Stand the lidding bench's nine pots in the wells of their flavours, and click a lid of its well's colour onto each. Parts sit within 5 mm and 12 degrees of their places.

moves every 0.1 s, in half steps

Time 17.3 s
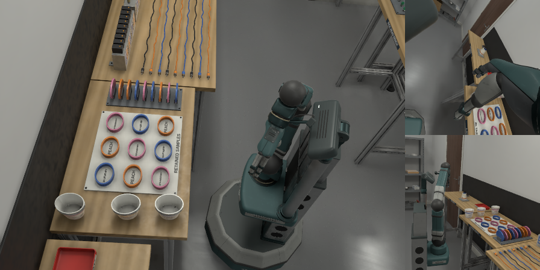C555 R569748400500600500445500417096t515488623i521606624m504606625e613765473

hold
B501500503
B502500510
B504500520
B505500531
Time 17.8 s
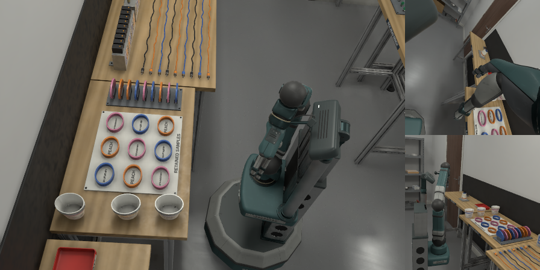C555 R571748398500600500448500415096t515488623i521606624m504606625e612765473

R500500500 B507500541
B509500550
B511501558
R500500500 B512501566
B513501571
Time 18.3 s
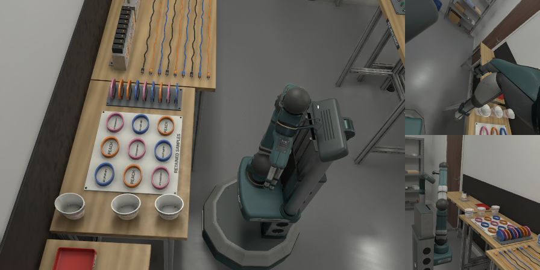C555 R577748391501600500464500407096t515488623i521606624m504606625e603765473

B514501575
B515501579
B515501581
B515501582
B515501582
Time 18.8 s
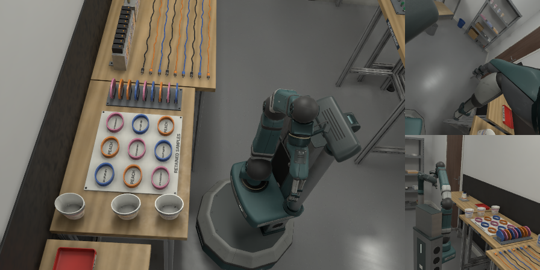C555 R592748382501600500496500400096t515488623i521606624m504606625e592765468

B515501581
B514501578
B513501573
B512501568
B511501561
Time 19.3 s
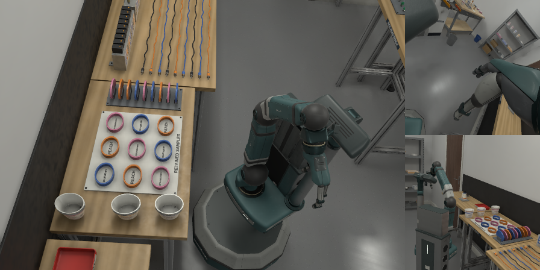C555 R605748378501600500523500403096t515488623i521606624m504606625e582765461

B510501553
B509501544
B507501535
B504501525
B502500515
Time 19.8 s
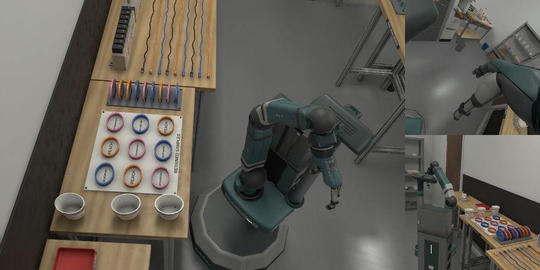C555 R613748377501600500536500407096t515488623i521606624m504606625e578765456

R500500500
hold
hold
hold
R500498500
R500492500e500492500
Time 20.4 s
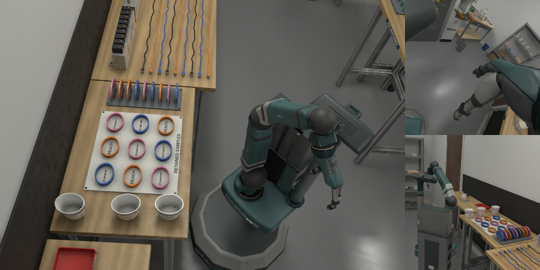C555 R613748377501600500536500407096t515488623i521606624m504606625e577765455

R500486500e500484500
R500480500e499478501
R500474500e499472501
R500466500e499466501
R500460500e500460500
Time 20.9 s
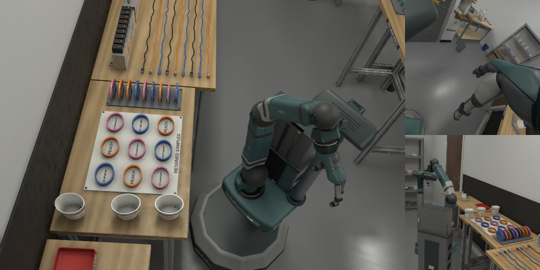C555 R613742377501600500536500407096t515488623i521606624m504606625e577758455

R500454500e500458497
R500450500e503456494
R500446500e504456490
R500452500e501456496
R500456500e500456500
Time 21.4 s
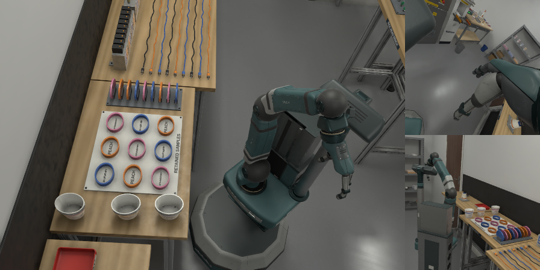C555 R613730377501600500536500407096t515488623i521606624m504606625e578747454

R499458501e500458503
R500458500e499458501
R500458500e499458501
R500458500e500458500
R500458500e499458501
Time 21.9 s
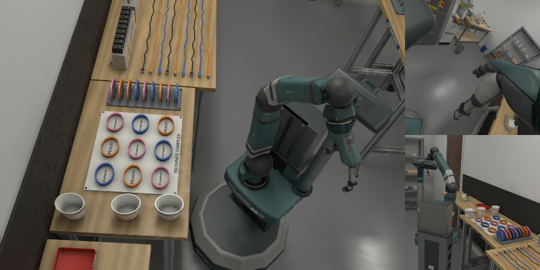C555 R613718377501600500536500407096t515488623i521606624m504606625e578735454

R500458500e500456500
R499458501e499458501
R499456501e501458499
R500458500e500458500
R501460499e499458501
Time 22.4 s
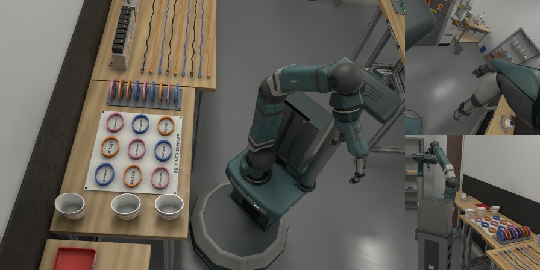C555 R613706377501600500536500407096t515488623i521606624m504606625e578724454

R500460500e500458503
R500456500e501458499
R500456500e501458499
R500458500e500458500
R499460501e500458503
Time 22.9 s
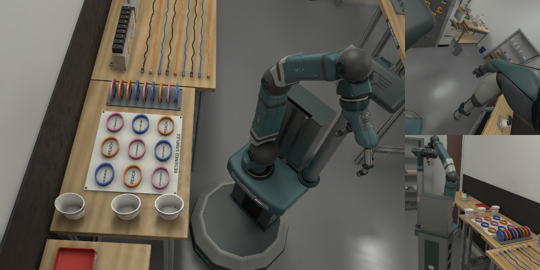C555 R613696377501600500536500407096t515488623i521606624m504606625e578713454

R499460501e500458503
R500456500e501458499
R500456500e501458499
R500460500e499458501
R500458500e500458500
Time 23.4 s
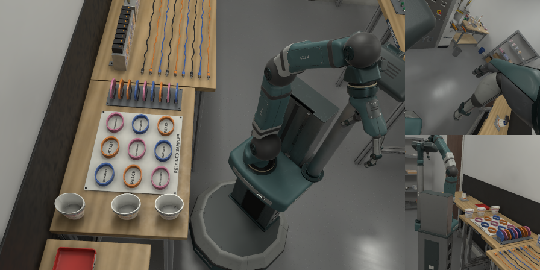C555 R613684377501600500536500407096t515488623i521606624m504606625e578702454

R500458500e500458500
R500458500e500458500
R500458500e500458500
R500458500e500458500
R500458500e500458500
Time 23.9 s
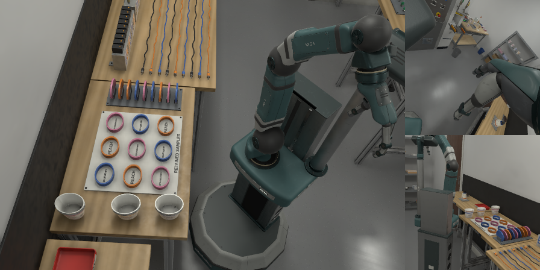C555 R613672377501600500536500407096t515488623i521606624m504606625e578690454

R500460500e499458501
R500458500e499458501
R499458501e499458501
R500456500e500458500
R500458500e500458500
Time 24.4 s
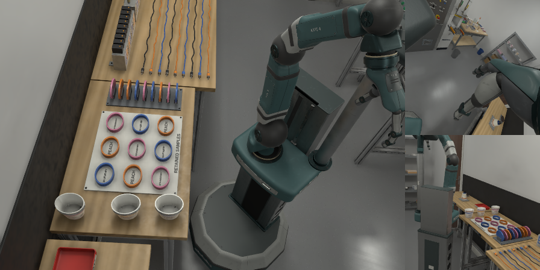C555 R613661377501600500536500407096t515488623i521606624m504606625e578679454

R500458500e500458500
R500458500e499458501
R500462500e499458504
R500468500e496460510
R499474501e496466510
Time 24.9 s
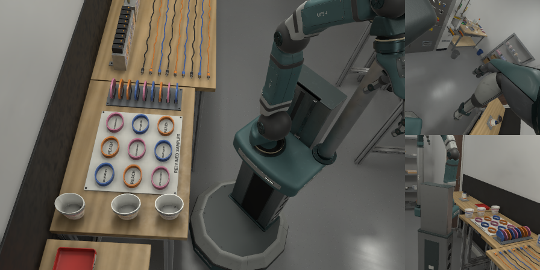C555 R613651377501600500536500407096t515488623i521606624m504606625e578668455

R500480500e499476504
R500488500e500488500
R500492500
hold
hold
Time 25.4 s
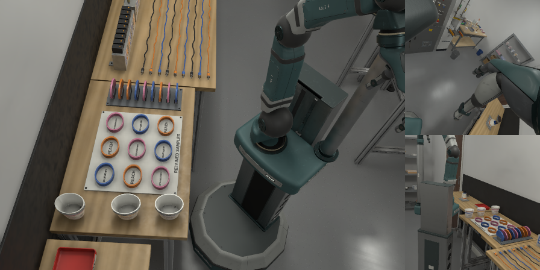C555 R613648377501600500536500407096t515488623i521606624m504606625e577665455

hold
R492506480500506500500t500510501i500490501m500489500
R480514457503514500500t500512501i500488501m500488500
R466522432504522501500t500513501i500487500m500488500
R455528412506526500500t500512500i500489500m500488500
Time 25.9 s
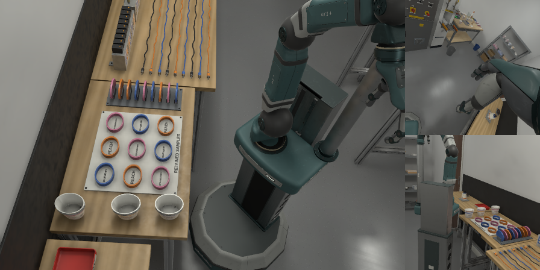C555 R608651367501600502525502403076t515501624i521591625m504593625e580664452

R445534402506530500500t500512500i500488500m500488500
R438538398504530499500t500512500i500488500m500488500
R433540398504528499500t500511500i500488500m500488500
R428540399504526499500t500510500i500488500m500488500
R425542402504524499500t500509500i500488500m500488500
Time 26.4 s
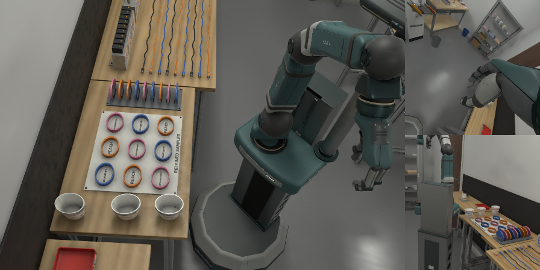C555 R593662341503600507500507400040t515518625i521573625m504574625e584663437

R420544408504524499500t500509500i500488500m500488500
R414548413504524499500t500510500m500488500
R410550420504524499500t500511500i500494500m500494500
R404550429503522500500t500504500i500498500m500499500
R400552436503522500500t501511497i500490497m500495498
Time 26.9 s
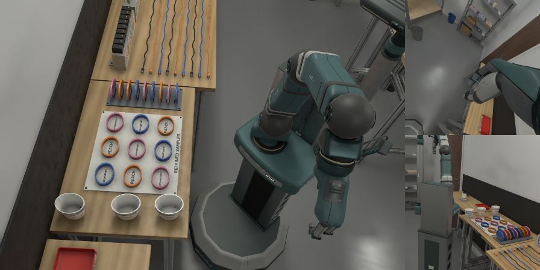C555 R572675320507599511479512403017t515530625i521562626m504563626e581666420

R397554444503524497500t500503500i500498500m500498500
R396558449503524497500t501512496i500493497m500495498
R393560457504522499500t502521492i499488495m500493497
R391560464504522499500t499497501i500503501m500501500
R388562473501522499500
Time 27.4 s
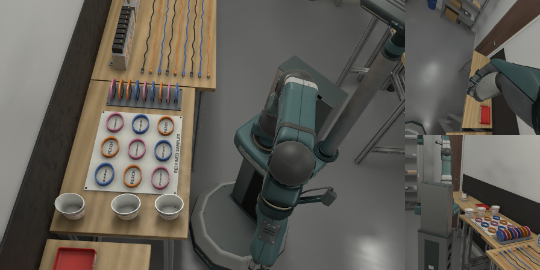C555 R545690308512598513460517410001t515541622i521556624m504557624e573671406

R388562478501522499500
R390564485503520497500m500502501
R390564491503520497500
R390566497503520497500
R391564501501520499500
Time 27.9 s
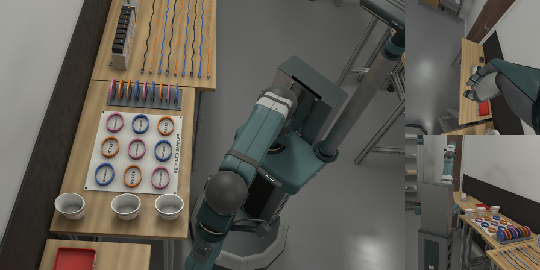C555 R517707304517598513444521420012t515533624i521560625m504561625e562677398

R391566507501520499500
R394568512503520497500
R395570519503520497500
R397570524503518497500
R399570529503518497500
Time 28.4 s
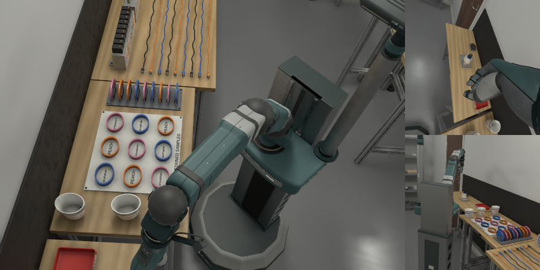C555 R490726308522597513431525432012t515533624i521560625m504561625e550685394

R401570533501520499500
R402572541501520499500
R404572545501518499500
R406572548503518497500
R411572552501520496500
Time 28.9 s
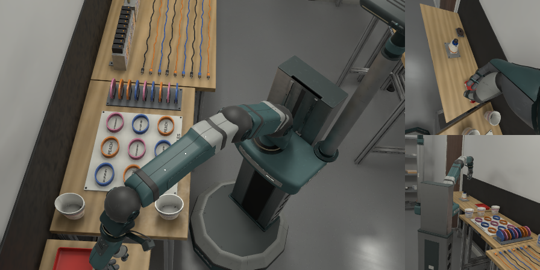C555 R465745319527596510421528445012t515533624i521560625m504561625e537694394

R415572556501520496500
R419572560501518499500
R421574565501518499500
R425576569501518499500
R430574572501518496500
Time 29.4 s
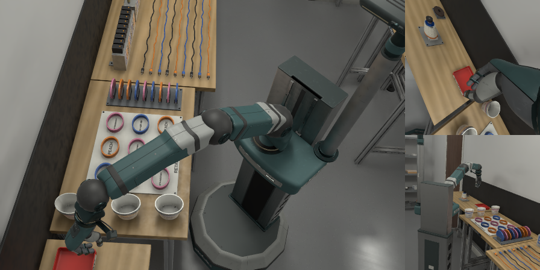C555 R445765335531595506414531460012t515533624i521560625m504561625e525703397

R433574575501518496500
R435576576500518497500
R436576577500518497500
R440576582500518497500
R442576583500518497500
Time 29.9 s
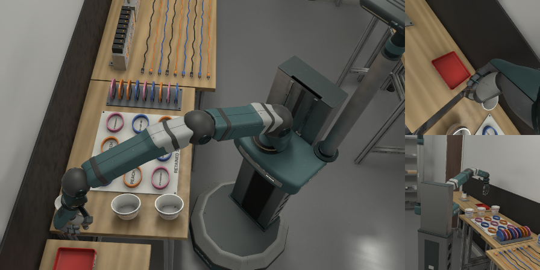C555 R428785355535594502409535476012t515533624i521560625m504561625e515714404

R444574583500518497500
R446574585501518496500
R449574585500516497500
R453568578500514497500
R472540548500510500500
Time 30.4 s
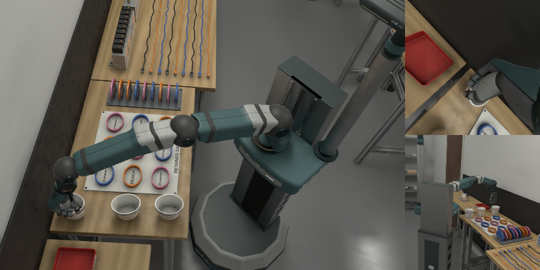C555 R415803376538592497408538490012t515533624i521560625m504561625e505730412

R490514518500504500500
hold
hold
R490512513500502500500
R484522524500504500500
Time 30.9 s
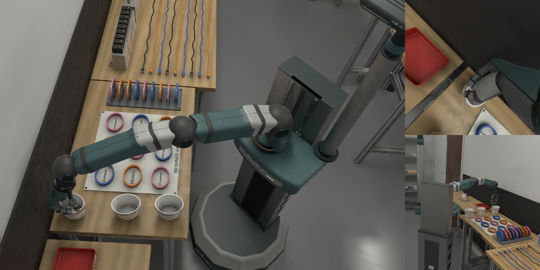C555 R414805378538592496408538492012t515533624i521560625m504561625e504733413

R489520520500504500500
hold
hold
R500498500
hold
hold
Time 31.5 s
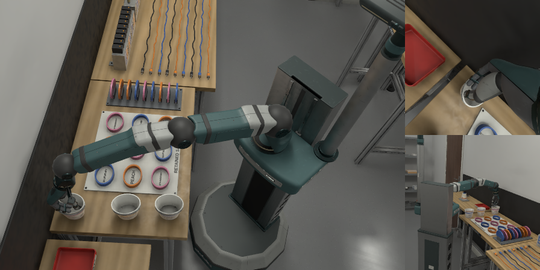C555 R413807380538592496408538493012t515533624i521560625m504561625e503736414

R497500511500502500500
R494498523
R491498528500504500500
R493500524
R496500516
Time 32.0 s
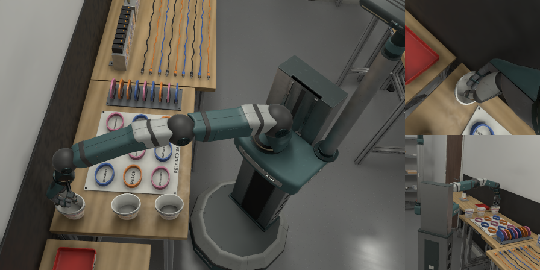C555 R411807385538592495408538495012t515533624i521560625m504561625e503736417

hold
hold
hold
R501522501
R503542503
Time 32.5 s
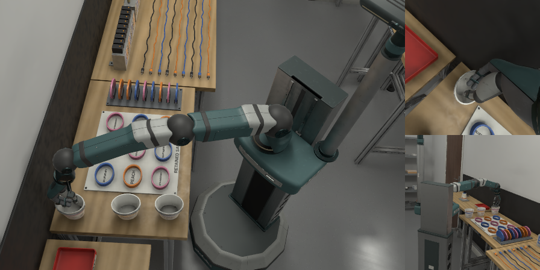C555 R411810386538592495408538495012t515533624i521560625m504561625e502736417

R506552503
R507546501499504499500
R507534499496518499500
R501520496492534497500
R499508496487550496500
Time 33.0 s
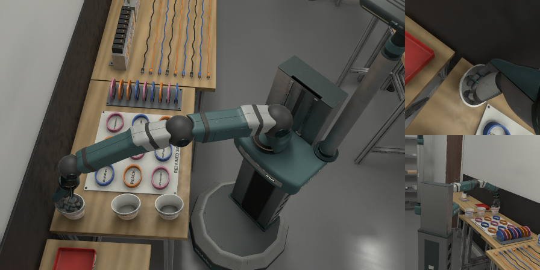C555 R412819385538591484409540509012t515533624i521560625m504561625e502738417

R497502494484562496500
R497496494483566497500
R499494496483564497500
R497494497483564494500t501499500
R496492499483564494500
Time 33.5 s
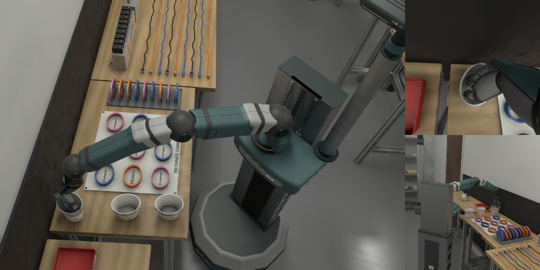C555 R411817382522585452429548552011t515534624i521560625m504560625e503732417

R494492497483566494500
R494492497484564496500
R493494499486554497500
R494494500489542497500
R497496500494524497500t500499501
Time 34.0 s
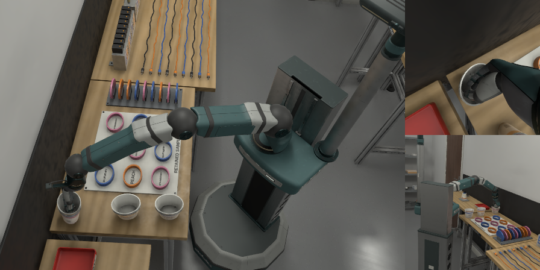C555 R408815381498577437462558572012t515533624i521560625m504560625e504728417

hold
hold
hold
R500500500
hold
Rt499499499
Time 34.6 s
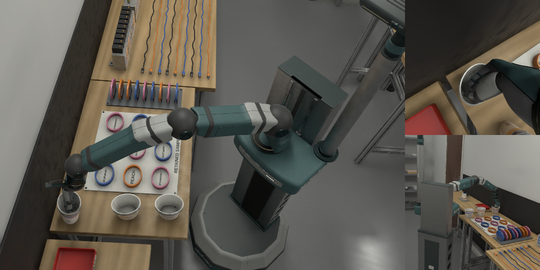C555 R408815381497577437463558573011t515534625i521560625m504560625e504728417

hold
R499500499501496501500
R499498496503486503500
R499498493504478501500
R497498492507476501500t501502500i500498500m500499500
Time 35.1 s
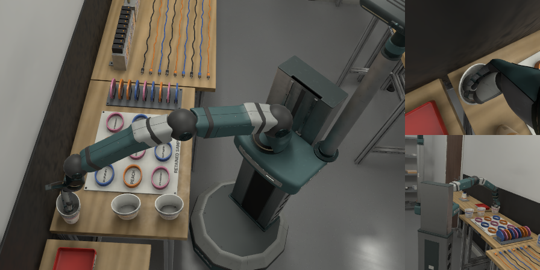C555 R408815381502579438456556570012t515533624i521560625m504560625e504729417

R496498490504478501500t501508498i500494498m500497499
R496498490504484501500t502513496i499491497m500496498
R494496489501490501500t500498501i500503500m500501500
R494496489501494501500i500506502
R497496492500496500500
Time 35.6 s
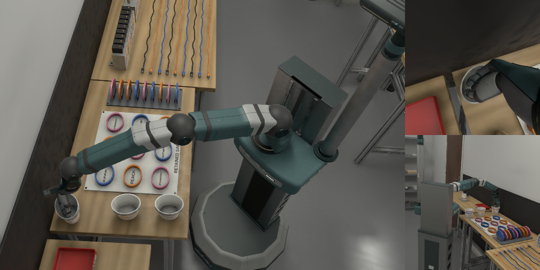C555 R407814378509581442446553565009t515535624i521559625m504560625e503734416

Rm500501501
hold
R500500500500500500500
hold
R500488500
R500464500
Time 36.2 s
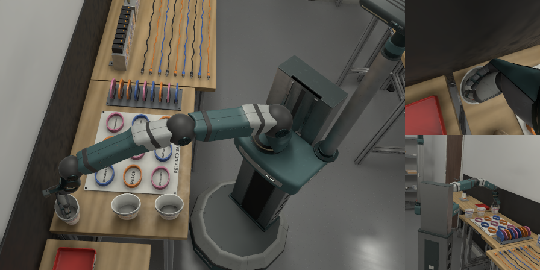C555 R407813378510581442446553565012t515533624i521560626m504560625e503734416

R513450501504490499500
R540450506507474496500
R564462510513456493500
R583476513516442493500
R593490515516434490500
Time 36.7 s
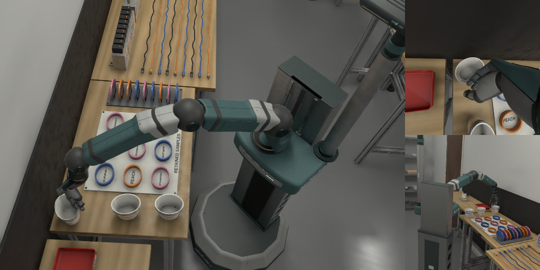C555 R422803381531585457428550548012t515533624i521560626m504560625e508716417

R599494515517428489500
R602498515516426487500
R603498513513424487500
R600500513511426486500
R596500512510428487500
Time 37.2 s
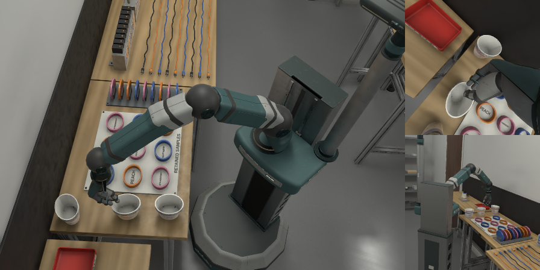C555 R448802386554584493416555505012t515533624i521560626m504560625e517700417

R581500510506440489500
R558500507504456490500
R534502503503474494500
hold
hold
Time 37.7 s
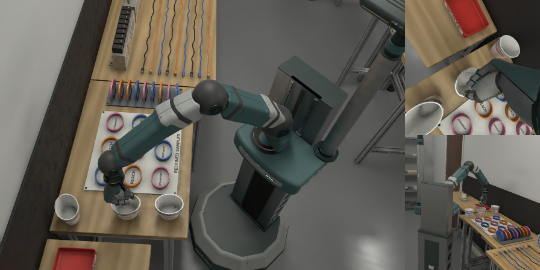C555 R461803388557580516423560478012t515533624i521560626m504560625e522695416

hold
R501518501
R503536503
R504546501
R506544503500502500500
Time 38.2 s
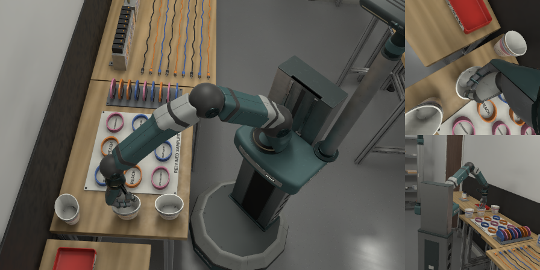C555 R462810388558580516423560479012t515533624i521560626m504560625e520698415

R506536500500510500500
R506526500500522500500
R501514496500540500500
R499506496500554500500
R499502496500560500500
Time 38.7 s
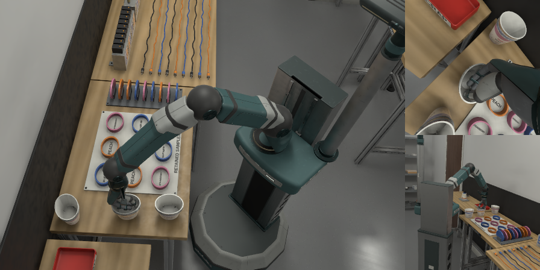C555 R462815387560580496420560505012t515533624i521560626m504560625e518700415

R499500496500560500500
R496498496500560500500
R496498496500560500500
R496500496500562500500
R496500496500562500500
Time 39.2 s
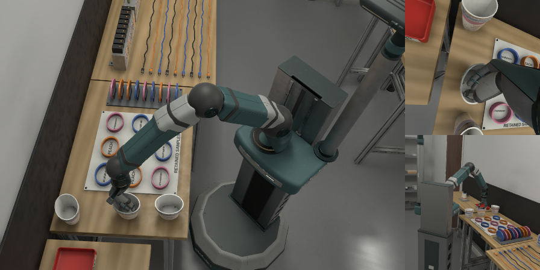C555 R461815385549580465435560547012t515533624i521560626m504560625e519698416

R494500497500560500500
R496500499500558500500
R496500499500550500500
R497500497500538500500
R499500499500520500500
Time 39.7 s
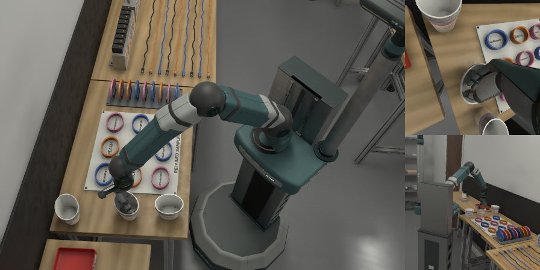C555 R459815383529580447461560570012t515533624i521560626m504560625e520697416

hold
hold
R500480500500500500500
R503460500500498500500
R516448501500488500500
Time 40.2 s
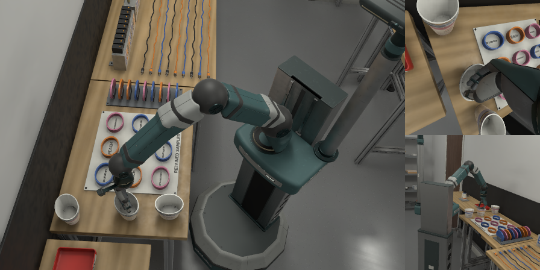C555 R460809384529580448461560570012t515533624i521560626m504560625e522694417

R531450503500474500500
R552464504500454500500
R571482506500438500500
R578492507500432500500
R578496507500430500500
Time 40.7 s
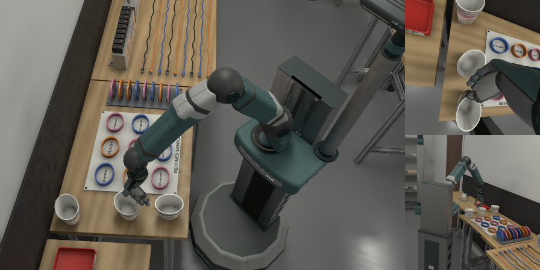C555 R477803386550580467432560543012t515533624i521560626m504560625e531684418

R579498506501430499500
R578500505501430499500
R574500503500434500500
R568500503500440500500
R552500504501452499500
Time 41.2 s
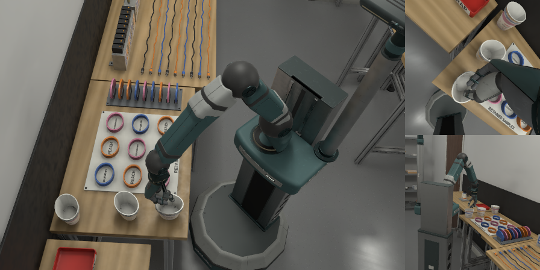C555 R497803388560580501420560498012t515533624i521560626m504560625e540678419

R534500503501468499500
R516500501500484500500
hold
hold
hold
R501520499
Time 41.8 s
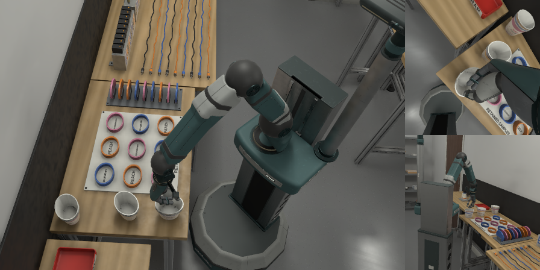C555 R500803389559580508421560490012t515533624i521560626m504560625e543677418

R504538499
R506546500
R507544501
R507536501500510500500
R504526499500522500500
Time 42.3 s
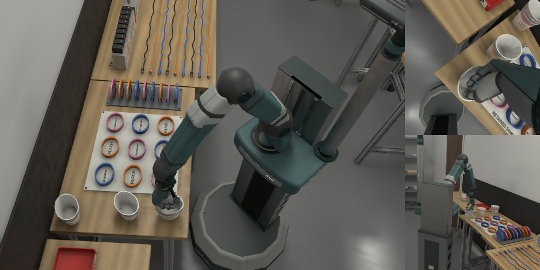C555 R501812389560580507421560490012t515533624i521560626m504560625e537681415

R500514497500538500500
R499504496500554500500
R497498497500560500500
R497498497500560500500
R496500496500560500500
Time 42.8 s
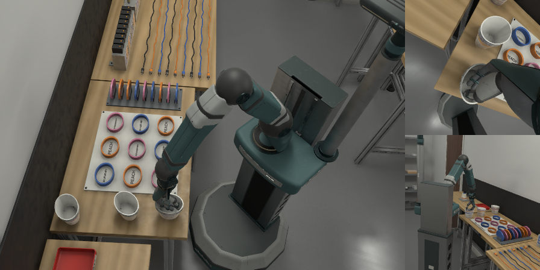C555 R501815387558580482424560524012t515533624i521560626m504560625e537681416

R496500496500562500500
R496500496500562500500
R494500497500560500500
R496500499500560500500
R496500499500560500500
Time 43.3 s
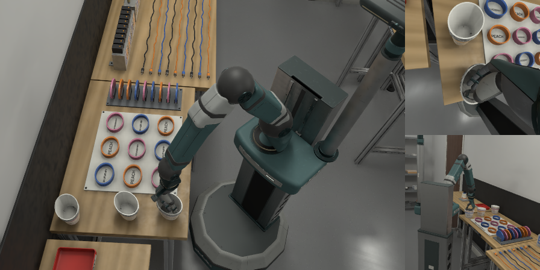C555 R499815385537580452452560564012t515533624i521560626m504560625e538681416

R494500500500562500500
R493500499500560500500
R494500500500550500500
R497500500500538500500
R499500501500520500500
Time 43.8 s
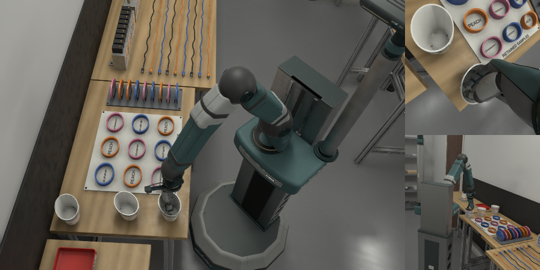C555 R496815384510580441487560579012t515533624i521560626m504560625e539680415

hold
hold
R500500500500500500500
R500496500
R500476500
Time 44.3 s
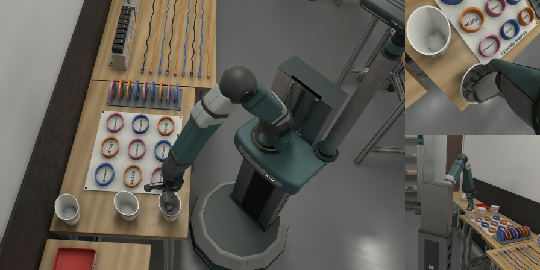C555 R496814384508580440489560579012t515533624i521560626m504560625e539680415

R497456500500498500500
R487446501497482506500
R472450503496462513500t500494500i500505500m500506500
R459466504496444518500t500483500i500517500m500517500
R452484503497432523500t500472500i500528500m500523500
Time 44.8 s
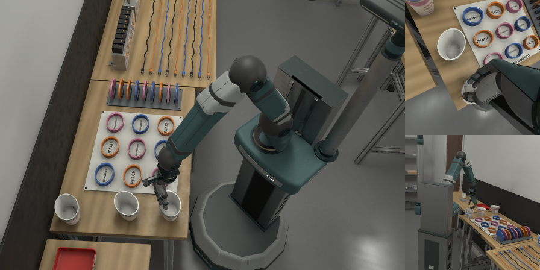C555 R490803385519579442460560569032t515523625i521571626m504571626e545675421

R449492503500428525500t500469500i500531500m500527501
R452494503503428528500m500522500
R453496504507428530500i500510499
R455496503510430530500m500506499
R456498501513432530500
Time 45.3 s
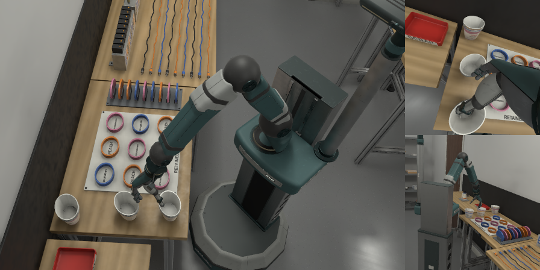C555 R478802386529588464413540528085t515497625i521597625m504597626e541676422

R458498500515432533500
R459498498518432533500
R460500500521434533500
R462502501524434533500
R463502500525436534500
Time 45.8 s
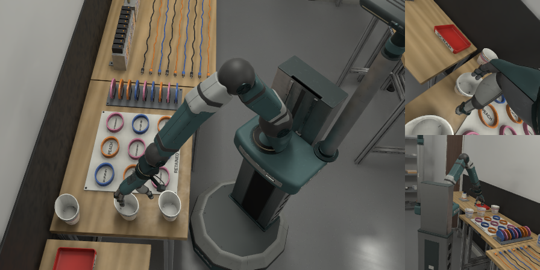C555 R466802388514599496404512474086t515496624i521597625m504597625e538679422

R463504500527438535500
R466508500528442534500
R475514500524454527500
R483518500518470518500
R493514501510484510500
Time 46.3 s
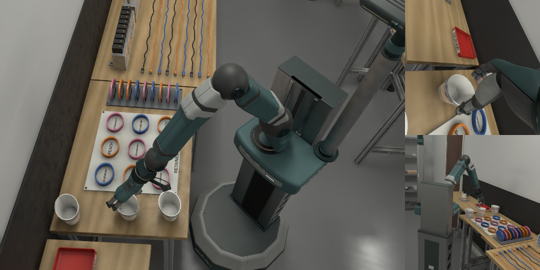C555 R459805388488598516420500440086t515496624i521597625m504597625e534682420

hold
hold
hold
hold
R501514499499502499500
R501526499
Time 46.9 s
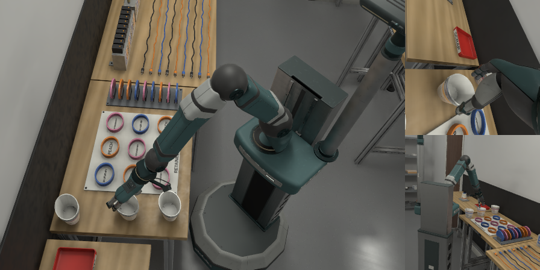C555 R458806388487598517421500438086t515496624i521597625m504597625e533683419

R500530500
R500526500
R501516501
hold
hold
Rt500505500i500494500m500494500
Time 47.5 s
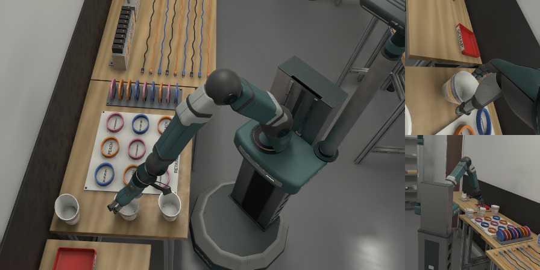C555 R459812388487598517421500439086t515496624i521597625m504597625e530686418

Rt500512500i500488500m500488500
Ri500488500m500488500
Rt500501500i500499500m500499500
Rt500504500i500499500m500501499
hold
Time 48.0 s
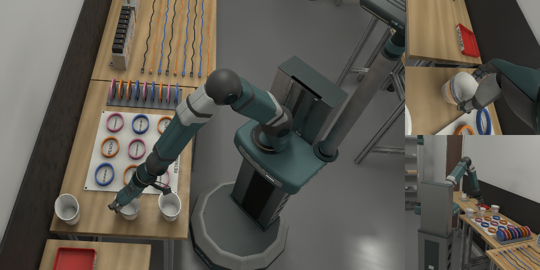C555 R459812388487598517421500439071t515503625i521589625m504589625e530686418

Rt500506500i500496500m500498500
Rm500497500
Ri500495500m500496500
Rt500505500m500497500
hold
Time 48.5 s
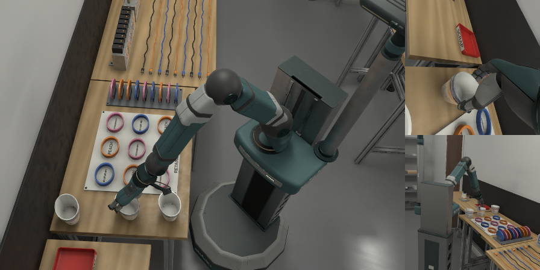C555 R459812388487598517421500439068t515505624i521588625m504588625e530686418

R500496500
R500476500
R500452500
R501422501
R500398503500502500500
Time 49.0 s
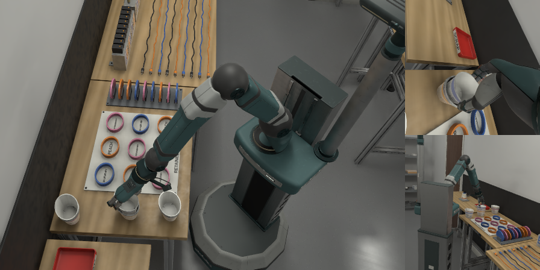C555 R459802388487598517421500439068t515505624i521588625m504588625e536680420

R497386511500504500500
R496388524500506500500
R490402549500510500500
R486422576500516500500
R480462602500522497500
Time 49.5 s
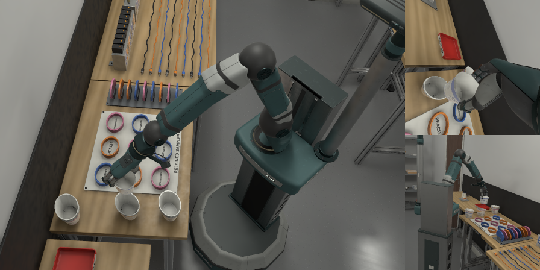C555 R457775398488598517416499445068t515505624i521588625m504588625e552670430

R478498617500526497500
R478524623500526500500
R481536626500526500500
R487542626500526500500
R492544626500526500500
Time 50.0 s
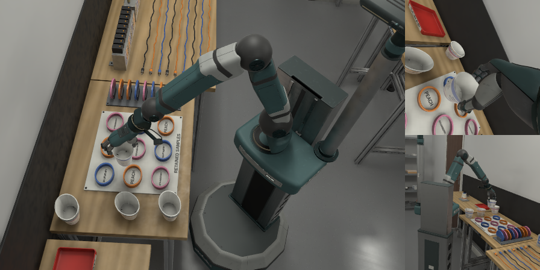C555 R452780428493598519406500466068t515505624i521588625m504588625e548671437

R499542627501526501500
R507542626501526501500
R514542625500528500500
R519544625500528500500
R523544626501526501500
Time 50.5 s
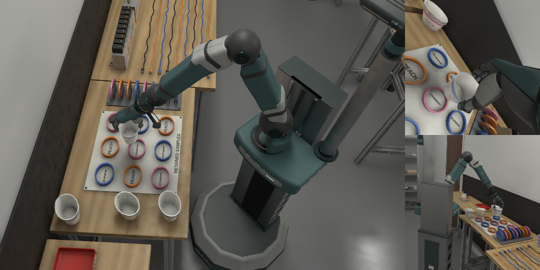C555 R454791460498598520400500490068t515505624i521588625m504588625e543674446

R526544623501526501500
R525544613500524500500
R522546602500522500500
R517546574500516500500
R511538545501508501500
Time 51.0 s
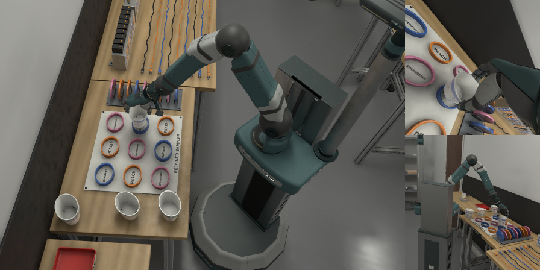C555 R460803486502598519401500511068t515505624i521588625m504588625e537679458

R506522523501504501500
R503508508
hold
hold
R497520500501496499500
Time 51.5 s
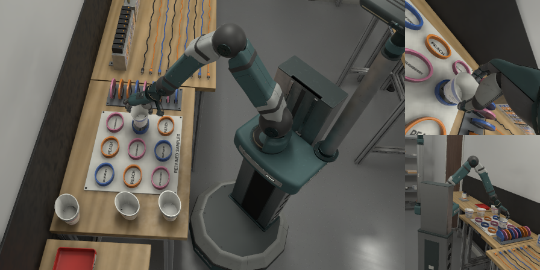C555 R460806489502598520401499513068t515505624i521588625m504588625e535681459

R496538499504494499500
R496542499
R499534499t501504500i500498500m500499500
R501520499t500501500i500499500
Rt500499500i500501500m500501500
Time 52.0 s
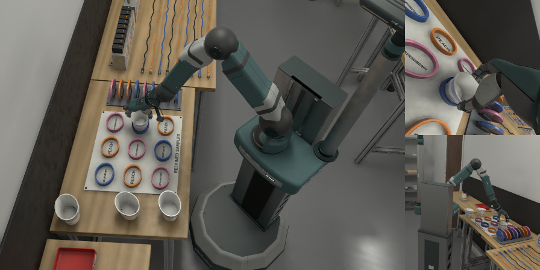C555 R460814488502598522400500510069t515504624i521588625m504588625e530686461

Rt500497500i500503500m500503500
Rt500495500i500505500m500506500
Rt500492500i500509500m500508500
Rt500494500i500507500
Rt500497500
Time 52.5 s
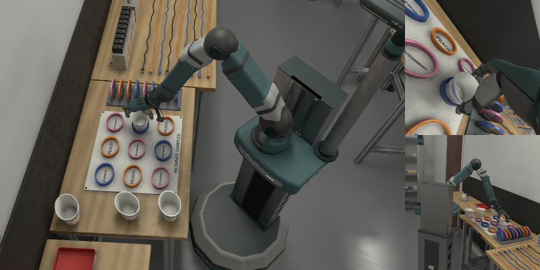C555 R460814488502598522400500510085t515496624i521597625m504596625e530686461

hold
hold
R500484489500498500500t500501500
R500470472500494500500
R500470443500488500500
R499482417500482500500
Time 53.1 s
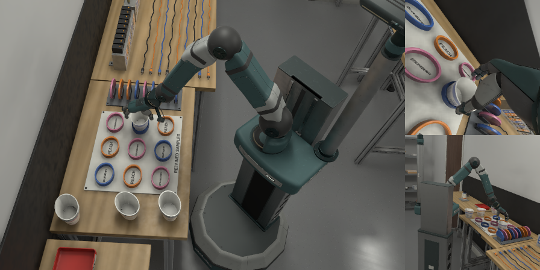C555 R460810482501598522400499505086t515497624i521597625m504597625e532683458

R498490393500478500500
R496492380500474500500
R498494370499472499500
R498496367499472499500
R498498364499470499500
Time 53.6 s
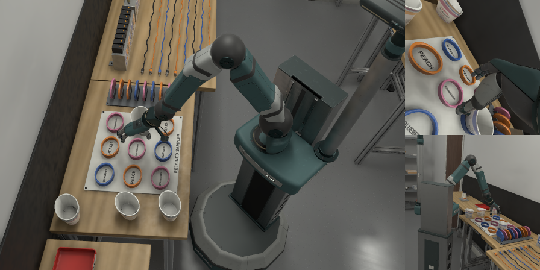C555 R460808455497598522401500485086t515497624i521597625m504597625e534680445

R498500364499470501500
R499500363499470501500
R498500361499470499500
R498500361499472499500
R498500361497472500500
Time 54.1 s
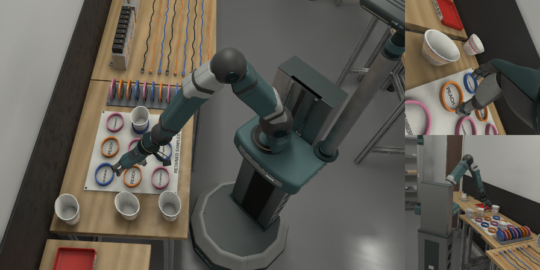C555 R459807418491598520410500456086t515497624i521597625m504597625e533680431

R499500366497472500500
R499500374500474500500
R500500398500480500500
R500500429497488500500
R502500462497494500500
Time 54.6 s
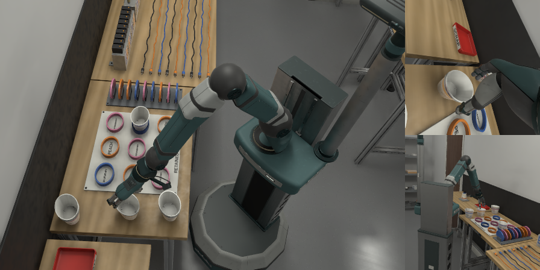C555 R458807390487598517420500440086t515497624i521597625m504597625e533683420

hold
hold
hold
R500500497500500500500
hold
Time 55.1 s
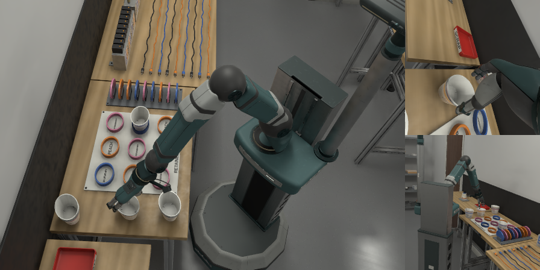C555 R458807388487598517421500439086t515497624i521597625m504597625e533683419

R501506501
R503520503501498501500
R503528503
R501530501501498501500
R501522501
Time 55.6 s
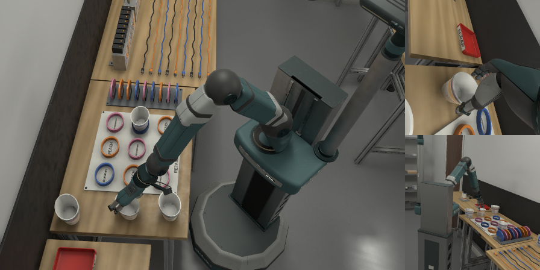C555 R459813389486597517422500438086t515497624i521597625m504597625e530686418

R500510500
hold
hold
Rt500512500i500487500m500488500
hold
Rt500505500i500498500m500498500
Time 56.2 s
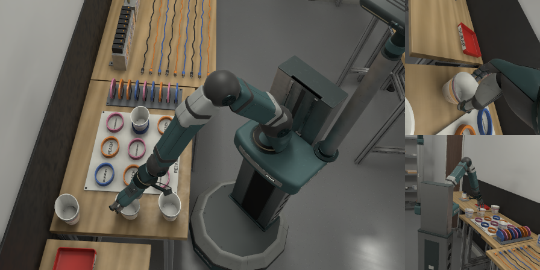C555 R459814389486597517422500438069t515504624i521588625m504589625e529687418

Rt500504500i499500500m500501500
hold
Rt500505500i500496500m500497500
Rt500505500i500496500
Ri500495500m500497500
Rt500506500m500497500
R500488500
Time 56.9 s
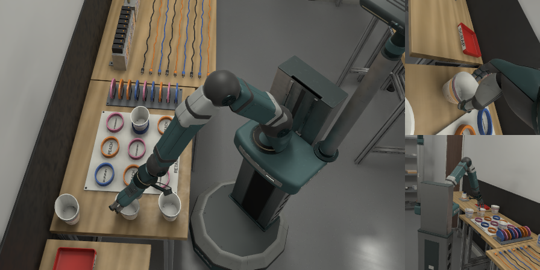C555 R459814389486597517422500438069t515505624i521589625m504590625e529687418

R500464500
R501434501
R500406503
R493390513500502500500
R484390530500508500500
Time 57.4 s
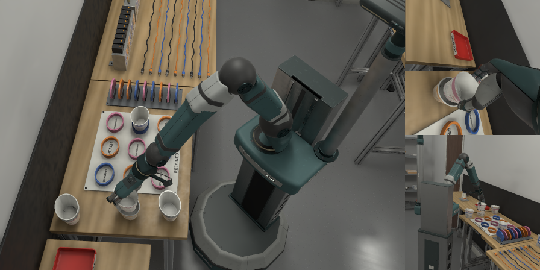C555 R459795390486597518421500438068t515506624i521589625m504589625e541677423

R473408555499514499500
R461432583499520499500
R453462603500524500500
R447490614500526500500
R447510620499528499500
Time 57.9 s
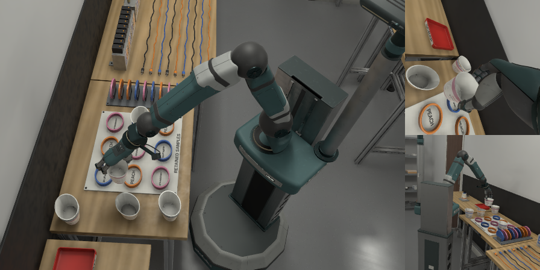C555 R449780411489598519411499454068t515506624i521589625m504589625e545673432

R450516623500528500500
R456518626500526500500
R461520629500526500500
R467520629500526500500
R471520630501526501500
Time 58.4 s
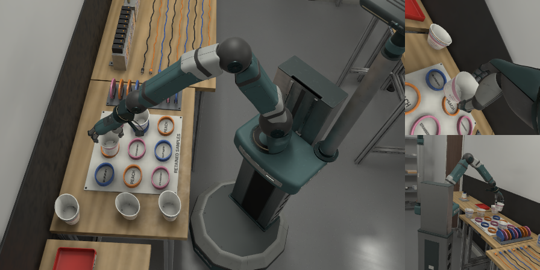C555 R438784442495598520403500477068t515506624i521589625m504589625e536677441

R480520630500524503500
R487522631500524500500
R491526630500524500500
R492532629499524501500
R494544613499522501500
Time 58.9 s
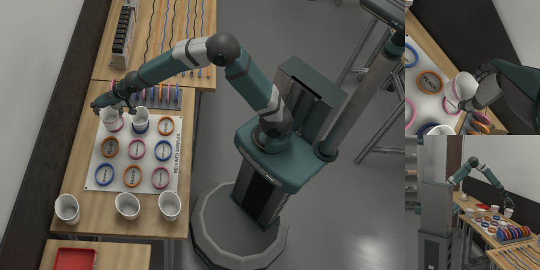C555 R434791475499598519400500499068t515506624i521589625m504589625e530684453

R497556590500516500500
R498562564501510501500
R500558534
R501542513501502501500
R501518504
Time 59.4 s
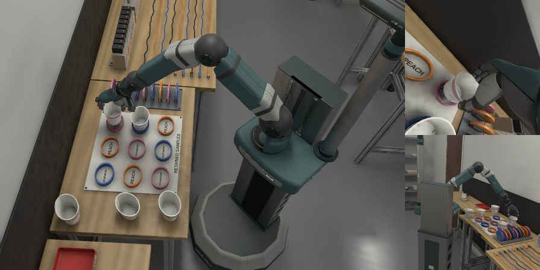C555 R433805489501598519400499508068t515506624i521589625m504589625e523692460

hold
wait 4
R499500499
hold
hold
hold
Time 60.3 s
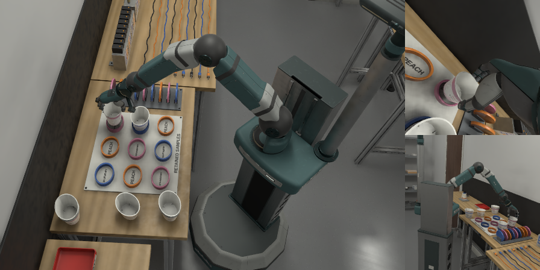C555 R433805490500598519400499508068t515506624i521589625m504589625e522693460

R501518499503496500500
R501536496506492500500
R500542497
R500534500t500504500i500497500
R500518500t500501500i500499500m500499500
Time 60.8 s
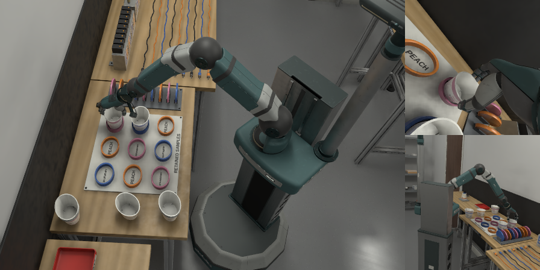C555 R433813489500598522400499504068t515506624i521589625m504589625e519697461

Rt500499500i500501500m500501500
Rt500497500i500504500m500504500
Rt500495500i500505500m500506500
Rt500491500i500508500m500508500
Rt500493500i500505500m500505500
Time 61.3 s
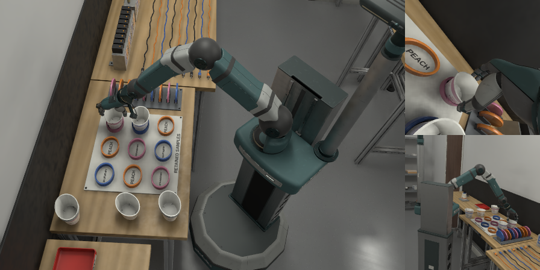C555 R433813489500598522400499504080t515500624i521595625m504595626e519697461

hold
hold
hold
R503486492500498500500t500501500
R506472477500496500500
R513472451500492500500
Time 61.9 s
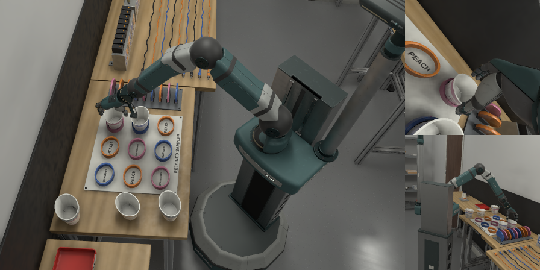C555 R433811487499598522400499503086t515496624i521597625m504598626e520695460

R520484427500486500500
R524492405501484499500
R526496395500482500500
R529496387500480500500
R529498381499478499500
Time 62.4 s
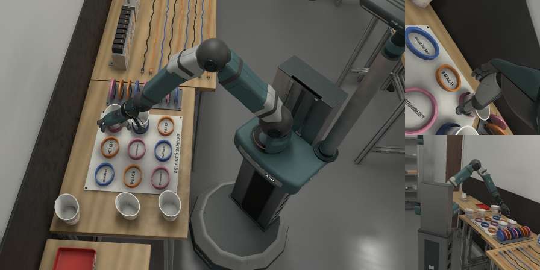C555 R440808463496597522401498488086t515497624i521597625m504598626e525688450

R530500380500478497500
R530502380499476499500
R529502379500476500500
R529502379500474500500
R530504377499474499500
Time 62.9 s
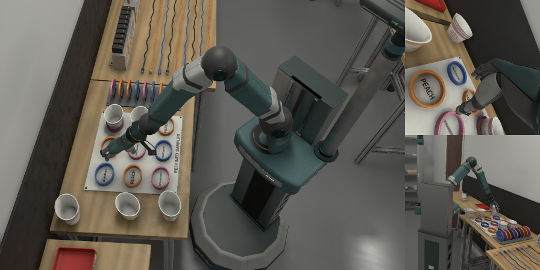C555 R447808433491597521406499467086t515497624i521597625m504598626e528684437

R530504377499474499500
R532502379499474499500
R532500379500474500500
R530502383500474500500
R529502390499476499500
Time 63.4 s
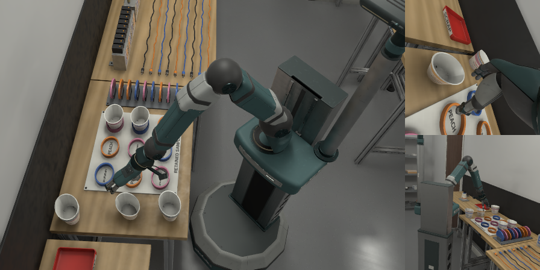C555 R455809405488597519415500447086t515497624i521597625m504598626e531683424

R522502414499482499500
R514500441499488499500
R507500468
R504500487
R501500496499500501500
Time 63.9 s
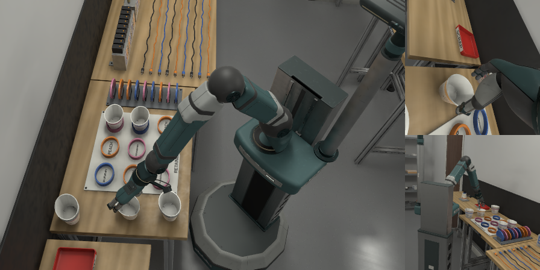C555 R459809389486597518422500438086t515497624i521597625m504598626e532684419

R501500499
hold
R500502500
R500514500
R503528500
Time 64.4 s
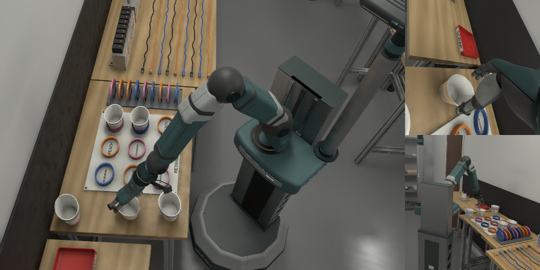C555 R459810389486597517422500438086t515497624i521597625m504598626e531685419

R503532500
R501528501
R501516501
hold
hold
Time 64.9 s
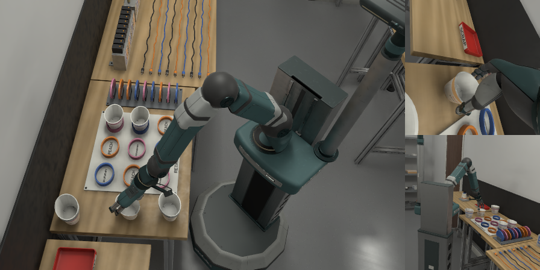C555 R459816389486597517422499438086t515497624i521597625m504598626e528688417

Rt500507500i500493500m500495500
Rt500513500i500487500m500488500
hold
Rt500505500i500495500m500495500
Rt500503500i500498500m500501499
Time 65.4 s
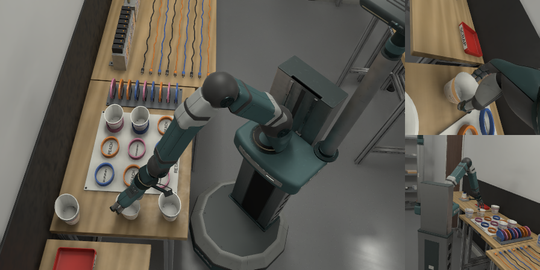C555 R459816389486597517422500438069t515504624i521588625m504589626e528688417

Rt500506500i500497500m500500499
hold
Rt500507500i500495500m500498500
hold
hold
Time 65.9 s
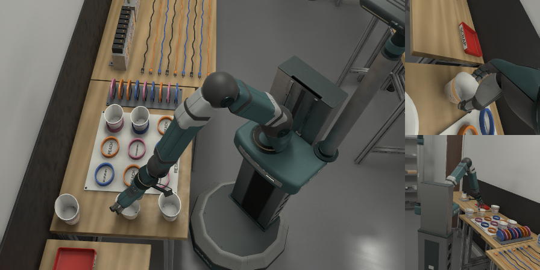C555 R459816389486597517422500438068t515505624i521588625m504589625e528688417

R501480504
R504458516500502500500
R513448547500508500500
R522452579500514500500
R528464602500520500500
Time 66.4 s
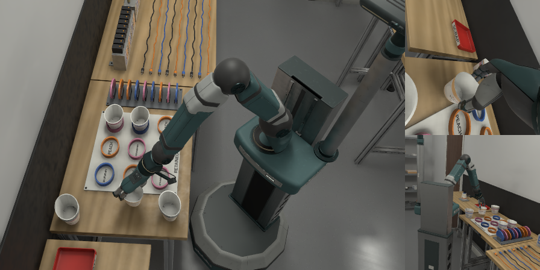C555 R463805400487597518417499443068t515506624i521588625m504589625e535680423

R531474613501522499500
R531484619501524499500
R532488623501526499500
R533492625500528500500
R533496625500530500500
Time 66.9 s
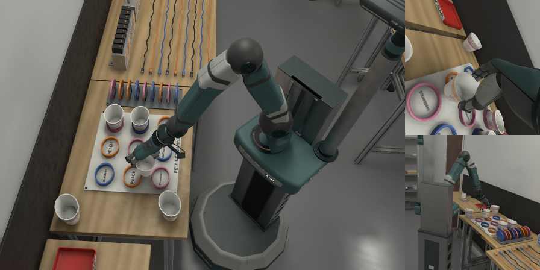C555 R472802430491597521407499464068t515506624i521588625m504589625e544673436

R532498626501530499500
R533498627501532499500
R535500629503532500500
R533500627503532500500
R532502626501532499500
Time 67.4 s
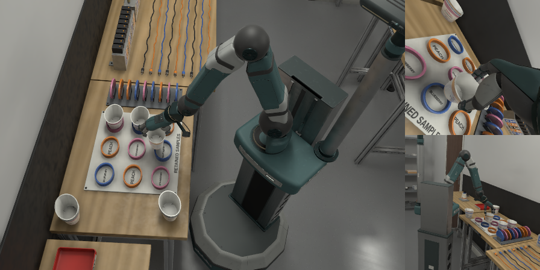C555 R480801462498597523400500492068t515506624i521588625m504589625e549671446

R532504623501532499500t501506500
R532508615503530500500
R529510601503526500500
R521516575501518499500
R514520551501512499500
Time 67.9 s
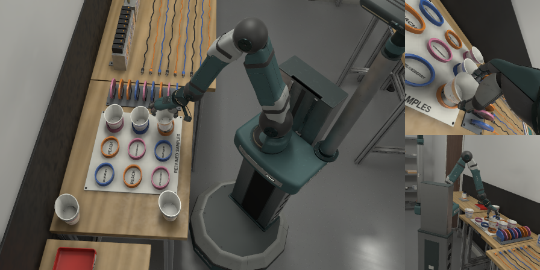C555 R487804485504597523401500514068t515506624i521588625m504589625e549672456

R507516527
R503506511501502501500
hold
hold
R501500501
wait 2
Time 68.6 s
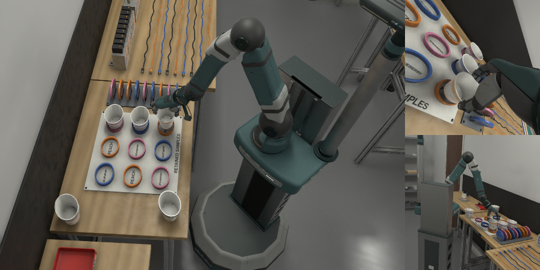C555 R488806487504597523401500516068t515506624i521588625m504589625e547673458

R501500501
hold
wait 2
R499518499500498500500
R497536497501496499500
R496542499
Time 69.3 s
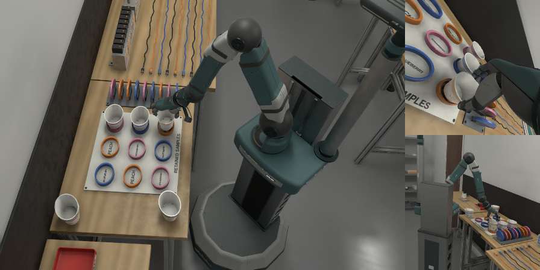C555 R488809487504597524401500515068t515506624i521588625m504589625e544676460

R499532499t500504500i499496500
R501518499t500501500i500499500m500499500
Rt500499500i500501500m500501500
Rt500497500i500503500m500504500
Rt500495500i500505500m500506500
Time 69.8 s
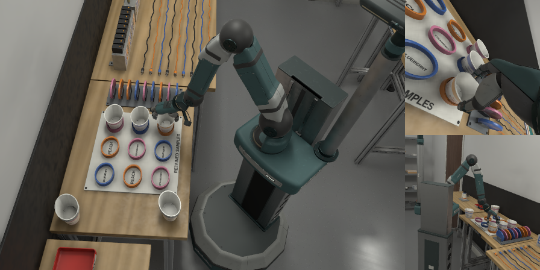C555 R487814487504597524401500514071t515504624i521589625m504591625e540678461

Rt500491500i500510500m500508500
Rt500493500i500507500m500505500
Rt500497500
hold
hold
R494484491500498500500i500499500
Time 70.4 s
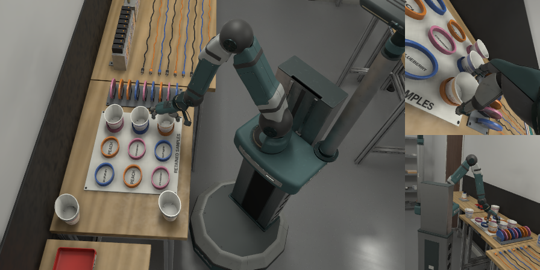C555 R487814487504597524401500514087t515496624i521598625m504597625e540678461

R486470480499496501500
R470472459499490501500
R455482440497484500500
R438488423497480500500
R431492413496478501500
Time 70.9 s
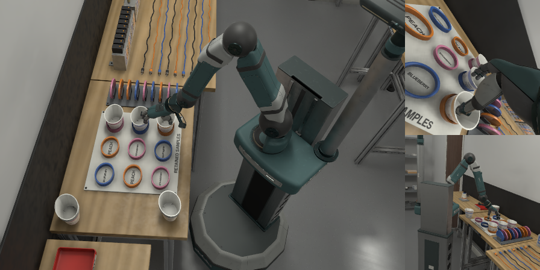C555 R478808475501597523400500503086t515496624i521597625m504597625e541676454

R428494405496478501500
R427494401494480500500
R424496398494480500500
R424496398494480500500
R426498396494482500500
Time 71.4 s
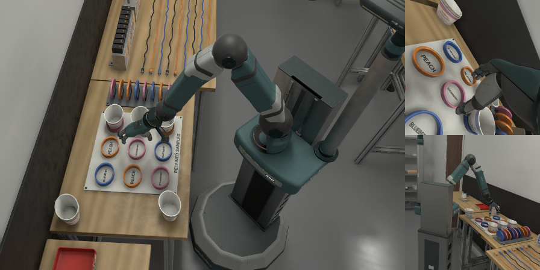C555 R459807451497598519401500485086t515496624i521597625m504597625e534679445

R426498396494484500500
R424498398494484500500
R424498398496486501500
R424498398496486501500
R425498399496488499500
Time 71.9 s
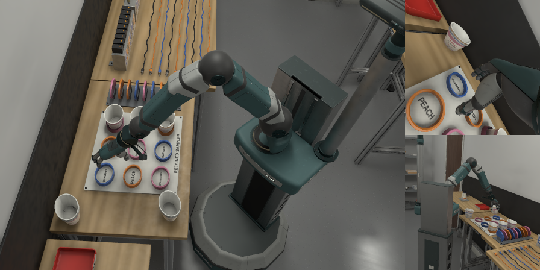C555 R439806425495599515404500471086t515496624i521597625m504597625e525687434

R425498399496490499500
R425498399494490500500
R425498399496490501500
R425498399496492501500
R427498404496494499500
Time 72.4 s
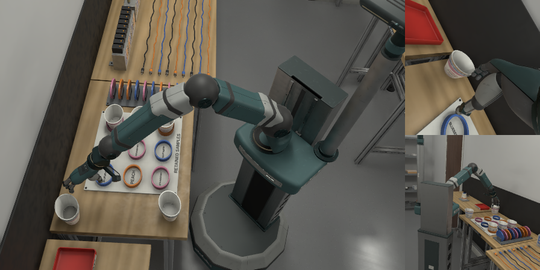C555 R419805399496599511407500462086t515496624i521597625m504597625e515700424

R433498412496494499500
R448498430
R465498450497498503500
R482498476499498501500
R494500491
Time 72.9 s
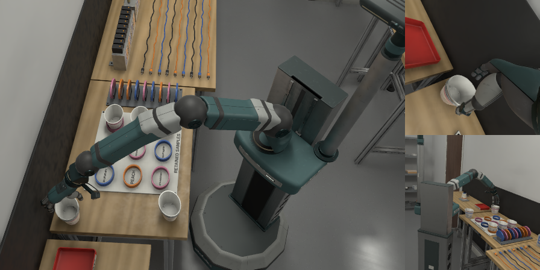C555 R407805383497600509409500459086t515496624i521597625m504597625e509713417

hold
hold
R501512501503496503500
R501526501506492503500
R501534501506492503500
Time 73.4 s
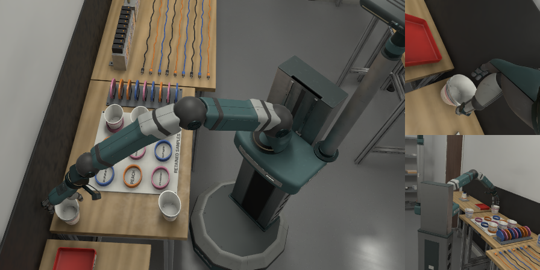C555 R407808383495599510410500456086t515496624i521597625m504597625e509715417

R500530500
R501516501
hold
R500500500
Rt500507500i500493500m501494500
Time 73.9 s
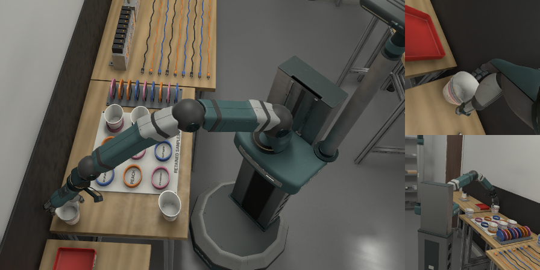C555 R407811383494599511411500455086t515496624i521597625m504598625e508717416

Rt500513500i500487500m501488500
Rt500509500i500493500m500492500
Rt500506500i500497500m500498500
Rt500505500i500497500
Rt500507500i500495500m500498500
hold
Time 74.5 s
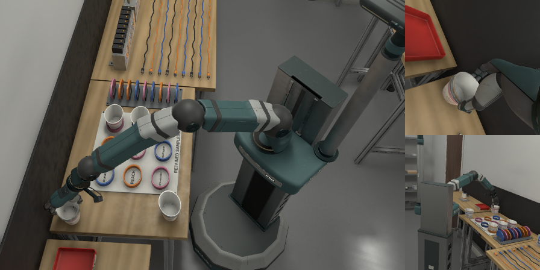C555 R407812383494599511411500455069t515505624i521588625m504590625e508717416

Rm500497500
hold
R500496500
R500478500
R501452501
R501420501
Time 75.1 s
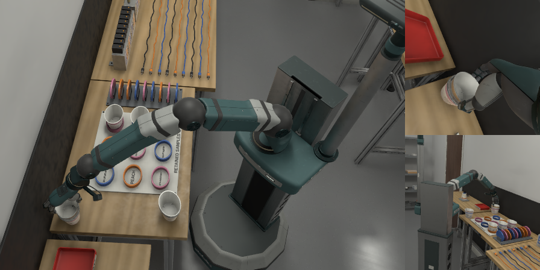C555 R407807383494599511411500455068t515505624i521588625m504589625e509714417

R501398504
R500388517500502500500
R501396535500506500500
R505428568499512499500
R508466599499516499500
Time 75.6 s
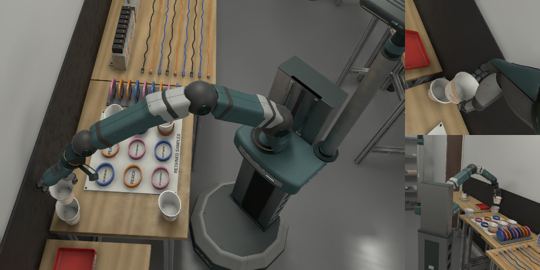C555 R408782391494599511409499459068t515505624i521588625m504589625e516700422

R509504615499520499500
R514528619499520499500
R521540617499520499500
R531540616500520500500
R540538615500520500500
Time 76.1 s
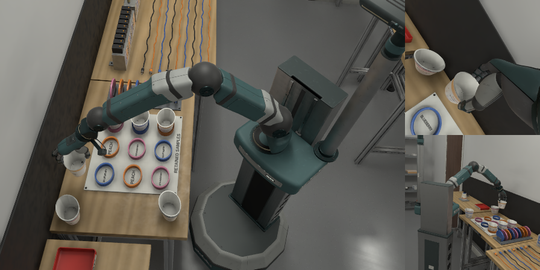C555 R412787418497599511403500474068t515505624i521588625m504589625e519693433

R549538612500520500500
R553538611500520500500
R558538606499520499500
R558538601499520499500
R551540591500518500500
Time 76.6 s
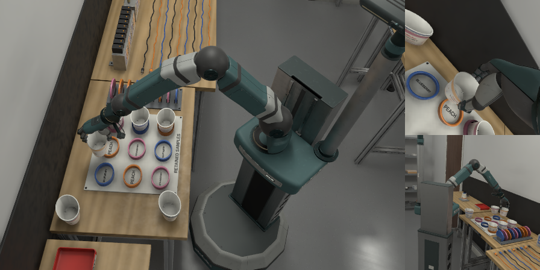C555 R427798448499600510400499494068t515505624i521588625m504589625e523689444

R535540567500512500500
R521538538501506499500
R508524517
R503508508500502500500
hold
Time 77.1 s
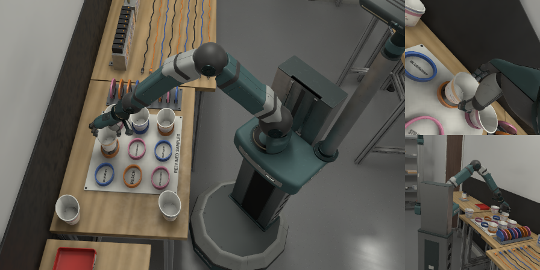C555 R432805458499600510400499500068t515505624i521588625m504589625e522690448

hold
R499518499501498499500
R497536500503496500500
R497540500t501506501
R500532500t501505501
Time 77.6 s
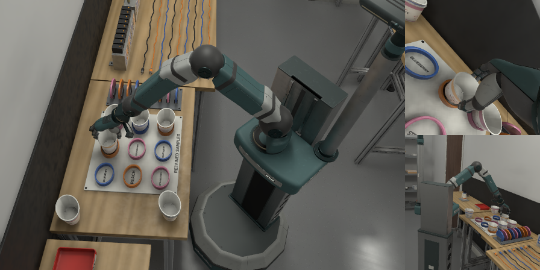C555 R431811458499599511400499499068t515505624i521588625m504589625e519693448

R500518500t500502500i500499500m500499500
Rt500499499i500501500m500501500
R500500500t500497499i500504500m500504500
Rt500495500i500505500m500506500
Rt500491500i500509500m500509500
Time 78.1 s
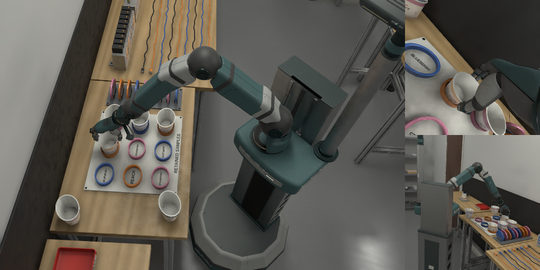C555 R432813458499599511400499499075t515502624i521592625m504592625e518694449

Rt500494500i500506500m500505500
Rt500497500
hold
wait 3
R497484492500498500500
R493472479500496500500
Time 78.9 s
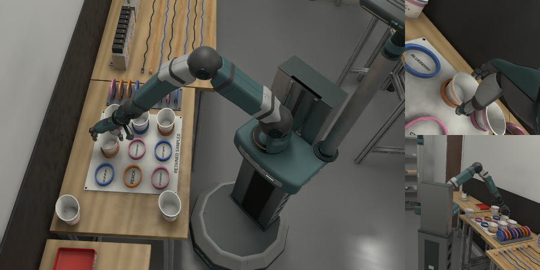C555 R431812457499599511400499499087t515496624i521598625m504598625e519694448

R485472453500490500500
R476482428500484500500
R469490407500482500500
R467494395500480500500
R465494388500478500500
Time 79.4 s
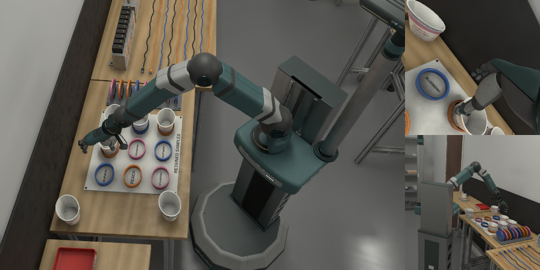C555 R426808441498599511401499487087t515496624i521598625m504598625e518694440

R464498384500478500500
R461498381500480500500
R462500380500480500500
R464500381500480500500
R465500382501480501500
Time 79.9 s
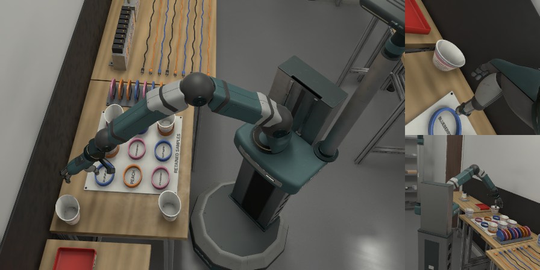C555 R415807408496599512406500467087t515496624i521598625m504598625e513702427

R465498385500482503500
R467498392499484501500
R474500416500488500500
R482500442500492500500
R493500470
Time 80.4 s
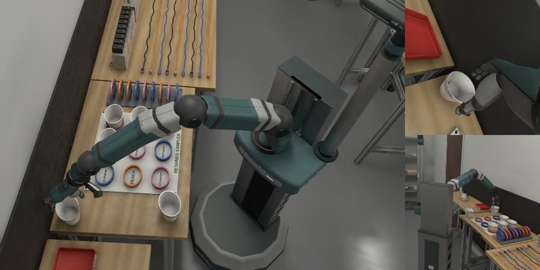C555 R407807384495599512411501455087t515496624i521598625m504598625e509714417

hold
R501500499
hold
hold
hold
R500514500
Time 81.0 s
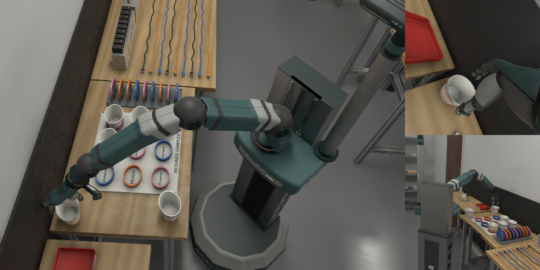C555 R407807383494599512411500455087t515496624i521598625m504598625e509714417

R500528500
R500532500
R500526500
R501516501
hold
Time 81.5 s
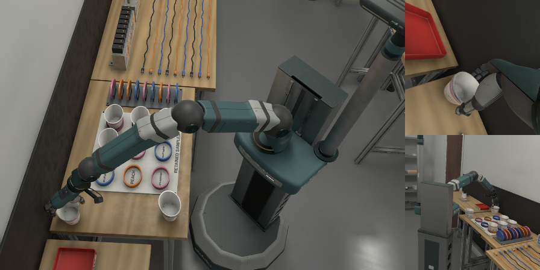C555 R407814383495599512411500455087t515496624i521598625m504598625e508718416

hold
Rt500508500i500493500m500494500
Rt500513500i500487500m500488500
Rm500488500
Rt500505501i500497501m500499500
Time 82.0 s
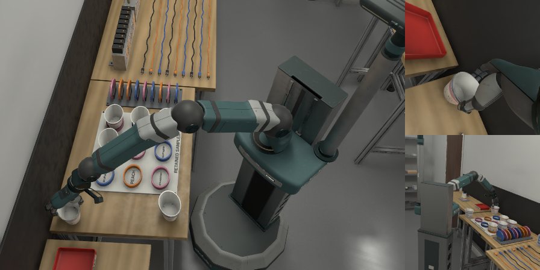C555 R407814383494599512411500455069t515504624i521588625m504588625e508718416

Rt500506501i500498501m500502500
hold
Rt500507500i499495500m500497500
hold
hold
R500478500i500495500
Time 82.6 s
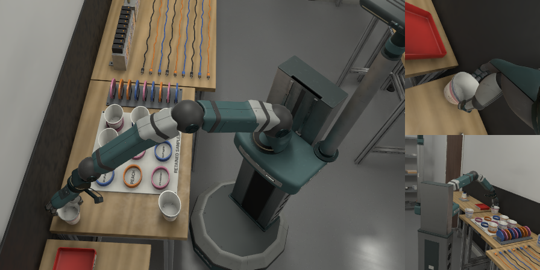C555 R407814383494599512411500455068t515506624i521589626m504589626e508718416

R500452500
R501422501
R501400501
R506388506500502500500
R514388514
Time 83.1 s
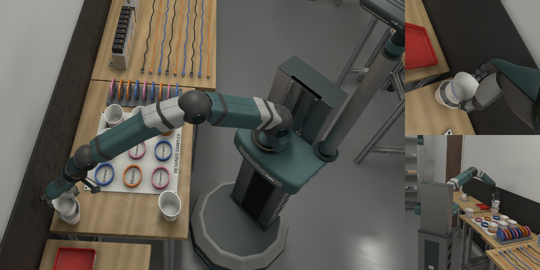C555 R407796383494599511411500455068t515506624i521588626m504589626e513706418

R528398531500504500500
R541414550500506500500
R559450571499510499500
R572486584499512499500
R577516589499512499500
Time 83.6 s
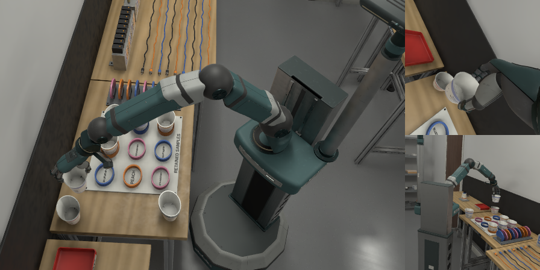C555 R420775398494599511408499461068t515506624i521588626m504589626e527687426

R579530591501512499500
R582534588500514497500
R584534585500514497500
R586532584500514500500
R587530582500514500500
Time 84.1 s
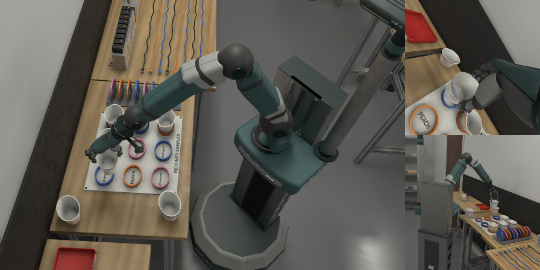C555 R442784420496599511404499473068t515506624i521588626m504589626e539676434

R590530580500514497500
R592528578500516497500
R592528578501516499500
R594530578501518499500
R593532577500520497500
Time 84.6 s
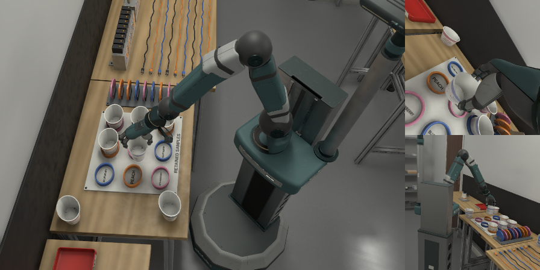C555 R467791440498599511401499487068t515506624i521588626m504589626e551670440

R590536574499520499500
R579540565500518500500
R566544555501516499500
R544546538501512499500
R523542523
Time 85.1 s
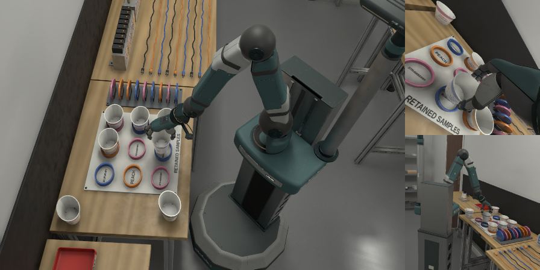C555 R485801454500599511400499502068t515506624i521588626m504589626e551670445

R510526510
hold
hold
R500500503
R499504501
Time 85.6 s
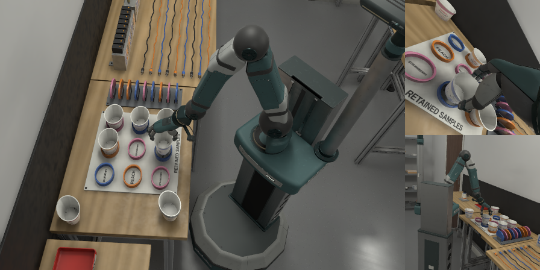C555 R487805456500599512400499504068t515506624i521588626m504589626e548671446

R500520500501498499500
R500534500504496499500
R497538500503496500500
R499534499t501505500i500497500m500499500
R501520499t500502500i500499500
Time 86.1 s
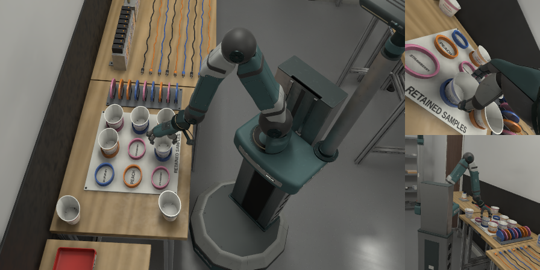C555 R487813456500599513400500501068t515506624i521588626m504589626e540676448

Rt500499500i500501500m500501500
Rt500497500i500503500m500503500
Rt500495500i500505500m500506500
Rt500491500i500508500m500508500
Rt500493500i500506500m500506500
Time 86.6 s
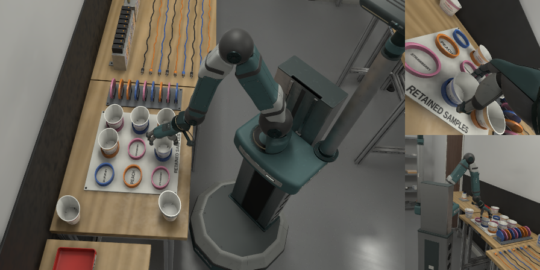C555 R487814456500599513400500501080t515500624i521594626m504595626e539676448

Rm500503500
hold
hold
R497478497500498500500
R489456491500496500500
R469452472500490500500
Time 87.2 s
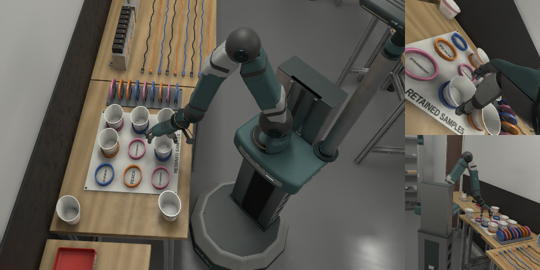C555 R485808455500599513400500499087t515495624i521598626m504598626e543674447

R446462452500484500500t500501500
R428474436500482500500t500505501i500497501m500499500
R420486425500480500500t500501500i499500500m500501500
R413494418500480500500m500499500
R407498412499480501500i500501499
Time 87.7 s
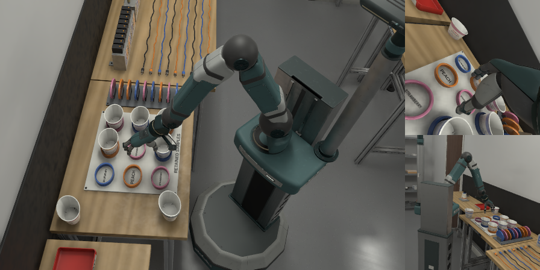C555 R465803437498599513402500482085t515497625i521597626m504598626e541675440

R406504410499482501500t500499500
R407508409499482501500
R407510409499484501500
R406510410499484501500
R406512410499486501500
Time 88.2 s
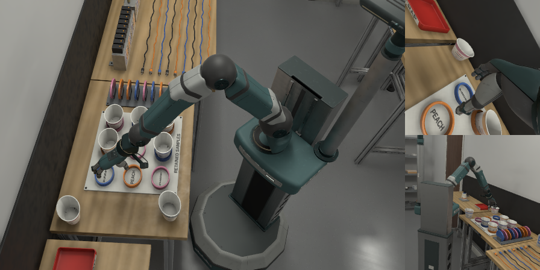C555 R440805414496599512406501467086t515496625i521597625m504597626e527685431

R406512410499488501500
R406512410499488501500
R407512412499488501500
R407512415499490501500
R413510418499492501500
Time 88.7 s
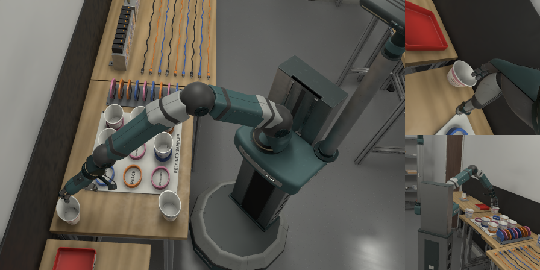C555 R416808391496599512409501458086t515496625i521597625m504597626e514703421

R432508435499494501500
R454506456500496503500
R476502479
hold
hold
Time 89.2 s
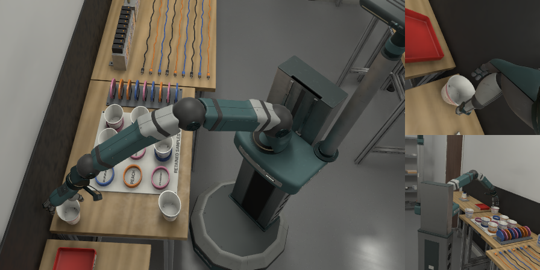C555 R407809383495599511411500455086t515496625i521597625m504597626e509715417

hold
R500516500501498501500
R501528501
R503532500501498501500
R501526501
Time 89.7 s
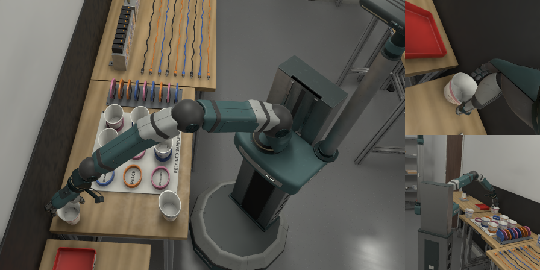C555 R407814383493599512411500454086t515496625i521597625m504597626e508717416

R501518501
R500506500
hold
Rt500505500i500493501m500495500
Rt500511500i500487501m500489500
Ri500489500m500489500
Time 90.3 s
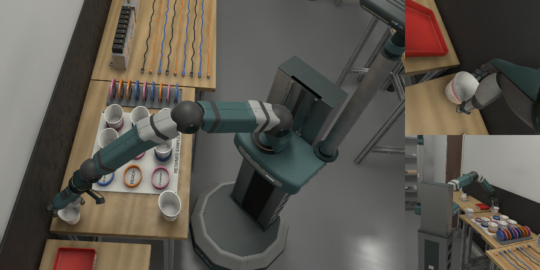C555 R408816383493599512411500454075t515501625i521591626m504592626e507718416

Rt500499500i500501500m500500499
Rt500503501i500501500m500502500
hold
Rt500505500i500497500m500498500
hold
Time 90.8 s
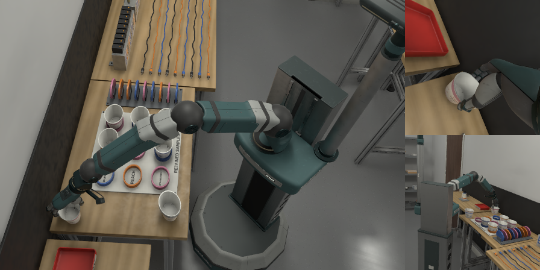C555 R408816383493599512411500454070t515505625i521589626m504591626e507718416

Ri500497500
hold
Rt500503500
R501496501t500504500
R504480507i500497500
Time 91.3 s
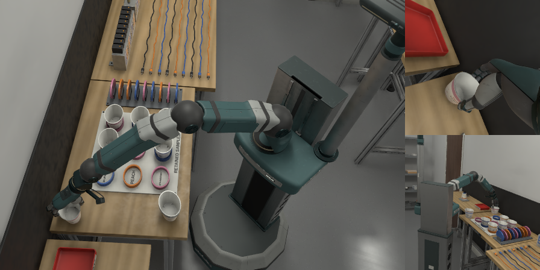C555 R408815384493599512411500454069t515505625i521588626m504590625e508718416

R511462517500502500500
R531456543500506500500
R551458571499510499500
R563466589499514499500
R567474599499514499500
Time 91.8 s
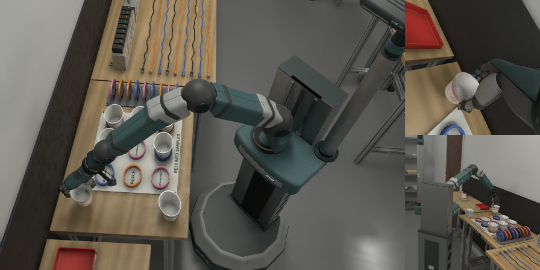C555 R419805399494599512408499461069t515505625i521588626m504590625e514702423

R570480602500516497500
R572482604500516497500
R570484605499518499500
R570488605499520499500
R572490606499520499500
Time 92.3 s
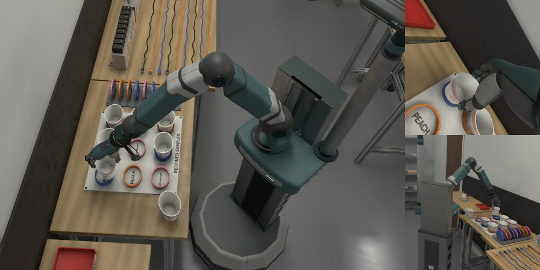C555 R438801425496599511403499477069t515505625i521588626m504589625e526686434

R572492606500520497500
R570494605500522497500
R567498602499522499500
R563506595500522500500
R555514584500520500500
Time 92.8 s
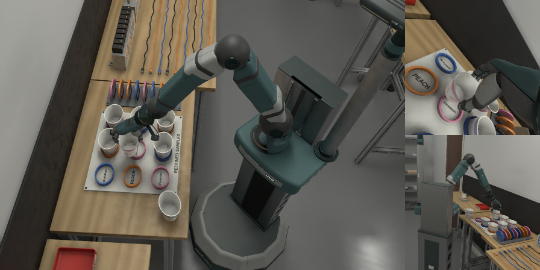C555 R455801450498599511400499496069t515505625i521588626m504589625e536678444

R537526560501514499500
R521532535501508499500
R510522518
R504508507
hold
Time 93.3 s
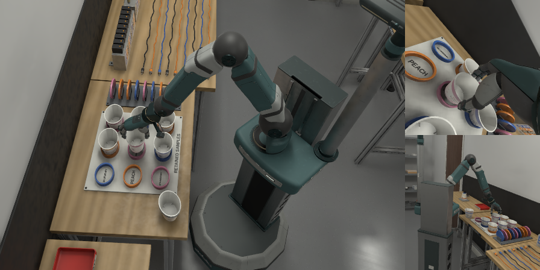C555 R460805457499599511400499501069t515505625i521588626m504589625e535679447

hold
R499500501
hold
hold
R497500500
hold
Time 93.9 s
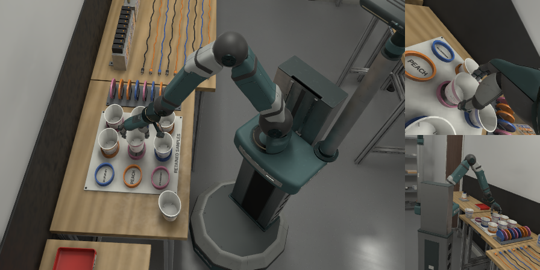C555 R459805457499599511400499501069t515505625i521588626m504589625e535679447

hold
hold
R503518497500498500500
R501536496503496500500
R500542497t501504500m500498500
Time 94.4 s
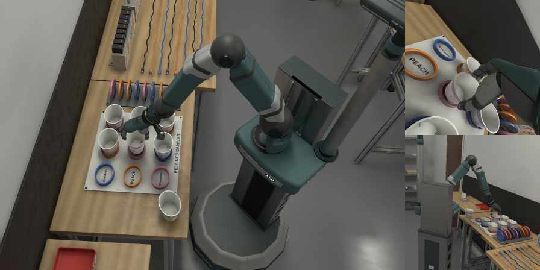C555 R459808457499599511400499500069t515505625i521588626m504589625e532681448

R499534499t501503500
R501518499t500501500i500499500m500499500
R501506499t499499500i500501500m500502500
Rt499497500i500504500m500504500
Rt500495500i500506500m500506500
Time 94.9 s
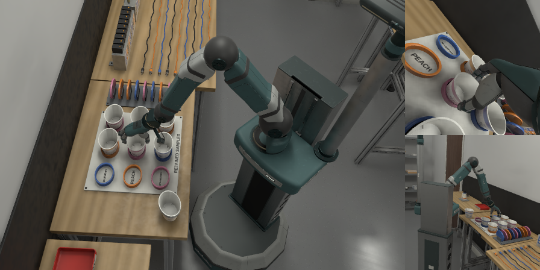C555 R459814457499599512400499499072t515503625i521590626m504591625e529683448

Rt500491500i500509500m500508500
Rt500493500
hold
hold
hold
R504484493t501500500
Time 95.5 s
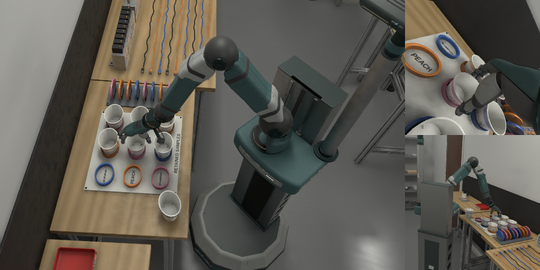C555 R459814457499599512400499499089t514495625i521599626m504599625e529683448

R510470482499498501500
R526470458497496500500
R537480435494494500500
R546486418493490499500t500504501i500497501m500498500
R550490408492488500500t499500500i499500500m501500500
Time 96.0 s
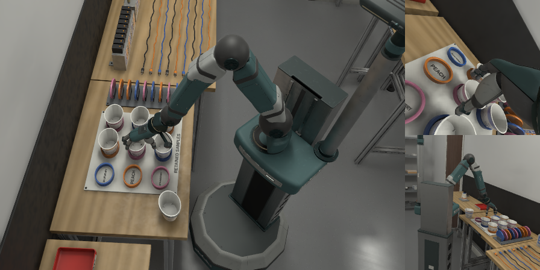C555 R467808444498600508400499495088t515496625i521598626m504598625e537677442

R554492401492486500500t500503500i500498500m500499500
R556494394490486499500t500503500i500498500m500499500
R557494393492484497500
R557496393492482497500t500498500i500501500
R558496391492482497500t500497499
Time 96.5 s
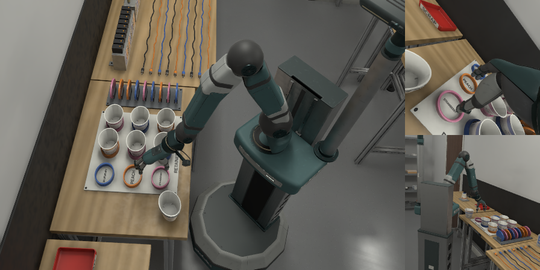C555 R480806421498600502402499482082t515499625i521596626m504597625e544673433

R558496389490480496500
R557496393490480496500
R553498400492480497500
R541498420494484497500
R529498444494490497500
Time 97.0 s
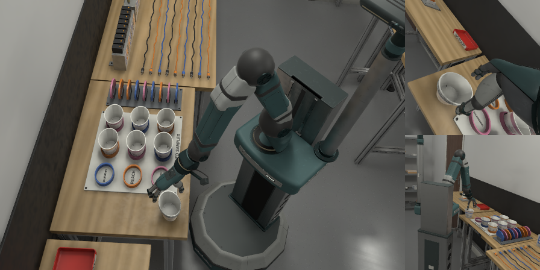C555 R495805393502600495407500464086t515496624i521597626m504597625e550672424

R514498469
R507500487499498499500
hold
hold
hold
hold
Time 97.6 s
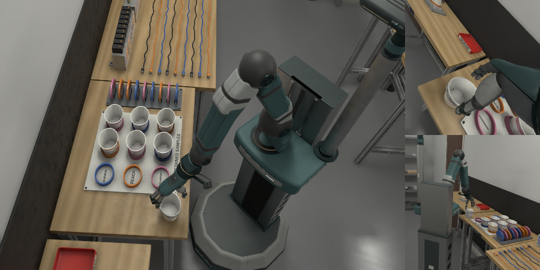C555 R497805389503600493407500463086t515496624i521597626m504597625e551671423

R500500497
hold
hold
hold
R500514500
R501528501
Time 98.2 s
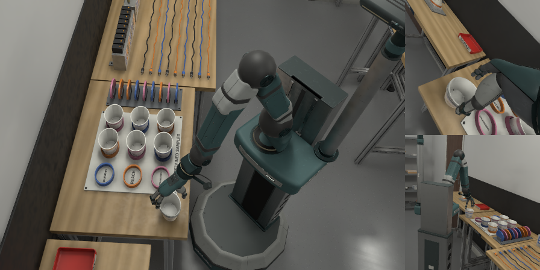C555 R497806389503600493407500462086t515496624i521597626m504597625e550672422

R500532500501498501500
R500526500
R500516500500500500500
hold
hold
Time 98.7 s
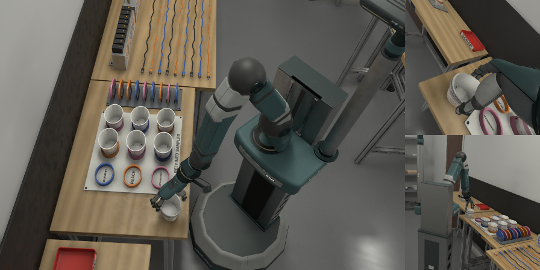C555 R497812389503600494408500462086t515496624i521597626m504597625e545675419

Rt500507500i500496499m500494500
Rt500513500i500490499m500488500
Ri500490499m500489500
Rt500506500i500495500m500495500
Rt500503501m500499500
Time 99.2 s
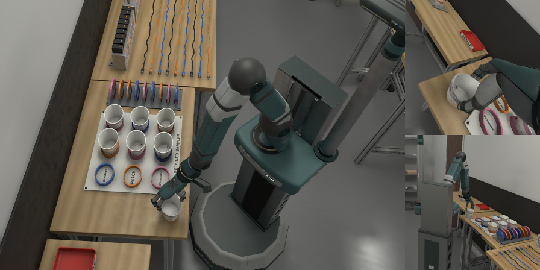C555 R497812389503600494408500462069t515504624i521589625m504589626e545675419

Rt500507501i500497501
hold
Rt500507500m500498500
Rt500506500
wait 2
R500476500
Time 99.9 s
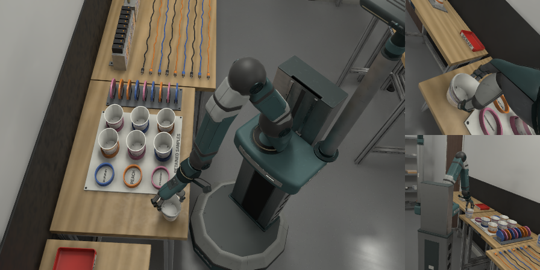C555 R497811389503600494408500462068t515506625i521589626m504589626e545675419

R500448500
R500414503
R499394510500502500500
R491394531500510500500
R484410558500518500500
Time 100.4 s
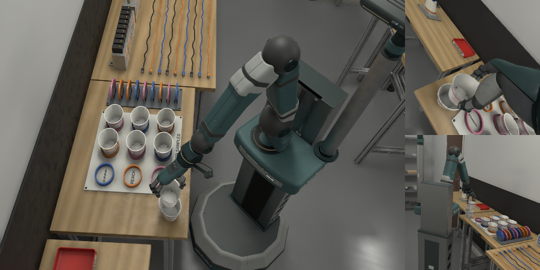C555 R496790392502600493406499465068t515506625i521589626m504589626e566665431

R473448589500528500500
R464490612500534500500
R461530614501536499500
R466556604501532499500
R476576581500524500500
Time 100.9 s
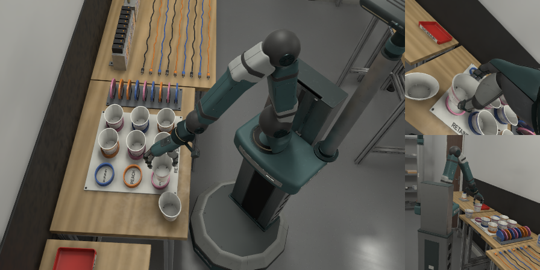C555 R488791418501600492400500494068t515506625i521589626m504589626e567665436

R484584555501516501500
R491576531
R496560516
R500534508
hold
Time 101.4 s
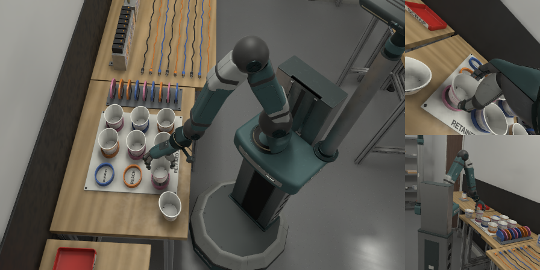C555 R486805424500600492400500499068t515506625i521589626m504589626e547671436

hold
hold
R497518500497504500500
R496536501496506499500
R496540501
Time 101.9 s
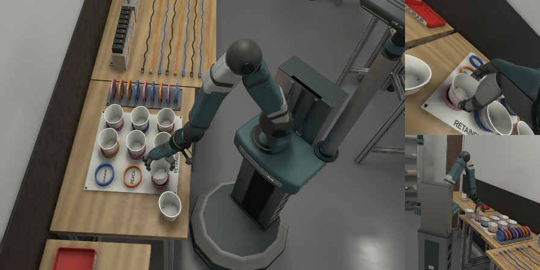C555 R486810424500600491400500501068t515506625i521589626m504589626e543674435

R500532500t501504500m500498500
R503518500t500501500i500499500m500499500
Rt500499500i500501500m500501500
Rt500497500i500504500m500504500
Rt500495500i500506500m500506500
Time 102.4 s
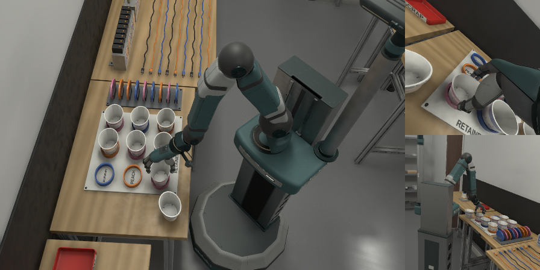C555 R486813424500600491400500501073t515503625i521591626m504592626e538676435

Rt500492500i500508500m500507500
Ri500505500
hold
hold
hold
R501484493500498500500
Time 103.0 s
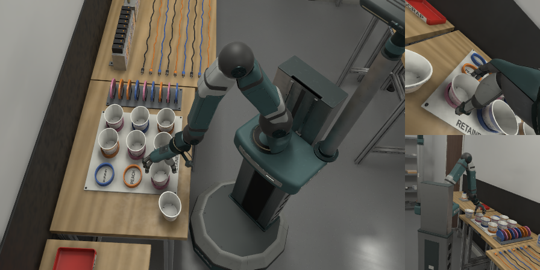C555 R486813424500600491400500501087t515496625i521598626m504598626e538676435

R504470484500494500500i500501500
R513472459501486501500t500504501i500498501m500499500
R522482434501478501500t500499500i500501500m500501500
R526488410500472500500t500503501i500498500m500499500
R530492397501468499500t500504500i500498500
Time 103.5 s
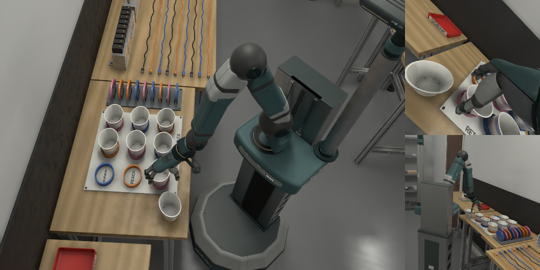C555 R491808409501600492401500484085t515498625i521597626m504597626e546673430

R533496397503466500500
R532498404501468501500
R524500422500476500500t500495499i500501499m500500499
R517500446500484500500t500495499
R510500470m500501500
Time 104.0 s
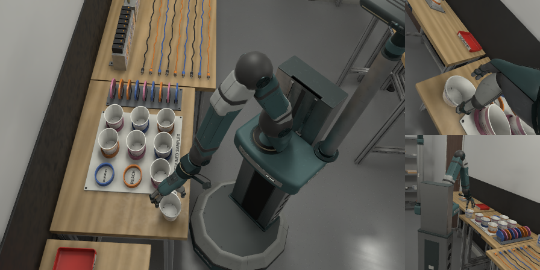C555 R497807390502600494407500462084t515497624i521596625m504597625e549673422

Ri500501500
hold
R501500499500500500500
R501502499
R501514499
R501526499
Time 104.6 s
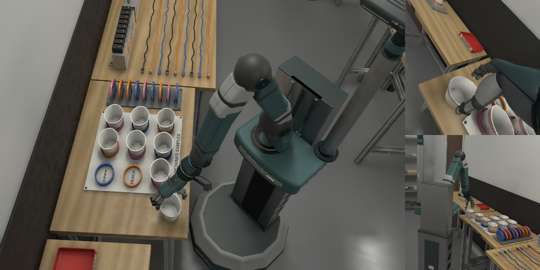C555 R497809389502600494408500462086t515496624i521597625m504598625e548673421

R500530500
R500526500
R501516501
hold
hold
Rt500507500i500494500m500494500
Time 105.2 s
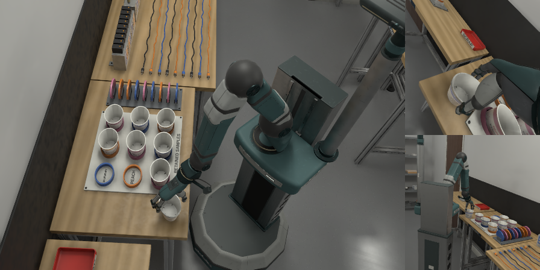C555 R497814389502600494408500462086t515496624i521597625m504598625e543677418

Rt500513500i500488500m500488500
Ri500489500m500488500
Rt500504500i500499500m500499500
Rt500505500i500499500
hold
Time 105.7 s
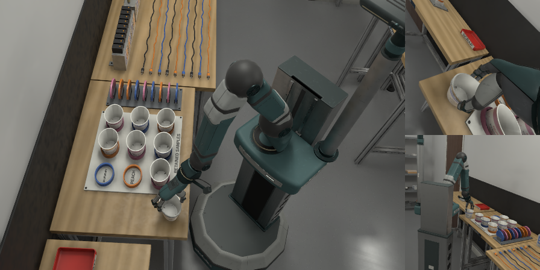C555 R497814389502600494408500462070t515505624i521590625m504590625e543677418

Rt500506500i499496500m500497499
Ri499495500
hold
R500496500t500506500i500495500m500498500
R500476500
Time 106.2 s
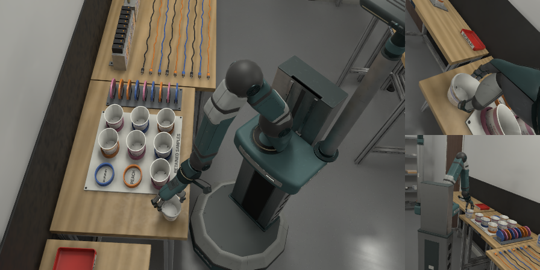C555 R497813389502600494408500462068t515506624i521589625m504590625e543677419

R500450500
R500418500
R496396501500502500500
R486388508500504500500
R469396517500508500500
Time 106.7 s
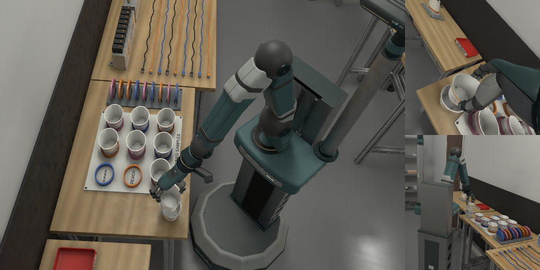C555 R496792390502600493407499463068t515506624i521589625m504590625e563666430

R436432532501516499500
R408474546501522499500
R397514558500524500500
R398540567501524501500
R411552580501524501500
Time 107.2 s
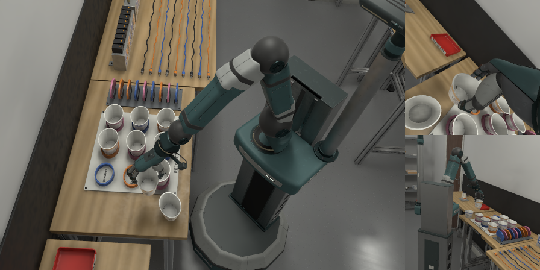C555 R474786402502600493402500480068t515506624i521589625m504590625e557668432

R422558589501524501500
R439564594501524501500
R453566592501522501500
R470560569500514503500
R484550541501508501500
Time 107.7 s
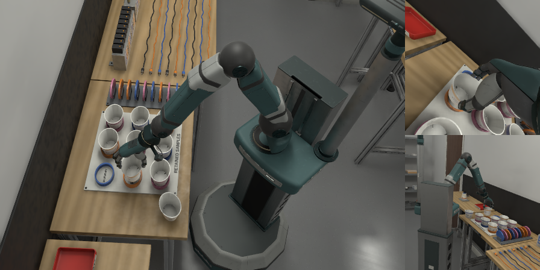C555 R459802422501600493400501499068t515506624i521589625m504590625e538677435

R496530518
hold
hold
hold
R499500501
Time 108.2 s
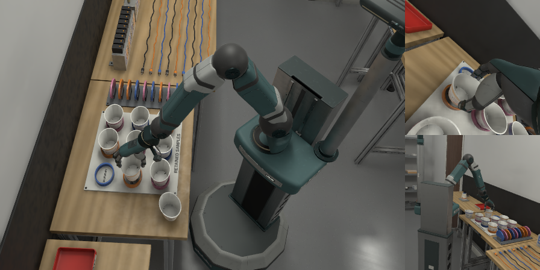C555 R459806425500600493400500500068t515506624i521589625m504590625e535679436

hold
R500510500
R499528499
R496540499
R497538500
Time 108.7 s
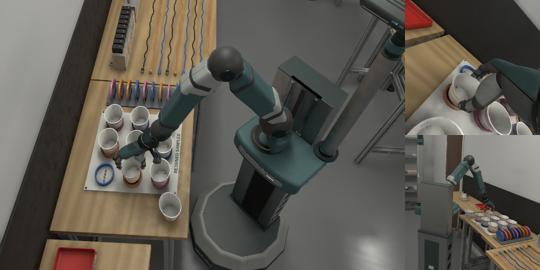C555 R459809424500600493400500500068t515506624i521589625m504590625e531682435

R500526500t501503500i500498500m500499500
Rt500499500i500499500m500499500
Rt500498500i500502500m500502500
Rt500496500i500504500m500505500
Rt500491500i500510500m500510500
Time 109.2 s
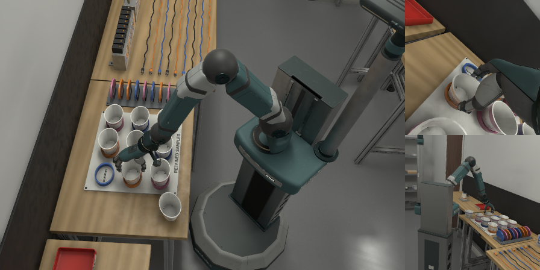C555 R458814424500600493400500500073t515503624i521591625m504591625e528684435

Ri500507500m500506500
Rt500495500
hold
hold
hold
R504482496
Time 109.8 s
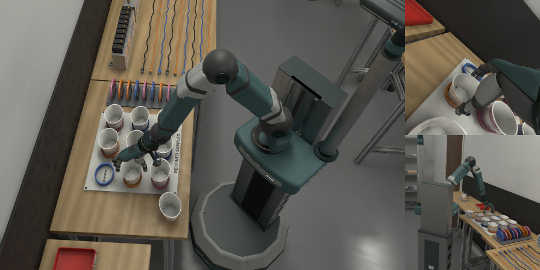C555 R458813424500600493400500500087t515496624i521598625m504598625e528684435

R514464489499498501500
R534464469500492500500
R557476449500486500500
R571488432500482500500
R580496424500480500500
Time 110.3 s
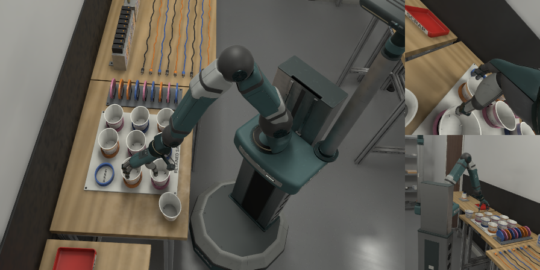C555 R471807413500600493401499490087t515496624i521598625m504598625e538677432

R584502420500476500500
R589506417500474500500
R588508416499472499500
R582510421500474497500
R564508437499478499500
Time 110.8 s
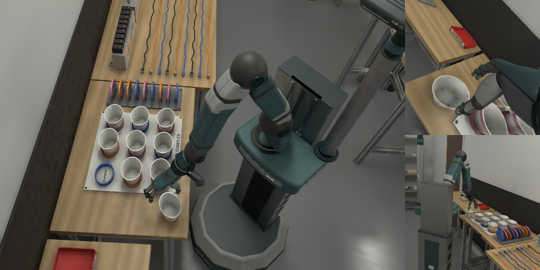C555 R493808394502600494406500467087t515496624i521598625m504598625e546674424

R544506456499484499500
R523504475
R509502489
hold
hold
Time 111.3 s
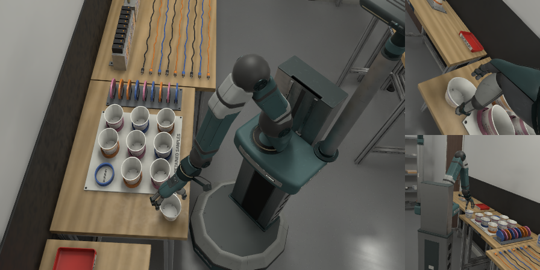C555 R497809390503600494407500462087t515496624i521598625m504598625e547674421

R501514499501498501500
R503528500501496501500
R500532500
R500526500
R500516500
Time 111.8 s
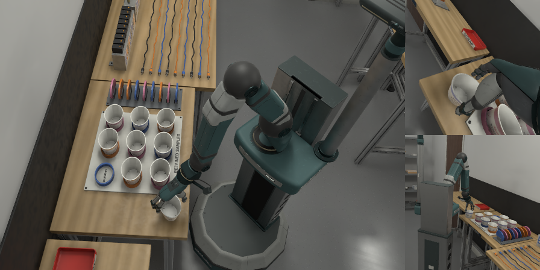C555 R497815390502600494408500461087t515496624i521598625m504598625e542678418

R500506500500500500500
hold
Rt500507500i500493500m500493500
Rt500513500i500487500m500487500
Rt500507500i500496500m500497500
Rt500506500i500497500m500498500
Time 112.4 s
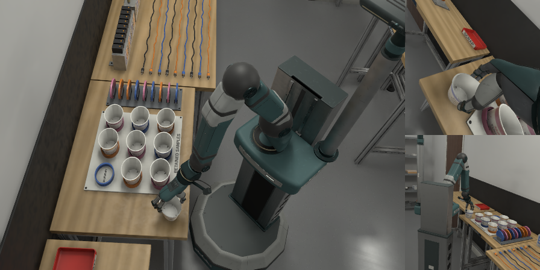C555 R497816390502600495408500461071t515504624i521590625m504590625e541678417

Rt500505500i500498500m500499500
Rt500505500i500495500m500497500
Rt500505500i500495500m500496500
Rt500506500i500495500
hold
R500496500
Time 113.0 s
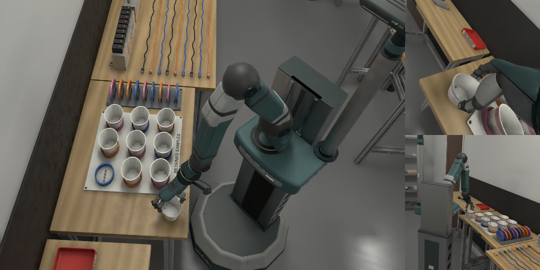C555 R497816390502600495408500461068t515505624i521588625m504589625e541678417

R497476500
R492452503500502500500
R465434510500506500500
R432430517500512500500
R401446522500516500500
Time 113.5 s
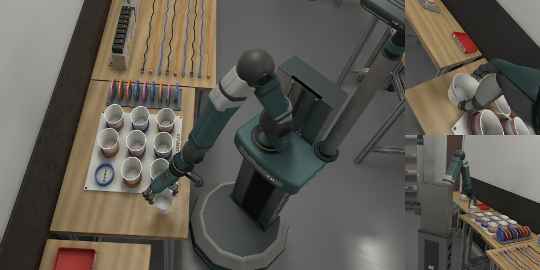C555 R487802392502600494406500466068t515505624i521588625m504589625e550672424

R383470526500518500500
R375488531500516500500
R373498533500516500500
R374502540500516500500
R378504550501516501500
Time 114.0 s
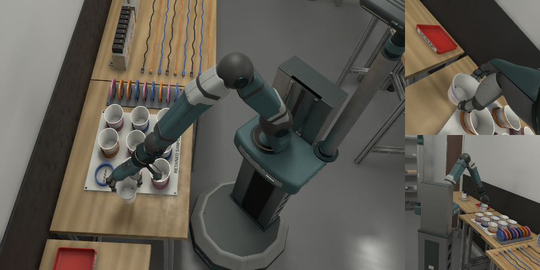C555 R455799400502600494402501481068t515505624i521588625m504589625e538678426

R387506565500518503500
R399506580500520503500
R419510597501520501500
R439514603501520501500
R461524580501516501500
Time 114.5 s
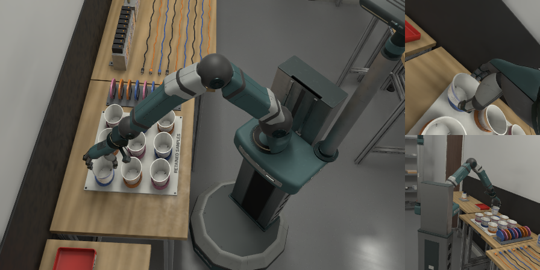C555 R433802421501600494400501499068t515505624i521588625m504589625e525687433

R480530548
R493522521501504501500
R499510507
hold
hold
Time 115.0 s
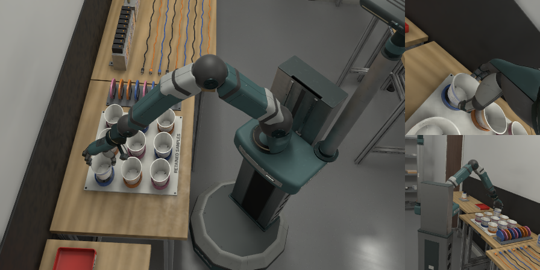C555 R431806425500600494400500501068t515505624i521588625m504589625e521690436

R499518501501498501500
R497536500503498500500
R497540500
R499532499t501504500i499497500m500498500
R500516500t500501500i500499500m500499500
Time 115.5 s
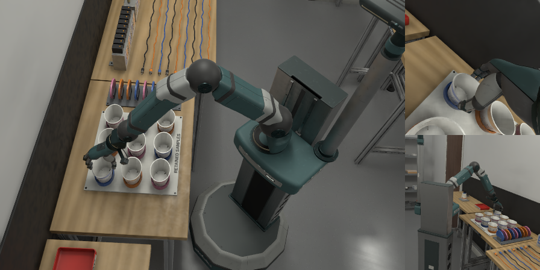C555 R431813425500600495400500500068t515505624i521588625m504589625e518694435

R500506500t500499500i500501500m500501500
Rt500497500i500503500m500504500
Rt500495500i500505500m500506500
Rt500491500i500509500m500508500
Rt500493500i500507500m500505500
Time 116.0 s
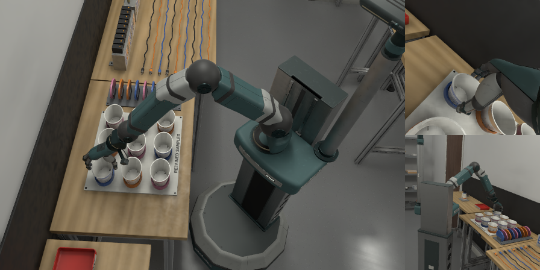C555 R431814425500600495400500500084t515497624i521596625m504596625e517695435

Rt500497500i500503500
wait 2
R500496500
R500486500e500486500
R500474500e500472500
R500460500e500460500
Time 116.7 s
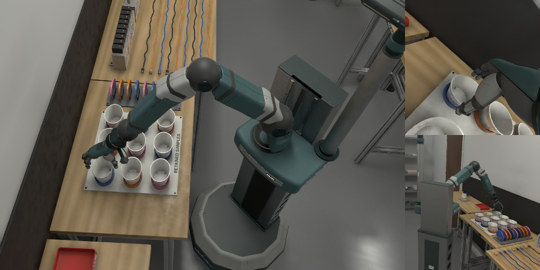C555 R431811425500600495400500500086t515496624i521597625m504597625e518692435

R500450500500500500500e503454500
R500446500e506450500
R500454500e503456500
R500460500e500460500
R500464500e499462499
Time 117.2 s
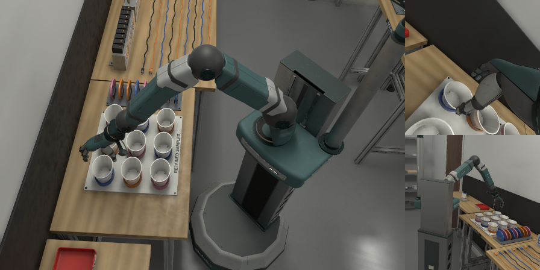C555 R431799425500600495400500500086t515496624i521597625m504597625e518680436

R500462500e500460500
R500460500e500460500
R500460500e500460500
R500460500e500460500
R500462500e500460500
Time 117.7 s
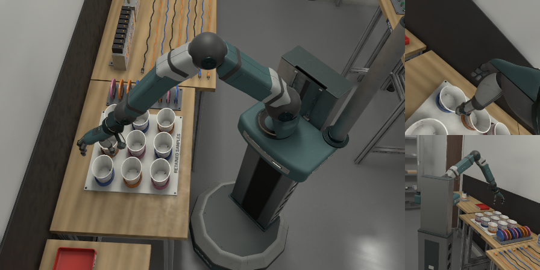C555 R431789425500600495400500500086t515496624i521597625m504597625e518670436

R500460500e500460500
R500464500e497462500
R500474500e494468500
R500488500e494482500
hold
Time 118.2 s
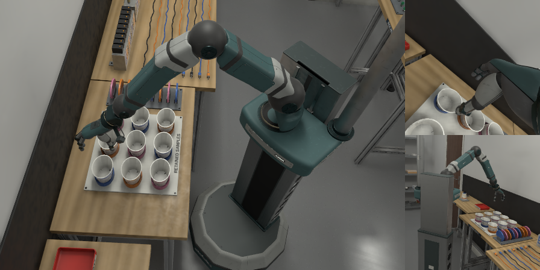C555 R431780425500600495400500500086t515496624i521597625m504597625e517661435

hold
hold
hold
B500500501
B500500506
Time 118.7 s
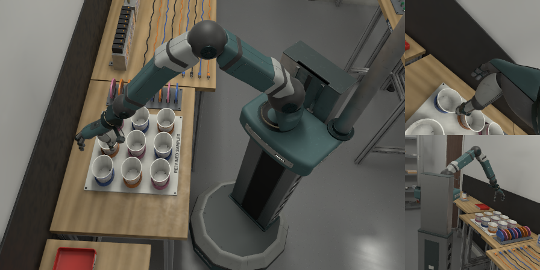C555 R431780425500600495400500500086t515496624i521597625m504597625e517661435

B500500516
B500500530
R503498497 B500500542
B500500553
R500500497 B500500562
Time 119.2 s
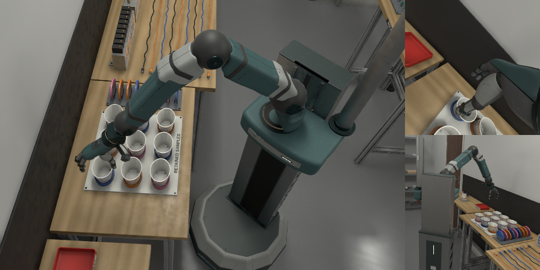C555 R436780402501600495401500486086t515496624i521597625m504597625e520661426

B500500569
B500500574
B500500578
B500500579
R501498499500498500500 B500500578
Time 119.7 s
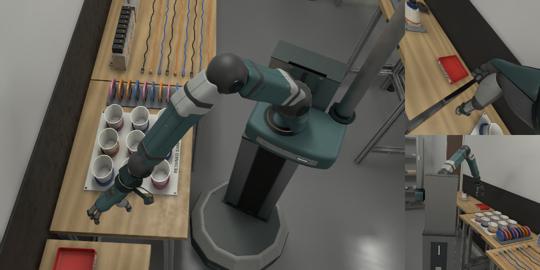C555 R455780360502600496409500459086t515496624i521597625m504597625e529661407

B500500574
R500500500 B500500569
R500500503500500500500 B500500562
B500500553
B500500542
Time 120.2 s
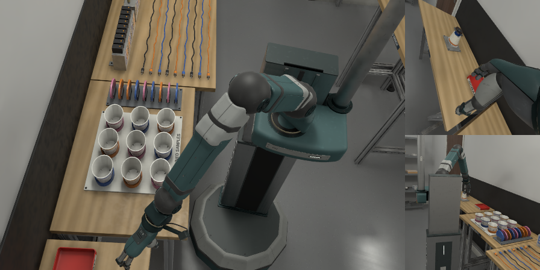C555 R478780332503600497420500440086t515496624i521597625m504597625e541661392

B500500530
R497500500 B500500517
B499500506
R499500501 B491500501
B479500499
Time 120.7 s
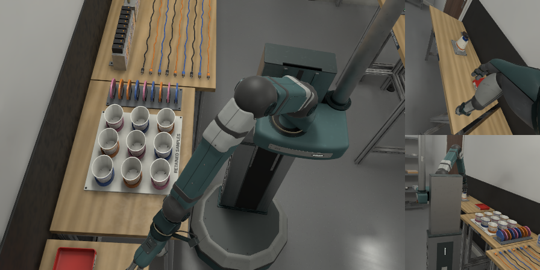C555 R485780327503600497424501435086t515496624i521597625m504597625e545661390

B466500500
B455500500
B446500500
B440500500
B436500500
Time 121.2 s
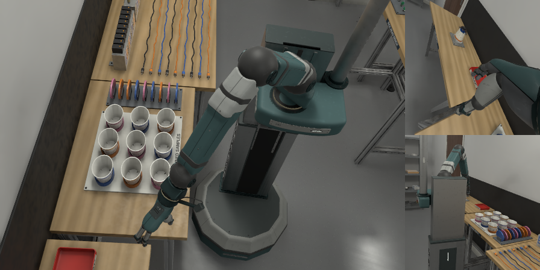C555 R489780354503600497424500435086t515496624i521597625m504597625e548661414

B434500500
B435500501
B439500501
B445500501
B453500500
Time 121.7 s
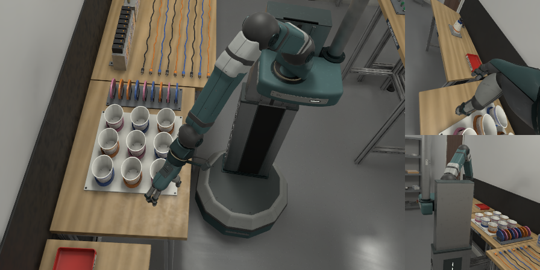C555 R494780386503600497424500435086t515496624i521597625m504597625e553661447

B463500500
B475500500
B488500500
hold
hold
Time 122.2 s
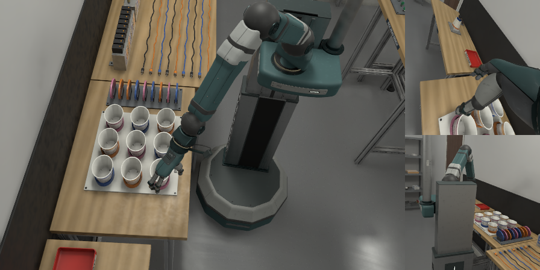C555 R495780395503600497424500435086t515496624i521597625m504597625e554661458

hold
hold
hold
hold
hold
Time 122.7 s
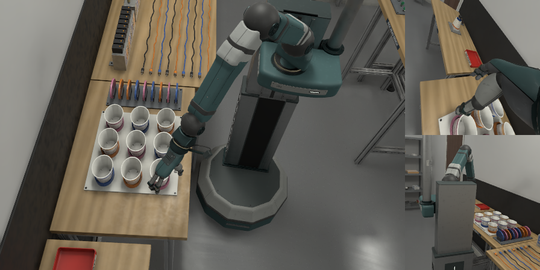C555 R495780395503600497424500435086t515496624i521597625m504597625e554661458

Ri499501500m500498500
Rt500498500i498503500m500479496
Rt500495500i496506500m501460481
Rt500493499i495507499m502453458
Rt500494499m502468455
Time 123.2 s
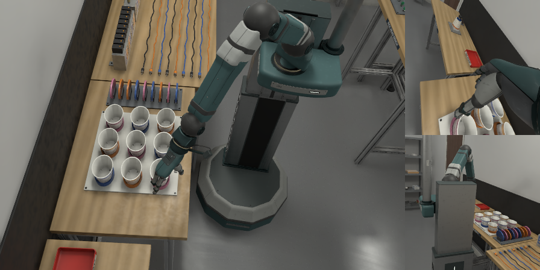C555 R495780395503600497424500435072t515490624i517605624m505550595e554661458

hold
hold
hold
R500502520497508497500m500500499
R501506547492520494500
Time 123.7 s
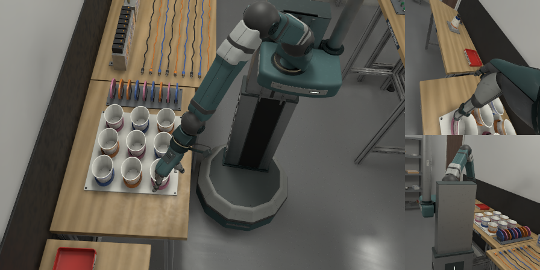C555 R495780397504600495421500438071t515488623i516604624m506543575e554661459

R501510581486534491500
R501516606482544487500
R501518623479552487500
R502520630476556487500
R502520633476558487500
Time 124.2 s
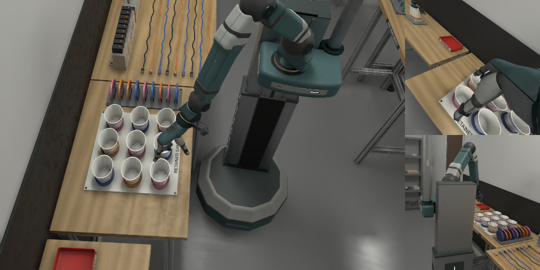C555 R495784422508597476404501473071t515488623i516604624m506543575e552655469

R502520636475560489500
R504520637473562490500
R505522636473562490500
R505522636473564493500
R505522636473564493500
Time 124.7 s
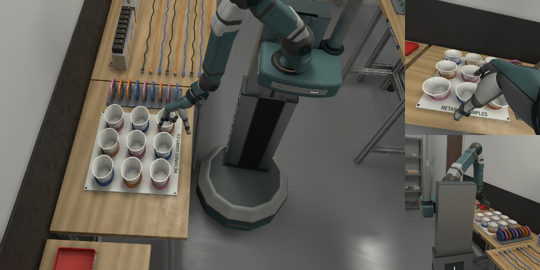C555 R497789459493586449406512533071t515488623i516604624m506543575e544655483

R505522636472566494500
R505522636472566497500
R508522636472566500500
R509524634472568500500
R509524634472568503500
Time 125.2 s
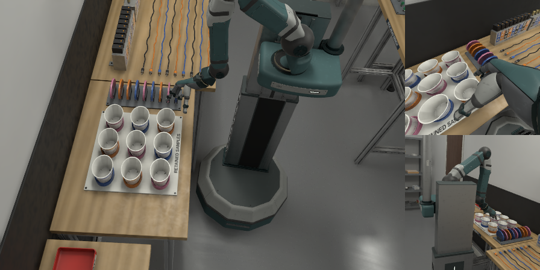C555 R498794489464572441436527572071t515488623i516604624m506543575e535662501

R508524633472568506500
R509526632470568507500
R508528630472566508500
R508532627472564511500
R508536622472562511500
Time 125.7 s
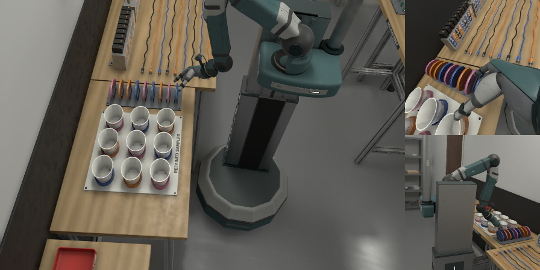C555 R498800522428553456483547586071t515488623i516604624m506543575e530673523

R508544608473556513500
R507548586477546511500
R505550548484528507500
R503544514493512504500
R500528500497504503500
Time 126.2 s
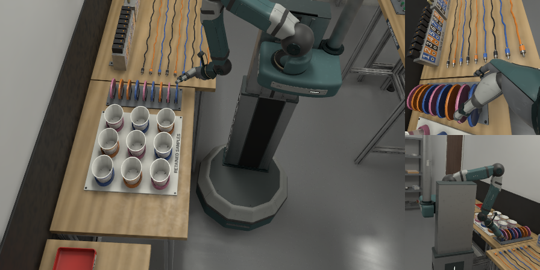C555 R499812540412540475506562578071t515488623i516604624m506543575e527688535

R500510500
hold
hold
hold
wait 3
R499500501
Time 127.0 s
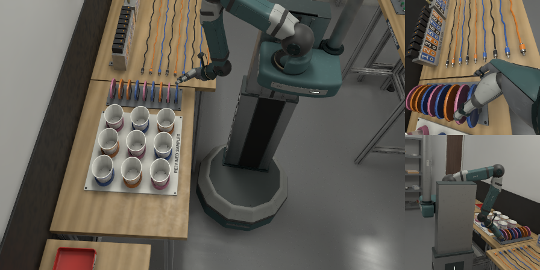C555 R499812540412540475507562578071t515488623i516604624m506543575e527689535

hold
hold
hold
R497512489500498500500
R496524479497496500500
R497530475497496500500
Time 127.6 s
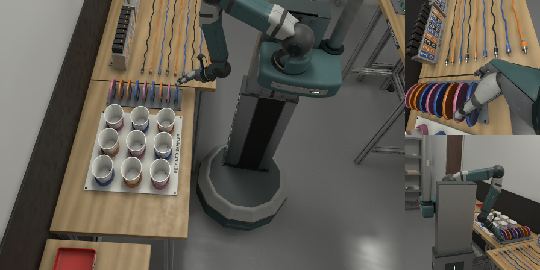C555 R498814539412540474506562578071t515488623i516604624m506543575e525692534

R497528477499496501500
R500524480499496501500
R500520483500496500500
R500512489
hold
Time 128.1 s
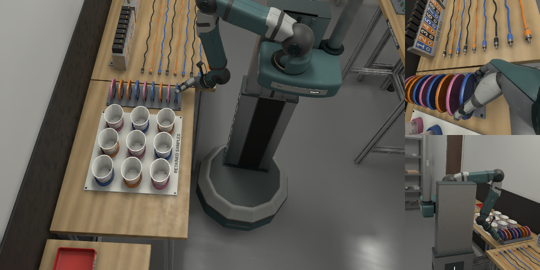C555 R498820533413539471503563577071t515488623i516604624m506543575e523698531

hold
Rt500505501i499494501
R500500500t500511501
Rt500508501i500495500
Rt500506502i501500500m500500499
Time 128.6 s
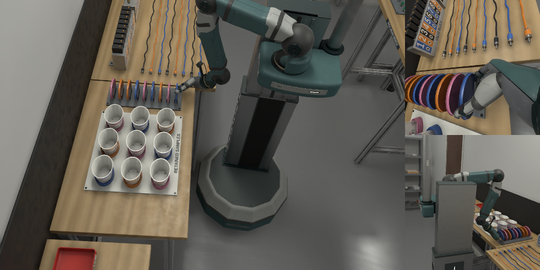C555 R498820533413539471503563577065t515491623i515599626m506543575e523698531

Rt500506502i501499500m500500497
hold
Rm501500497
Rm501500497
hold
hold
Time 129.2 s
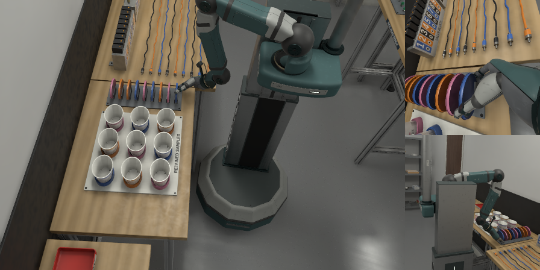C555 R498820533413539471503563577066t516490624i516599626m507543570e523698531

R500494500
R500488500
R499476499
R499462499
R499442493504494499500
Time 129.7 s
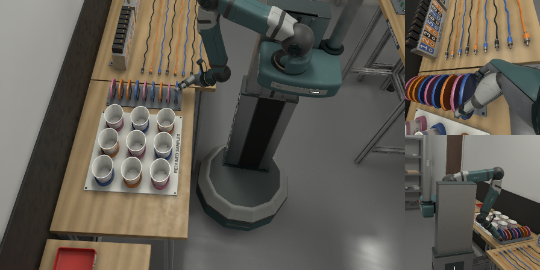C555 R498815533413539471503563577065t515490624i516599626m507543569e524693531

R496428482513484496500
R493432462527464493500
R488444445540448489500
R486462435545440489500
R485474431548436489500
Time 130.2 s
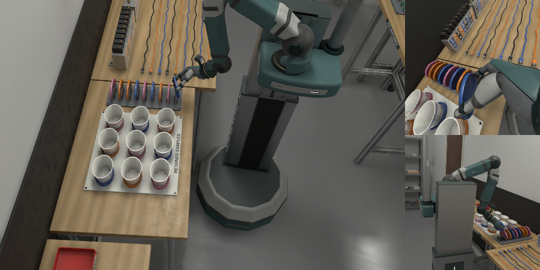C555 R497801524427553457482545587065t515491624i516599626m507543569e529675523

R485482428548434489500
R485488428548434492500
R486492426548434495500
R486494426548434495500
R486496426547434496500
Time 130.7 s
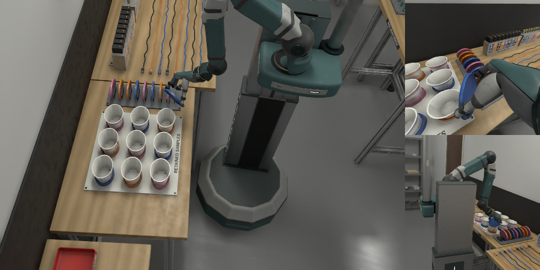C555 R494799504463581454429508570065t515491624i516599626m507543569e531668510

R488498425547434499500
R488500425548434500500
R490502425547434502500
R490502425547434504500
R492502424547432504500
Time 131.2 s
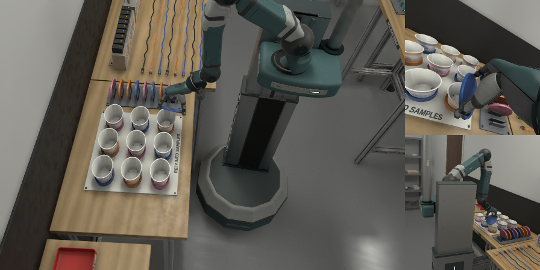C555 R492799486484596479402487516065t515491624i516599626m507543569e533665497

R492504424547432507500
R493506425545434509500
R496510425545434512500
R496510425544434513500
R496514428542438514500
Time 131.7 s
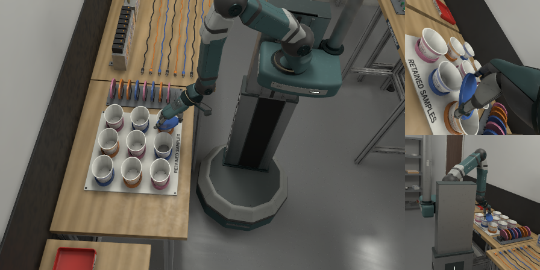C555 R490801470480598508411485457065t515491624i516599626m507543569e535666484

R499516434540442514500
R499520439535446513500
R499524445532452513500
R503530460524466510500
R502532476514480506500
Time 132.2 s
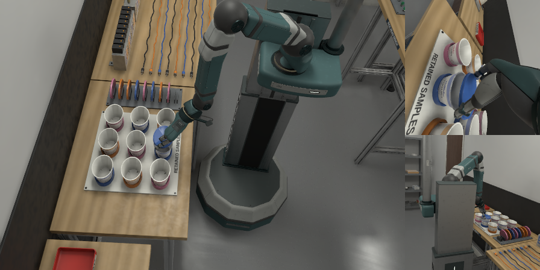C555 R489807455459588525446499416065t515491624i516599626m507543569e535672473

R501522487506490503500
hold
Rt500507502i499500500m500500499
hold
R500500500
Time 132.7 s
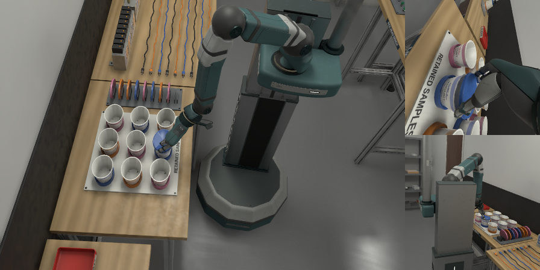C555 R489810453457586526450501414065t515491624i515599626m507543569e534675472

R500508500497500503500
R501516501496500507500
R501520501t500504501
R500518500t500503501i500498501
Rt500501500i500499500
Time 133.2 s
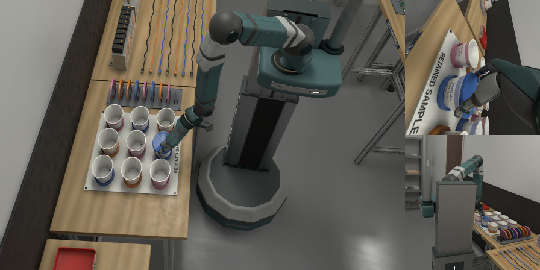C555 R489813453454585525449498414065t515493624i515601625m507543568e532679471

Rt500499500i500501500
Rt500497499i500503499
Ri500503499
hold
Rt500498500m500500503
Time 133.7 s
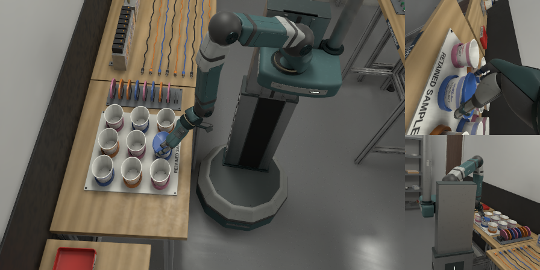C555 R489814453454585525449498414069t515490624i515604624m507543568e532679471

Ri500501500m500500504
Rt500499500m499500505
hold
hold
hold
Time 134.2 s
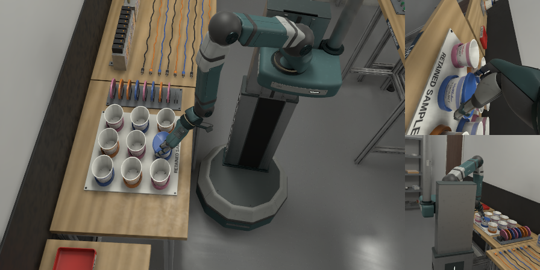C555 R489814453454585525450498414071t515488623i515605624m506543574e532679471

R503500503
R504500504
R504500507
R504500507499502501500
hold
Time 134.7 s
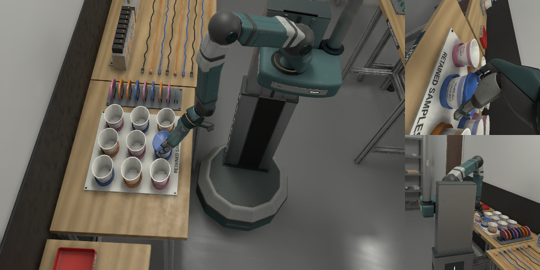C555 R490814455454585525449497414071t515488623i515605624m506543574e532680471

R500500500500500500500
hold
R500500500
R500496500
R493482496496504499500
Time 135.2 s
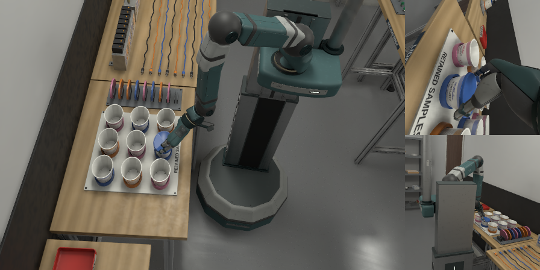C555 R490813455454585524449497414071t515488623i515605624m506543574e532679471

R483466491490510496500
R466462489477526489500
R451464490465540481500
R445472493458550477500
R448480496456550479500
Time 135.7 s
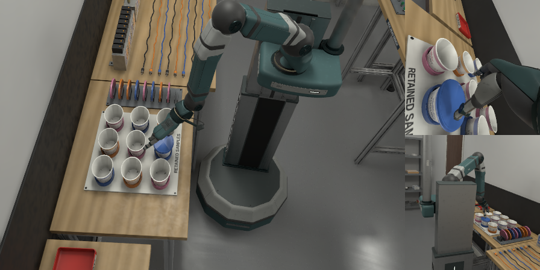C555 R480805452473596511423486437071t515488623i515605624m506543574e534672475

R455496497463544483500
R467512498473532487500
R483526500486516494500
R494534500496506499500
R500534500
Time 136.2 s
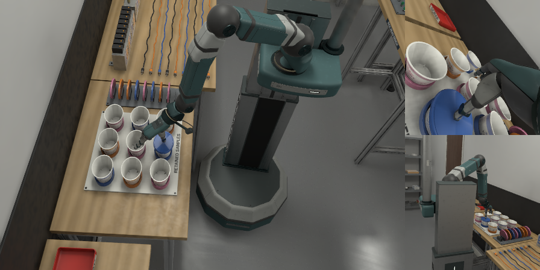C555 R474809451482598499412483456073t514486622i515605624m506543574e531677476

R503532500500500500500
R504532501t501502501
Rt502505502
Rt503507503
Rt503508503
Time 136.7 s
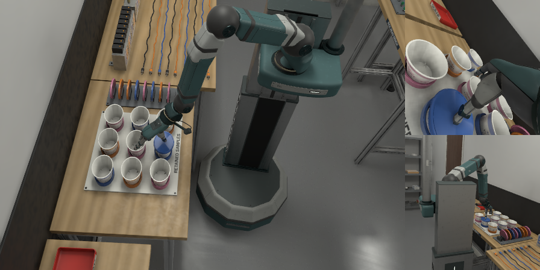C555 R474810451485599501411487456076t514483621i515605624m506543574e530678476

R507520499t503509504
R506504497t503510504
R504484499t503510504
R503468497
R500460497t501503501
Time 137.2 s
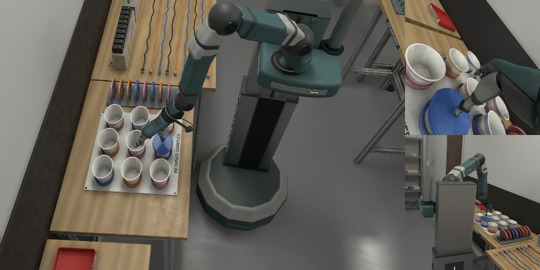C555 R474806451483598500411484456066t517493625i515605624m506543574e532675477

R501472499t499497499
Rt498495499
hold
Rt499497499
B501500500
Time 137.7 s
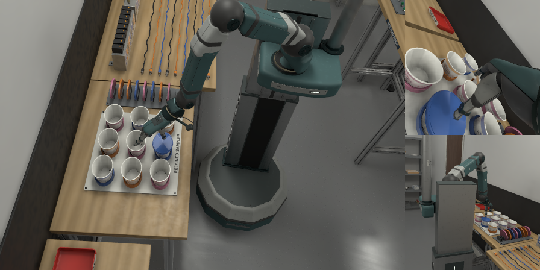C555 R474803451482598499412483456071t515488623i515605624m506543574e533672477

B507500496
B516500492
B519500490
B512500493
hold
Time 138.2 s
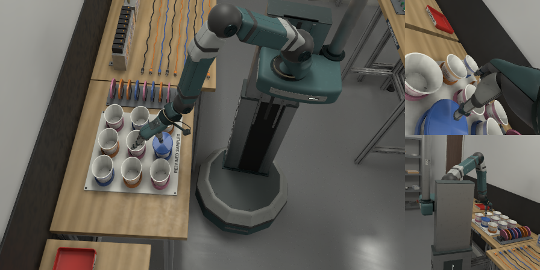C555 R472804446482598500411483458071t515488623i515605624m506543574e531672472

hold
hold
hold
hold
hold
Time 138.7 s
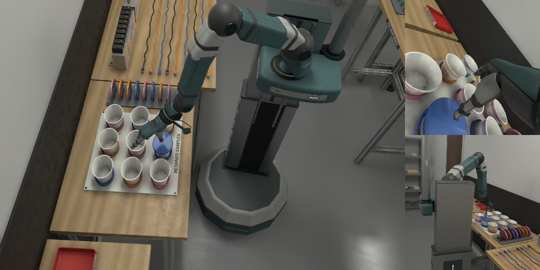C555 R472803448481598500411483458071t515488623i515605624m506543574e531672473

hold
hold
hold
R503486514496508499500
R504474533487518496500
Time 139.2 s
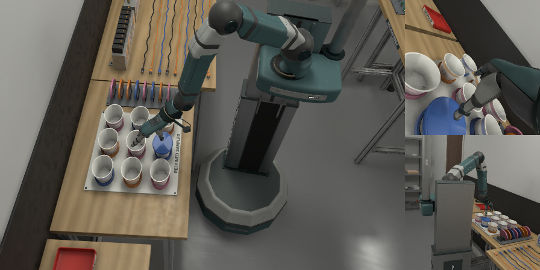C555 R472802450482598498409483462071t515488623i515605624m506543574e532672473

R510472558476534493500
R514482582466550491500
R515490598460558491500
R517496605459562493500
R519500608458564494500
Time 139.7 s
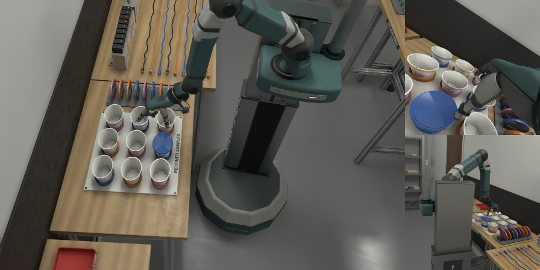C555 R476798471482595474402486515071t515488623i515605624m506543574e532667485

R519504608456564496500
R519508608458564497500
R521508606456564498500
R522508605456564501500
R522510605456564504500
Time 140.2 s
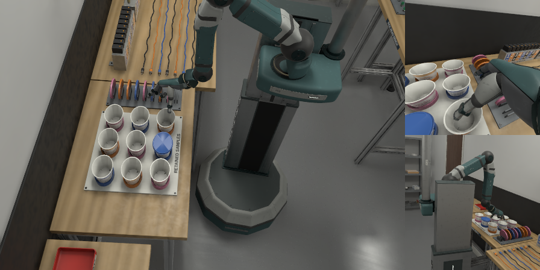C555 R481799497461580454428505569071t515488623i515605624m506543574e529669501

R524512606458564505500
R522512605458564508500
R525514602456564510500
R525516599458564511500
R525518599456564513500
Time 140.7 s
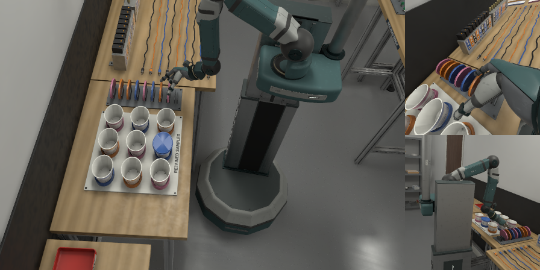C555 R485801523429556458475535590071t515488623i515605624m506543574e528675518

R525522596456562515500
R524530586457560517500
R521540575460554517500
R515544541473536513500
R508540511486516508500
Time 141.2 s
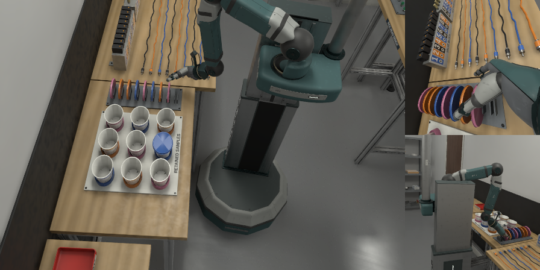C555 R489810540409535479506562578071t515488623i515605624m506543574e527687531

R506526497494504503500
hold
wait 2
R500500500500500500500
hold
R499502499
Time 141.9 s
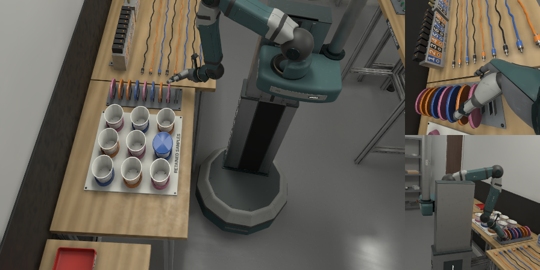C555 R490812540408534480506563577071t515488623i515605624m506543574e526691531

R499510490500498500500
R499522482500496497500
R497526477500494497500
R499526479500494500500
R500524480500496500500
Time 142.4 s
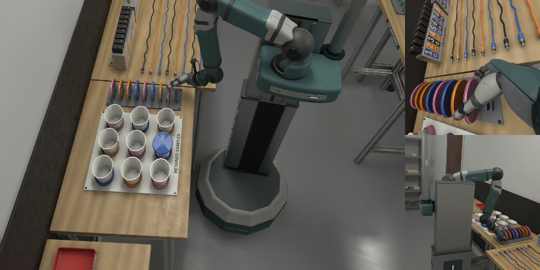C555 R489817536409535476504563577071t515488623i515605624m506543574e523696529

R500520483500496500500
R500512489
hold
hold
Rt500505501i500495501
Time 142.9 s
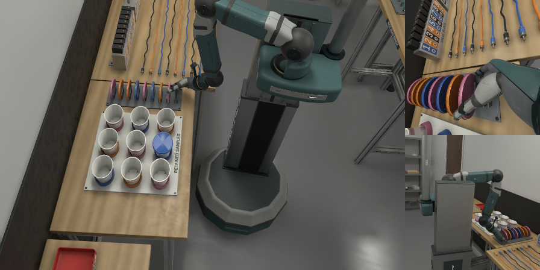C555 R489820533410534475502563577071t515488623i515605624m506543574e522699528

Rt500504501
Rt500507502i500494502m500500498
Rm500500497
Rt500507502
Rt500506501m501500497
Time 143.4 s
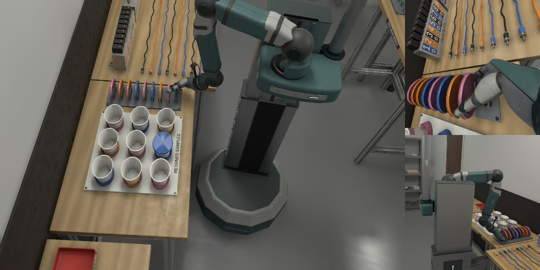C555 R489820533410534475502563577065t516492624i515600626m506543571e522699528

Rt499505501i500497501
hold
hold
R500494500
R500488500
R500478500
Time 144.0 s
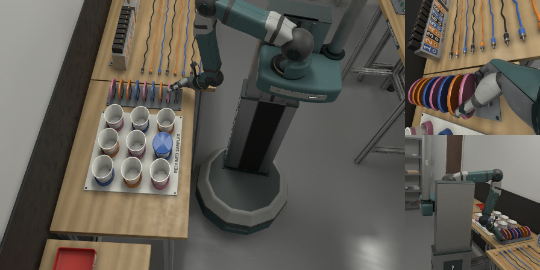C555 R489819533410535475502563577065t515492624i515600626m507543569e522698528

R500464500
R499442493504494499500
R499428482510488496500
R497430460520472492500
R496444436531458489500
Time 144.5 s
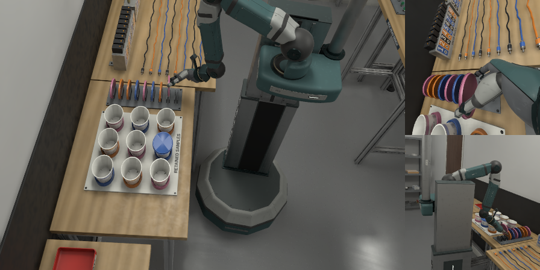C555 R489804529414540468496557582065t515492624i515600626m507543569e526682524

R493460419538446487500t501504501m500501499
R492470409544438487500
R491480405545434489500
R492488404545434489500
R492492401545434492500
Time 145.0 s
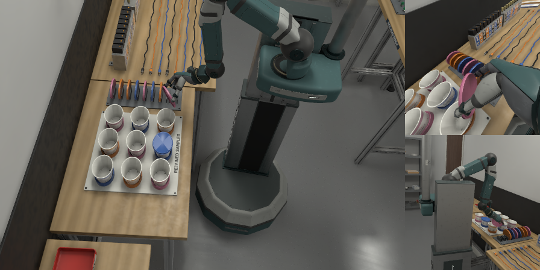C555 R489798506443565450454526585065t515492624i515600626m507544568e528671509

R492494401545432495500
R492498401545432497500
R493498402545432497500
R495500401544432499500
R496500400544432502500
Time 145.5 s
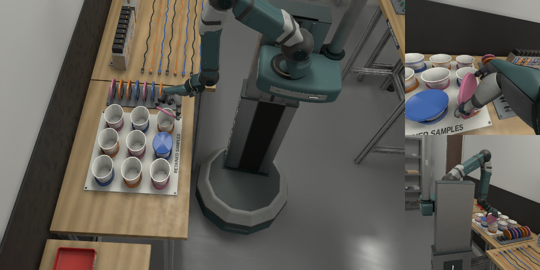C555 R488798484473586456415500552065t515492624i515600626m507544568e531666493

R496502400544432504500
R496502400542432506500
R498502398541432507500
R500502398542432509500
R500504398542432512500
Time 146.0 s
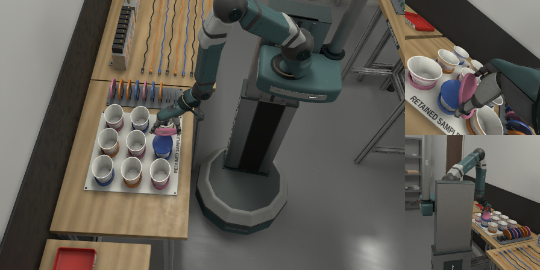C555 R488800457489598486402486483065t515492624i515600626m507544568e535665477

R502506400540432514500
R503510401538434516500
R503512404538436516500
R505514417532444516500
R506514429525454514500
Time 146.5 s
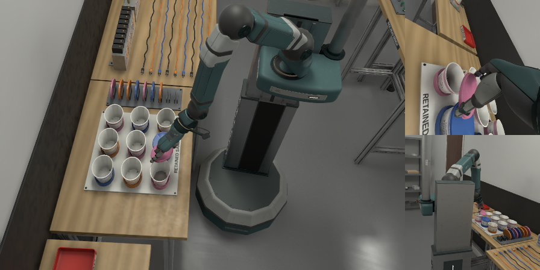C555 R488802434476596511431491428065t515492624i515600626m507544568e539668463

R505516439523460511500
R504522445520464511500
R504528459514474509500
R503532475508484506500
R501520487
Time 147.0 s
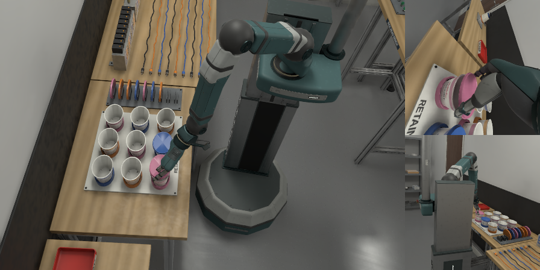C555 R488809422463591518454499411065t515492624i515600626m507544568e539675455

R501506496
R503500500500500500500
hold
R500502500
R501508501499500504500
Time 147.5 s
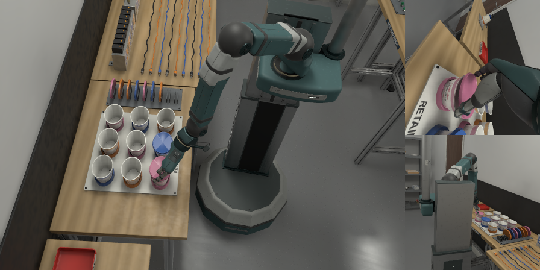C555 R488809422463591517455499411065t515492624i515600626m507544568e539676455

R501514504499498507500
R500516503
R500516500t500503501i500498501
R500510500499500501500t500501500i500499500
Rt500499500i500501500
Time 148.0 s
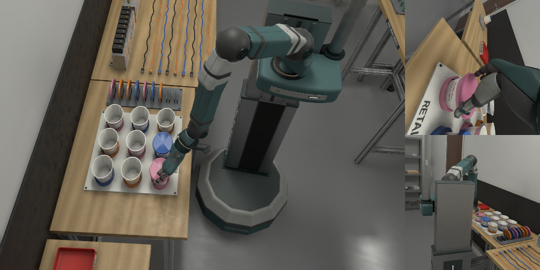C555 R488813422459590516456496410066t515491624i515600626m507544568e537680454

Rt500497499i500503499
Rt500496499
hold
Ri500502499m500500503
Ri500502499m500499504
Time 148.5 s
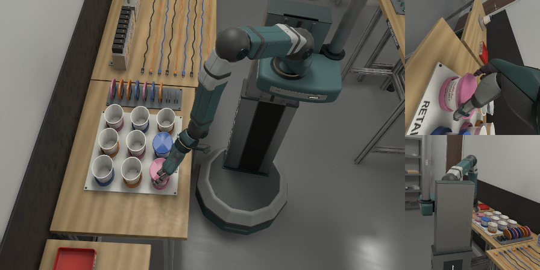C555 R488813422459590516456496410071t515487623i515603624m507544570e537680454

Ri500502499m499499504
Ri500502500m499500503
hold
Rt500501500
Rm500500501
hold
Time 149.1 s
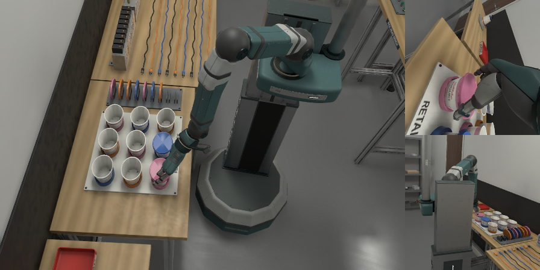C555 R488813422459590516456496410071t515488623i515606624m506544574e537680454

hold
hold
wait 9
R496480499497504497500
R487460496493510496500
R469450489480526489500
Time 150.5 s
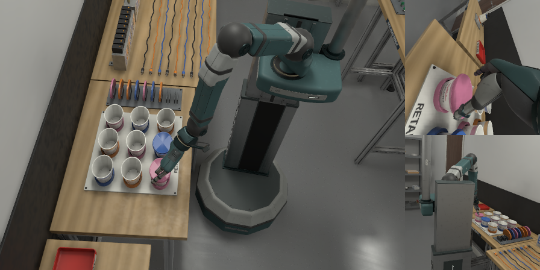C555 R487808422462591514451494413071t515488623i515605624m506544574e538676455

R452452483469542480500
R441462480462550476500
R442478479462548479500
R460510486475532486500
R482536493487516493500
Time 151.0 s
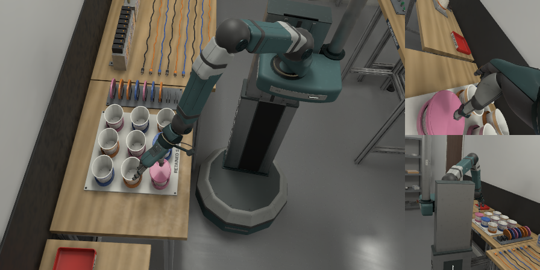C555 R475804416482598497422484440071t515488623i515605624m506544574e537675458

R496544499
R499538501
R500534500
R501536501
R504538501
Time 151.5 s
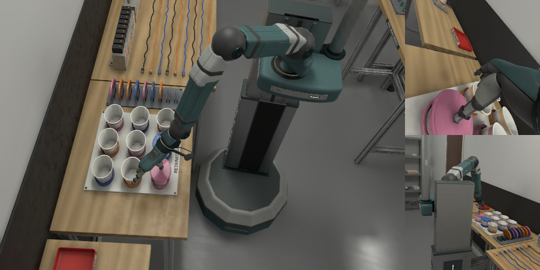C555 R474810416484599497421485441076t514483621i515605624m506544574e534682457

hold
Rt502507503
Rt503508503
Rt503510504
Rt503512504
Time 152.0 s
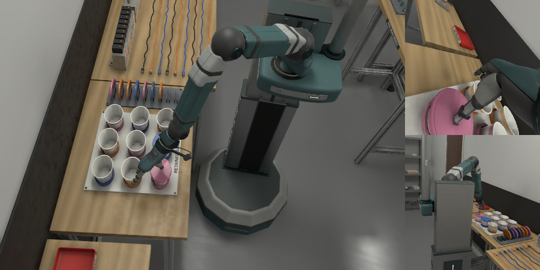C555 R474811416486599499421488441078t514482621i515605624m506544574e534682457

Rt503513504
Rt503513505
R504524499t503514505
Rt504514505
Rt504514505
Rt504515505
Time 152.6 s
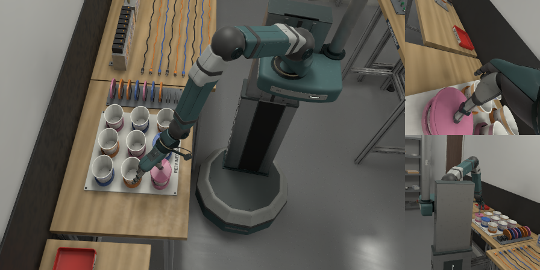C555 R474811417485599499421487441075t515484621i515605624m506544574e534682457

Rt504516505
hold
Rt504517505
R501520496t504518505
R503500497t504519505
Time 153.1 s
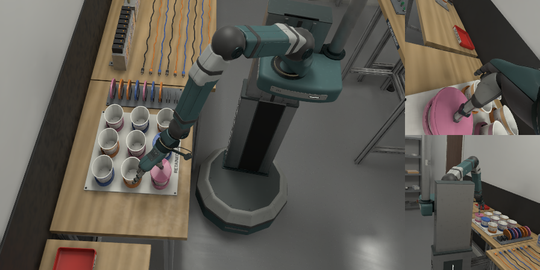C555 R475810417486599499421488440073t515486622i515605624m506544574e534682457

R501476501491502508500
R500452523486512506500t504514503
R503442551482524499500t500497499
R504452578477536491500t497488497
R504472595473546487500t497486497
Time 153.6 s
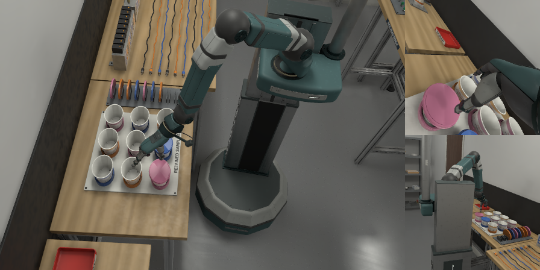C555 R475799428487598488410483461065t517495625i515605624m506544574e536672464

R502486610468556484500
R504494623465562484500
R505498630463564486500
R506502629463564489500
R505506627463564491500
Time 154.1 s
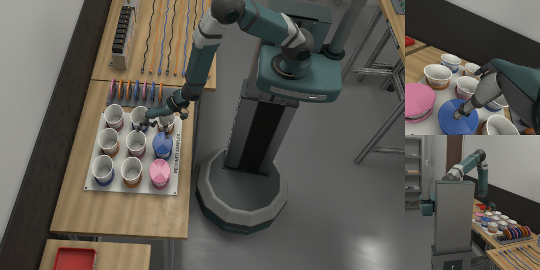C555 R477797459485591462402492520071t516488623i515605624m506544574e533667479

R506510629462564493500
R508510627463564494500
R508510627462564496500
R509510626462566498500
R511512627460566500500
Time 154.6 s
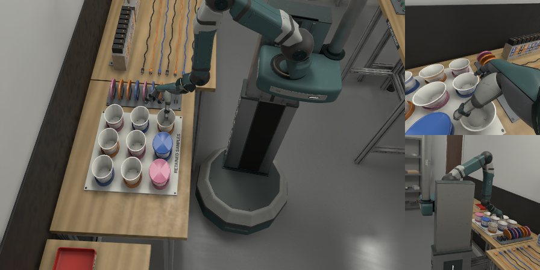C555 R478799490461575447430513571071t516488623i515605624m506544574e528670497

R511512627462566501500
R512512626462564504500
R511514625462564507500
R511516625462564507500
R511520622460564508500
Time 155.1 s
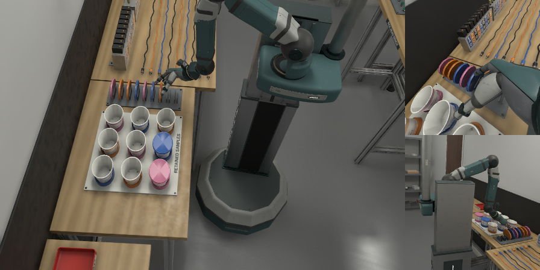C555 R479801522428554457478541588071t516488623i515605624m506544574e527675516

R511524613462562513500
R511532602465556513500
R508538579469546511500
R505542540480528508500
R504538507490510504500
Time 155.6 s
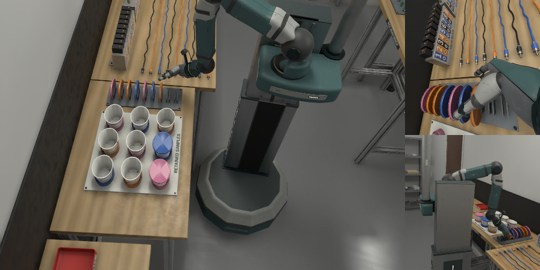C555 R480810541410537476506563577071t516488623i515605624m506544574e527685529

R503522497497502500500
hold
hold
hold
hold
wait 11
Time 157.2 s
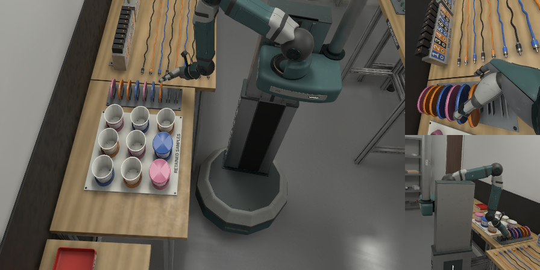C555 R481812540411538476506563577071t516488623i515605624m506544574e526688529

R499514490500498500500
R499526482500496500500
R499530476499494499500
R499526479
R500524480500496500500
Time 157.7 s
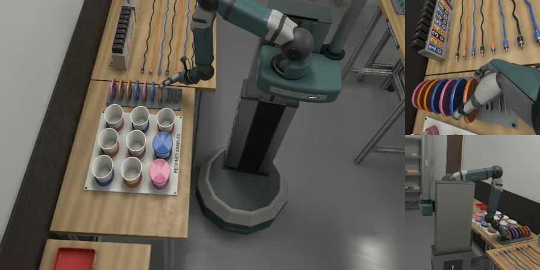C555 R480817536411538473504564577071t516488623i515605624m506544574e523693527

R500520483500496500500
hold
R500504497
Rt499509501i500491501
hold
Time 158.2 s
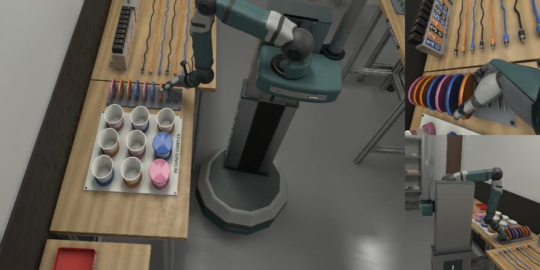C555 R480820534412538472503564577068t515490624i515603624m506544574e522696526

Rt499504501i500492501
Rt499506502i500496502m500500499
Rt500507502m500500497
Rt500509501i500495501
Rt500508501m500500497
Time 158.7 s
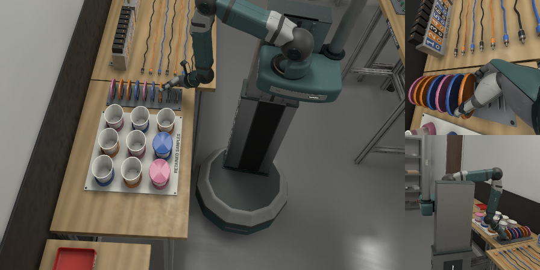C555 R480820534412538472503564577064t516492624i515599626m506544572e522696526

Rt499507501m500500497
R500500500
hold
R500496500
R500488500
R500478500
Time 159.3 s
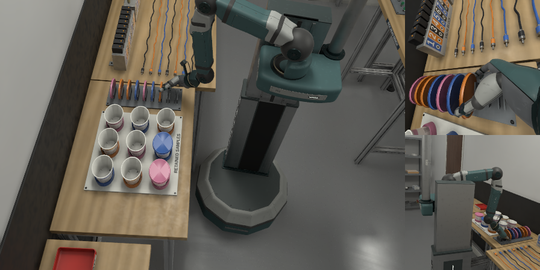C555 R480819534412538472503564577064t515493624i515599625m506544569e523695526

R500466500
R499446496504496499500
R496430487508490497500
R492430466517476494500
R486440443528460492500
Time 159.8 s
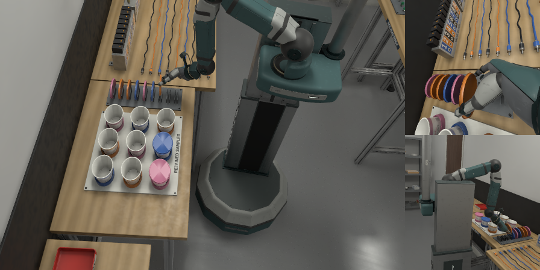C555 R480805530416542467497558581064t515493624i515599625m506544569e527680523

R482454425537448489500
R479466416541442490500
R478476412542438492500
R476482408544436490500t501507501i500494501m500500499
R478486407544436493500
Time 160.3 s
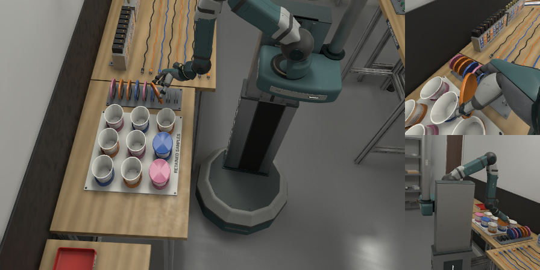C555 R476797509444565450456528585064t515493624i515599625m506544569e529669510

R479490405544436496500
R478492404544436496500
R478494404545436497500
R481496404545436500500
R481496404544436502500
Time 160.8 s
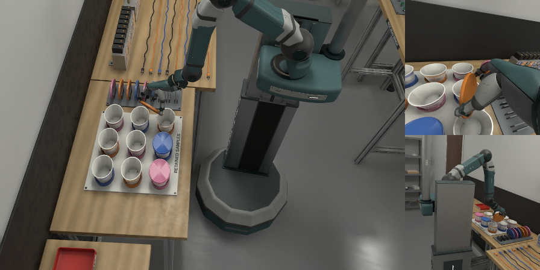C555 R471796485474587458415500552063t516493624i515599625m506544568e531666496

R482496402544436504500
R483498401544436504500
R483498401544436507500
R483498401542436509500
R486500401544436510500
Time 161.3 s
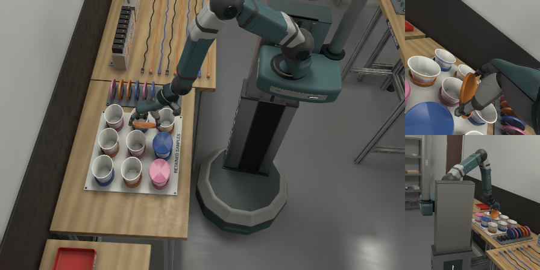C555 R467796461487598485401485492063t516493624i515599625m506544568e532667482

R486504401542436512500
R486506401542436514500
R488508402541436516500
R490512411538442516500
R493516419534450514500
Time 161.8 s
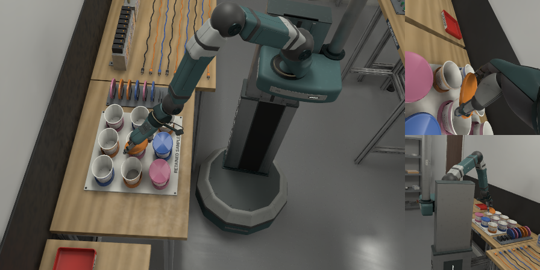C555 R463798438474596513425489435063t516493624i515599625m506544568e533672469

R496520434527458513500
R496522445523466511500
R496526453518470510500
R499534459517474509500
R499538473510484507500
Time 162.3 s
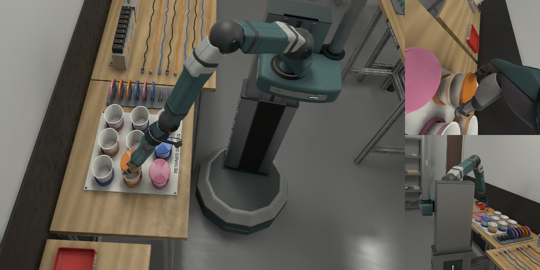C555 R461805424460589522450499413063t516493624i515599625m506544568e533680461

R500536486503492503500
R500522494501498501500
hold
hold
hold
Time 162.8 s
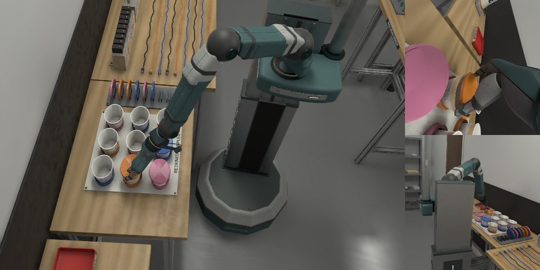C555 R461809422457588522453500412063t516493624i515599625m506544568e531685459

R501510501500498506500
R503518503500496508500
R503520503501496507500
R501516501t500505501i500495501
R500510500500500503500t500502500i500498500
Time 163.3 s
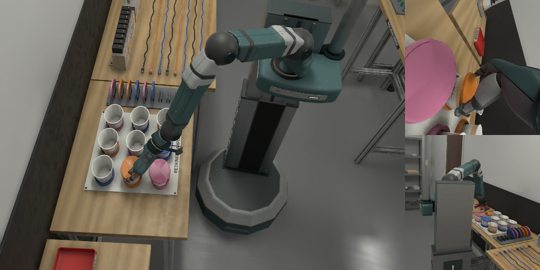C555 R461813423453586522455498410064t516493624i515599625m506544568e530688458

Rt500499500i500501500
R500500500500500500500t500497500i500503500
Rt500495500i500505500
R500500500t500495499i500506499m500500503
Rt500498499i500503499m500500504
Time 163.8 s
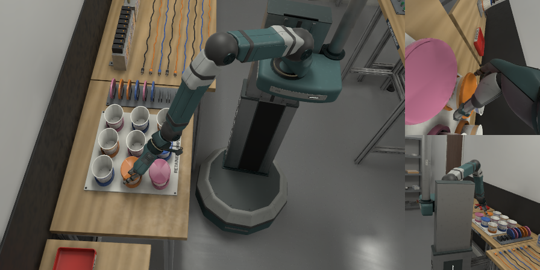C555 R461814423453585521456498410072t515487623i515605624m506544569e530689458

Rm500500505
hold
Ri501499500
Rm500500501
hold
hold
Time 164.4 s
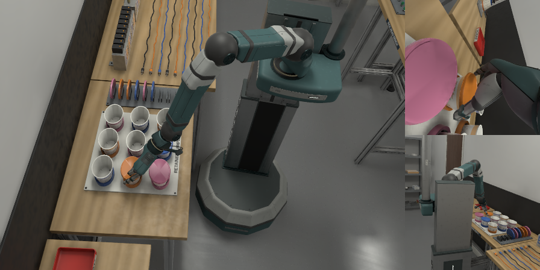C555 R461814423453585521455498410072t516487622i516605623m506544574e530689458

hold
Rt500501501
hold
hold
hold
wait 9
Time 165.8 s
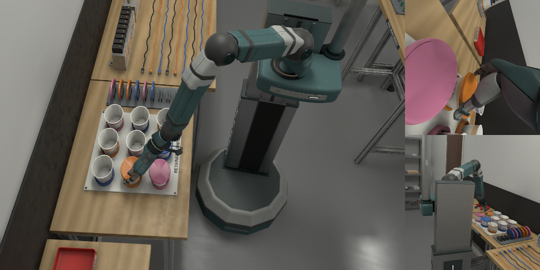C555 R461814423453585521455498410071t515488623i516605623m506544574e530689458

R500482500
R496462499496504499500
R482452496486516491500
R468454493476530484500
R455468488466540480500
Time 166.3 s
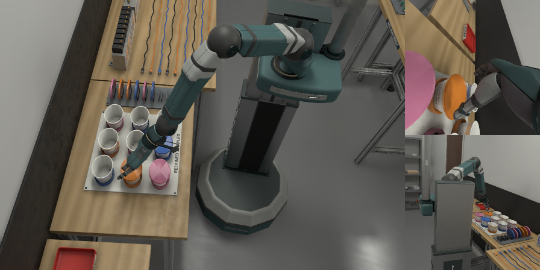C555 R458805422460590518445493417071t515488623i516606623m506544574e532683460

R449482486461546477500
R448494487461548477500
R453502490463544480500
R470520493476528487500
R487532496489512494500
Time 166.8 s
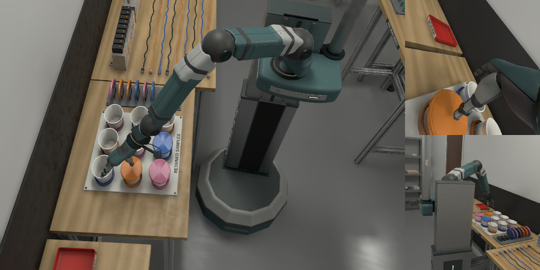C555 R447806418482598499417484447071t515488623i516606623m506544574e528689462

R496536499496504499500
R500534500
R501532501
R503542503
R504540501
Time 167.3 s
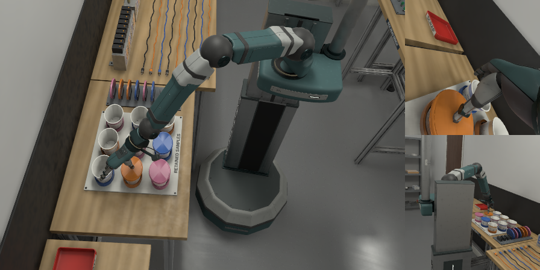C555 R446810417484599499415485449075t515484622i516606623m506544574e527695461

Rt500505502
hold
Rt500506502
R507536501t500506502
Rt500507502
hold
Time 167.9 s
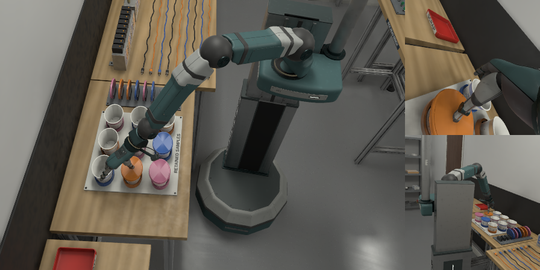C555 R446810418485599499415487449074t516486622i516606623m506544574e527695461

hold
Rt499508503
hold
Rt499508502
R507528499t499509502
R507510499t499510502
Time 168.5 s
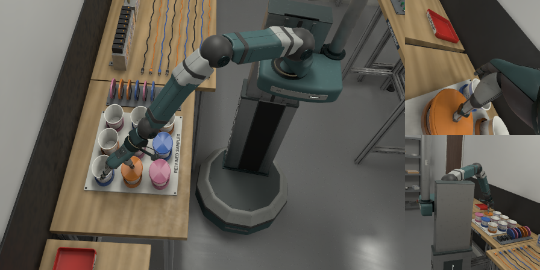C555 R446810418486599500415488449074t516486622i516606623m506544574e527694462

R506490506494502508500
R506472528487512507500
R511462557480526500500t499501501
R518468584475538494500t500495500
R519482599470544490500t500494499
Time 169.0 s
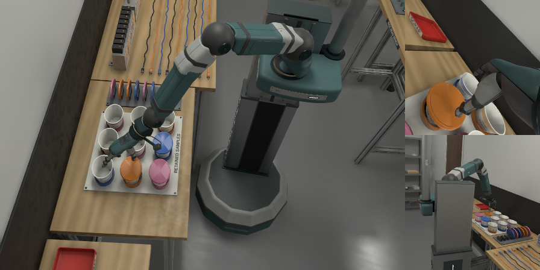C555 R449803429486598490407483466067t514492624i516606623m506544574e528685467

R519492613468552487500t501496499
R521494623465556487500
R523496629463560489500
R525496630463560489500
R525498630463560491500
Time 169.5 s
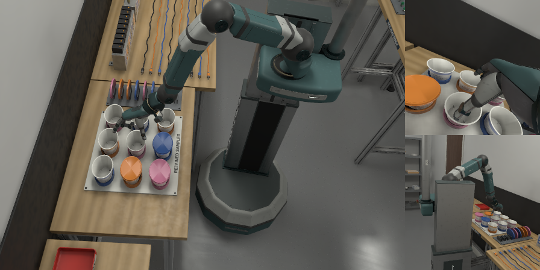C555 R455801459485592465403492521071t515488623i516606623m506544574e526676482

R523498629462562493500
R525500630462562493500
R526500629462562496500
R528500630462562498500
R528500627463562500500
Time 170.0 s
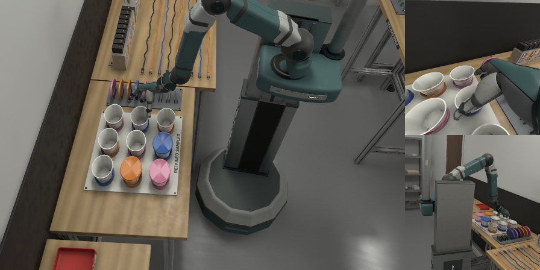C555 R461800492463577449430513570071t515488623i516606623m506544574e526673500

R528500627462564501500
R528502627462564504500
R529504623463564505500
R529508620462562507500
R529514618463562508500
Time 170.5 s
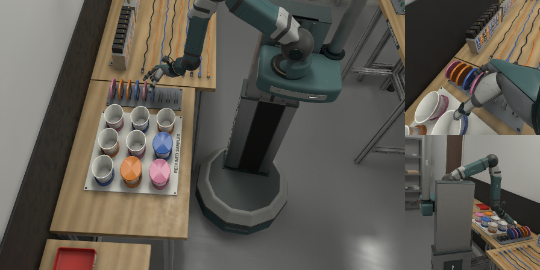C555 R466800520435559453471537588071t515488623i516606623m506544574e528674517

R528524608463560511500
R526538586466554511500
R522550557472540508500
R511550520483522506500
R506540494
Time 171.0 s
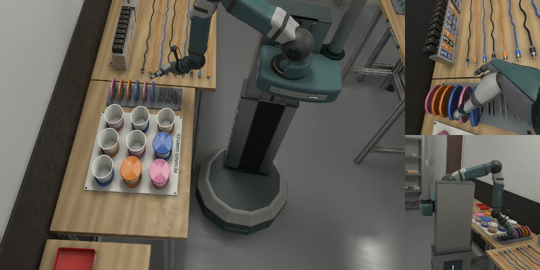C555 R471809542413541473506563577071t515488623i516606623m506544574e527684527

R503520492
hold
R501500501
hold
hold
hold
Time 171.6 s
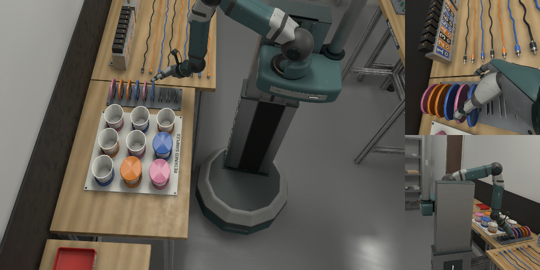C555 R472812541413541473506564577071t515488623i516606623m506544574e525687527

hold
R500500500500500500500
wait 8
R499512490500498500500
R497524480500496500500
R499528476501494499500
R499526479501494499500
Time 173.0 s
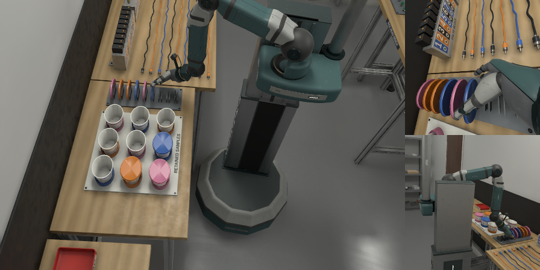C555 R471817537414541471504563577071t515488623i516606623m506544574e524690526

R500524480500496500500
R500520483
R499512490500498500500
hold
hold
Rt500505501i499490502
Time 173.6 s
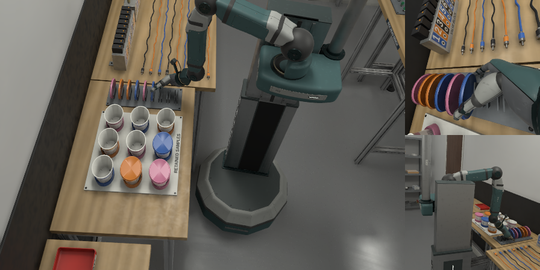C555 R471820534414541469502563577071t515488623i516606623m506544574e522694524

Rt500504501i499491502
Ri500491502m500500498
Rm500500497
Rt500506502i500493501
Rm500500497
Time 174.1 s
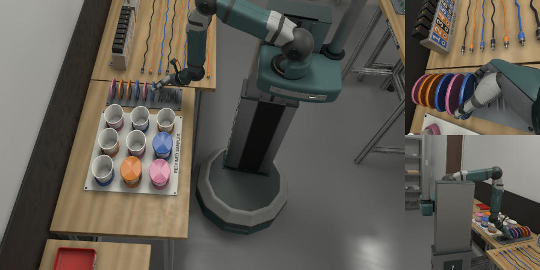C555 R471820534414541469502563577065t515490624i515597625m506544571e522694524

Rt500507502m500500497
Rt500506502
hold
R501498499
R500494500
R500488500
R500476500
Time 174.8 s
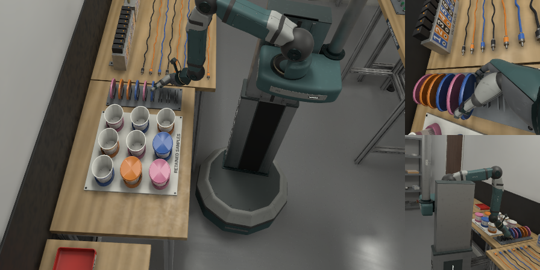C555 R471819534414541469502563577065t515490624i515597625m506544569e522693524

R501462499
R499440496501496499500
R493422487507490499500
R485422467516476496500
R478432446527462493500
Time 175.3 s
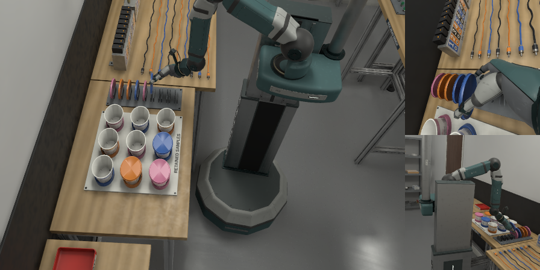C555 R470803531418545464497559581065t515490624i515597625m506544569e527678521

R471448428535450490500
R465462416541440490500
R462476408545436492500
R461486404547434493500
R461492401547432496500
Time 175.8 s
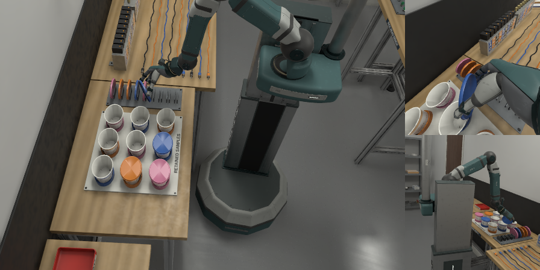C555 R462795509447567449454528584065t515490624i515597625m506544569e530669509

R461496401548432497500
R462500399548432497500
R462502399547432499500
R464504398547434502500
R464504398547434504500
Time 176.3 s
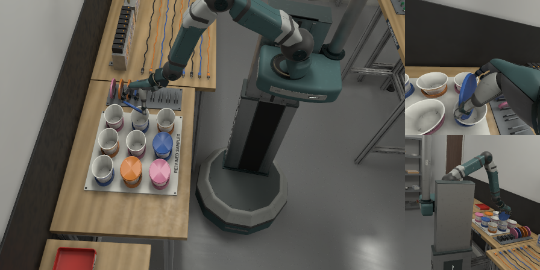C555 R454796484477589461412498547065t515490624i515597625m506544569e528670495

R465506397548432506500
R467506395549432507500
R468506397548434509500
R468508397547434510500
R469510395547434513500
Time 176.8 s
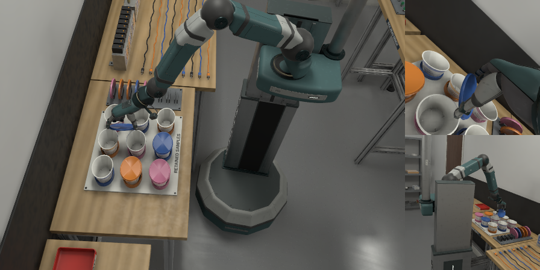C555 R445798459486599493403485483065t515490624i515597625m506544569e526677482

R472512395547434516500
R472514398545436517500
R474516402544440516500
R479518416537448514500
R485520431530458513500
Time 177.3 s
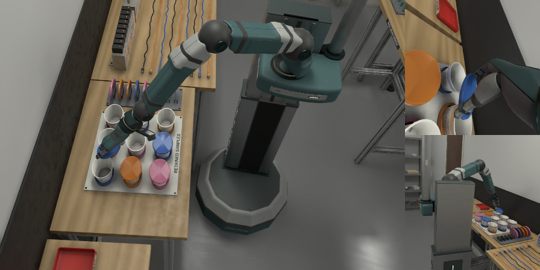C555 R437802435468593520430491429065t515490624i515597625m506544569e526688469

R488522442524466513500
R487524450520470511500
R490530462517478509500
R494532477511486506500
R499520487
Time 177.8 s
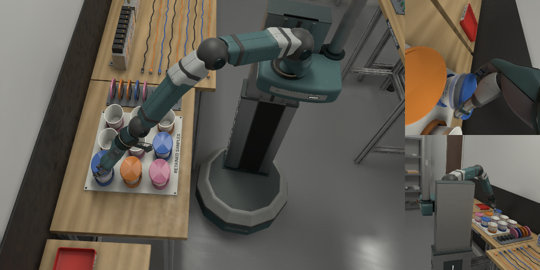C555 R433809424455585526450500414065t515490624i515597625m506544569e525699463

R501506496501498501500
hold
hold
R500510500500498503500
R500518500500496506500
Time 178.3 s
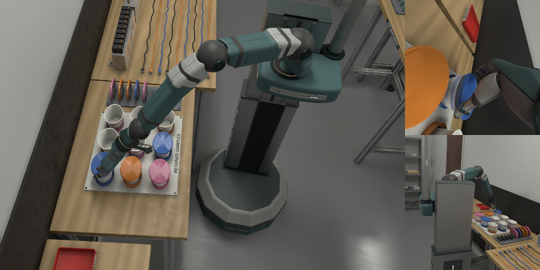C555 R433810423454585526451500413065t515490624i515597625m506544569e525701463

R501522499500496506500
R501518499500498503500t500504501i500496500
R500510500t500501500i500499500
Rt500499500i500501500
Rt500497499i500503500
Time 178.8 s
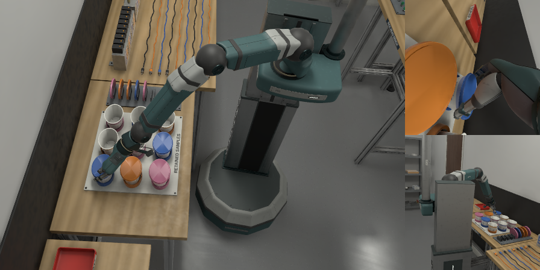C555 R433814423451583526452499412066t515489623i515598625m506544569e525704462

Ri500505500
Ri500508499m500500503
Ri500505499m500500504
Rm500500504
Rm500500503
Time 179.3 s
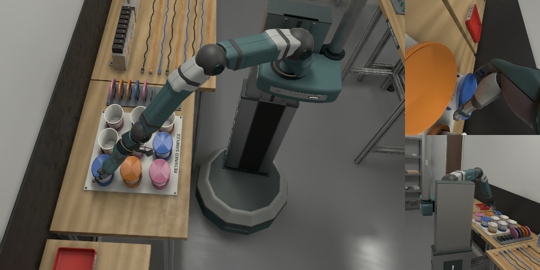C555 R433814423451583526452499412072t516487623i515606624m506543573e525704462

Rt500501500
hold
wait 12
R496482499497504500500
R490464499493510496500
R475460497479524487500
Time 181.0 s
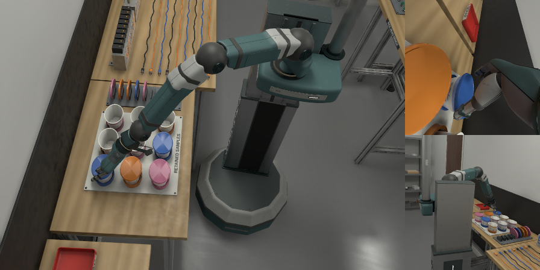C555 R432810423453585525450498414071t515488623i515606624m506543574e525701463

R459464493465538481500
R449472491459546479500
R449480494456548479500
R453490496459546481500
R460498494465540484500
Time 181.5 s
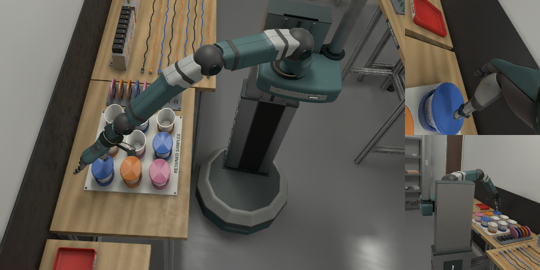C555 R422804421475596509421485440072t515488623i515606624m506543574e523708465

R476516496479524490500
R490532499492510497500
R499538501
R500534500
R503540500
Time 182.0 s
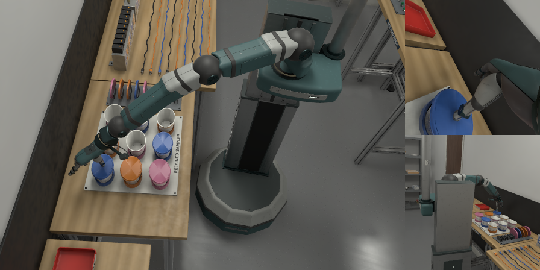C555 R418809419482598499412483455073t515487622i515606624m506543574e522720466

R503550500
R504548501
Rt501504501
hold
R501544499t502507502
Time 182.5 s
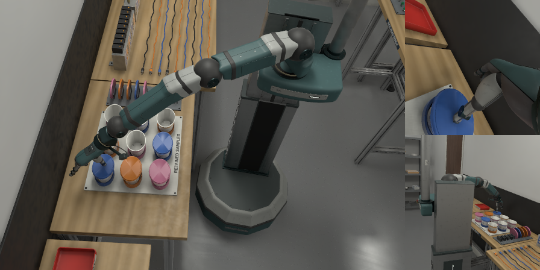C555 R418810420485599500412487455076t514484621i515606624m506543574e523723466

hold
Rt502508502
R500538497t502509502
R500518497
R499496496t502509502
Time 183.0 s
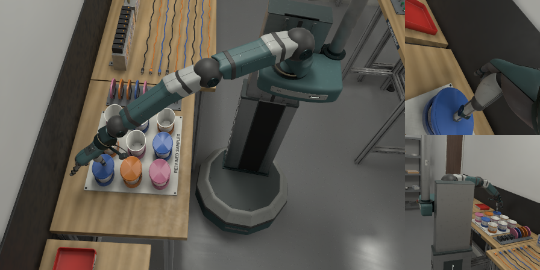C555 R419810420486599501412488455073t515487622i515606624m506543574e522722466

R497472494
R499458496t501503500
R501464499t499496500
hold
Rt499496499
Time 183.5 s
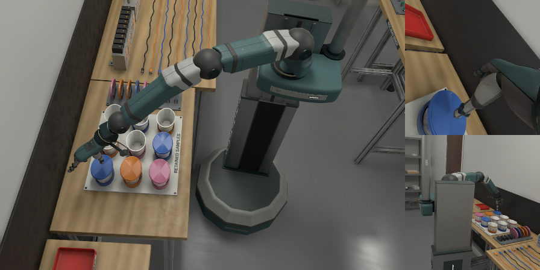C555 R419803420482598499412483455071t516489623i515606624m506543574e522712466

hold
B499500499
B491500491
B477500479
R499498507 B467501470
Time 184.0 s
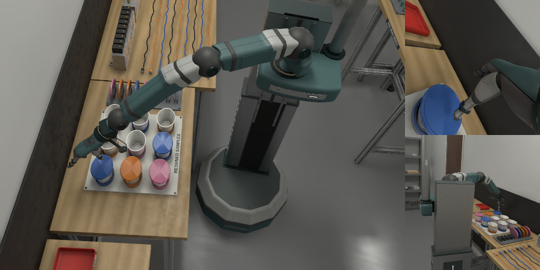C555 R417804428481598500411483457072t516488622i515606624m506543574e522712472

B469501472
B483500484
R501504487
hold
hold
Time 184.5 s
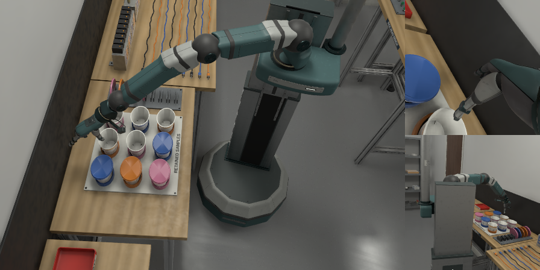C555 R414804446481598501409483462072t516488622i515606624m506543574e521712485

R500496508
hold
hold
hold
hold
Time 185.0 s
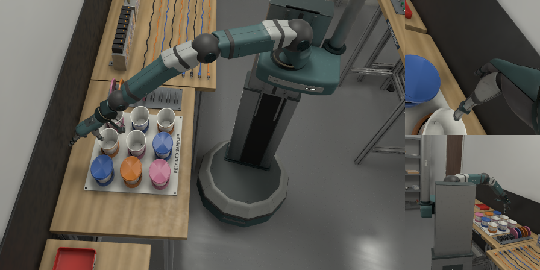C555 R414803447481598501409483462072t516488622i515606624m506543574e521712484

hold
hold
R507500516494508497500
R517498540486520494500
R528494568476534490500
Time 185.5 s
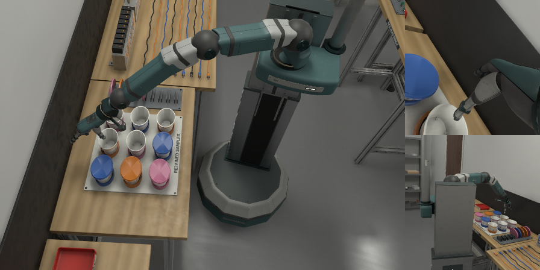C555 R415803451483599497407483469072t516488622i515606624m506543574e521708486

R538494589468546487500
R546496606463554486500
R550496613460558486500
R552496618460560486500
R550498616459562487500
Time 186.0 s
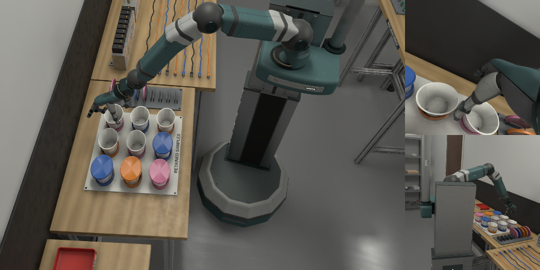C555 R427802476487595471402493521072t516488622i515606624m506543574e521690498

R550498616459562490500
R553498616460564491500
R555498615460564491500
R553498613462564493500
R552500612462564496500
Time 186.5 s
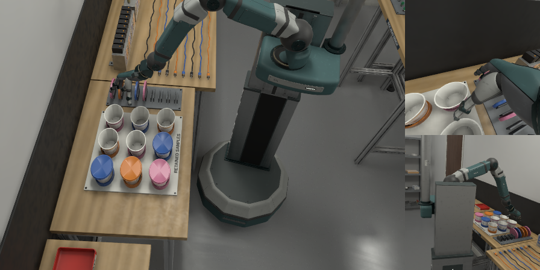C555 R441801505470581449430517569072t516488622i515606624m506543574e524680512

R553502611462564496500
R555502606462564498500
R555504603463564500500
R553510599463564500500
R553518594462564501500
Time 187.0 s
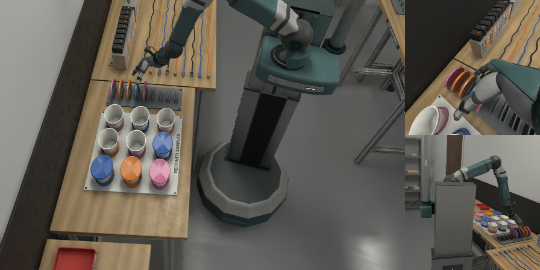C555 R454801532440563451478546586072t516488622i515606624m506543574e528675526

R551534574466560503500
R546548553469550503500
R530550519480530503500
R513542493
R503524489497500500500
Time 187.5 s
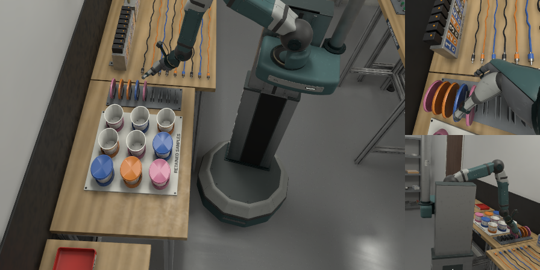C555 R462811542423551462506565576072t516488622i515606624m506543574e526682531

R500508494
hold
hold
hold
R500512489501498499500
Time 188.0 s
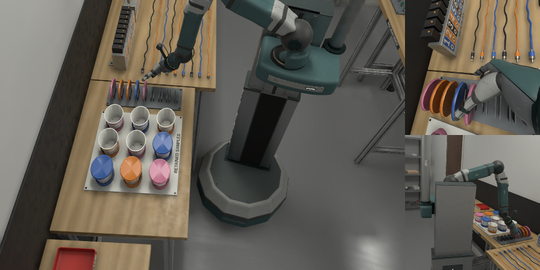C555 R462812541423551462506565576072t516488622i515606624m506543574e525683531

R500522480500494497500
R499528476500494497500
R499526476
R500524477500496500500
R499518482500496500500
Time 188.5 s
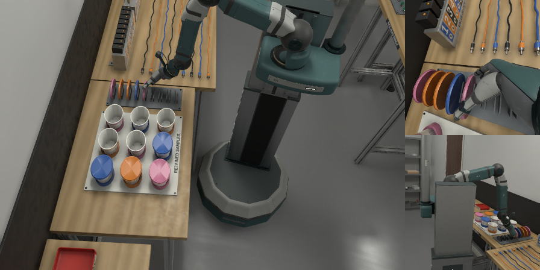C555 R462819535426553459504565576072t516488622i515606624m506543574e523688529

R500512489
hold
hold
Rt500508502i500495502
Ri500489502
Rt500506501
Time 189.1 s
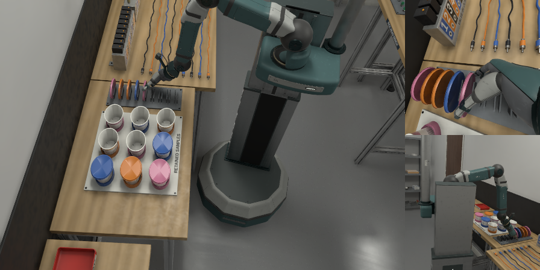C555 R462820534426553458503565576066t516491623i515600625m506543574e522690528

Rt499505502i500501500m500500499
Rm500500497
Ri500501500
Rm500500497
Rm500500497
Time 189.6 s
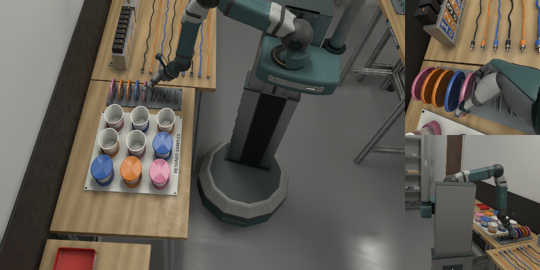C555 R462820534426552458503565576065t516492624i515601625m506544571e522690528

hold
hold
R500496503
R500488503
R499478501t500506501i500496501
R500466500500498500500i500495502
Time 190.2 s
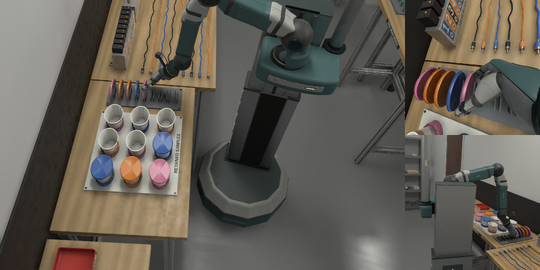C555 R462818534426553458503565576064t515494625i515602625m506544569e523688528

R500444494504494499500
R499428487508484500500
R497430466523466500500
R496442448534448500500
R495456438540438500500
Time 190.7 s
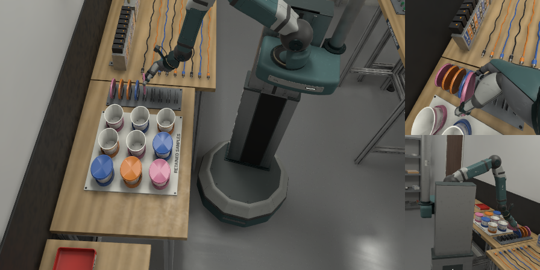C555 R462802528437560450484553583064t515494625i515602625m506544569e529673524

R493468434544434502500
R493478431544432502500
R493484431545434503500
R493488428544434504500
R496490428545434506500
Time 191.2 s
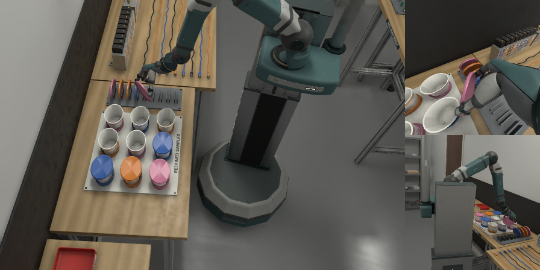C555 R462797512464578449439522576064t515494624i515602625m506544569e530669515

R496492428545434506500
R496494428547436507500t502505501i499495501
R496496428545436509500
R498498426547436510500
R500498426548436512500
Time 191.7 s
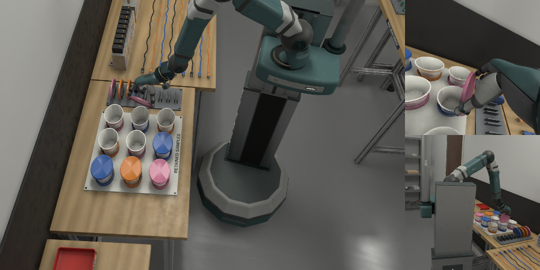C555 R462796493484595475404490525064t517494625i515601625m506544569e531668505

R502500428547438513500t499505501
R502502428547438513500
R503504426548438514500
R503506426548438517500
R505508428548440520500
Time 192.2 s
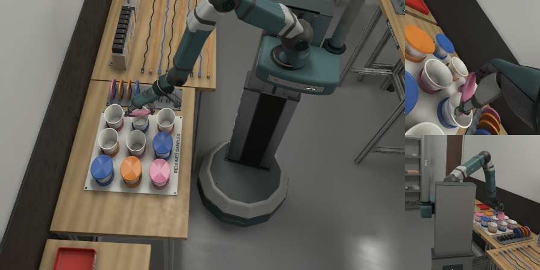C555 R462797478478597504407480468064t516494624i514601625m506544569e532669494

R506512429547442521500
R506516432547442521500
R506520438544448521500
R506524443538454521500
R504532451532460519500
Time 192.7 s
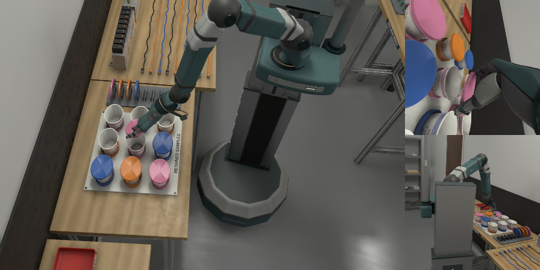C555 R462801461449582526444491418064t516494624i514601625m506544569e531676484

R504536459527468516500
R503538475517480509500
R503538486507490504500
R501524496503496503500t499505501i501496502
hold
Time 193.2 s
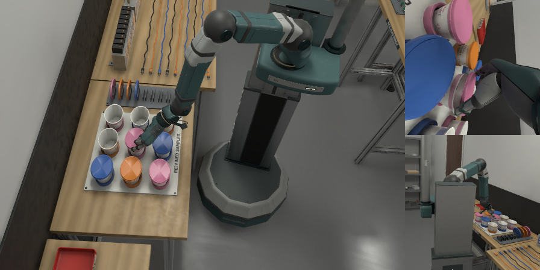C555 R462809455438574528458499409064t516494624i514601625m506544569e529685479

R501500499
hold
hold
hold
R503508503499500507500
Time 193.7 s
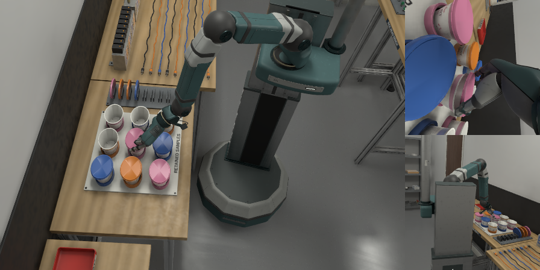C555 R462810455438573527459499409064t515493624i516600625m506544569e529685479

R503516506497498514500
R503520506499498513500
R501518501t500504501i500498501
R501512501500498503500t500501500i500499500
Rt500499500i500501500
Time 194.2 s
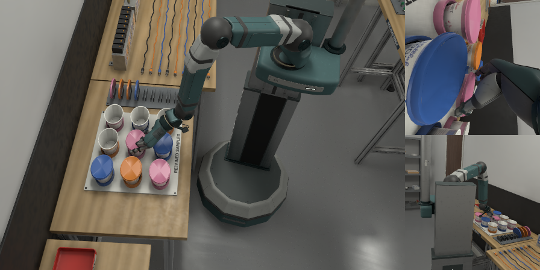C555 R462814455432568526460495408065t515493624i516601625m506544569e527690478

R500500500500500500500t500497499i500503499
Rt500496499
hold
Rt500497499m500500502
Ri500501500m500500504
Ri500501500m500500504
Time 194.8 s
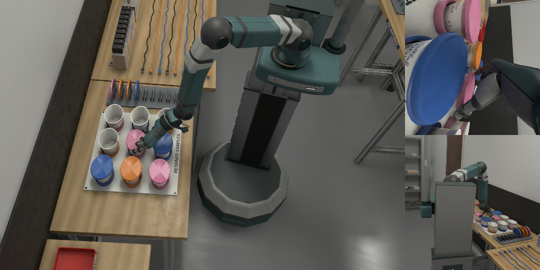C555 R462814455432569526460495408071t515488623i515605624m506543571e527690478

Rm500500503
Rm500500502
Ri500501499
Ri500501500
hold
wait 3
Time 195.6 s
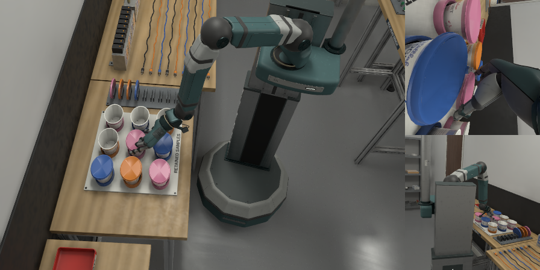C555 R462814455432569526460495408072t515487623i515606624m506543574e527690478

hold
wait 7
R497478500499502499500
R493456499493506496500
R479450496477520483500
R463456494463534472500
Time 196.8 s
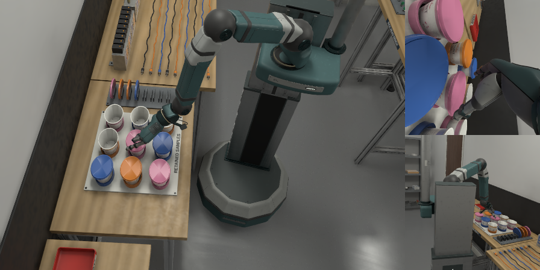C555 R461807455438574525454491412072t515487623i515606624m506543574e529684479

R453468493455542466500
R451482493453546464500
R451492493453548464500
R453498493455550466500
R463512494465540473500
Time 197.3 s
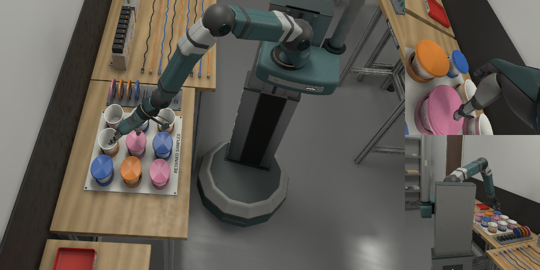C555 R448803452476597505416482450072t515487623i515606624m506543574e528682483

R476526496477528483500
R490534499487514493500
R497534500
R500534500
R501540501t500502501
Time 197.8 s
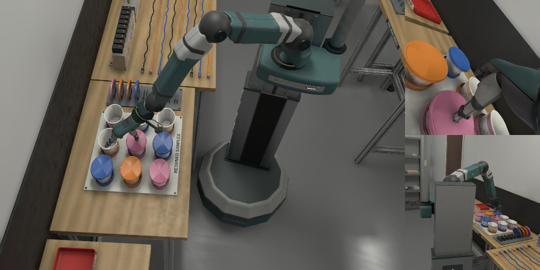C555 R446809451482598500410483459075t515484622i515606624m506543574e526689483

R503540500
Rt501506502
Rt501508503
Rt501509503
R507530501t501509503
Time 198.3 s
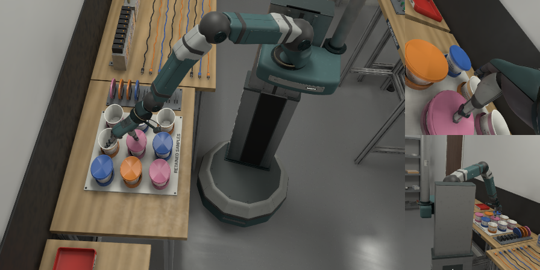C555 R446810451485599501410487459075t515484622i515606624m506543574e525690483

R506512500t501509503
R506492503497502508500t500509503
R503474523489514506500
R503462548480528500500t499505501
R505466574473542493500t499498499
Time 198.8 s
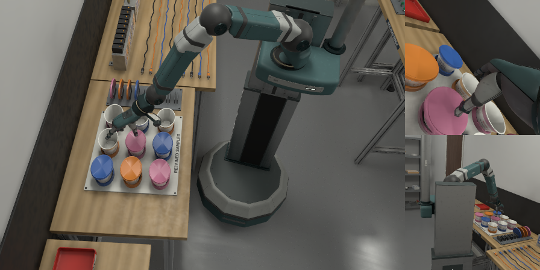C555 R447804459486599493405485474066t516494625i515606624m506543574e526684486

R507480589468550487500t500495498
R507490598466556486500
R505492602465558487500t500496499
R507492606463560489500
R507494606463560489500
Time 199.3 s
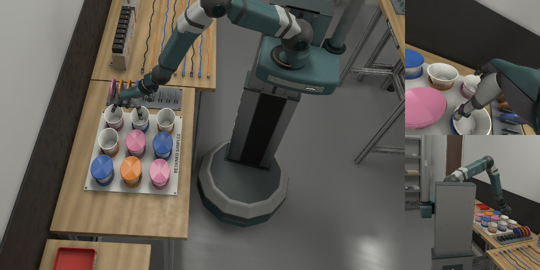C555 R449801483487594467404497529072t515487623i515606624m506543574e526678500

R509496606463560489500
R509498606465560490500
R509498606465562493500
R509498603463562494500
R511498602465562496500
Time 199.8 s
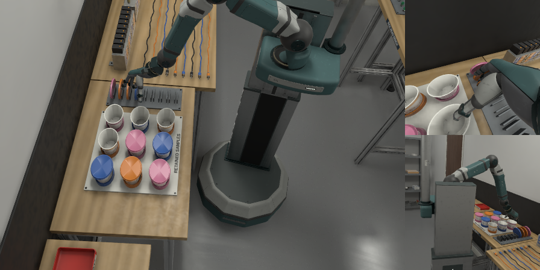C555 R450800509470581449435521573072t515487623i515606624m506543574e527675513

R511500602465562496500
R512502600466562497500
R512506598466562497500
R512512595466562500500
R512518589466562500500
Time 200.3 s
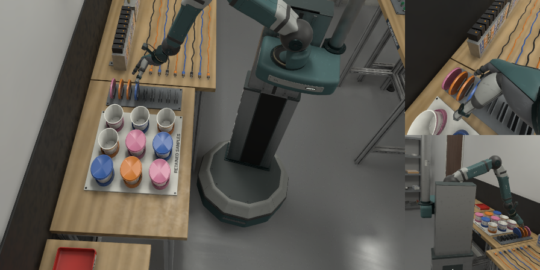C555 R452801532445566450477546586072t515487623i515606624m506543574e528675525

R512534572467558501500
R510546552470550501500
R506548520482530501500
R503540494
R503524489
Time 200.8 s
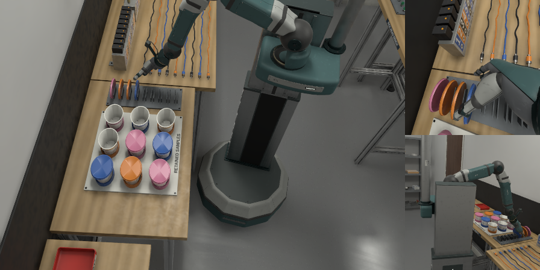C555 R453812541428556459506564577072t515487623i515606624m506543574e525684530

R501508496500500500500
hold
hold
hold
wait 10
R499512490501498499500
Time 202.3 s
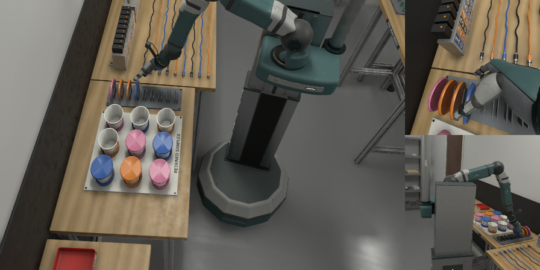C555 R453812541428556459506564577072t515487623i515606624m506543574e525685530

R499524482500496497500
R499528476500496497500
R500526477500496500500
R500524480500496500500
R501520484
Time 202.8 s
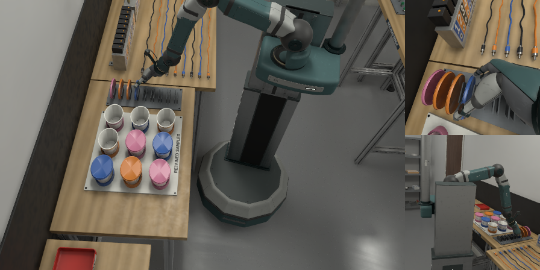C555 R453818536430557456503564577072t515487623i515606624m506543574e522690528

R500512489500498500500
hold
R500500500
Rt500510502i500490502
hold
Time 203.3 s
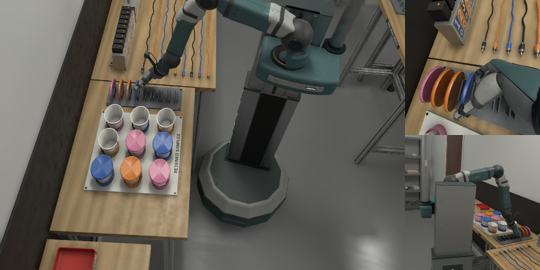C555 R453820534431557456503564577069t515489623i515603624m506543574e522691527

Rt500509501i500492501
Rt500505501i500497501
Rt500506502i500496502m500500498
Ri500495502m500500497
hold
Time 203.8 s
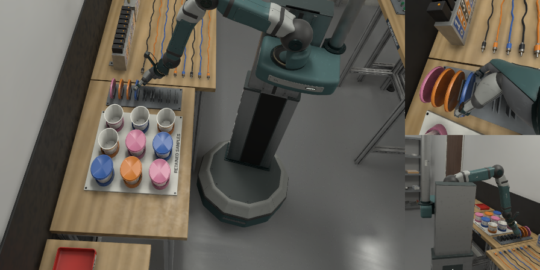C555 R453820534431557456503564577064t516492624i516600626m506543572e522691527

Rm500500497
hold
hold
R500496500
R500488500
R500474500
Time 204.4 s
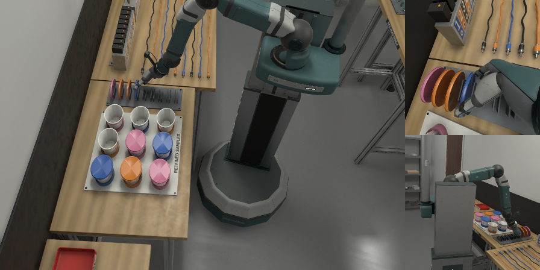C555 R453819534431557456503564577064t516492624i516599626m506543569e522690527

R501460499501498499500
R500442492508486500500
R500430483518472501500
R502440470530454502500
R502458462540440503500
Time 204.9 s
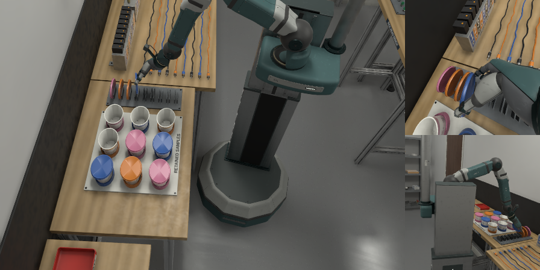C555 R454805531440563450487553584064t516492624i516599626m506543569e527678525

R502474456545432503500
R502482453548432503500
R503488452548432503500
R504490451549432504500
R504492451549434504500
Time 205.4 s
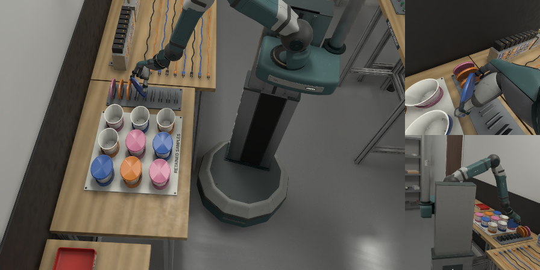C555 R456801520469583454434516574064t516492624i516599626m506543569e528673520

R504496451549434504500
R506498449551434506500
R506498449552436507500
R507498448552436507500
R507500448554436509500
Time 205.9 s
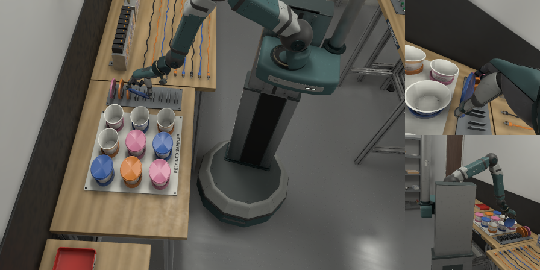C555 R458800508483597484404487524064t516492624i516599626m506543569e528672513

R509502449554438512500
R512504449554438512500
R512506449555440513500
R512508449554440514500
R513512451555442516500
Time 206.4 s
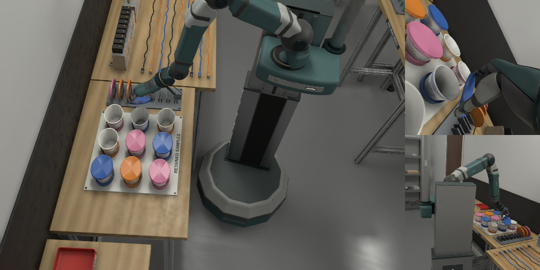C555 R460801497470593521411480460064t516492624i516599626m506543569e528673504

R514516452556442517500
R514520452556444517500
R513526456552448519500
R510534468540462514500
R507536482524478510500
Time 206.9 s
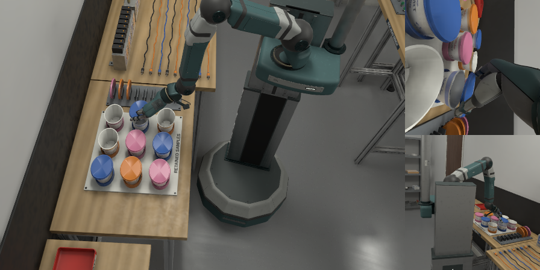C555 R462807487442571540442498419064t516492624i516599626m506543569e525681495

R503524492510490504500
hold
R501500499500500500500
hold
R500500500
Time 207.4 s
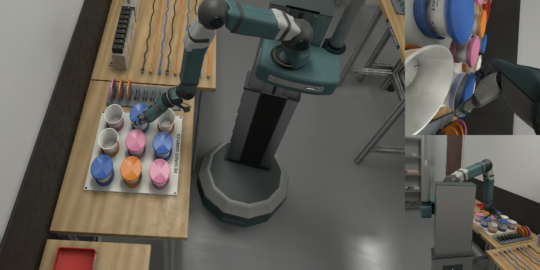C555 R463810486439568541445501416064t516492624i516599626m506543569e524684494

R500508500499500501500
R501518501499500504500
R503520500
R501516501t500504501i500497501m500500499
Rt500501500i500499500
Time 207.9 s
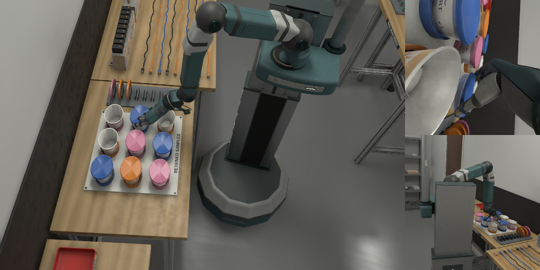C555 R463813486438567540445499416064t516492624i516600626m506543569e523688493

Rt500499500i500501500m500500501
R500500500t500497499i500503499m500500501
Rt500497499i500505498
hold
hold
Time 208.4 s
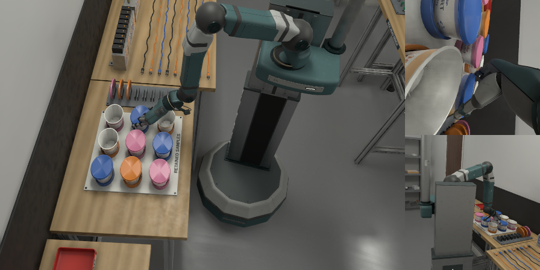C555 R463814486438567540445499416068t516489623i516601625m506543570e523688493

hold
hold
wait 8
R497478500496502499500
R493458501490508496500
R479450501475520489500m500500501
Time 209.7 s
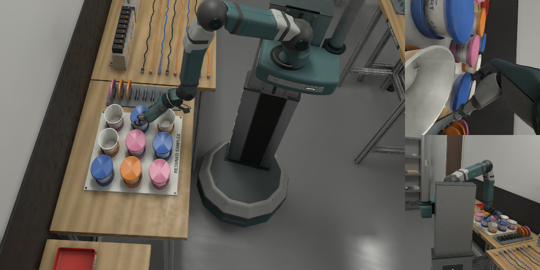C555 R462809486439569540443497418069t515488623i516600626m506543570e524684494

R465456504458534480500i500505498m500500503
R453468504448544476500m500500504
R452482503445548476500
R453492504445550476500i500505498
R455496505449550477500m500500501
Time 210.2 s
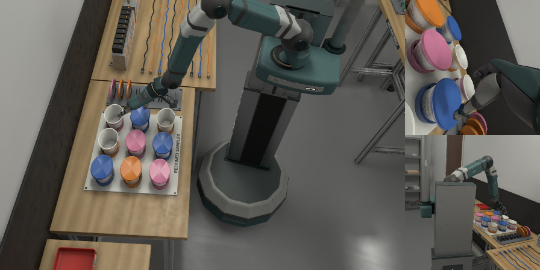C555 R452803486468593521415482451069t516488623i516600625m506543573e526678498

R463508505459542481500
R473522504469532486500
R484532501482518493500
R494536500
R500536500
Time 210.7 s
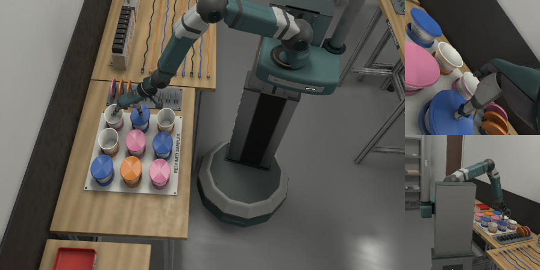C555 R446809486482598504404483478071t515486622i516601625m506543574e523684500

R504536501500500500500
R504536501t501504501
Rt502506502
Rt502509503
Rt503510504
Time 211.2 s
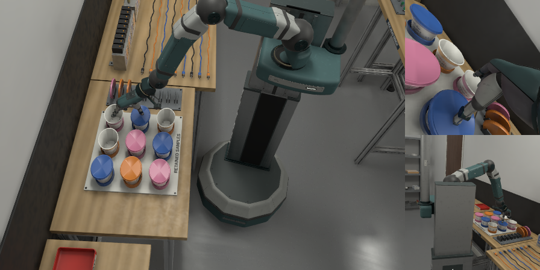C555 R446810487486599504403487479075t514482621i516601625m506543574e523685500

Rt503511504
Rt503512504
Rt503513504
Rt504514505
Rt504515505
Rt504516505
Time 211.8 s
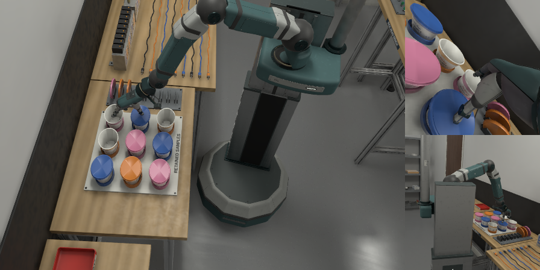C555 R446810487487599504403488479074t514483621i516601625m506543574e523685500

Rt504516505
Rt504517505
Rt504517505
R501528496t505518505
Rt505518505
Rt505519505
Rt505519505
Rt506520505
hold
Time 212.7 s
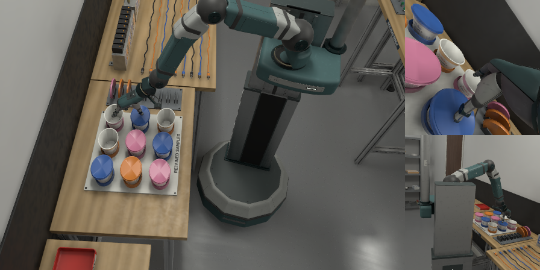C555 R447810487487599504403488479072t514486622i516601625m506543574e523685500

Rt506520505
R500524497t506520505
R499504496t507521505
R497480500497502511500
R497456514489514508500
R498442533477528503500t499498500
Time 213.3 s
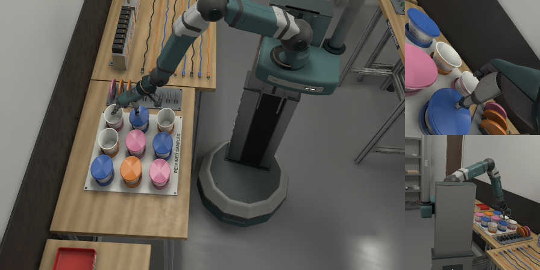C555 R446806488485599502403486483052t520505627i516601625m506543574e525681501

R498454552467544498500t496486497
R498476564460552494500t495484496
R497492568458558491500
R497500568458558491500t498494498
R500504571458558494500
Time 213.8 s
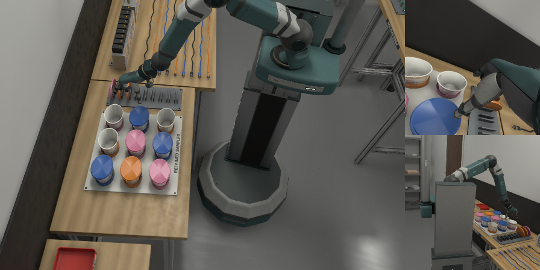C555 R446799500485596477404492528068t516490624i516601625m506543574e526675510

R500508571459558496500
R500512571459558496500
R500514571459560496500
R504514569460560497500
R504514569460560500500
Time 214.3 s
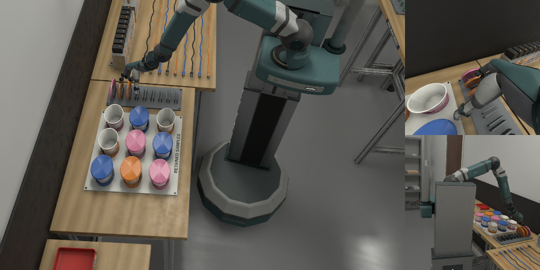C555 R445801519468582452436519575069t515488623i516601625m506543574e526678519

R503516568460560500500
R501518566460560500500
R501520564460560500500
R504522561462560501500
R504526558463558503500
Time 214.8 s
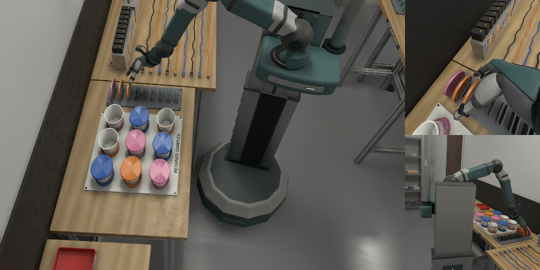C555 R445806535440563451482549585069t515488623i516601625m506543574e525682527

R503528548466552503500
R503532525476536501500
R500528508486520500500
R500516500494508500500
hold
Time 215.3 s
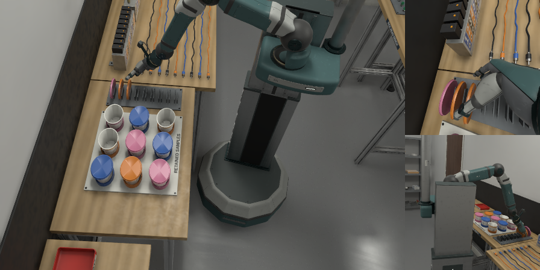C555 R444812541426554459505565576069t515488623i516601625m506543574e523688530

R501500501
hold
hold
hold
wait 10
R499512490499498499500
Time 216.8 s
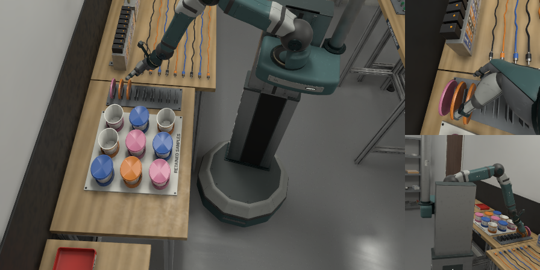C555 R444812541426554459505565576069t515488623i516601625m506543574e523688530

R499524479499496499500
R499528476
R499526479500496500500
R500524480501496499500
R500520483500496500500
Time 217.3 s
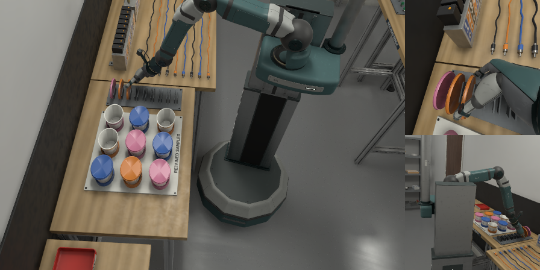C555 R444819536428555456503565576069t515488623i516601625m506543574e521694527

R501512490
hold
hold
R500500500t500510501i500496500
hold
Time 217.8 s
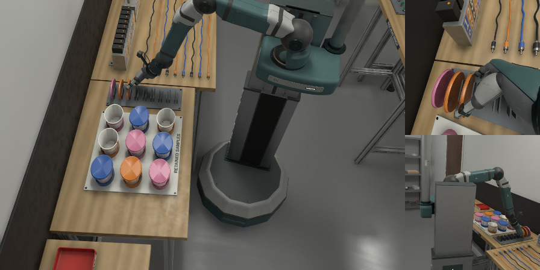C555 R444820535428554456503565576065t516491623i516599626m506543574e521695527

Rt500505501i500499500
Rt500506502i500499500m500500499
Rt499506502m500500497
hold
Rm500500497
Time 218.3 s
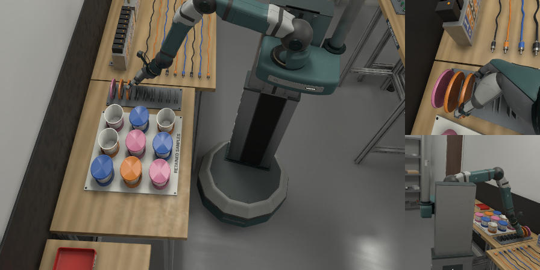C555 R444820535428554456503565576065t516491624i515598626m506543571e521695527

Rm500500497
hold
hold
R500496500
R500488500
R500478500
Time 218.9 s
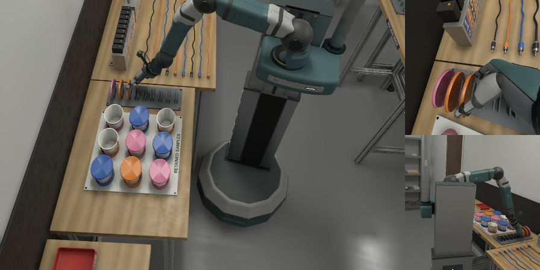C555 R444819535428554456503565576064t515491624i515598626m506543569e521694527

R501468499501498499500
R504452493507490499500
R511440486514478500500
R521448473527460502500
R530464462538446502500
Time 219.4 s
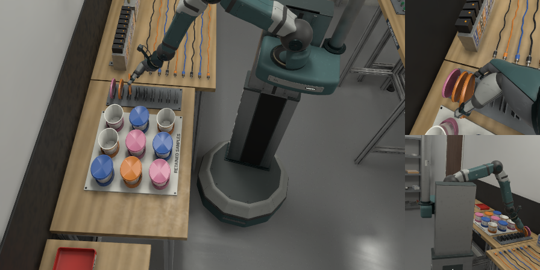C555 R447807532436560451490556582064t515491624i516598626m506543569e524683525

R533478456544438502500
R531484455544436502500
R533486453547438502500
R536488453547438502500
R534490452548438503500
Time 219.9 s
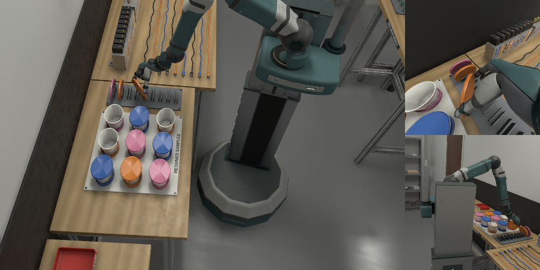C555 R457803521464580452441521578064t515491624i516598626m506543569e527675521

R534494452548438503500
R533494451547440504500
R536494451547440504500
R536496451548440506500
R536496451548440506500
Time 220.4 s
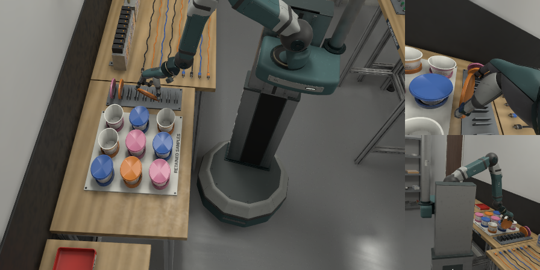C555 R467802510481595476408491537064t515491624i516598626m506543569e529671514

R537498449549440507500
R537498449549440507500
R538500451549440510500
R538502451551442512500
R540506452551442512500
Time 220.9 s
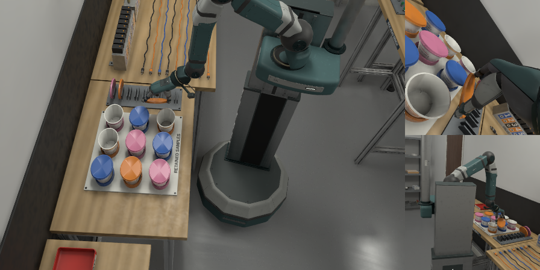C555 R477802499476597510405479476064t515491624i516598626m506543569e530670505

R541506454549442513500
R540508455549444516500
R540512455549444516500
R540520458548446517500
R537524463545452517500
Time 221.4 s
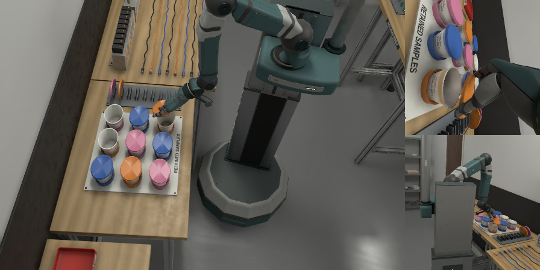C555 R487804489451580534433490426064t515491624i516598626m506543569e529674495

R527530473532466513500
R514532483518480507500
R507522493
hold
R501500499t501507502i499500500
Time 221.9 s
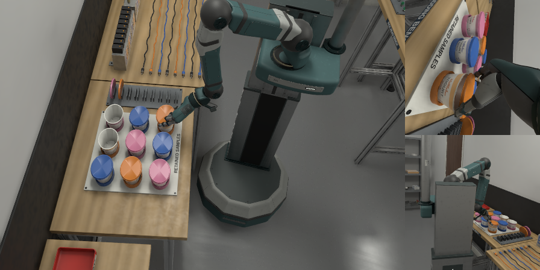C555 R490810485440571537448500415064t515491624i516598626m506543569e526682490

R500498500500500500500
R499500499
R501508499497502503500
R501516499494502503500t500504501
R501518499496502501500
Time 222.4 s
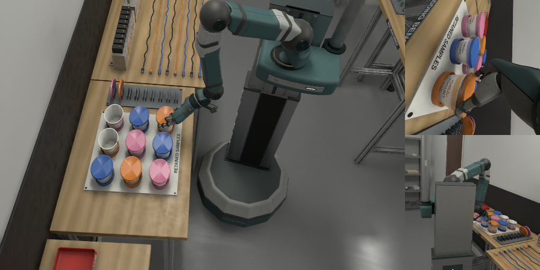C555 R490811485439571536447497415063t516494625i515600625m506543569e525684489

R500516500t500502501
R500510500t500501500i500499500
Rt501500500i500501500
Rt501498500i500504499
Rt501498500
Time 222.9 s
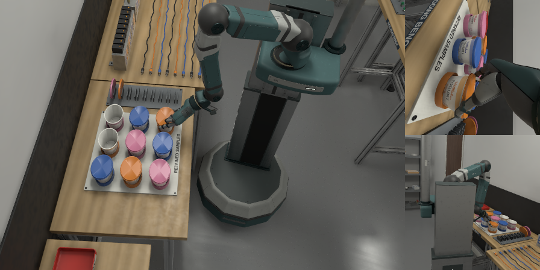C555 R490813485439571536447497416065t515492624i515601625m506543569e525686489

hold
Rt500498499i501502499m500500502
Rt500498499m500500504
Rt499498499i500502499m500500504
Ri500502500m500500503
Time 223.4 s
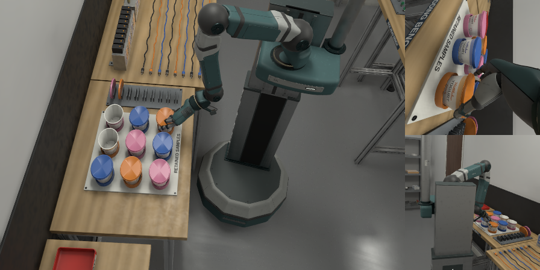C555 R490813485439571536447497415070t516489623i515605624m506543572e525686489

hold
Rm500500501
hold
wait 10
R497482500496504499500
R489466500489510494500
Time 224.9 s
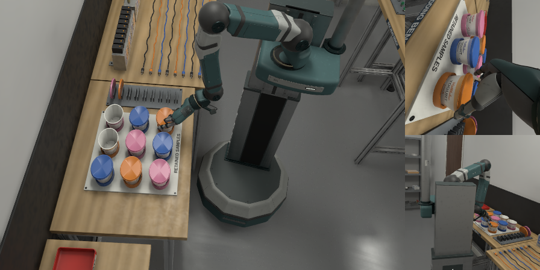C555 R490811485441573535445495417071t515488623i515606624m506543574e525685489

R476462501475522486500
R462466501460536480500
R453472501453544476500
R452478503453546476500
R453484504452548477500
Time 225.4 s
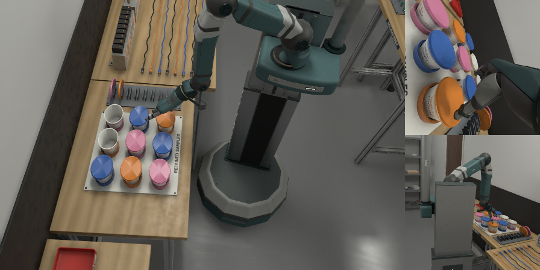C555 R480805485467592520418483445071t515488623i515606624m506543574e530673495

R456490504453548479500
R463502503463540483500
R473516501473528487500
R487528501486516494500
R496532501
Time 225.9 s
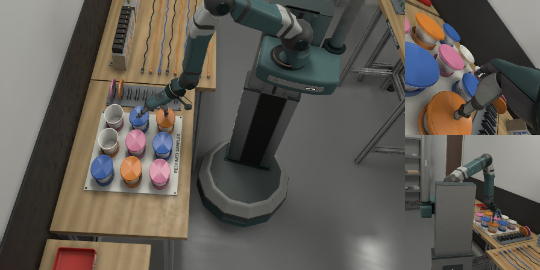C555 R474808484482598503405483474071t515488623i515606624m506543574e528674497

R499532501
R501530501
R504530501
Rt500503501
hold
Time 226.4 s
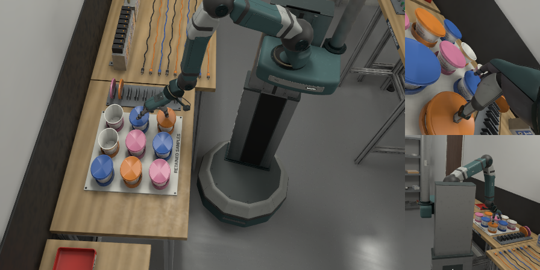C555 R473810485485599504404486475075t514484622i515606624m506543574e527676497

Rt501505502
Rt501506502
Rt501507502
Rt501508502
R504506496
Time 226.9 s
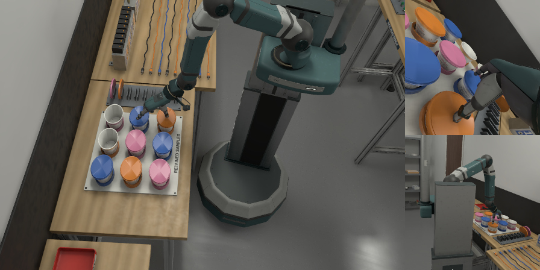C555 R474810485486599504404487475074t515485622i515606624m506543574e527676498

R503484497499500510500t501509502
R487470515487516507500
R473468544472540497500t500501501
R464480563462556493500t500496500
R459492572458562491500t500495499
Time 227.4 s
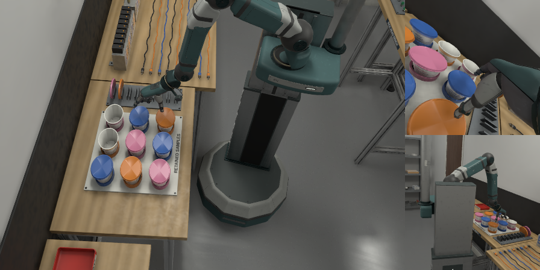C555 R468804494487598487401488507069t515490624i515606624m506543574e529672503

R457498573456564493500t500497499
R459500575456564493500
R461502578458564494500
R460504579458564494500
R459504578458564497500
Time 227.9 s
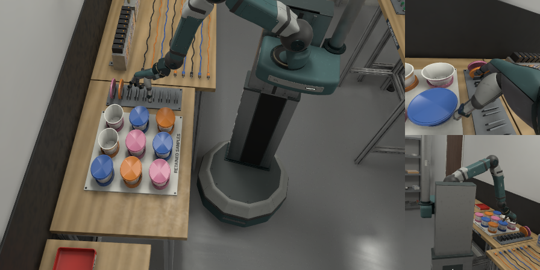C555 R456804512477588458422509562072t515488623i515606624m506543574e526675515

R459506578458564497500
R461508578456566498500
R461508578458566500500
R463510576458566500500
R461510575458564500500
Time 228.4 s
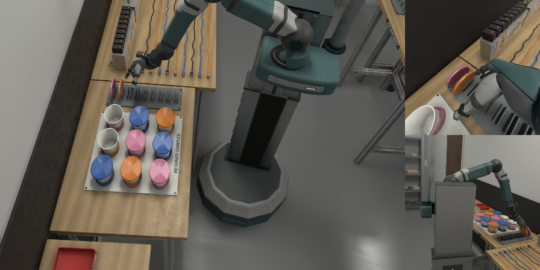C555 R445806530449569449469541586072t515488623i515606624m506543574e525682524

R460514571459564501500
R460520565459562501500
R469526545467550501500
R480528520479532501500
R490520507490516501500
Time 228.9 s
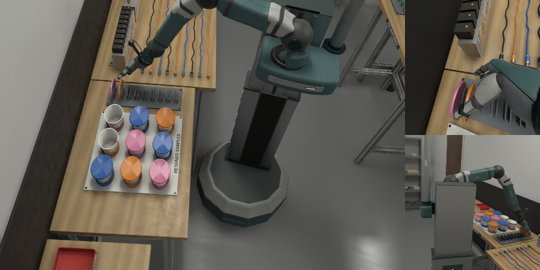C555 R435811541428555458505564576072t515488623i515606624m506543574e522691529

R497510503
hold
R501500501500500500500
hold
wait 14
R500512489500498500500
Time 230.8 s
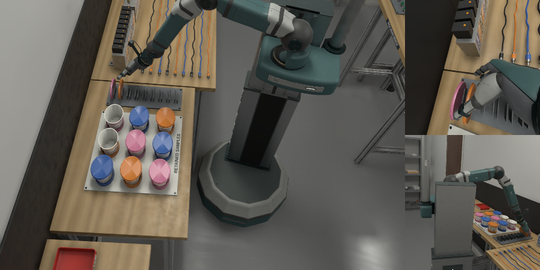C555 R435812542427555458505565576072t515488623i515606624m506543574e522693529

R499524479500496497500
R499528476500496497500
R497524477500496500500
R500522480
R500520483500498500500
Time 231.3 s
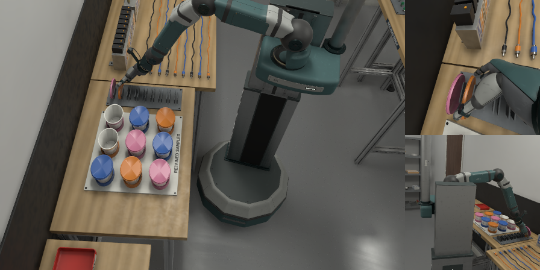C555 R435818536429555456503565576072t515488623i515606624m506543574e520698527

R501512490
hold
hold
Rt500510502i500490502
R499500499
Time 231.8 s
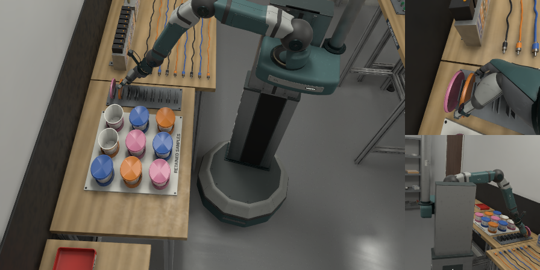C555 R435820535430555455503565576065t516492624i515600625m506543574e520699526

Ri500491501
Ri500496501
Rm500500497
hold
Rm500500497
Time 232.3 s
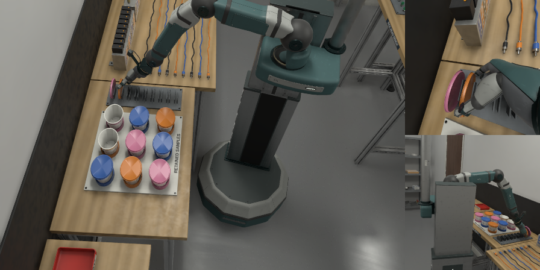C555 R435820535430555455503565576064t516492624i515599625m506543571e520699526

Rm500500497
hold
hold
R500496500
R500488500
R500478500
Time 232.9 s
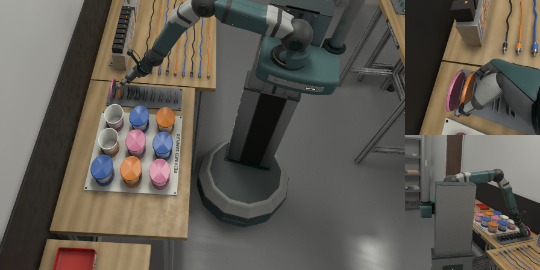C555 R435818535430555455503565576064t516493624i515600625m506543569e520698526

R501466499500498500500
R500444494503494500500
R499430487508486500500
R496430467521466502500
R495440449533446502500
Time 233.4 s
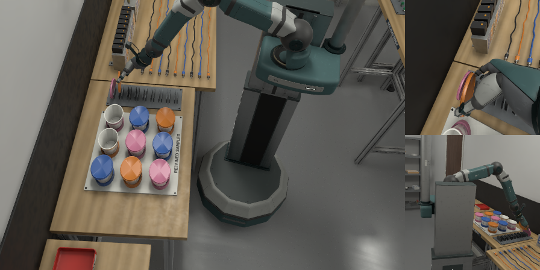C555 R435803530438560450488556582064t516493624i515600625m506543569e523686524

R495456438540436503500
R493470434542434503500
R493480431544434504500
R493482431544434504500
R495488429545436506500
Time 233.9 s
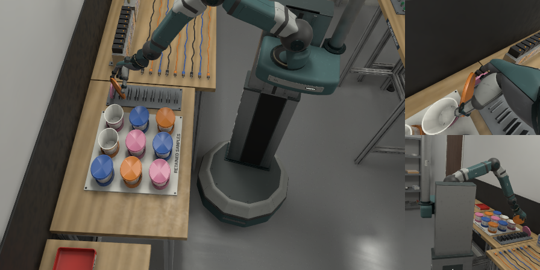C555 R435797513467580449438522575064t516493624i515600625m506543569e524680517

R495490429544436507500
R496492428545436509500
R496494428547436510500
R498496426547436510500
R498498426547438510500
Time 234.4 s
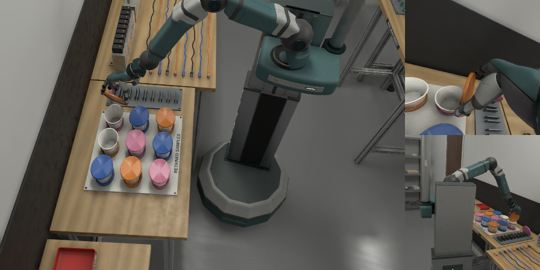C555 R434796496484595473405492530064t516493624i515600625m506543569e524679508

R499500428548438512500
R500500426548438514500
R503502426549440516500
R503504426549440516500
R503506429549442519500
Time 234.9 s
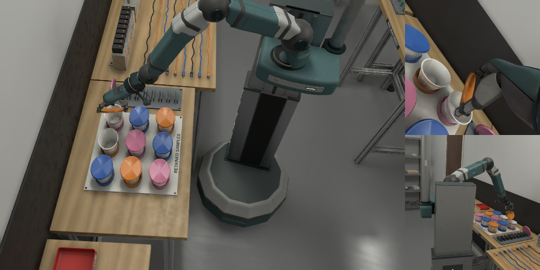C555 R434796480478597504406479474064t516493624i515600625m506543569e525681498

R503510429549442519500
R503512429551444520500
R505516431549446521500
R507520436544450521500
R506524443540456520500
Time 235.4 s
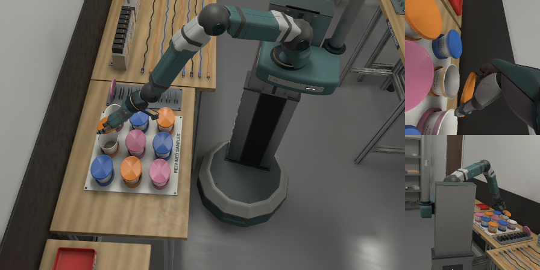C555 R434800462449581529438489422064t516493624i515600625m506543569e525686488

R504532453534464517500
R503538460528470514500
R503540475518480510500
R501538487508490506500
R501524496
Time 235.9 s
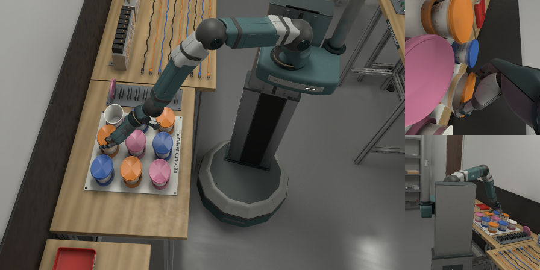C555 R434809456436570532455500411064t516493624i515600625m506543569e524696483

hold
R501500499500500500500
hold
R501502501
R501510501500500503500
R503518503501498507500
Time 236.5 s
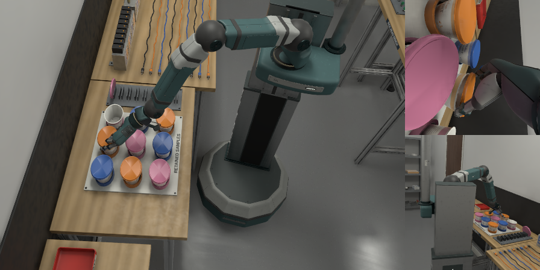C555 R434811456435569532455499410064t516493624i515600625m506543569e524697482

R503518503501498507500
R501516501t500504501i499496501
R500510500499500501500t500501500i500499500
Rt500499500i500501500
Rt500497500i501503500
Rt500495499i500505499
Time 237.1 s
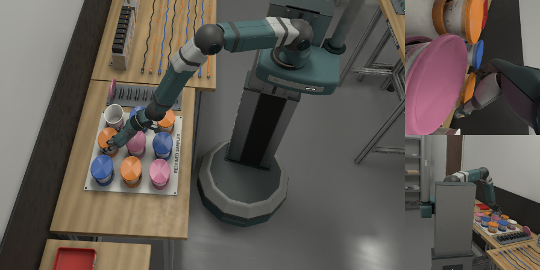C555 R435814456433567531456498410068t515490624i516602625m506543569e523701482

Ri500505499m500500503
Rm500500504
Ri500501500m500500504
Ri500501500m500500503
hold
Rt500501500
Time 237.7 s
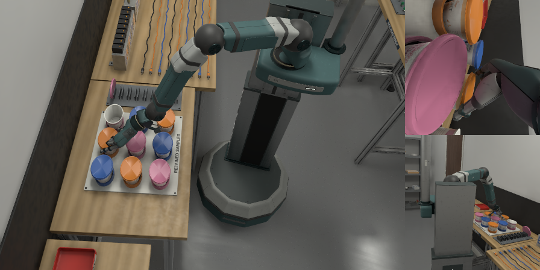C555 R435814456433567531456498410072t516487623i515605624m506543574e523701482

hold
hold
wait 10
R499480501499502499500
R494460500494504497500
R482452499482516487500
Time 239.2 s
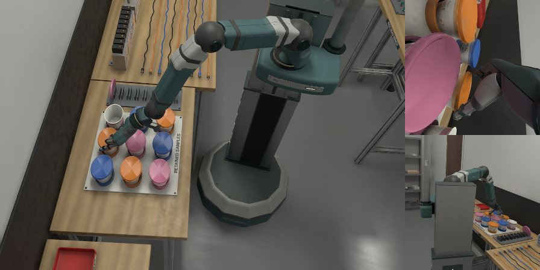C555 R434810456434568531455496411071t515488623i515604624m506543574e524697482

R470456496466528477500
R459466496458538472500
R456478496453542470500
R456488496453544470500
R456494496455544472500
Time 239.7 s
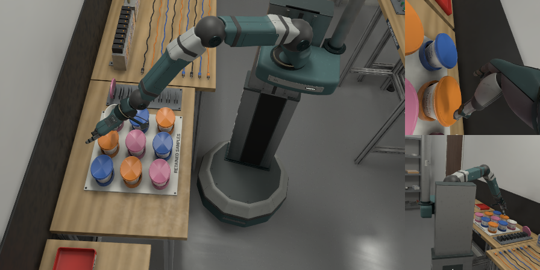C555 R425803454462591518426482435071t515488623i515604624m506543574e523696485

R459500498458544474500
R465508498463540477500
R477520497476526484500
R492532497
R499538499497502500500
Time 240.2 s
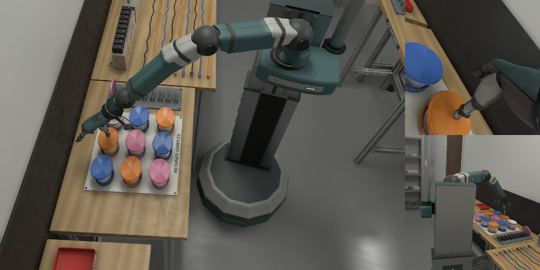C555 R419806453482598501408484463071t515488623i515604624m506543574e521707486

R500536500
R501536501
R503546503
R504546501t500503501
hold
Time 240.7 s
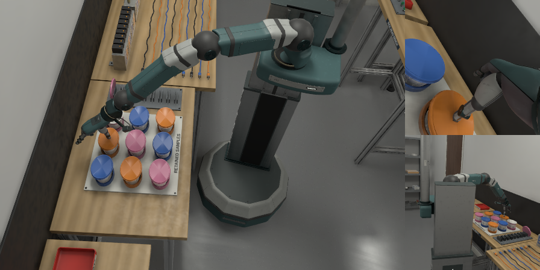C555 R418810453484599502408486464074t515485622i515604624m506543574e520712486

R506544500t500504502
Rt500505502
Rt500506502
Rt499506502
R506522500t499507502
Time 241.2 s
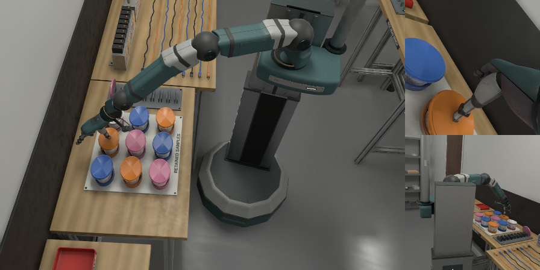C555 R418810453485599502408487464073t516485622i515604624m506543574e520712487

R506500500497500508500
R500480517490510507500
R493462541482524501500t498504501
R490464569472540494500t499499500
R488482590465552487500t500497499
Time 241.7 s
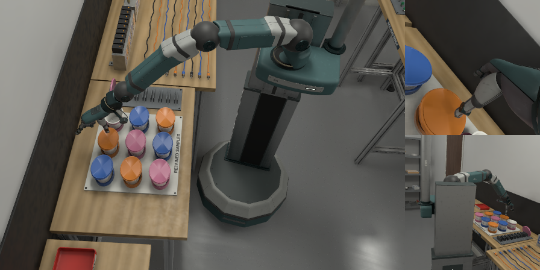C555 R417804461487599492403486482067t515492624i515604624m506543574e520703491

R487498603462560484500t501496499
R485502605460562486500
R491502605462562487500
R494502607462562487500
R500504607460562489500
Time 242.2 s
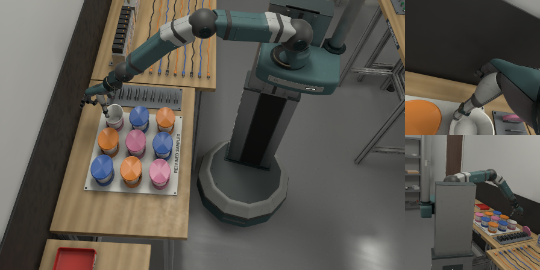C555 R415804487487592464408503539071t515488623i515604624m506543574e518702504

R505506608462564490500
R514506608462564490500
R518506606463564491500
R524506606463564494500
R528506605465564496500
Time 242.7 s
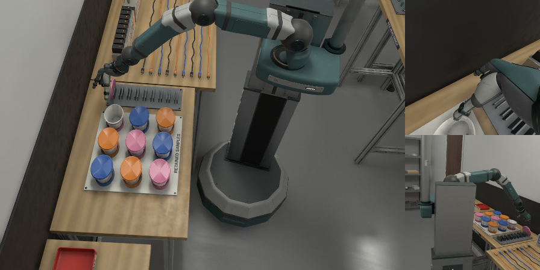C555 R417805514467577446445531578071t516488623i515604624m506543574e519698516

R532508603465564496500
R533508602465566496500
R534512596466564497500
R534520585469560497500
R527528555476544498500
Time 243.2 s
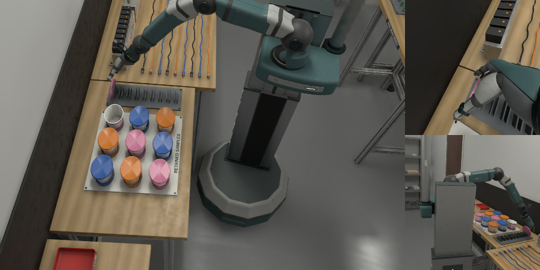C555 R424807539438562452495558581071t516488623i515604624m506543574e521696527

R515532524484526499500
R507522504493510499500
R501508501
R501502501500500500500
R500500500
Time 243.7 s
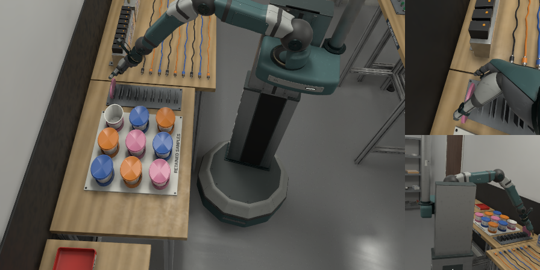C555 R426812542433559456505563577071t516488623i515604624m506543574e520698529

hold
R500510492499500501500
R500522483497502503500
R500528477
R500528477499500504500
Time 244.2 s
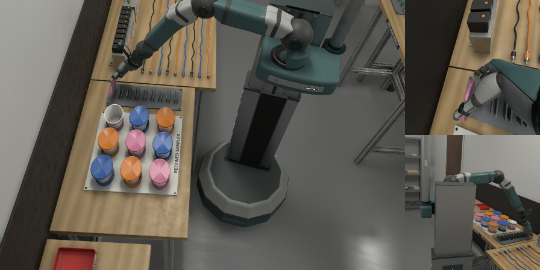C555 R426815539432558455505565576071t516488623i515604624m506543574e519701527

R500526480500498503500
R500522483
R500512489
hold
R501500499500500500500
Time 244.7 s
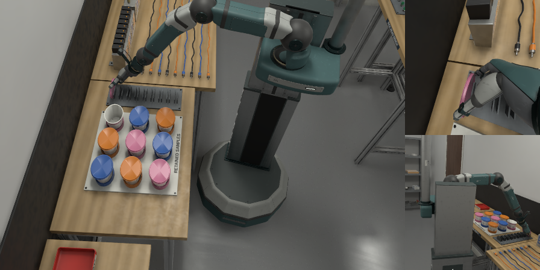C555 R426820535432557454503565576071t516488623i515604624m506543574e519705526

Rt500509501i500494501
R500500500t500511501
Rt500506501i500495501
Ri500501500
Rt499506502i500499501m500500498
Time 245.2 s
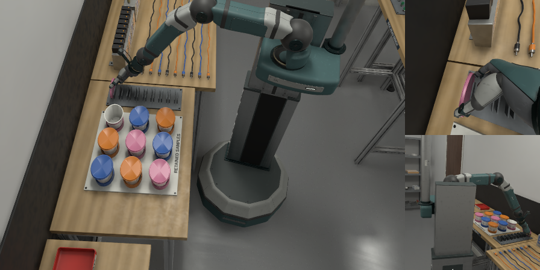C555 R426820535432557454504565576065t516491623i515599626m506543574e519705526

Rm500500497
Rm500500497
Ri500497501m500500497
Rt499505501
Rm500501498
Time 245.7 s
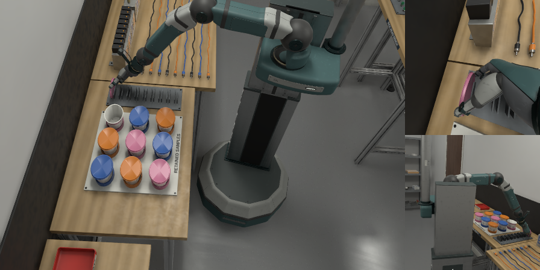C555 R426820535432557454503565576064t516493624i515601625m506543570e519705526

hold
R500498500
R500494500
R500484500
R500472500
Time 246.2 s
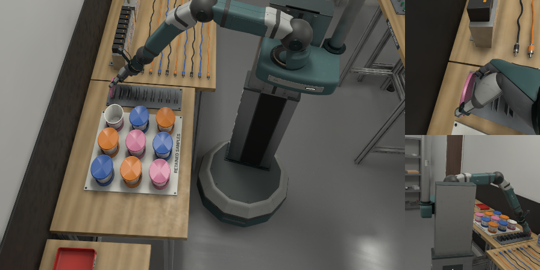C555 R426818535432557454503565576064t515493624i515600626m506544569e519703526

R500462497506492500500
R500454486516476501500
R502456476527458502500
R502468465537444503500
R502482459542436503500
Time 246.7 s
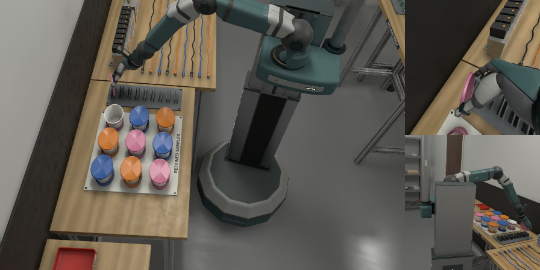C555 R427808530447567447475547585064t515493624i515600626m506544569e520694524

R502488456545434503500
R503490455547434504500
R503492452548434506500
R503492452549434507500
R503494452551434506500t501504501
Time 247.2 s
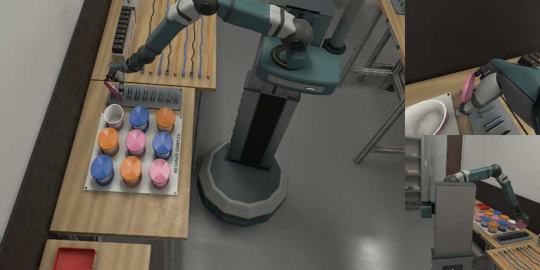C555 R429807518474587458426509566064t515493624i515600626m506544569e521691519

R504494451551436506500
R507494451551438506500
R507496451552438507500
R507496451552438510500
R507498451552440510500
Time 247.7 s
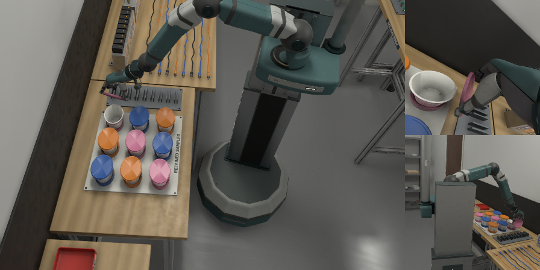C555 R431806507482598491402483512064t516493624i515600626m506544569e521688512

R509498449554440512500
R510500451555440510500
R512502449557442512500
R510502451557442514500
R512506452558444516500
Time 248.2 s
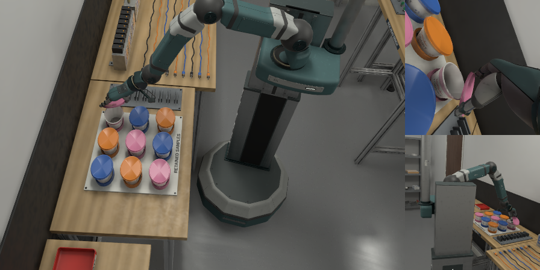C555 R433806496465590528415482451064t516493624i515600626m506544569e521688504

R513508453556446517500
R514512455556448517500
R513514459552454516500
R509520469538466513500
R506520483523480509500
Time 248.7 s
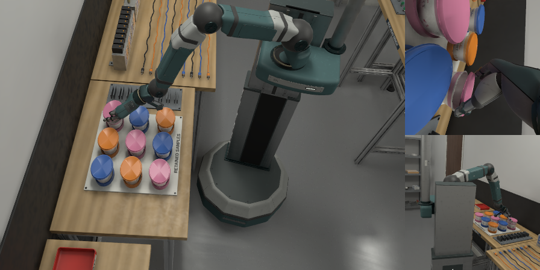C555 R435809487440567543442501418064t516493624i515600626m506544569e521691497

R501512493
R500504497503498500500
hold
R501500501500500500500
hold
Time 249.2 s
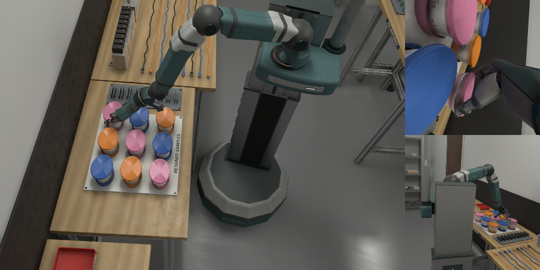C555 R435810487438566544444503417064t516493624i515600626m506544569e521693496

hold
R501506501499500504500
R503514503497502506500
R503518503497502506500
R499514501t500503501
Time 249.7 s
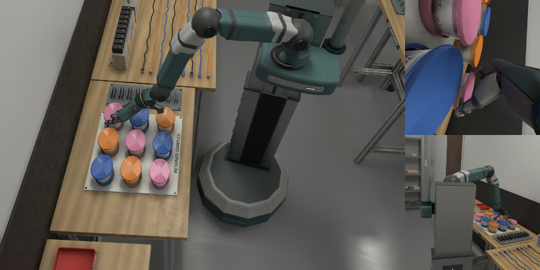C555 R435813487437564543443499418064t516493624i515600626m506544569e520696496

R500510500t500501500i500499500
Rt500499500i500501500
Rt500497499i500503499
Rt501497499i501504499
hold
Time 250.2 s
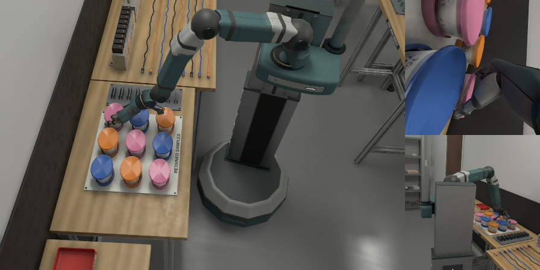C555 R435814487436564543443499418069t516489623i515602625m506544569e520697496

Ri500504499m500500502
Rt500499500m500499504
hold
Ri500502499m500500503
Rm500500502
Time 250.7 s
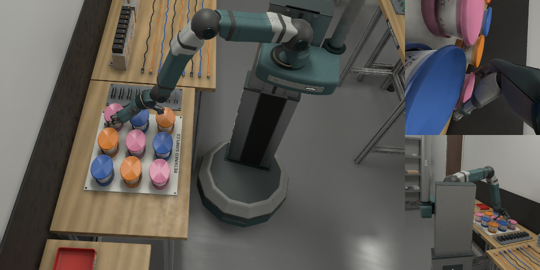C555 R435813487436564543443499418070t516488623i515603625m506543573e520697496

hold
hold
hold
R496482501496502499500
R490466501490508496500
R479462501473520487500
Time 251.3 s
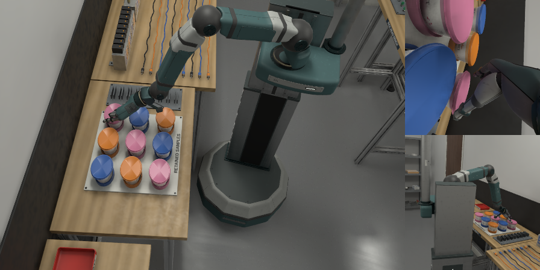C555 R434809487440568542440496420070t516488623i515602625m506543574e521694497

R466468503459532481500
R459474504451538479500
R459478504449542477500
R459482504451544479500
R459486504452544480500
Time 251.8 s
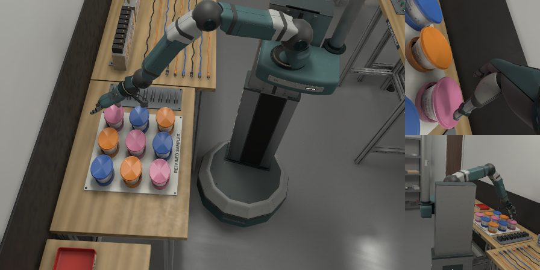C555 R425804488468592523414482453070t516488623i515602625m506543574e521692500

R462494504453544481500
R465500504458542483500
R479516504473528490500
R490530501489512497500
R500536500
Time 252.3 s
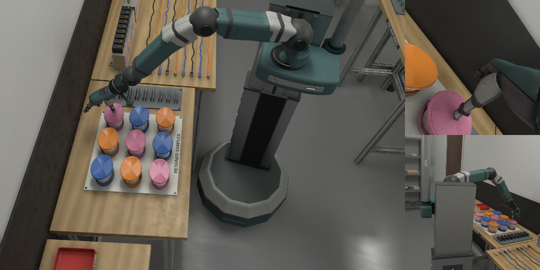C555 R419808488482598504403483481070t516488623i515602625m506543574e519699502

R500534500500500500500
R501536501t500501500
R503544500
R506542500
R507542499t499505502
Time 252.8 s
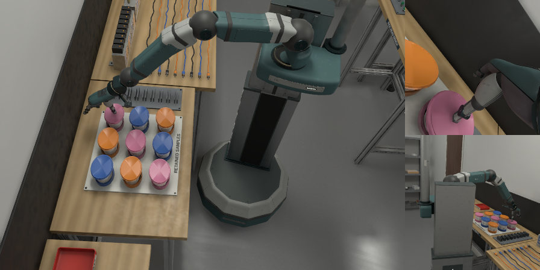C555 R418810488485599505403486481073t516484622i515602625m506543574e518703502

Rt499506502
Rt499506502
Rt499507502
R507528499t499507502
R507508499t499508503
R504480499t498507502
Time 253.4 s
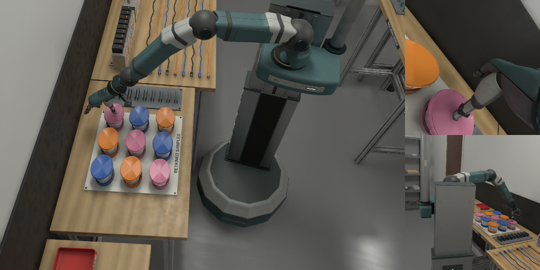C555 R419810488486599505403487481069t516488623i515602625m506543574e518702502

R503446500
R506422514500502508500t499500500
R513420538499506504500t501496499
R517432562499510501500
R522444582500512500500
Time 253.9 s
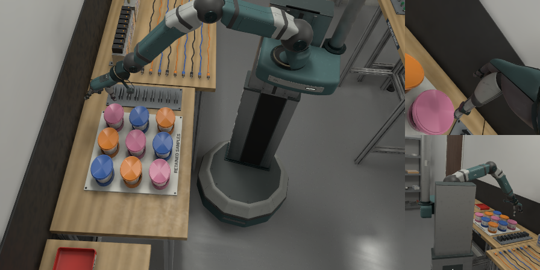C555 R421793496482598505403483485068t515489624i515602625m506543574e522686505

R525452591500514500500
R526456595500514500500
R524464584501512499500
R517476562501510499500
R510486538
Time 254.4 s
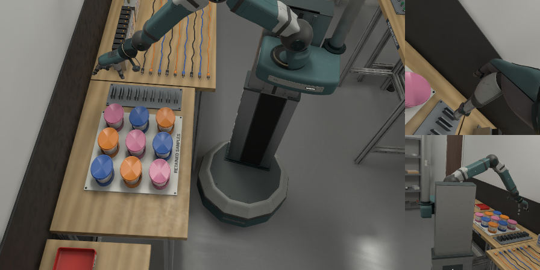C555 R427783517483598507402483496069t516488623i515602625m506543574e527674515

R504494518
hold
hold
hold
hold
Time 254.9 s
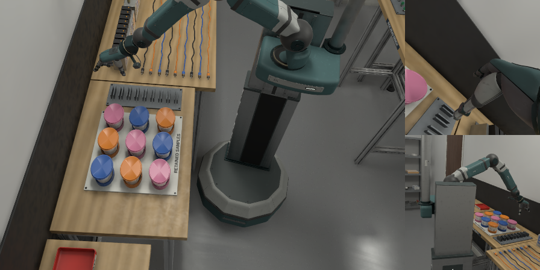C555 R428782519483598508401483497069t516488623i515602625m506543574e528673515

hold
hold
hold
hold
hold
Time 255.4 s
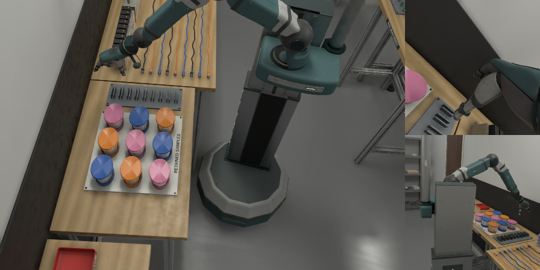C555 R428782519483598508401483497069t516488623i515602625m506543574e528673516

done
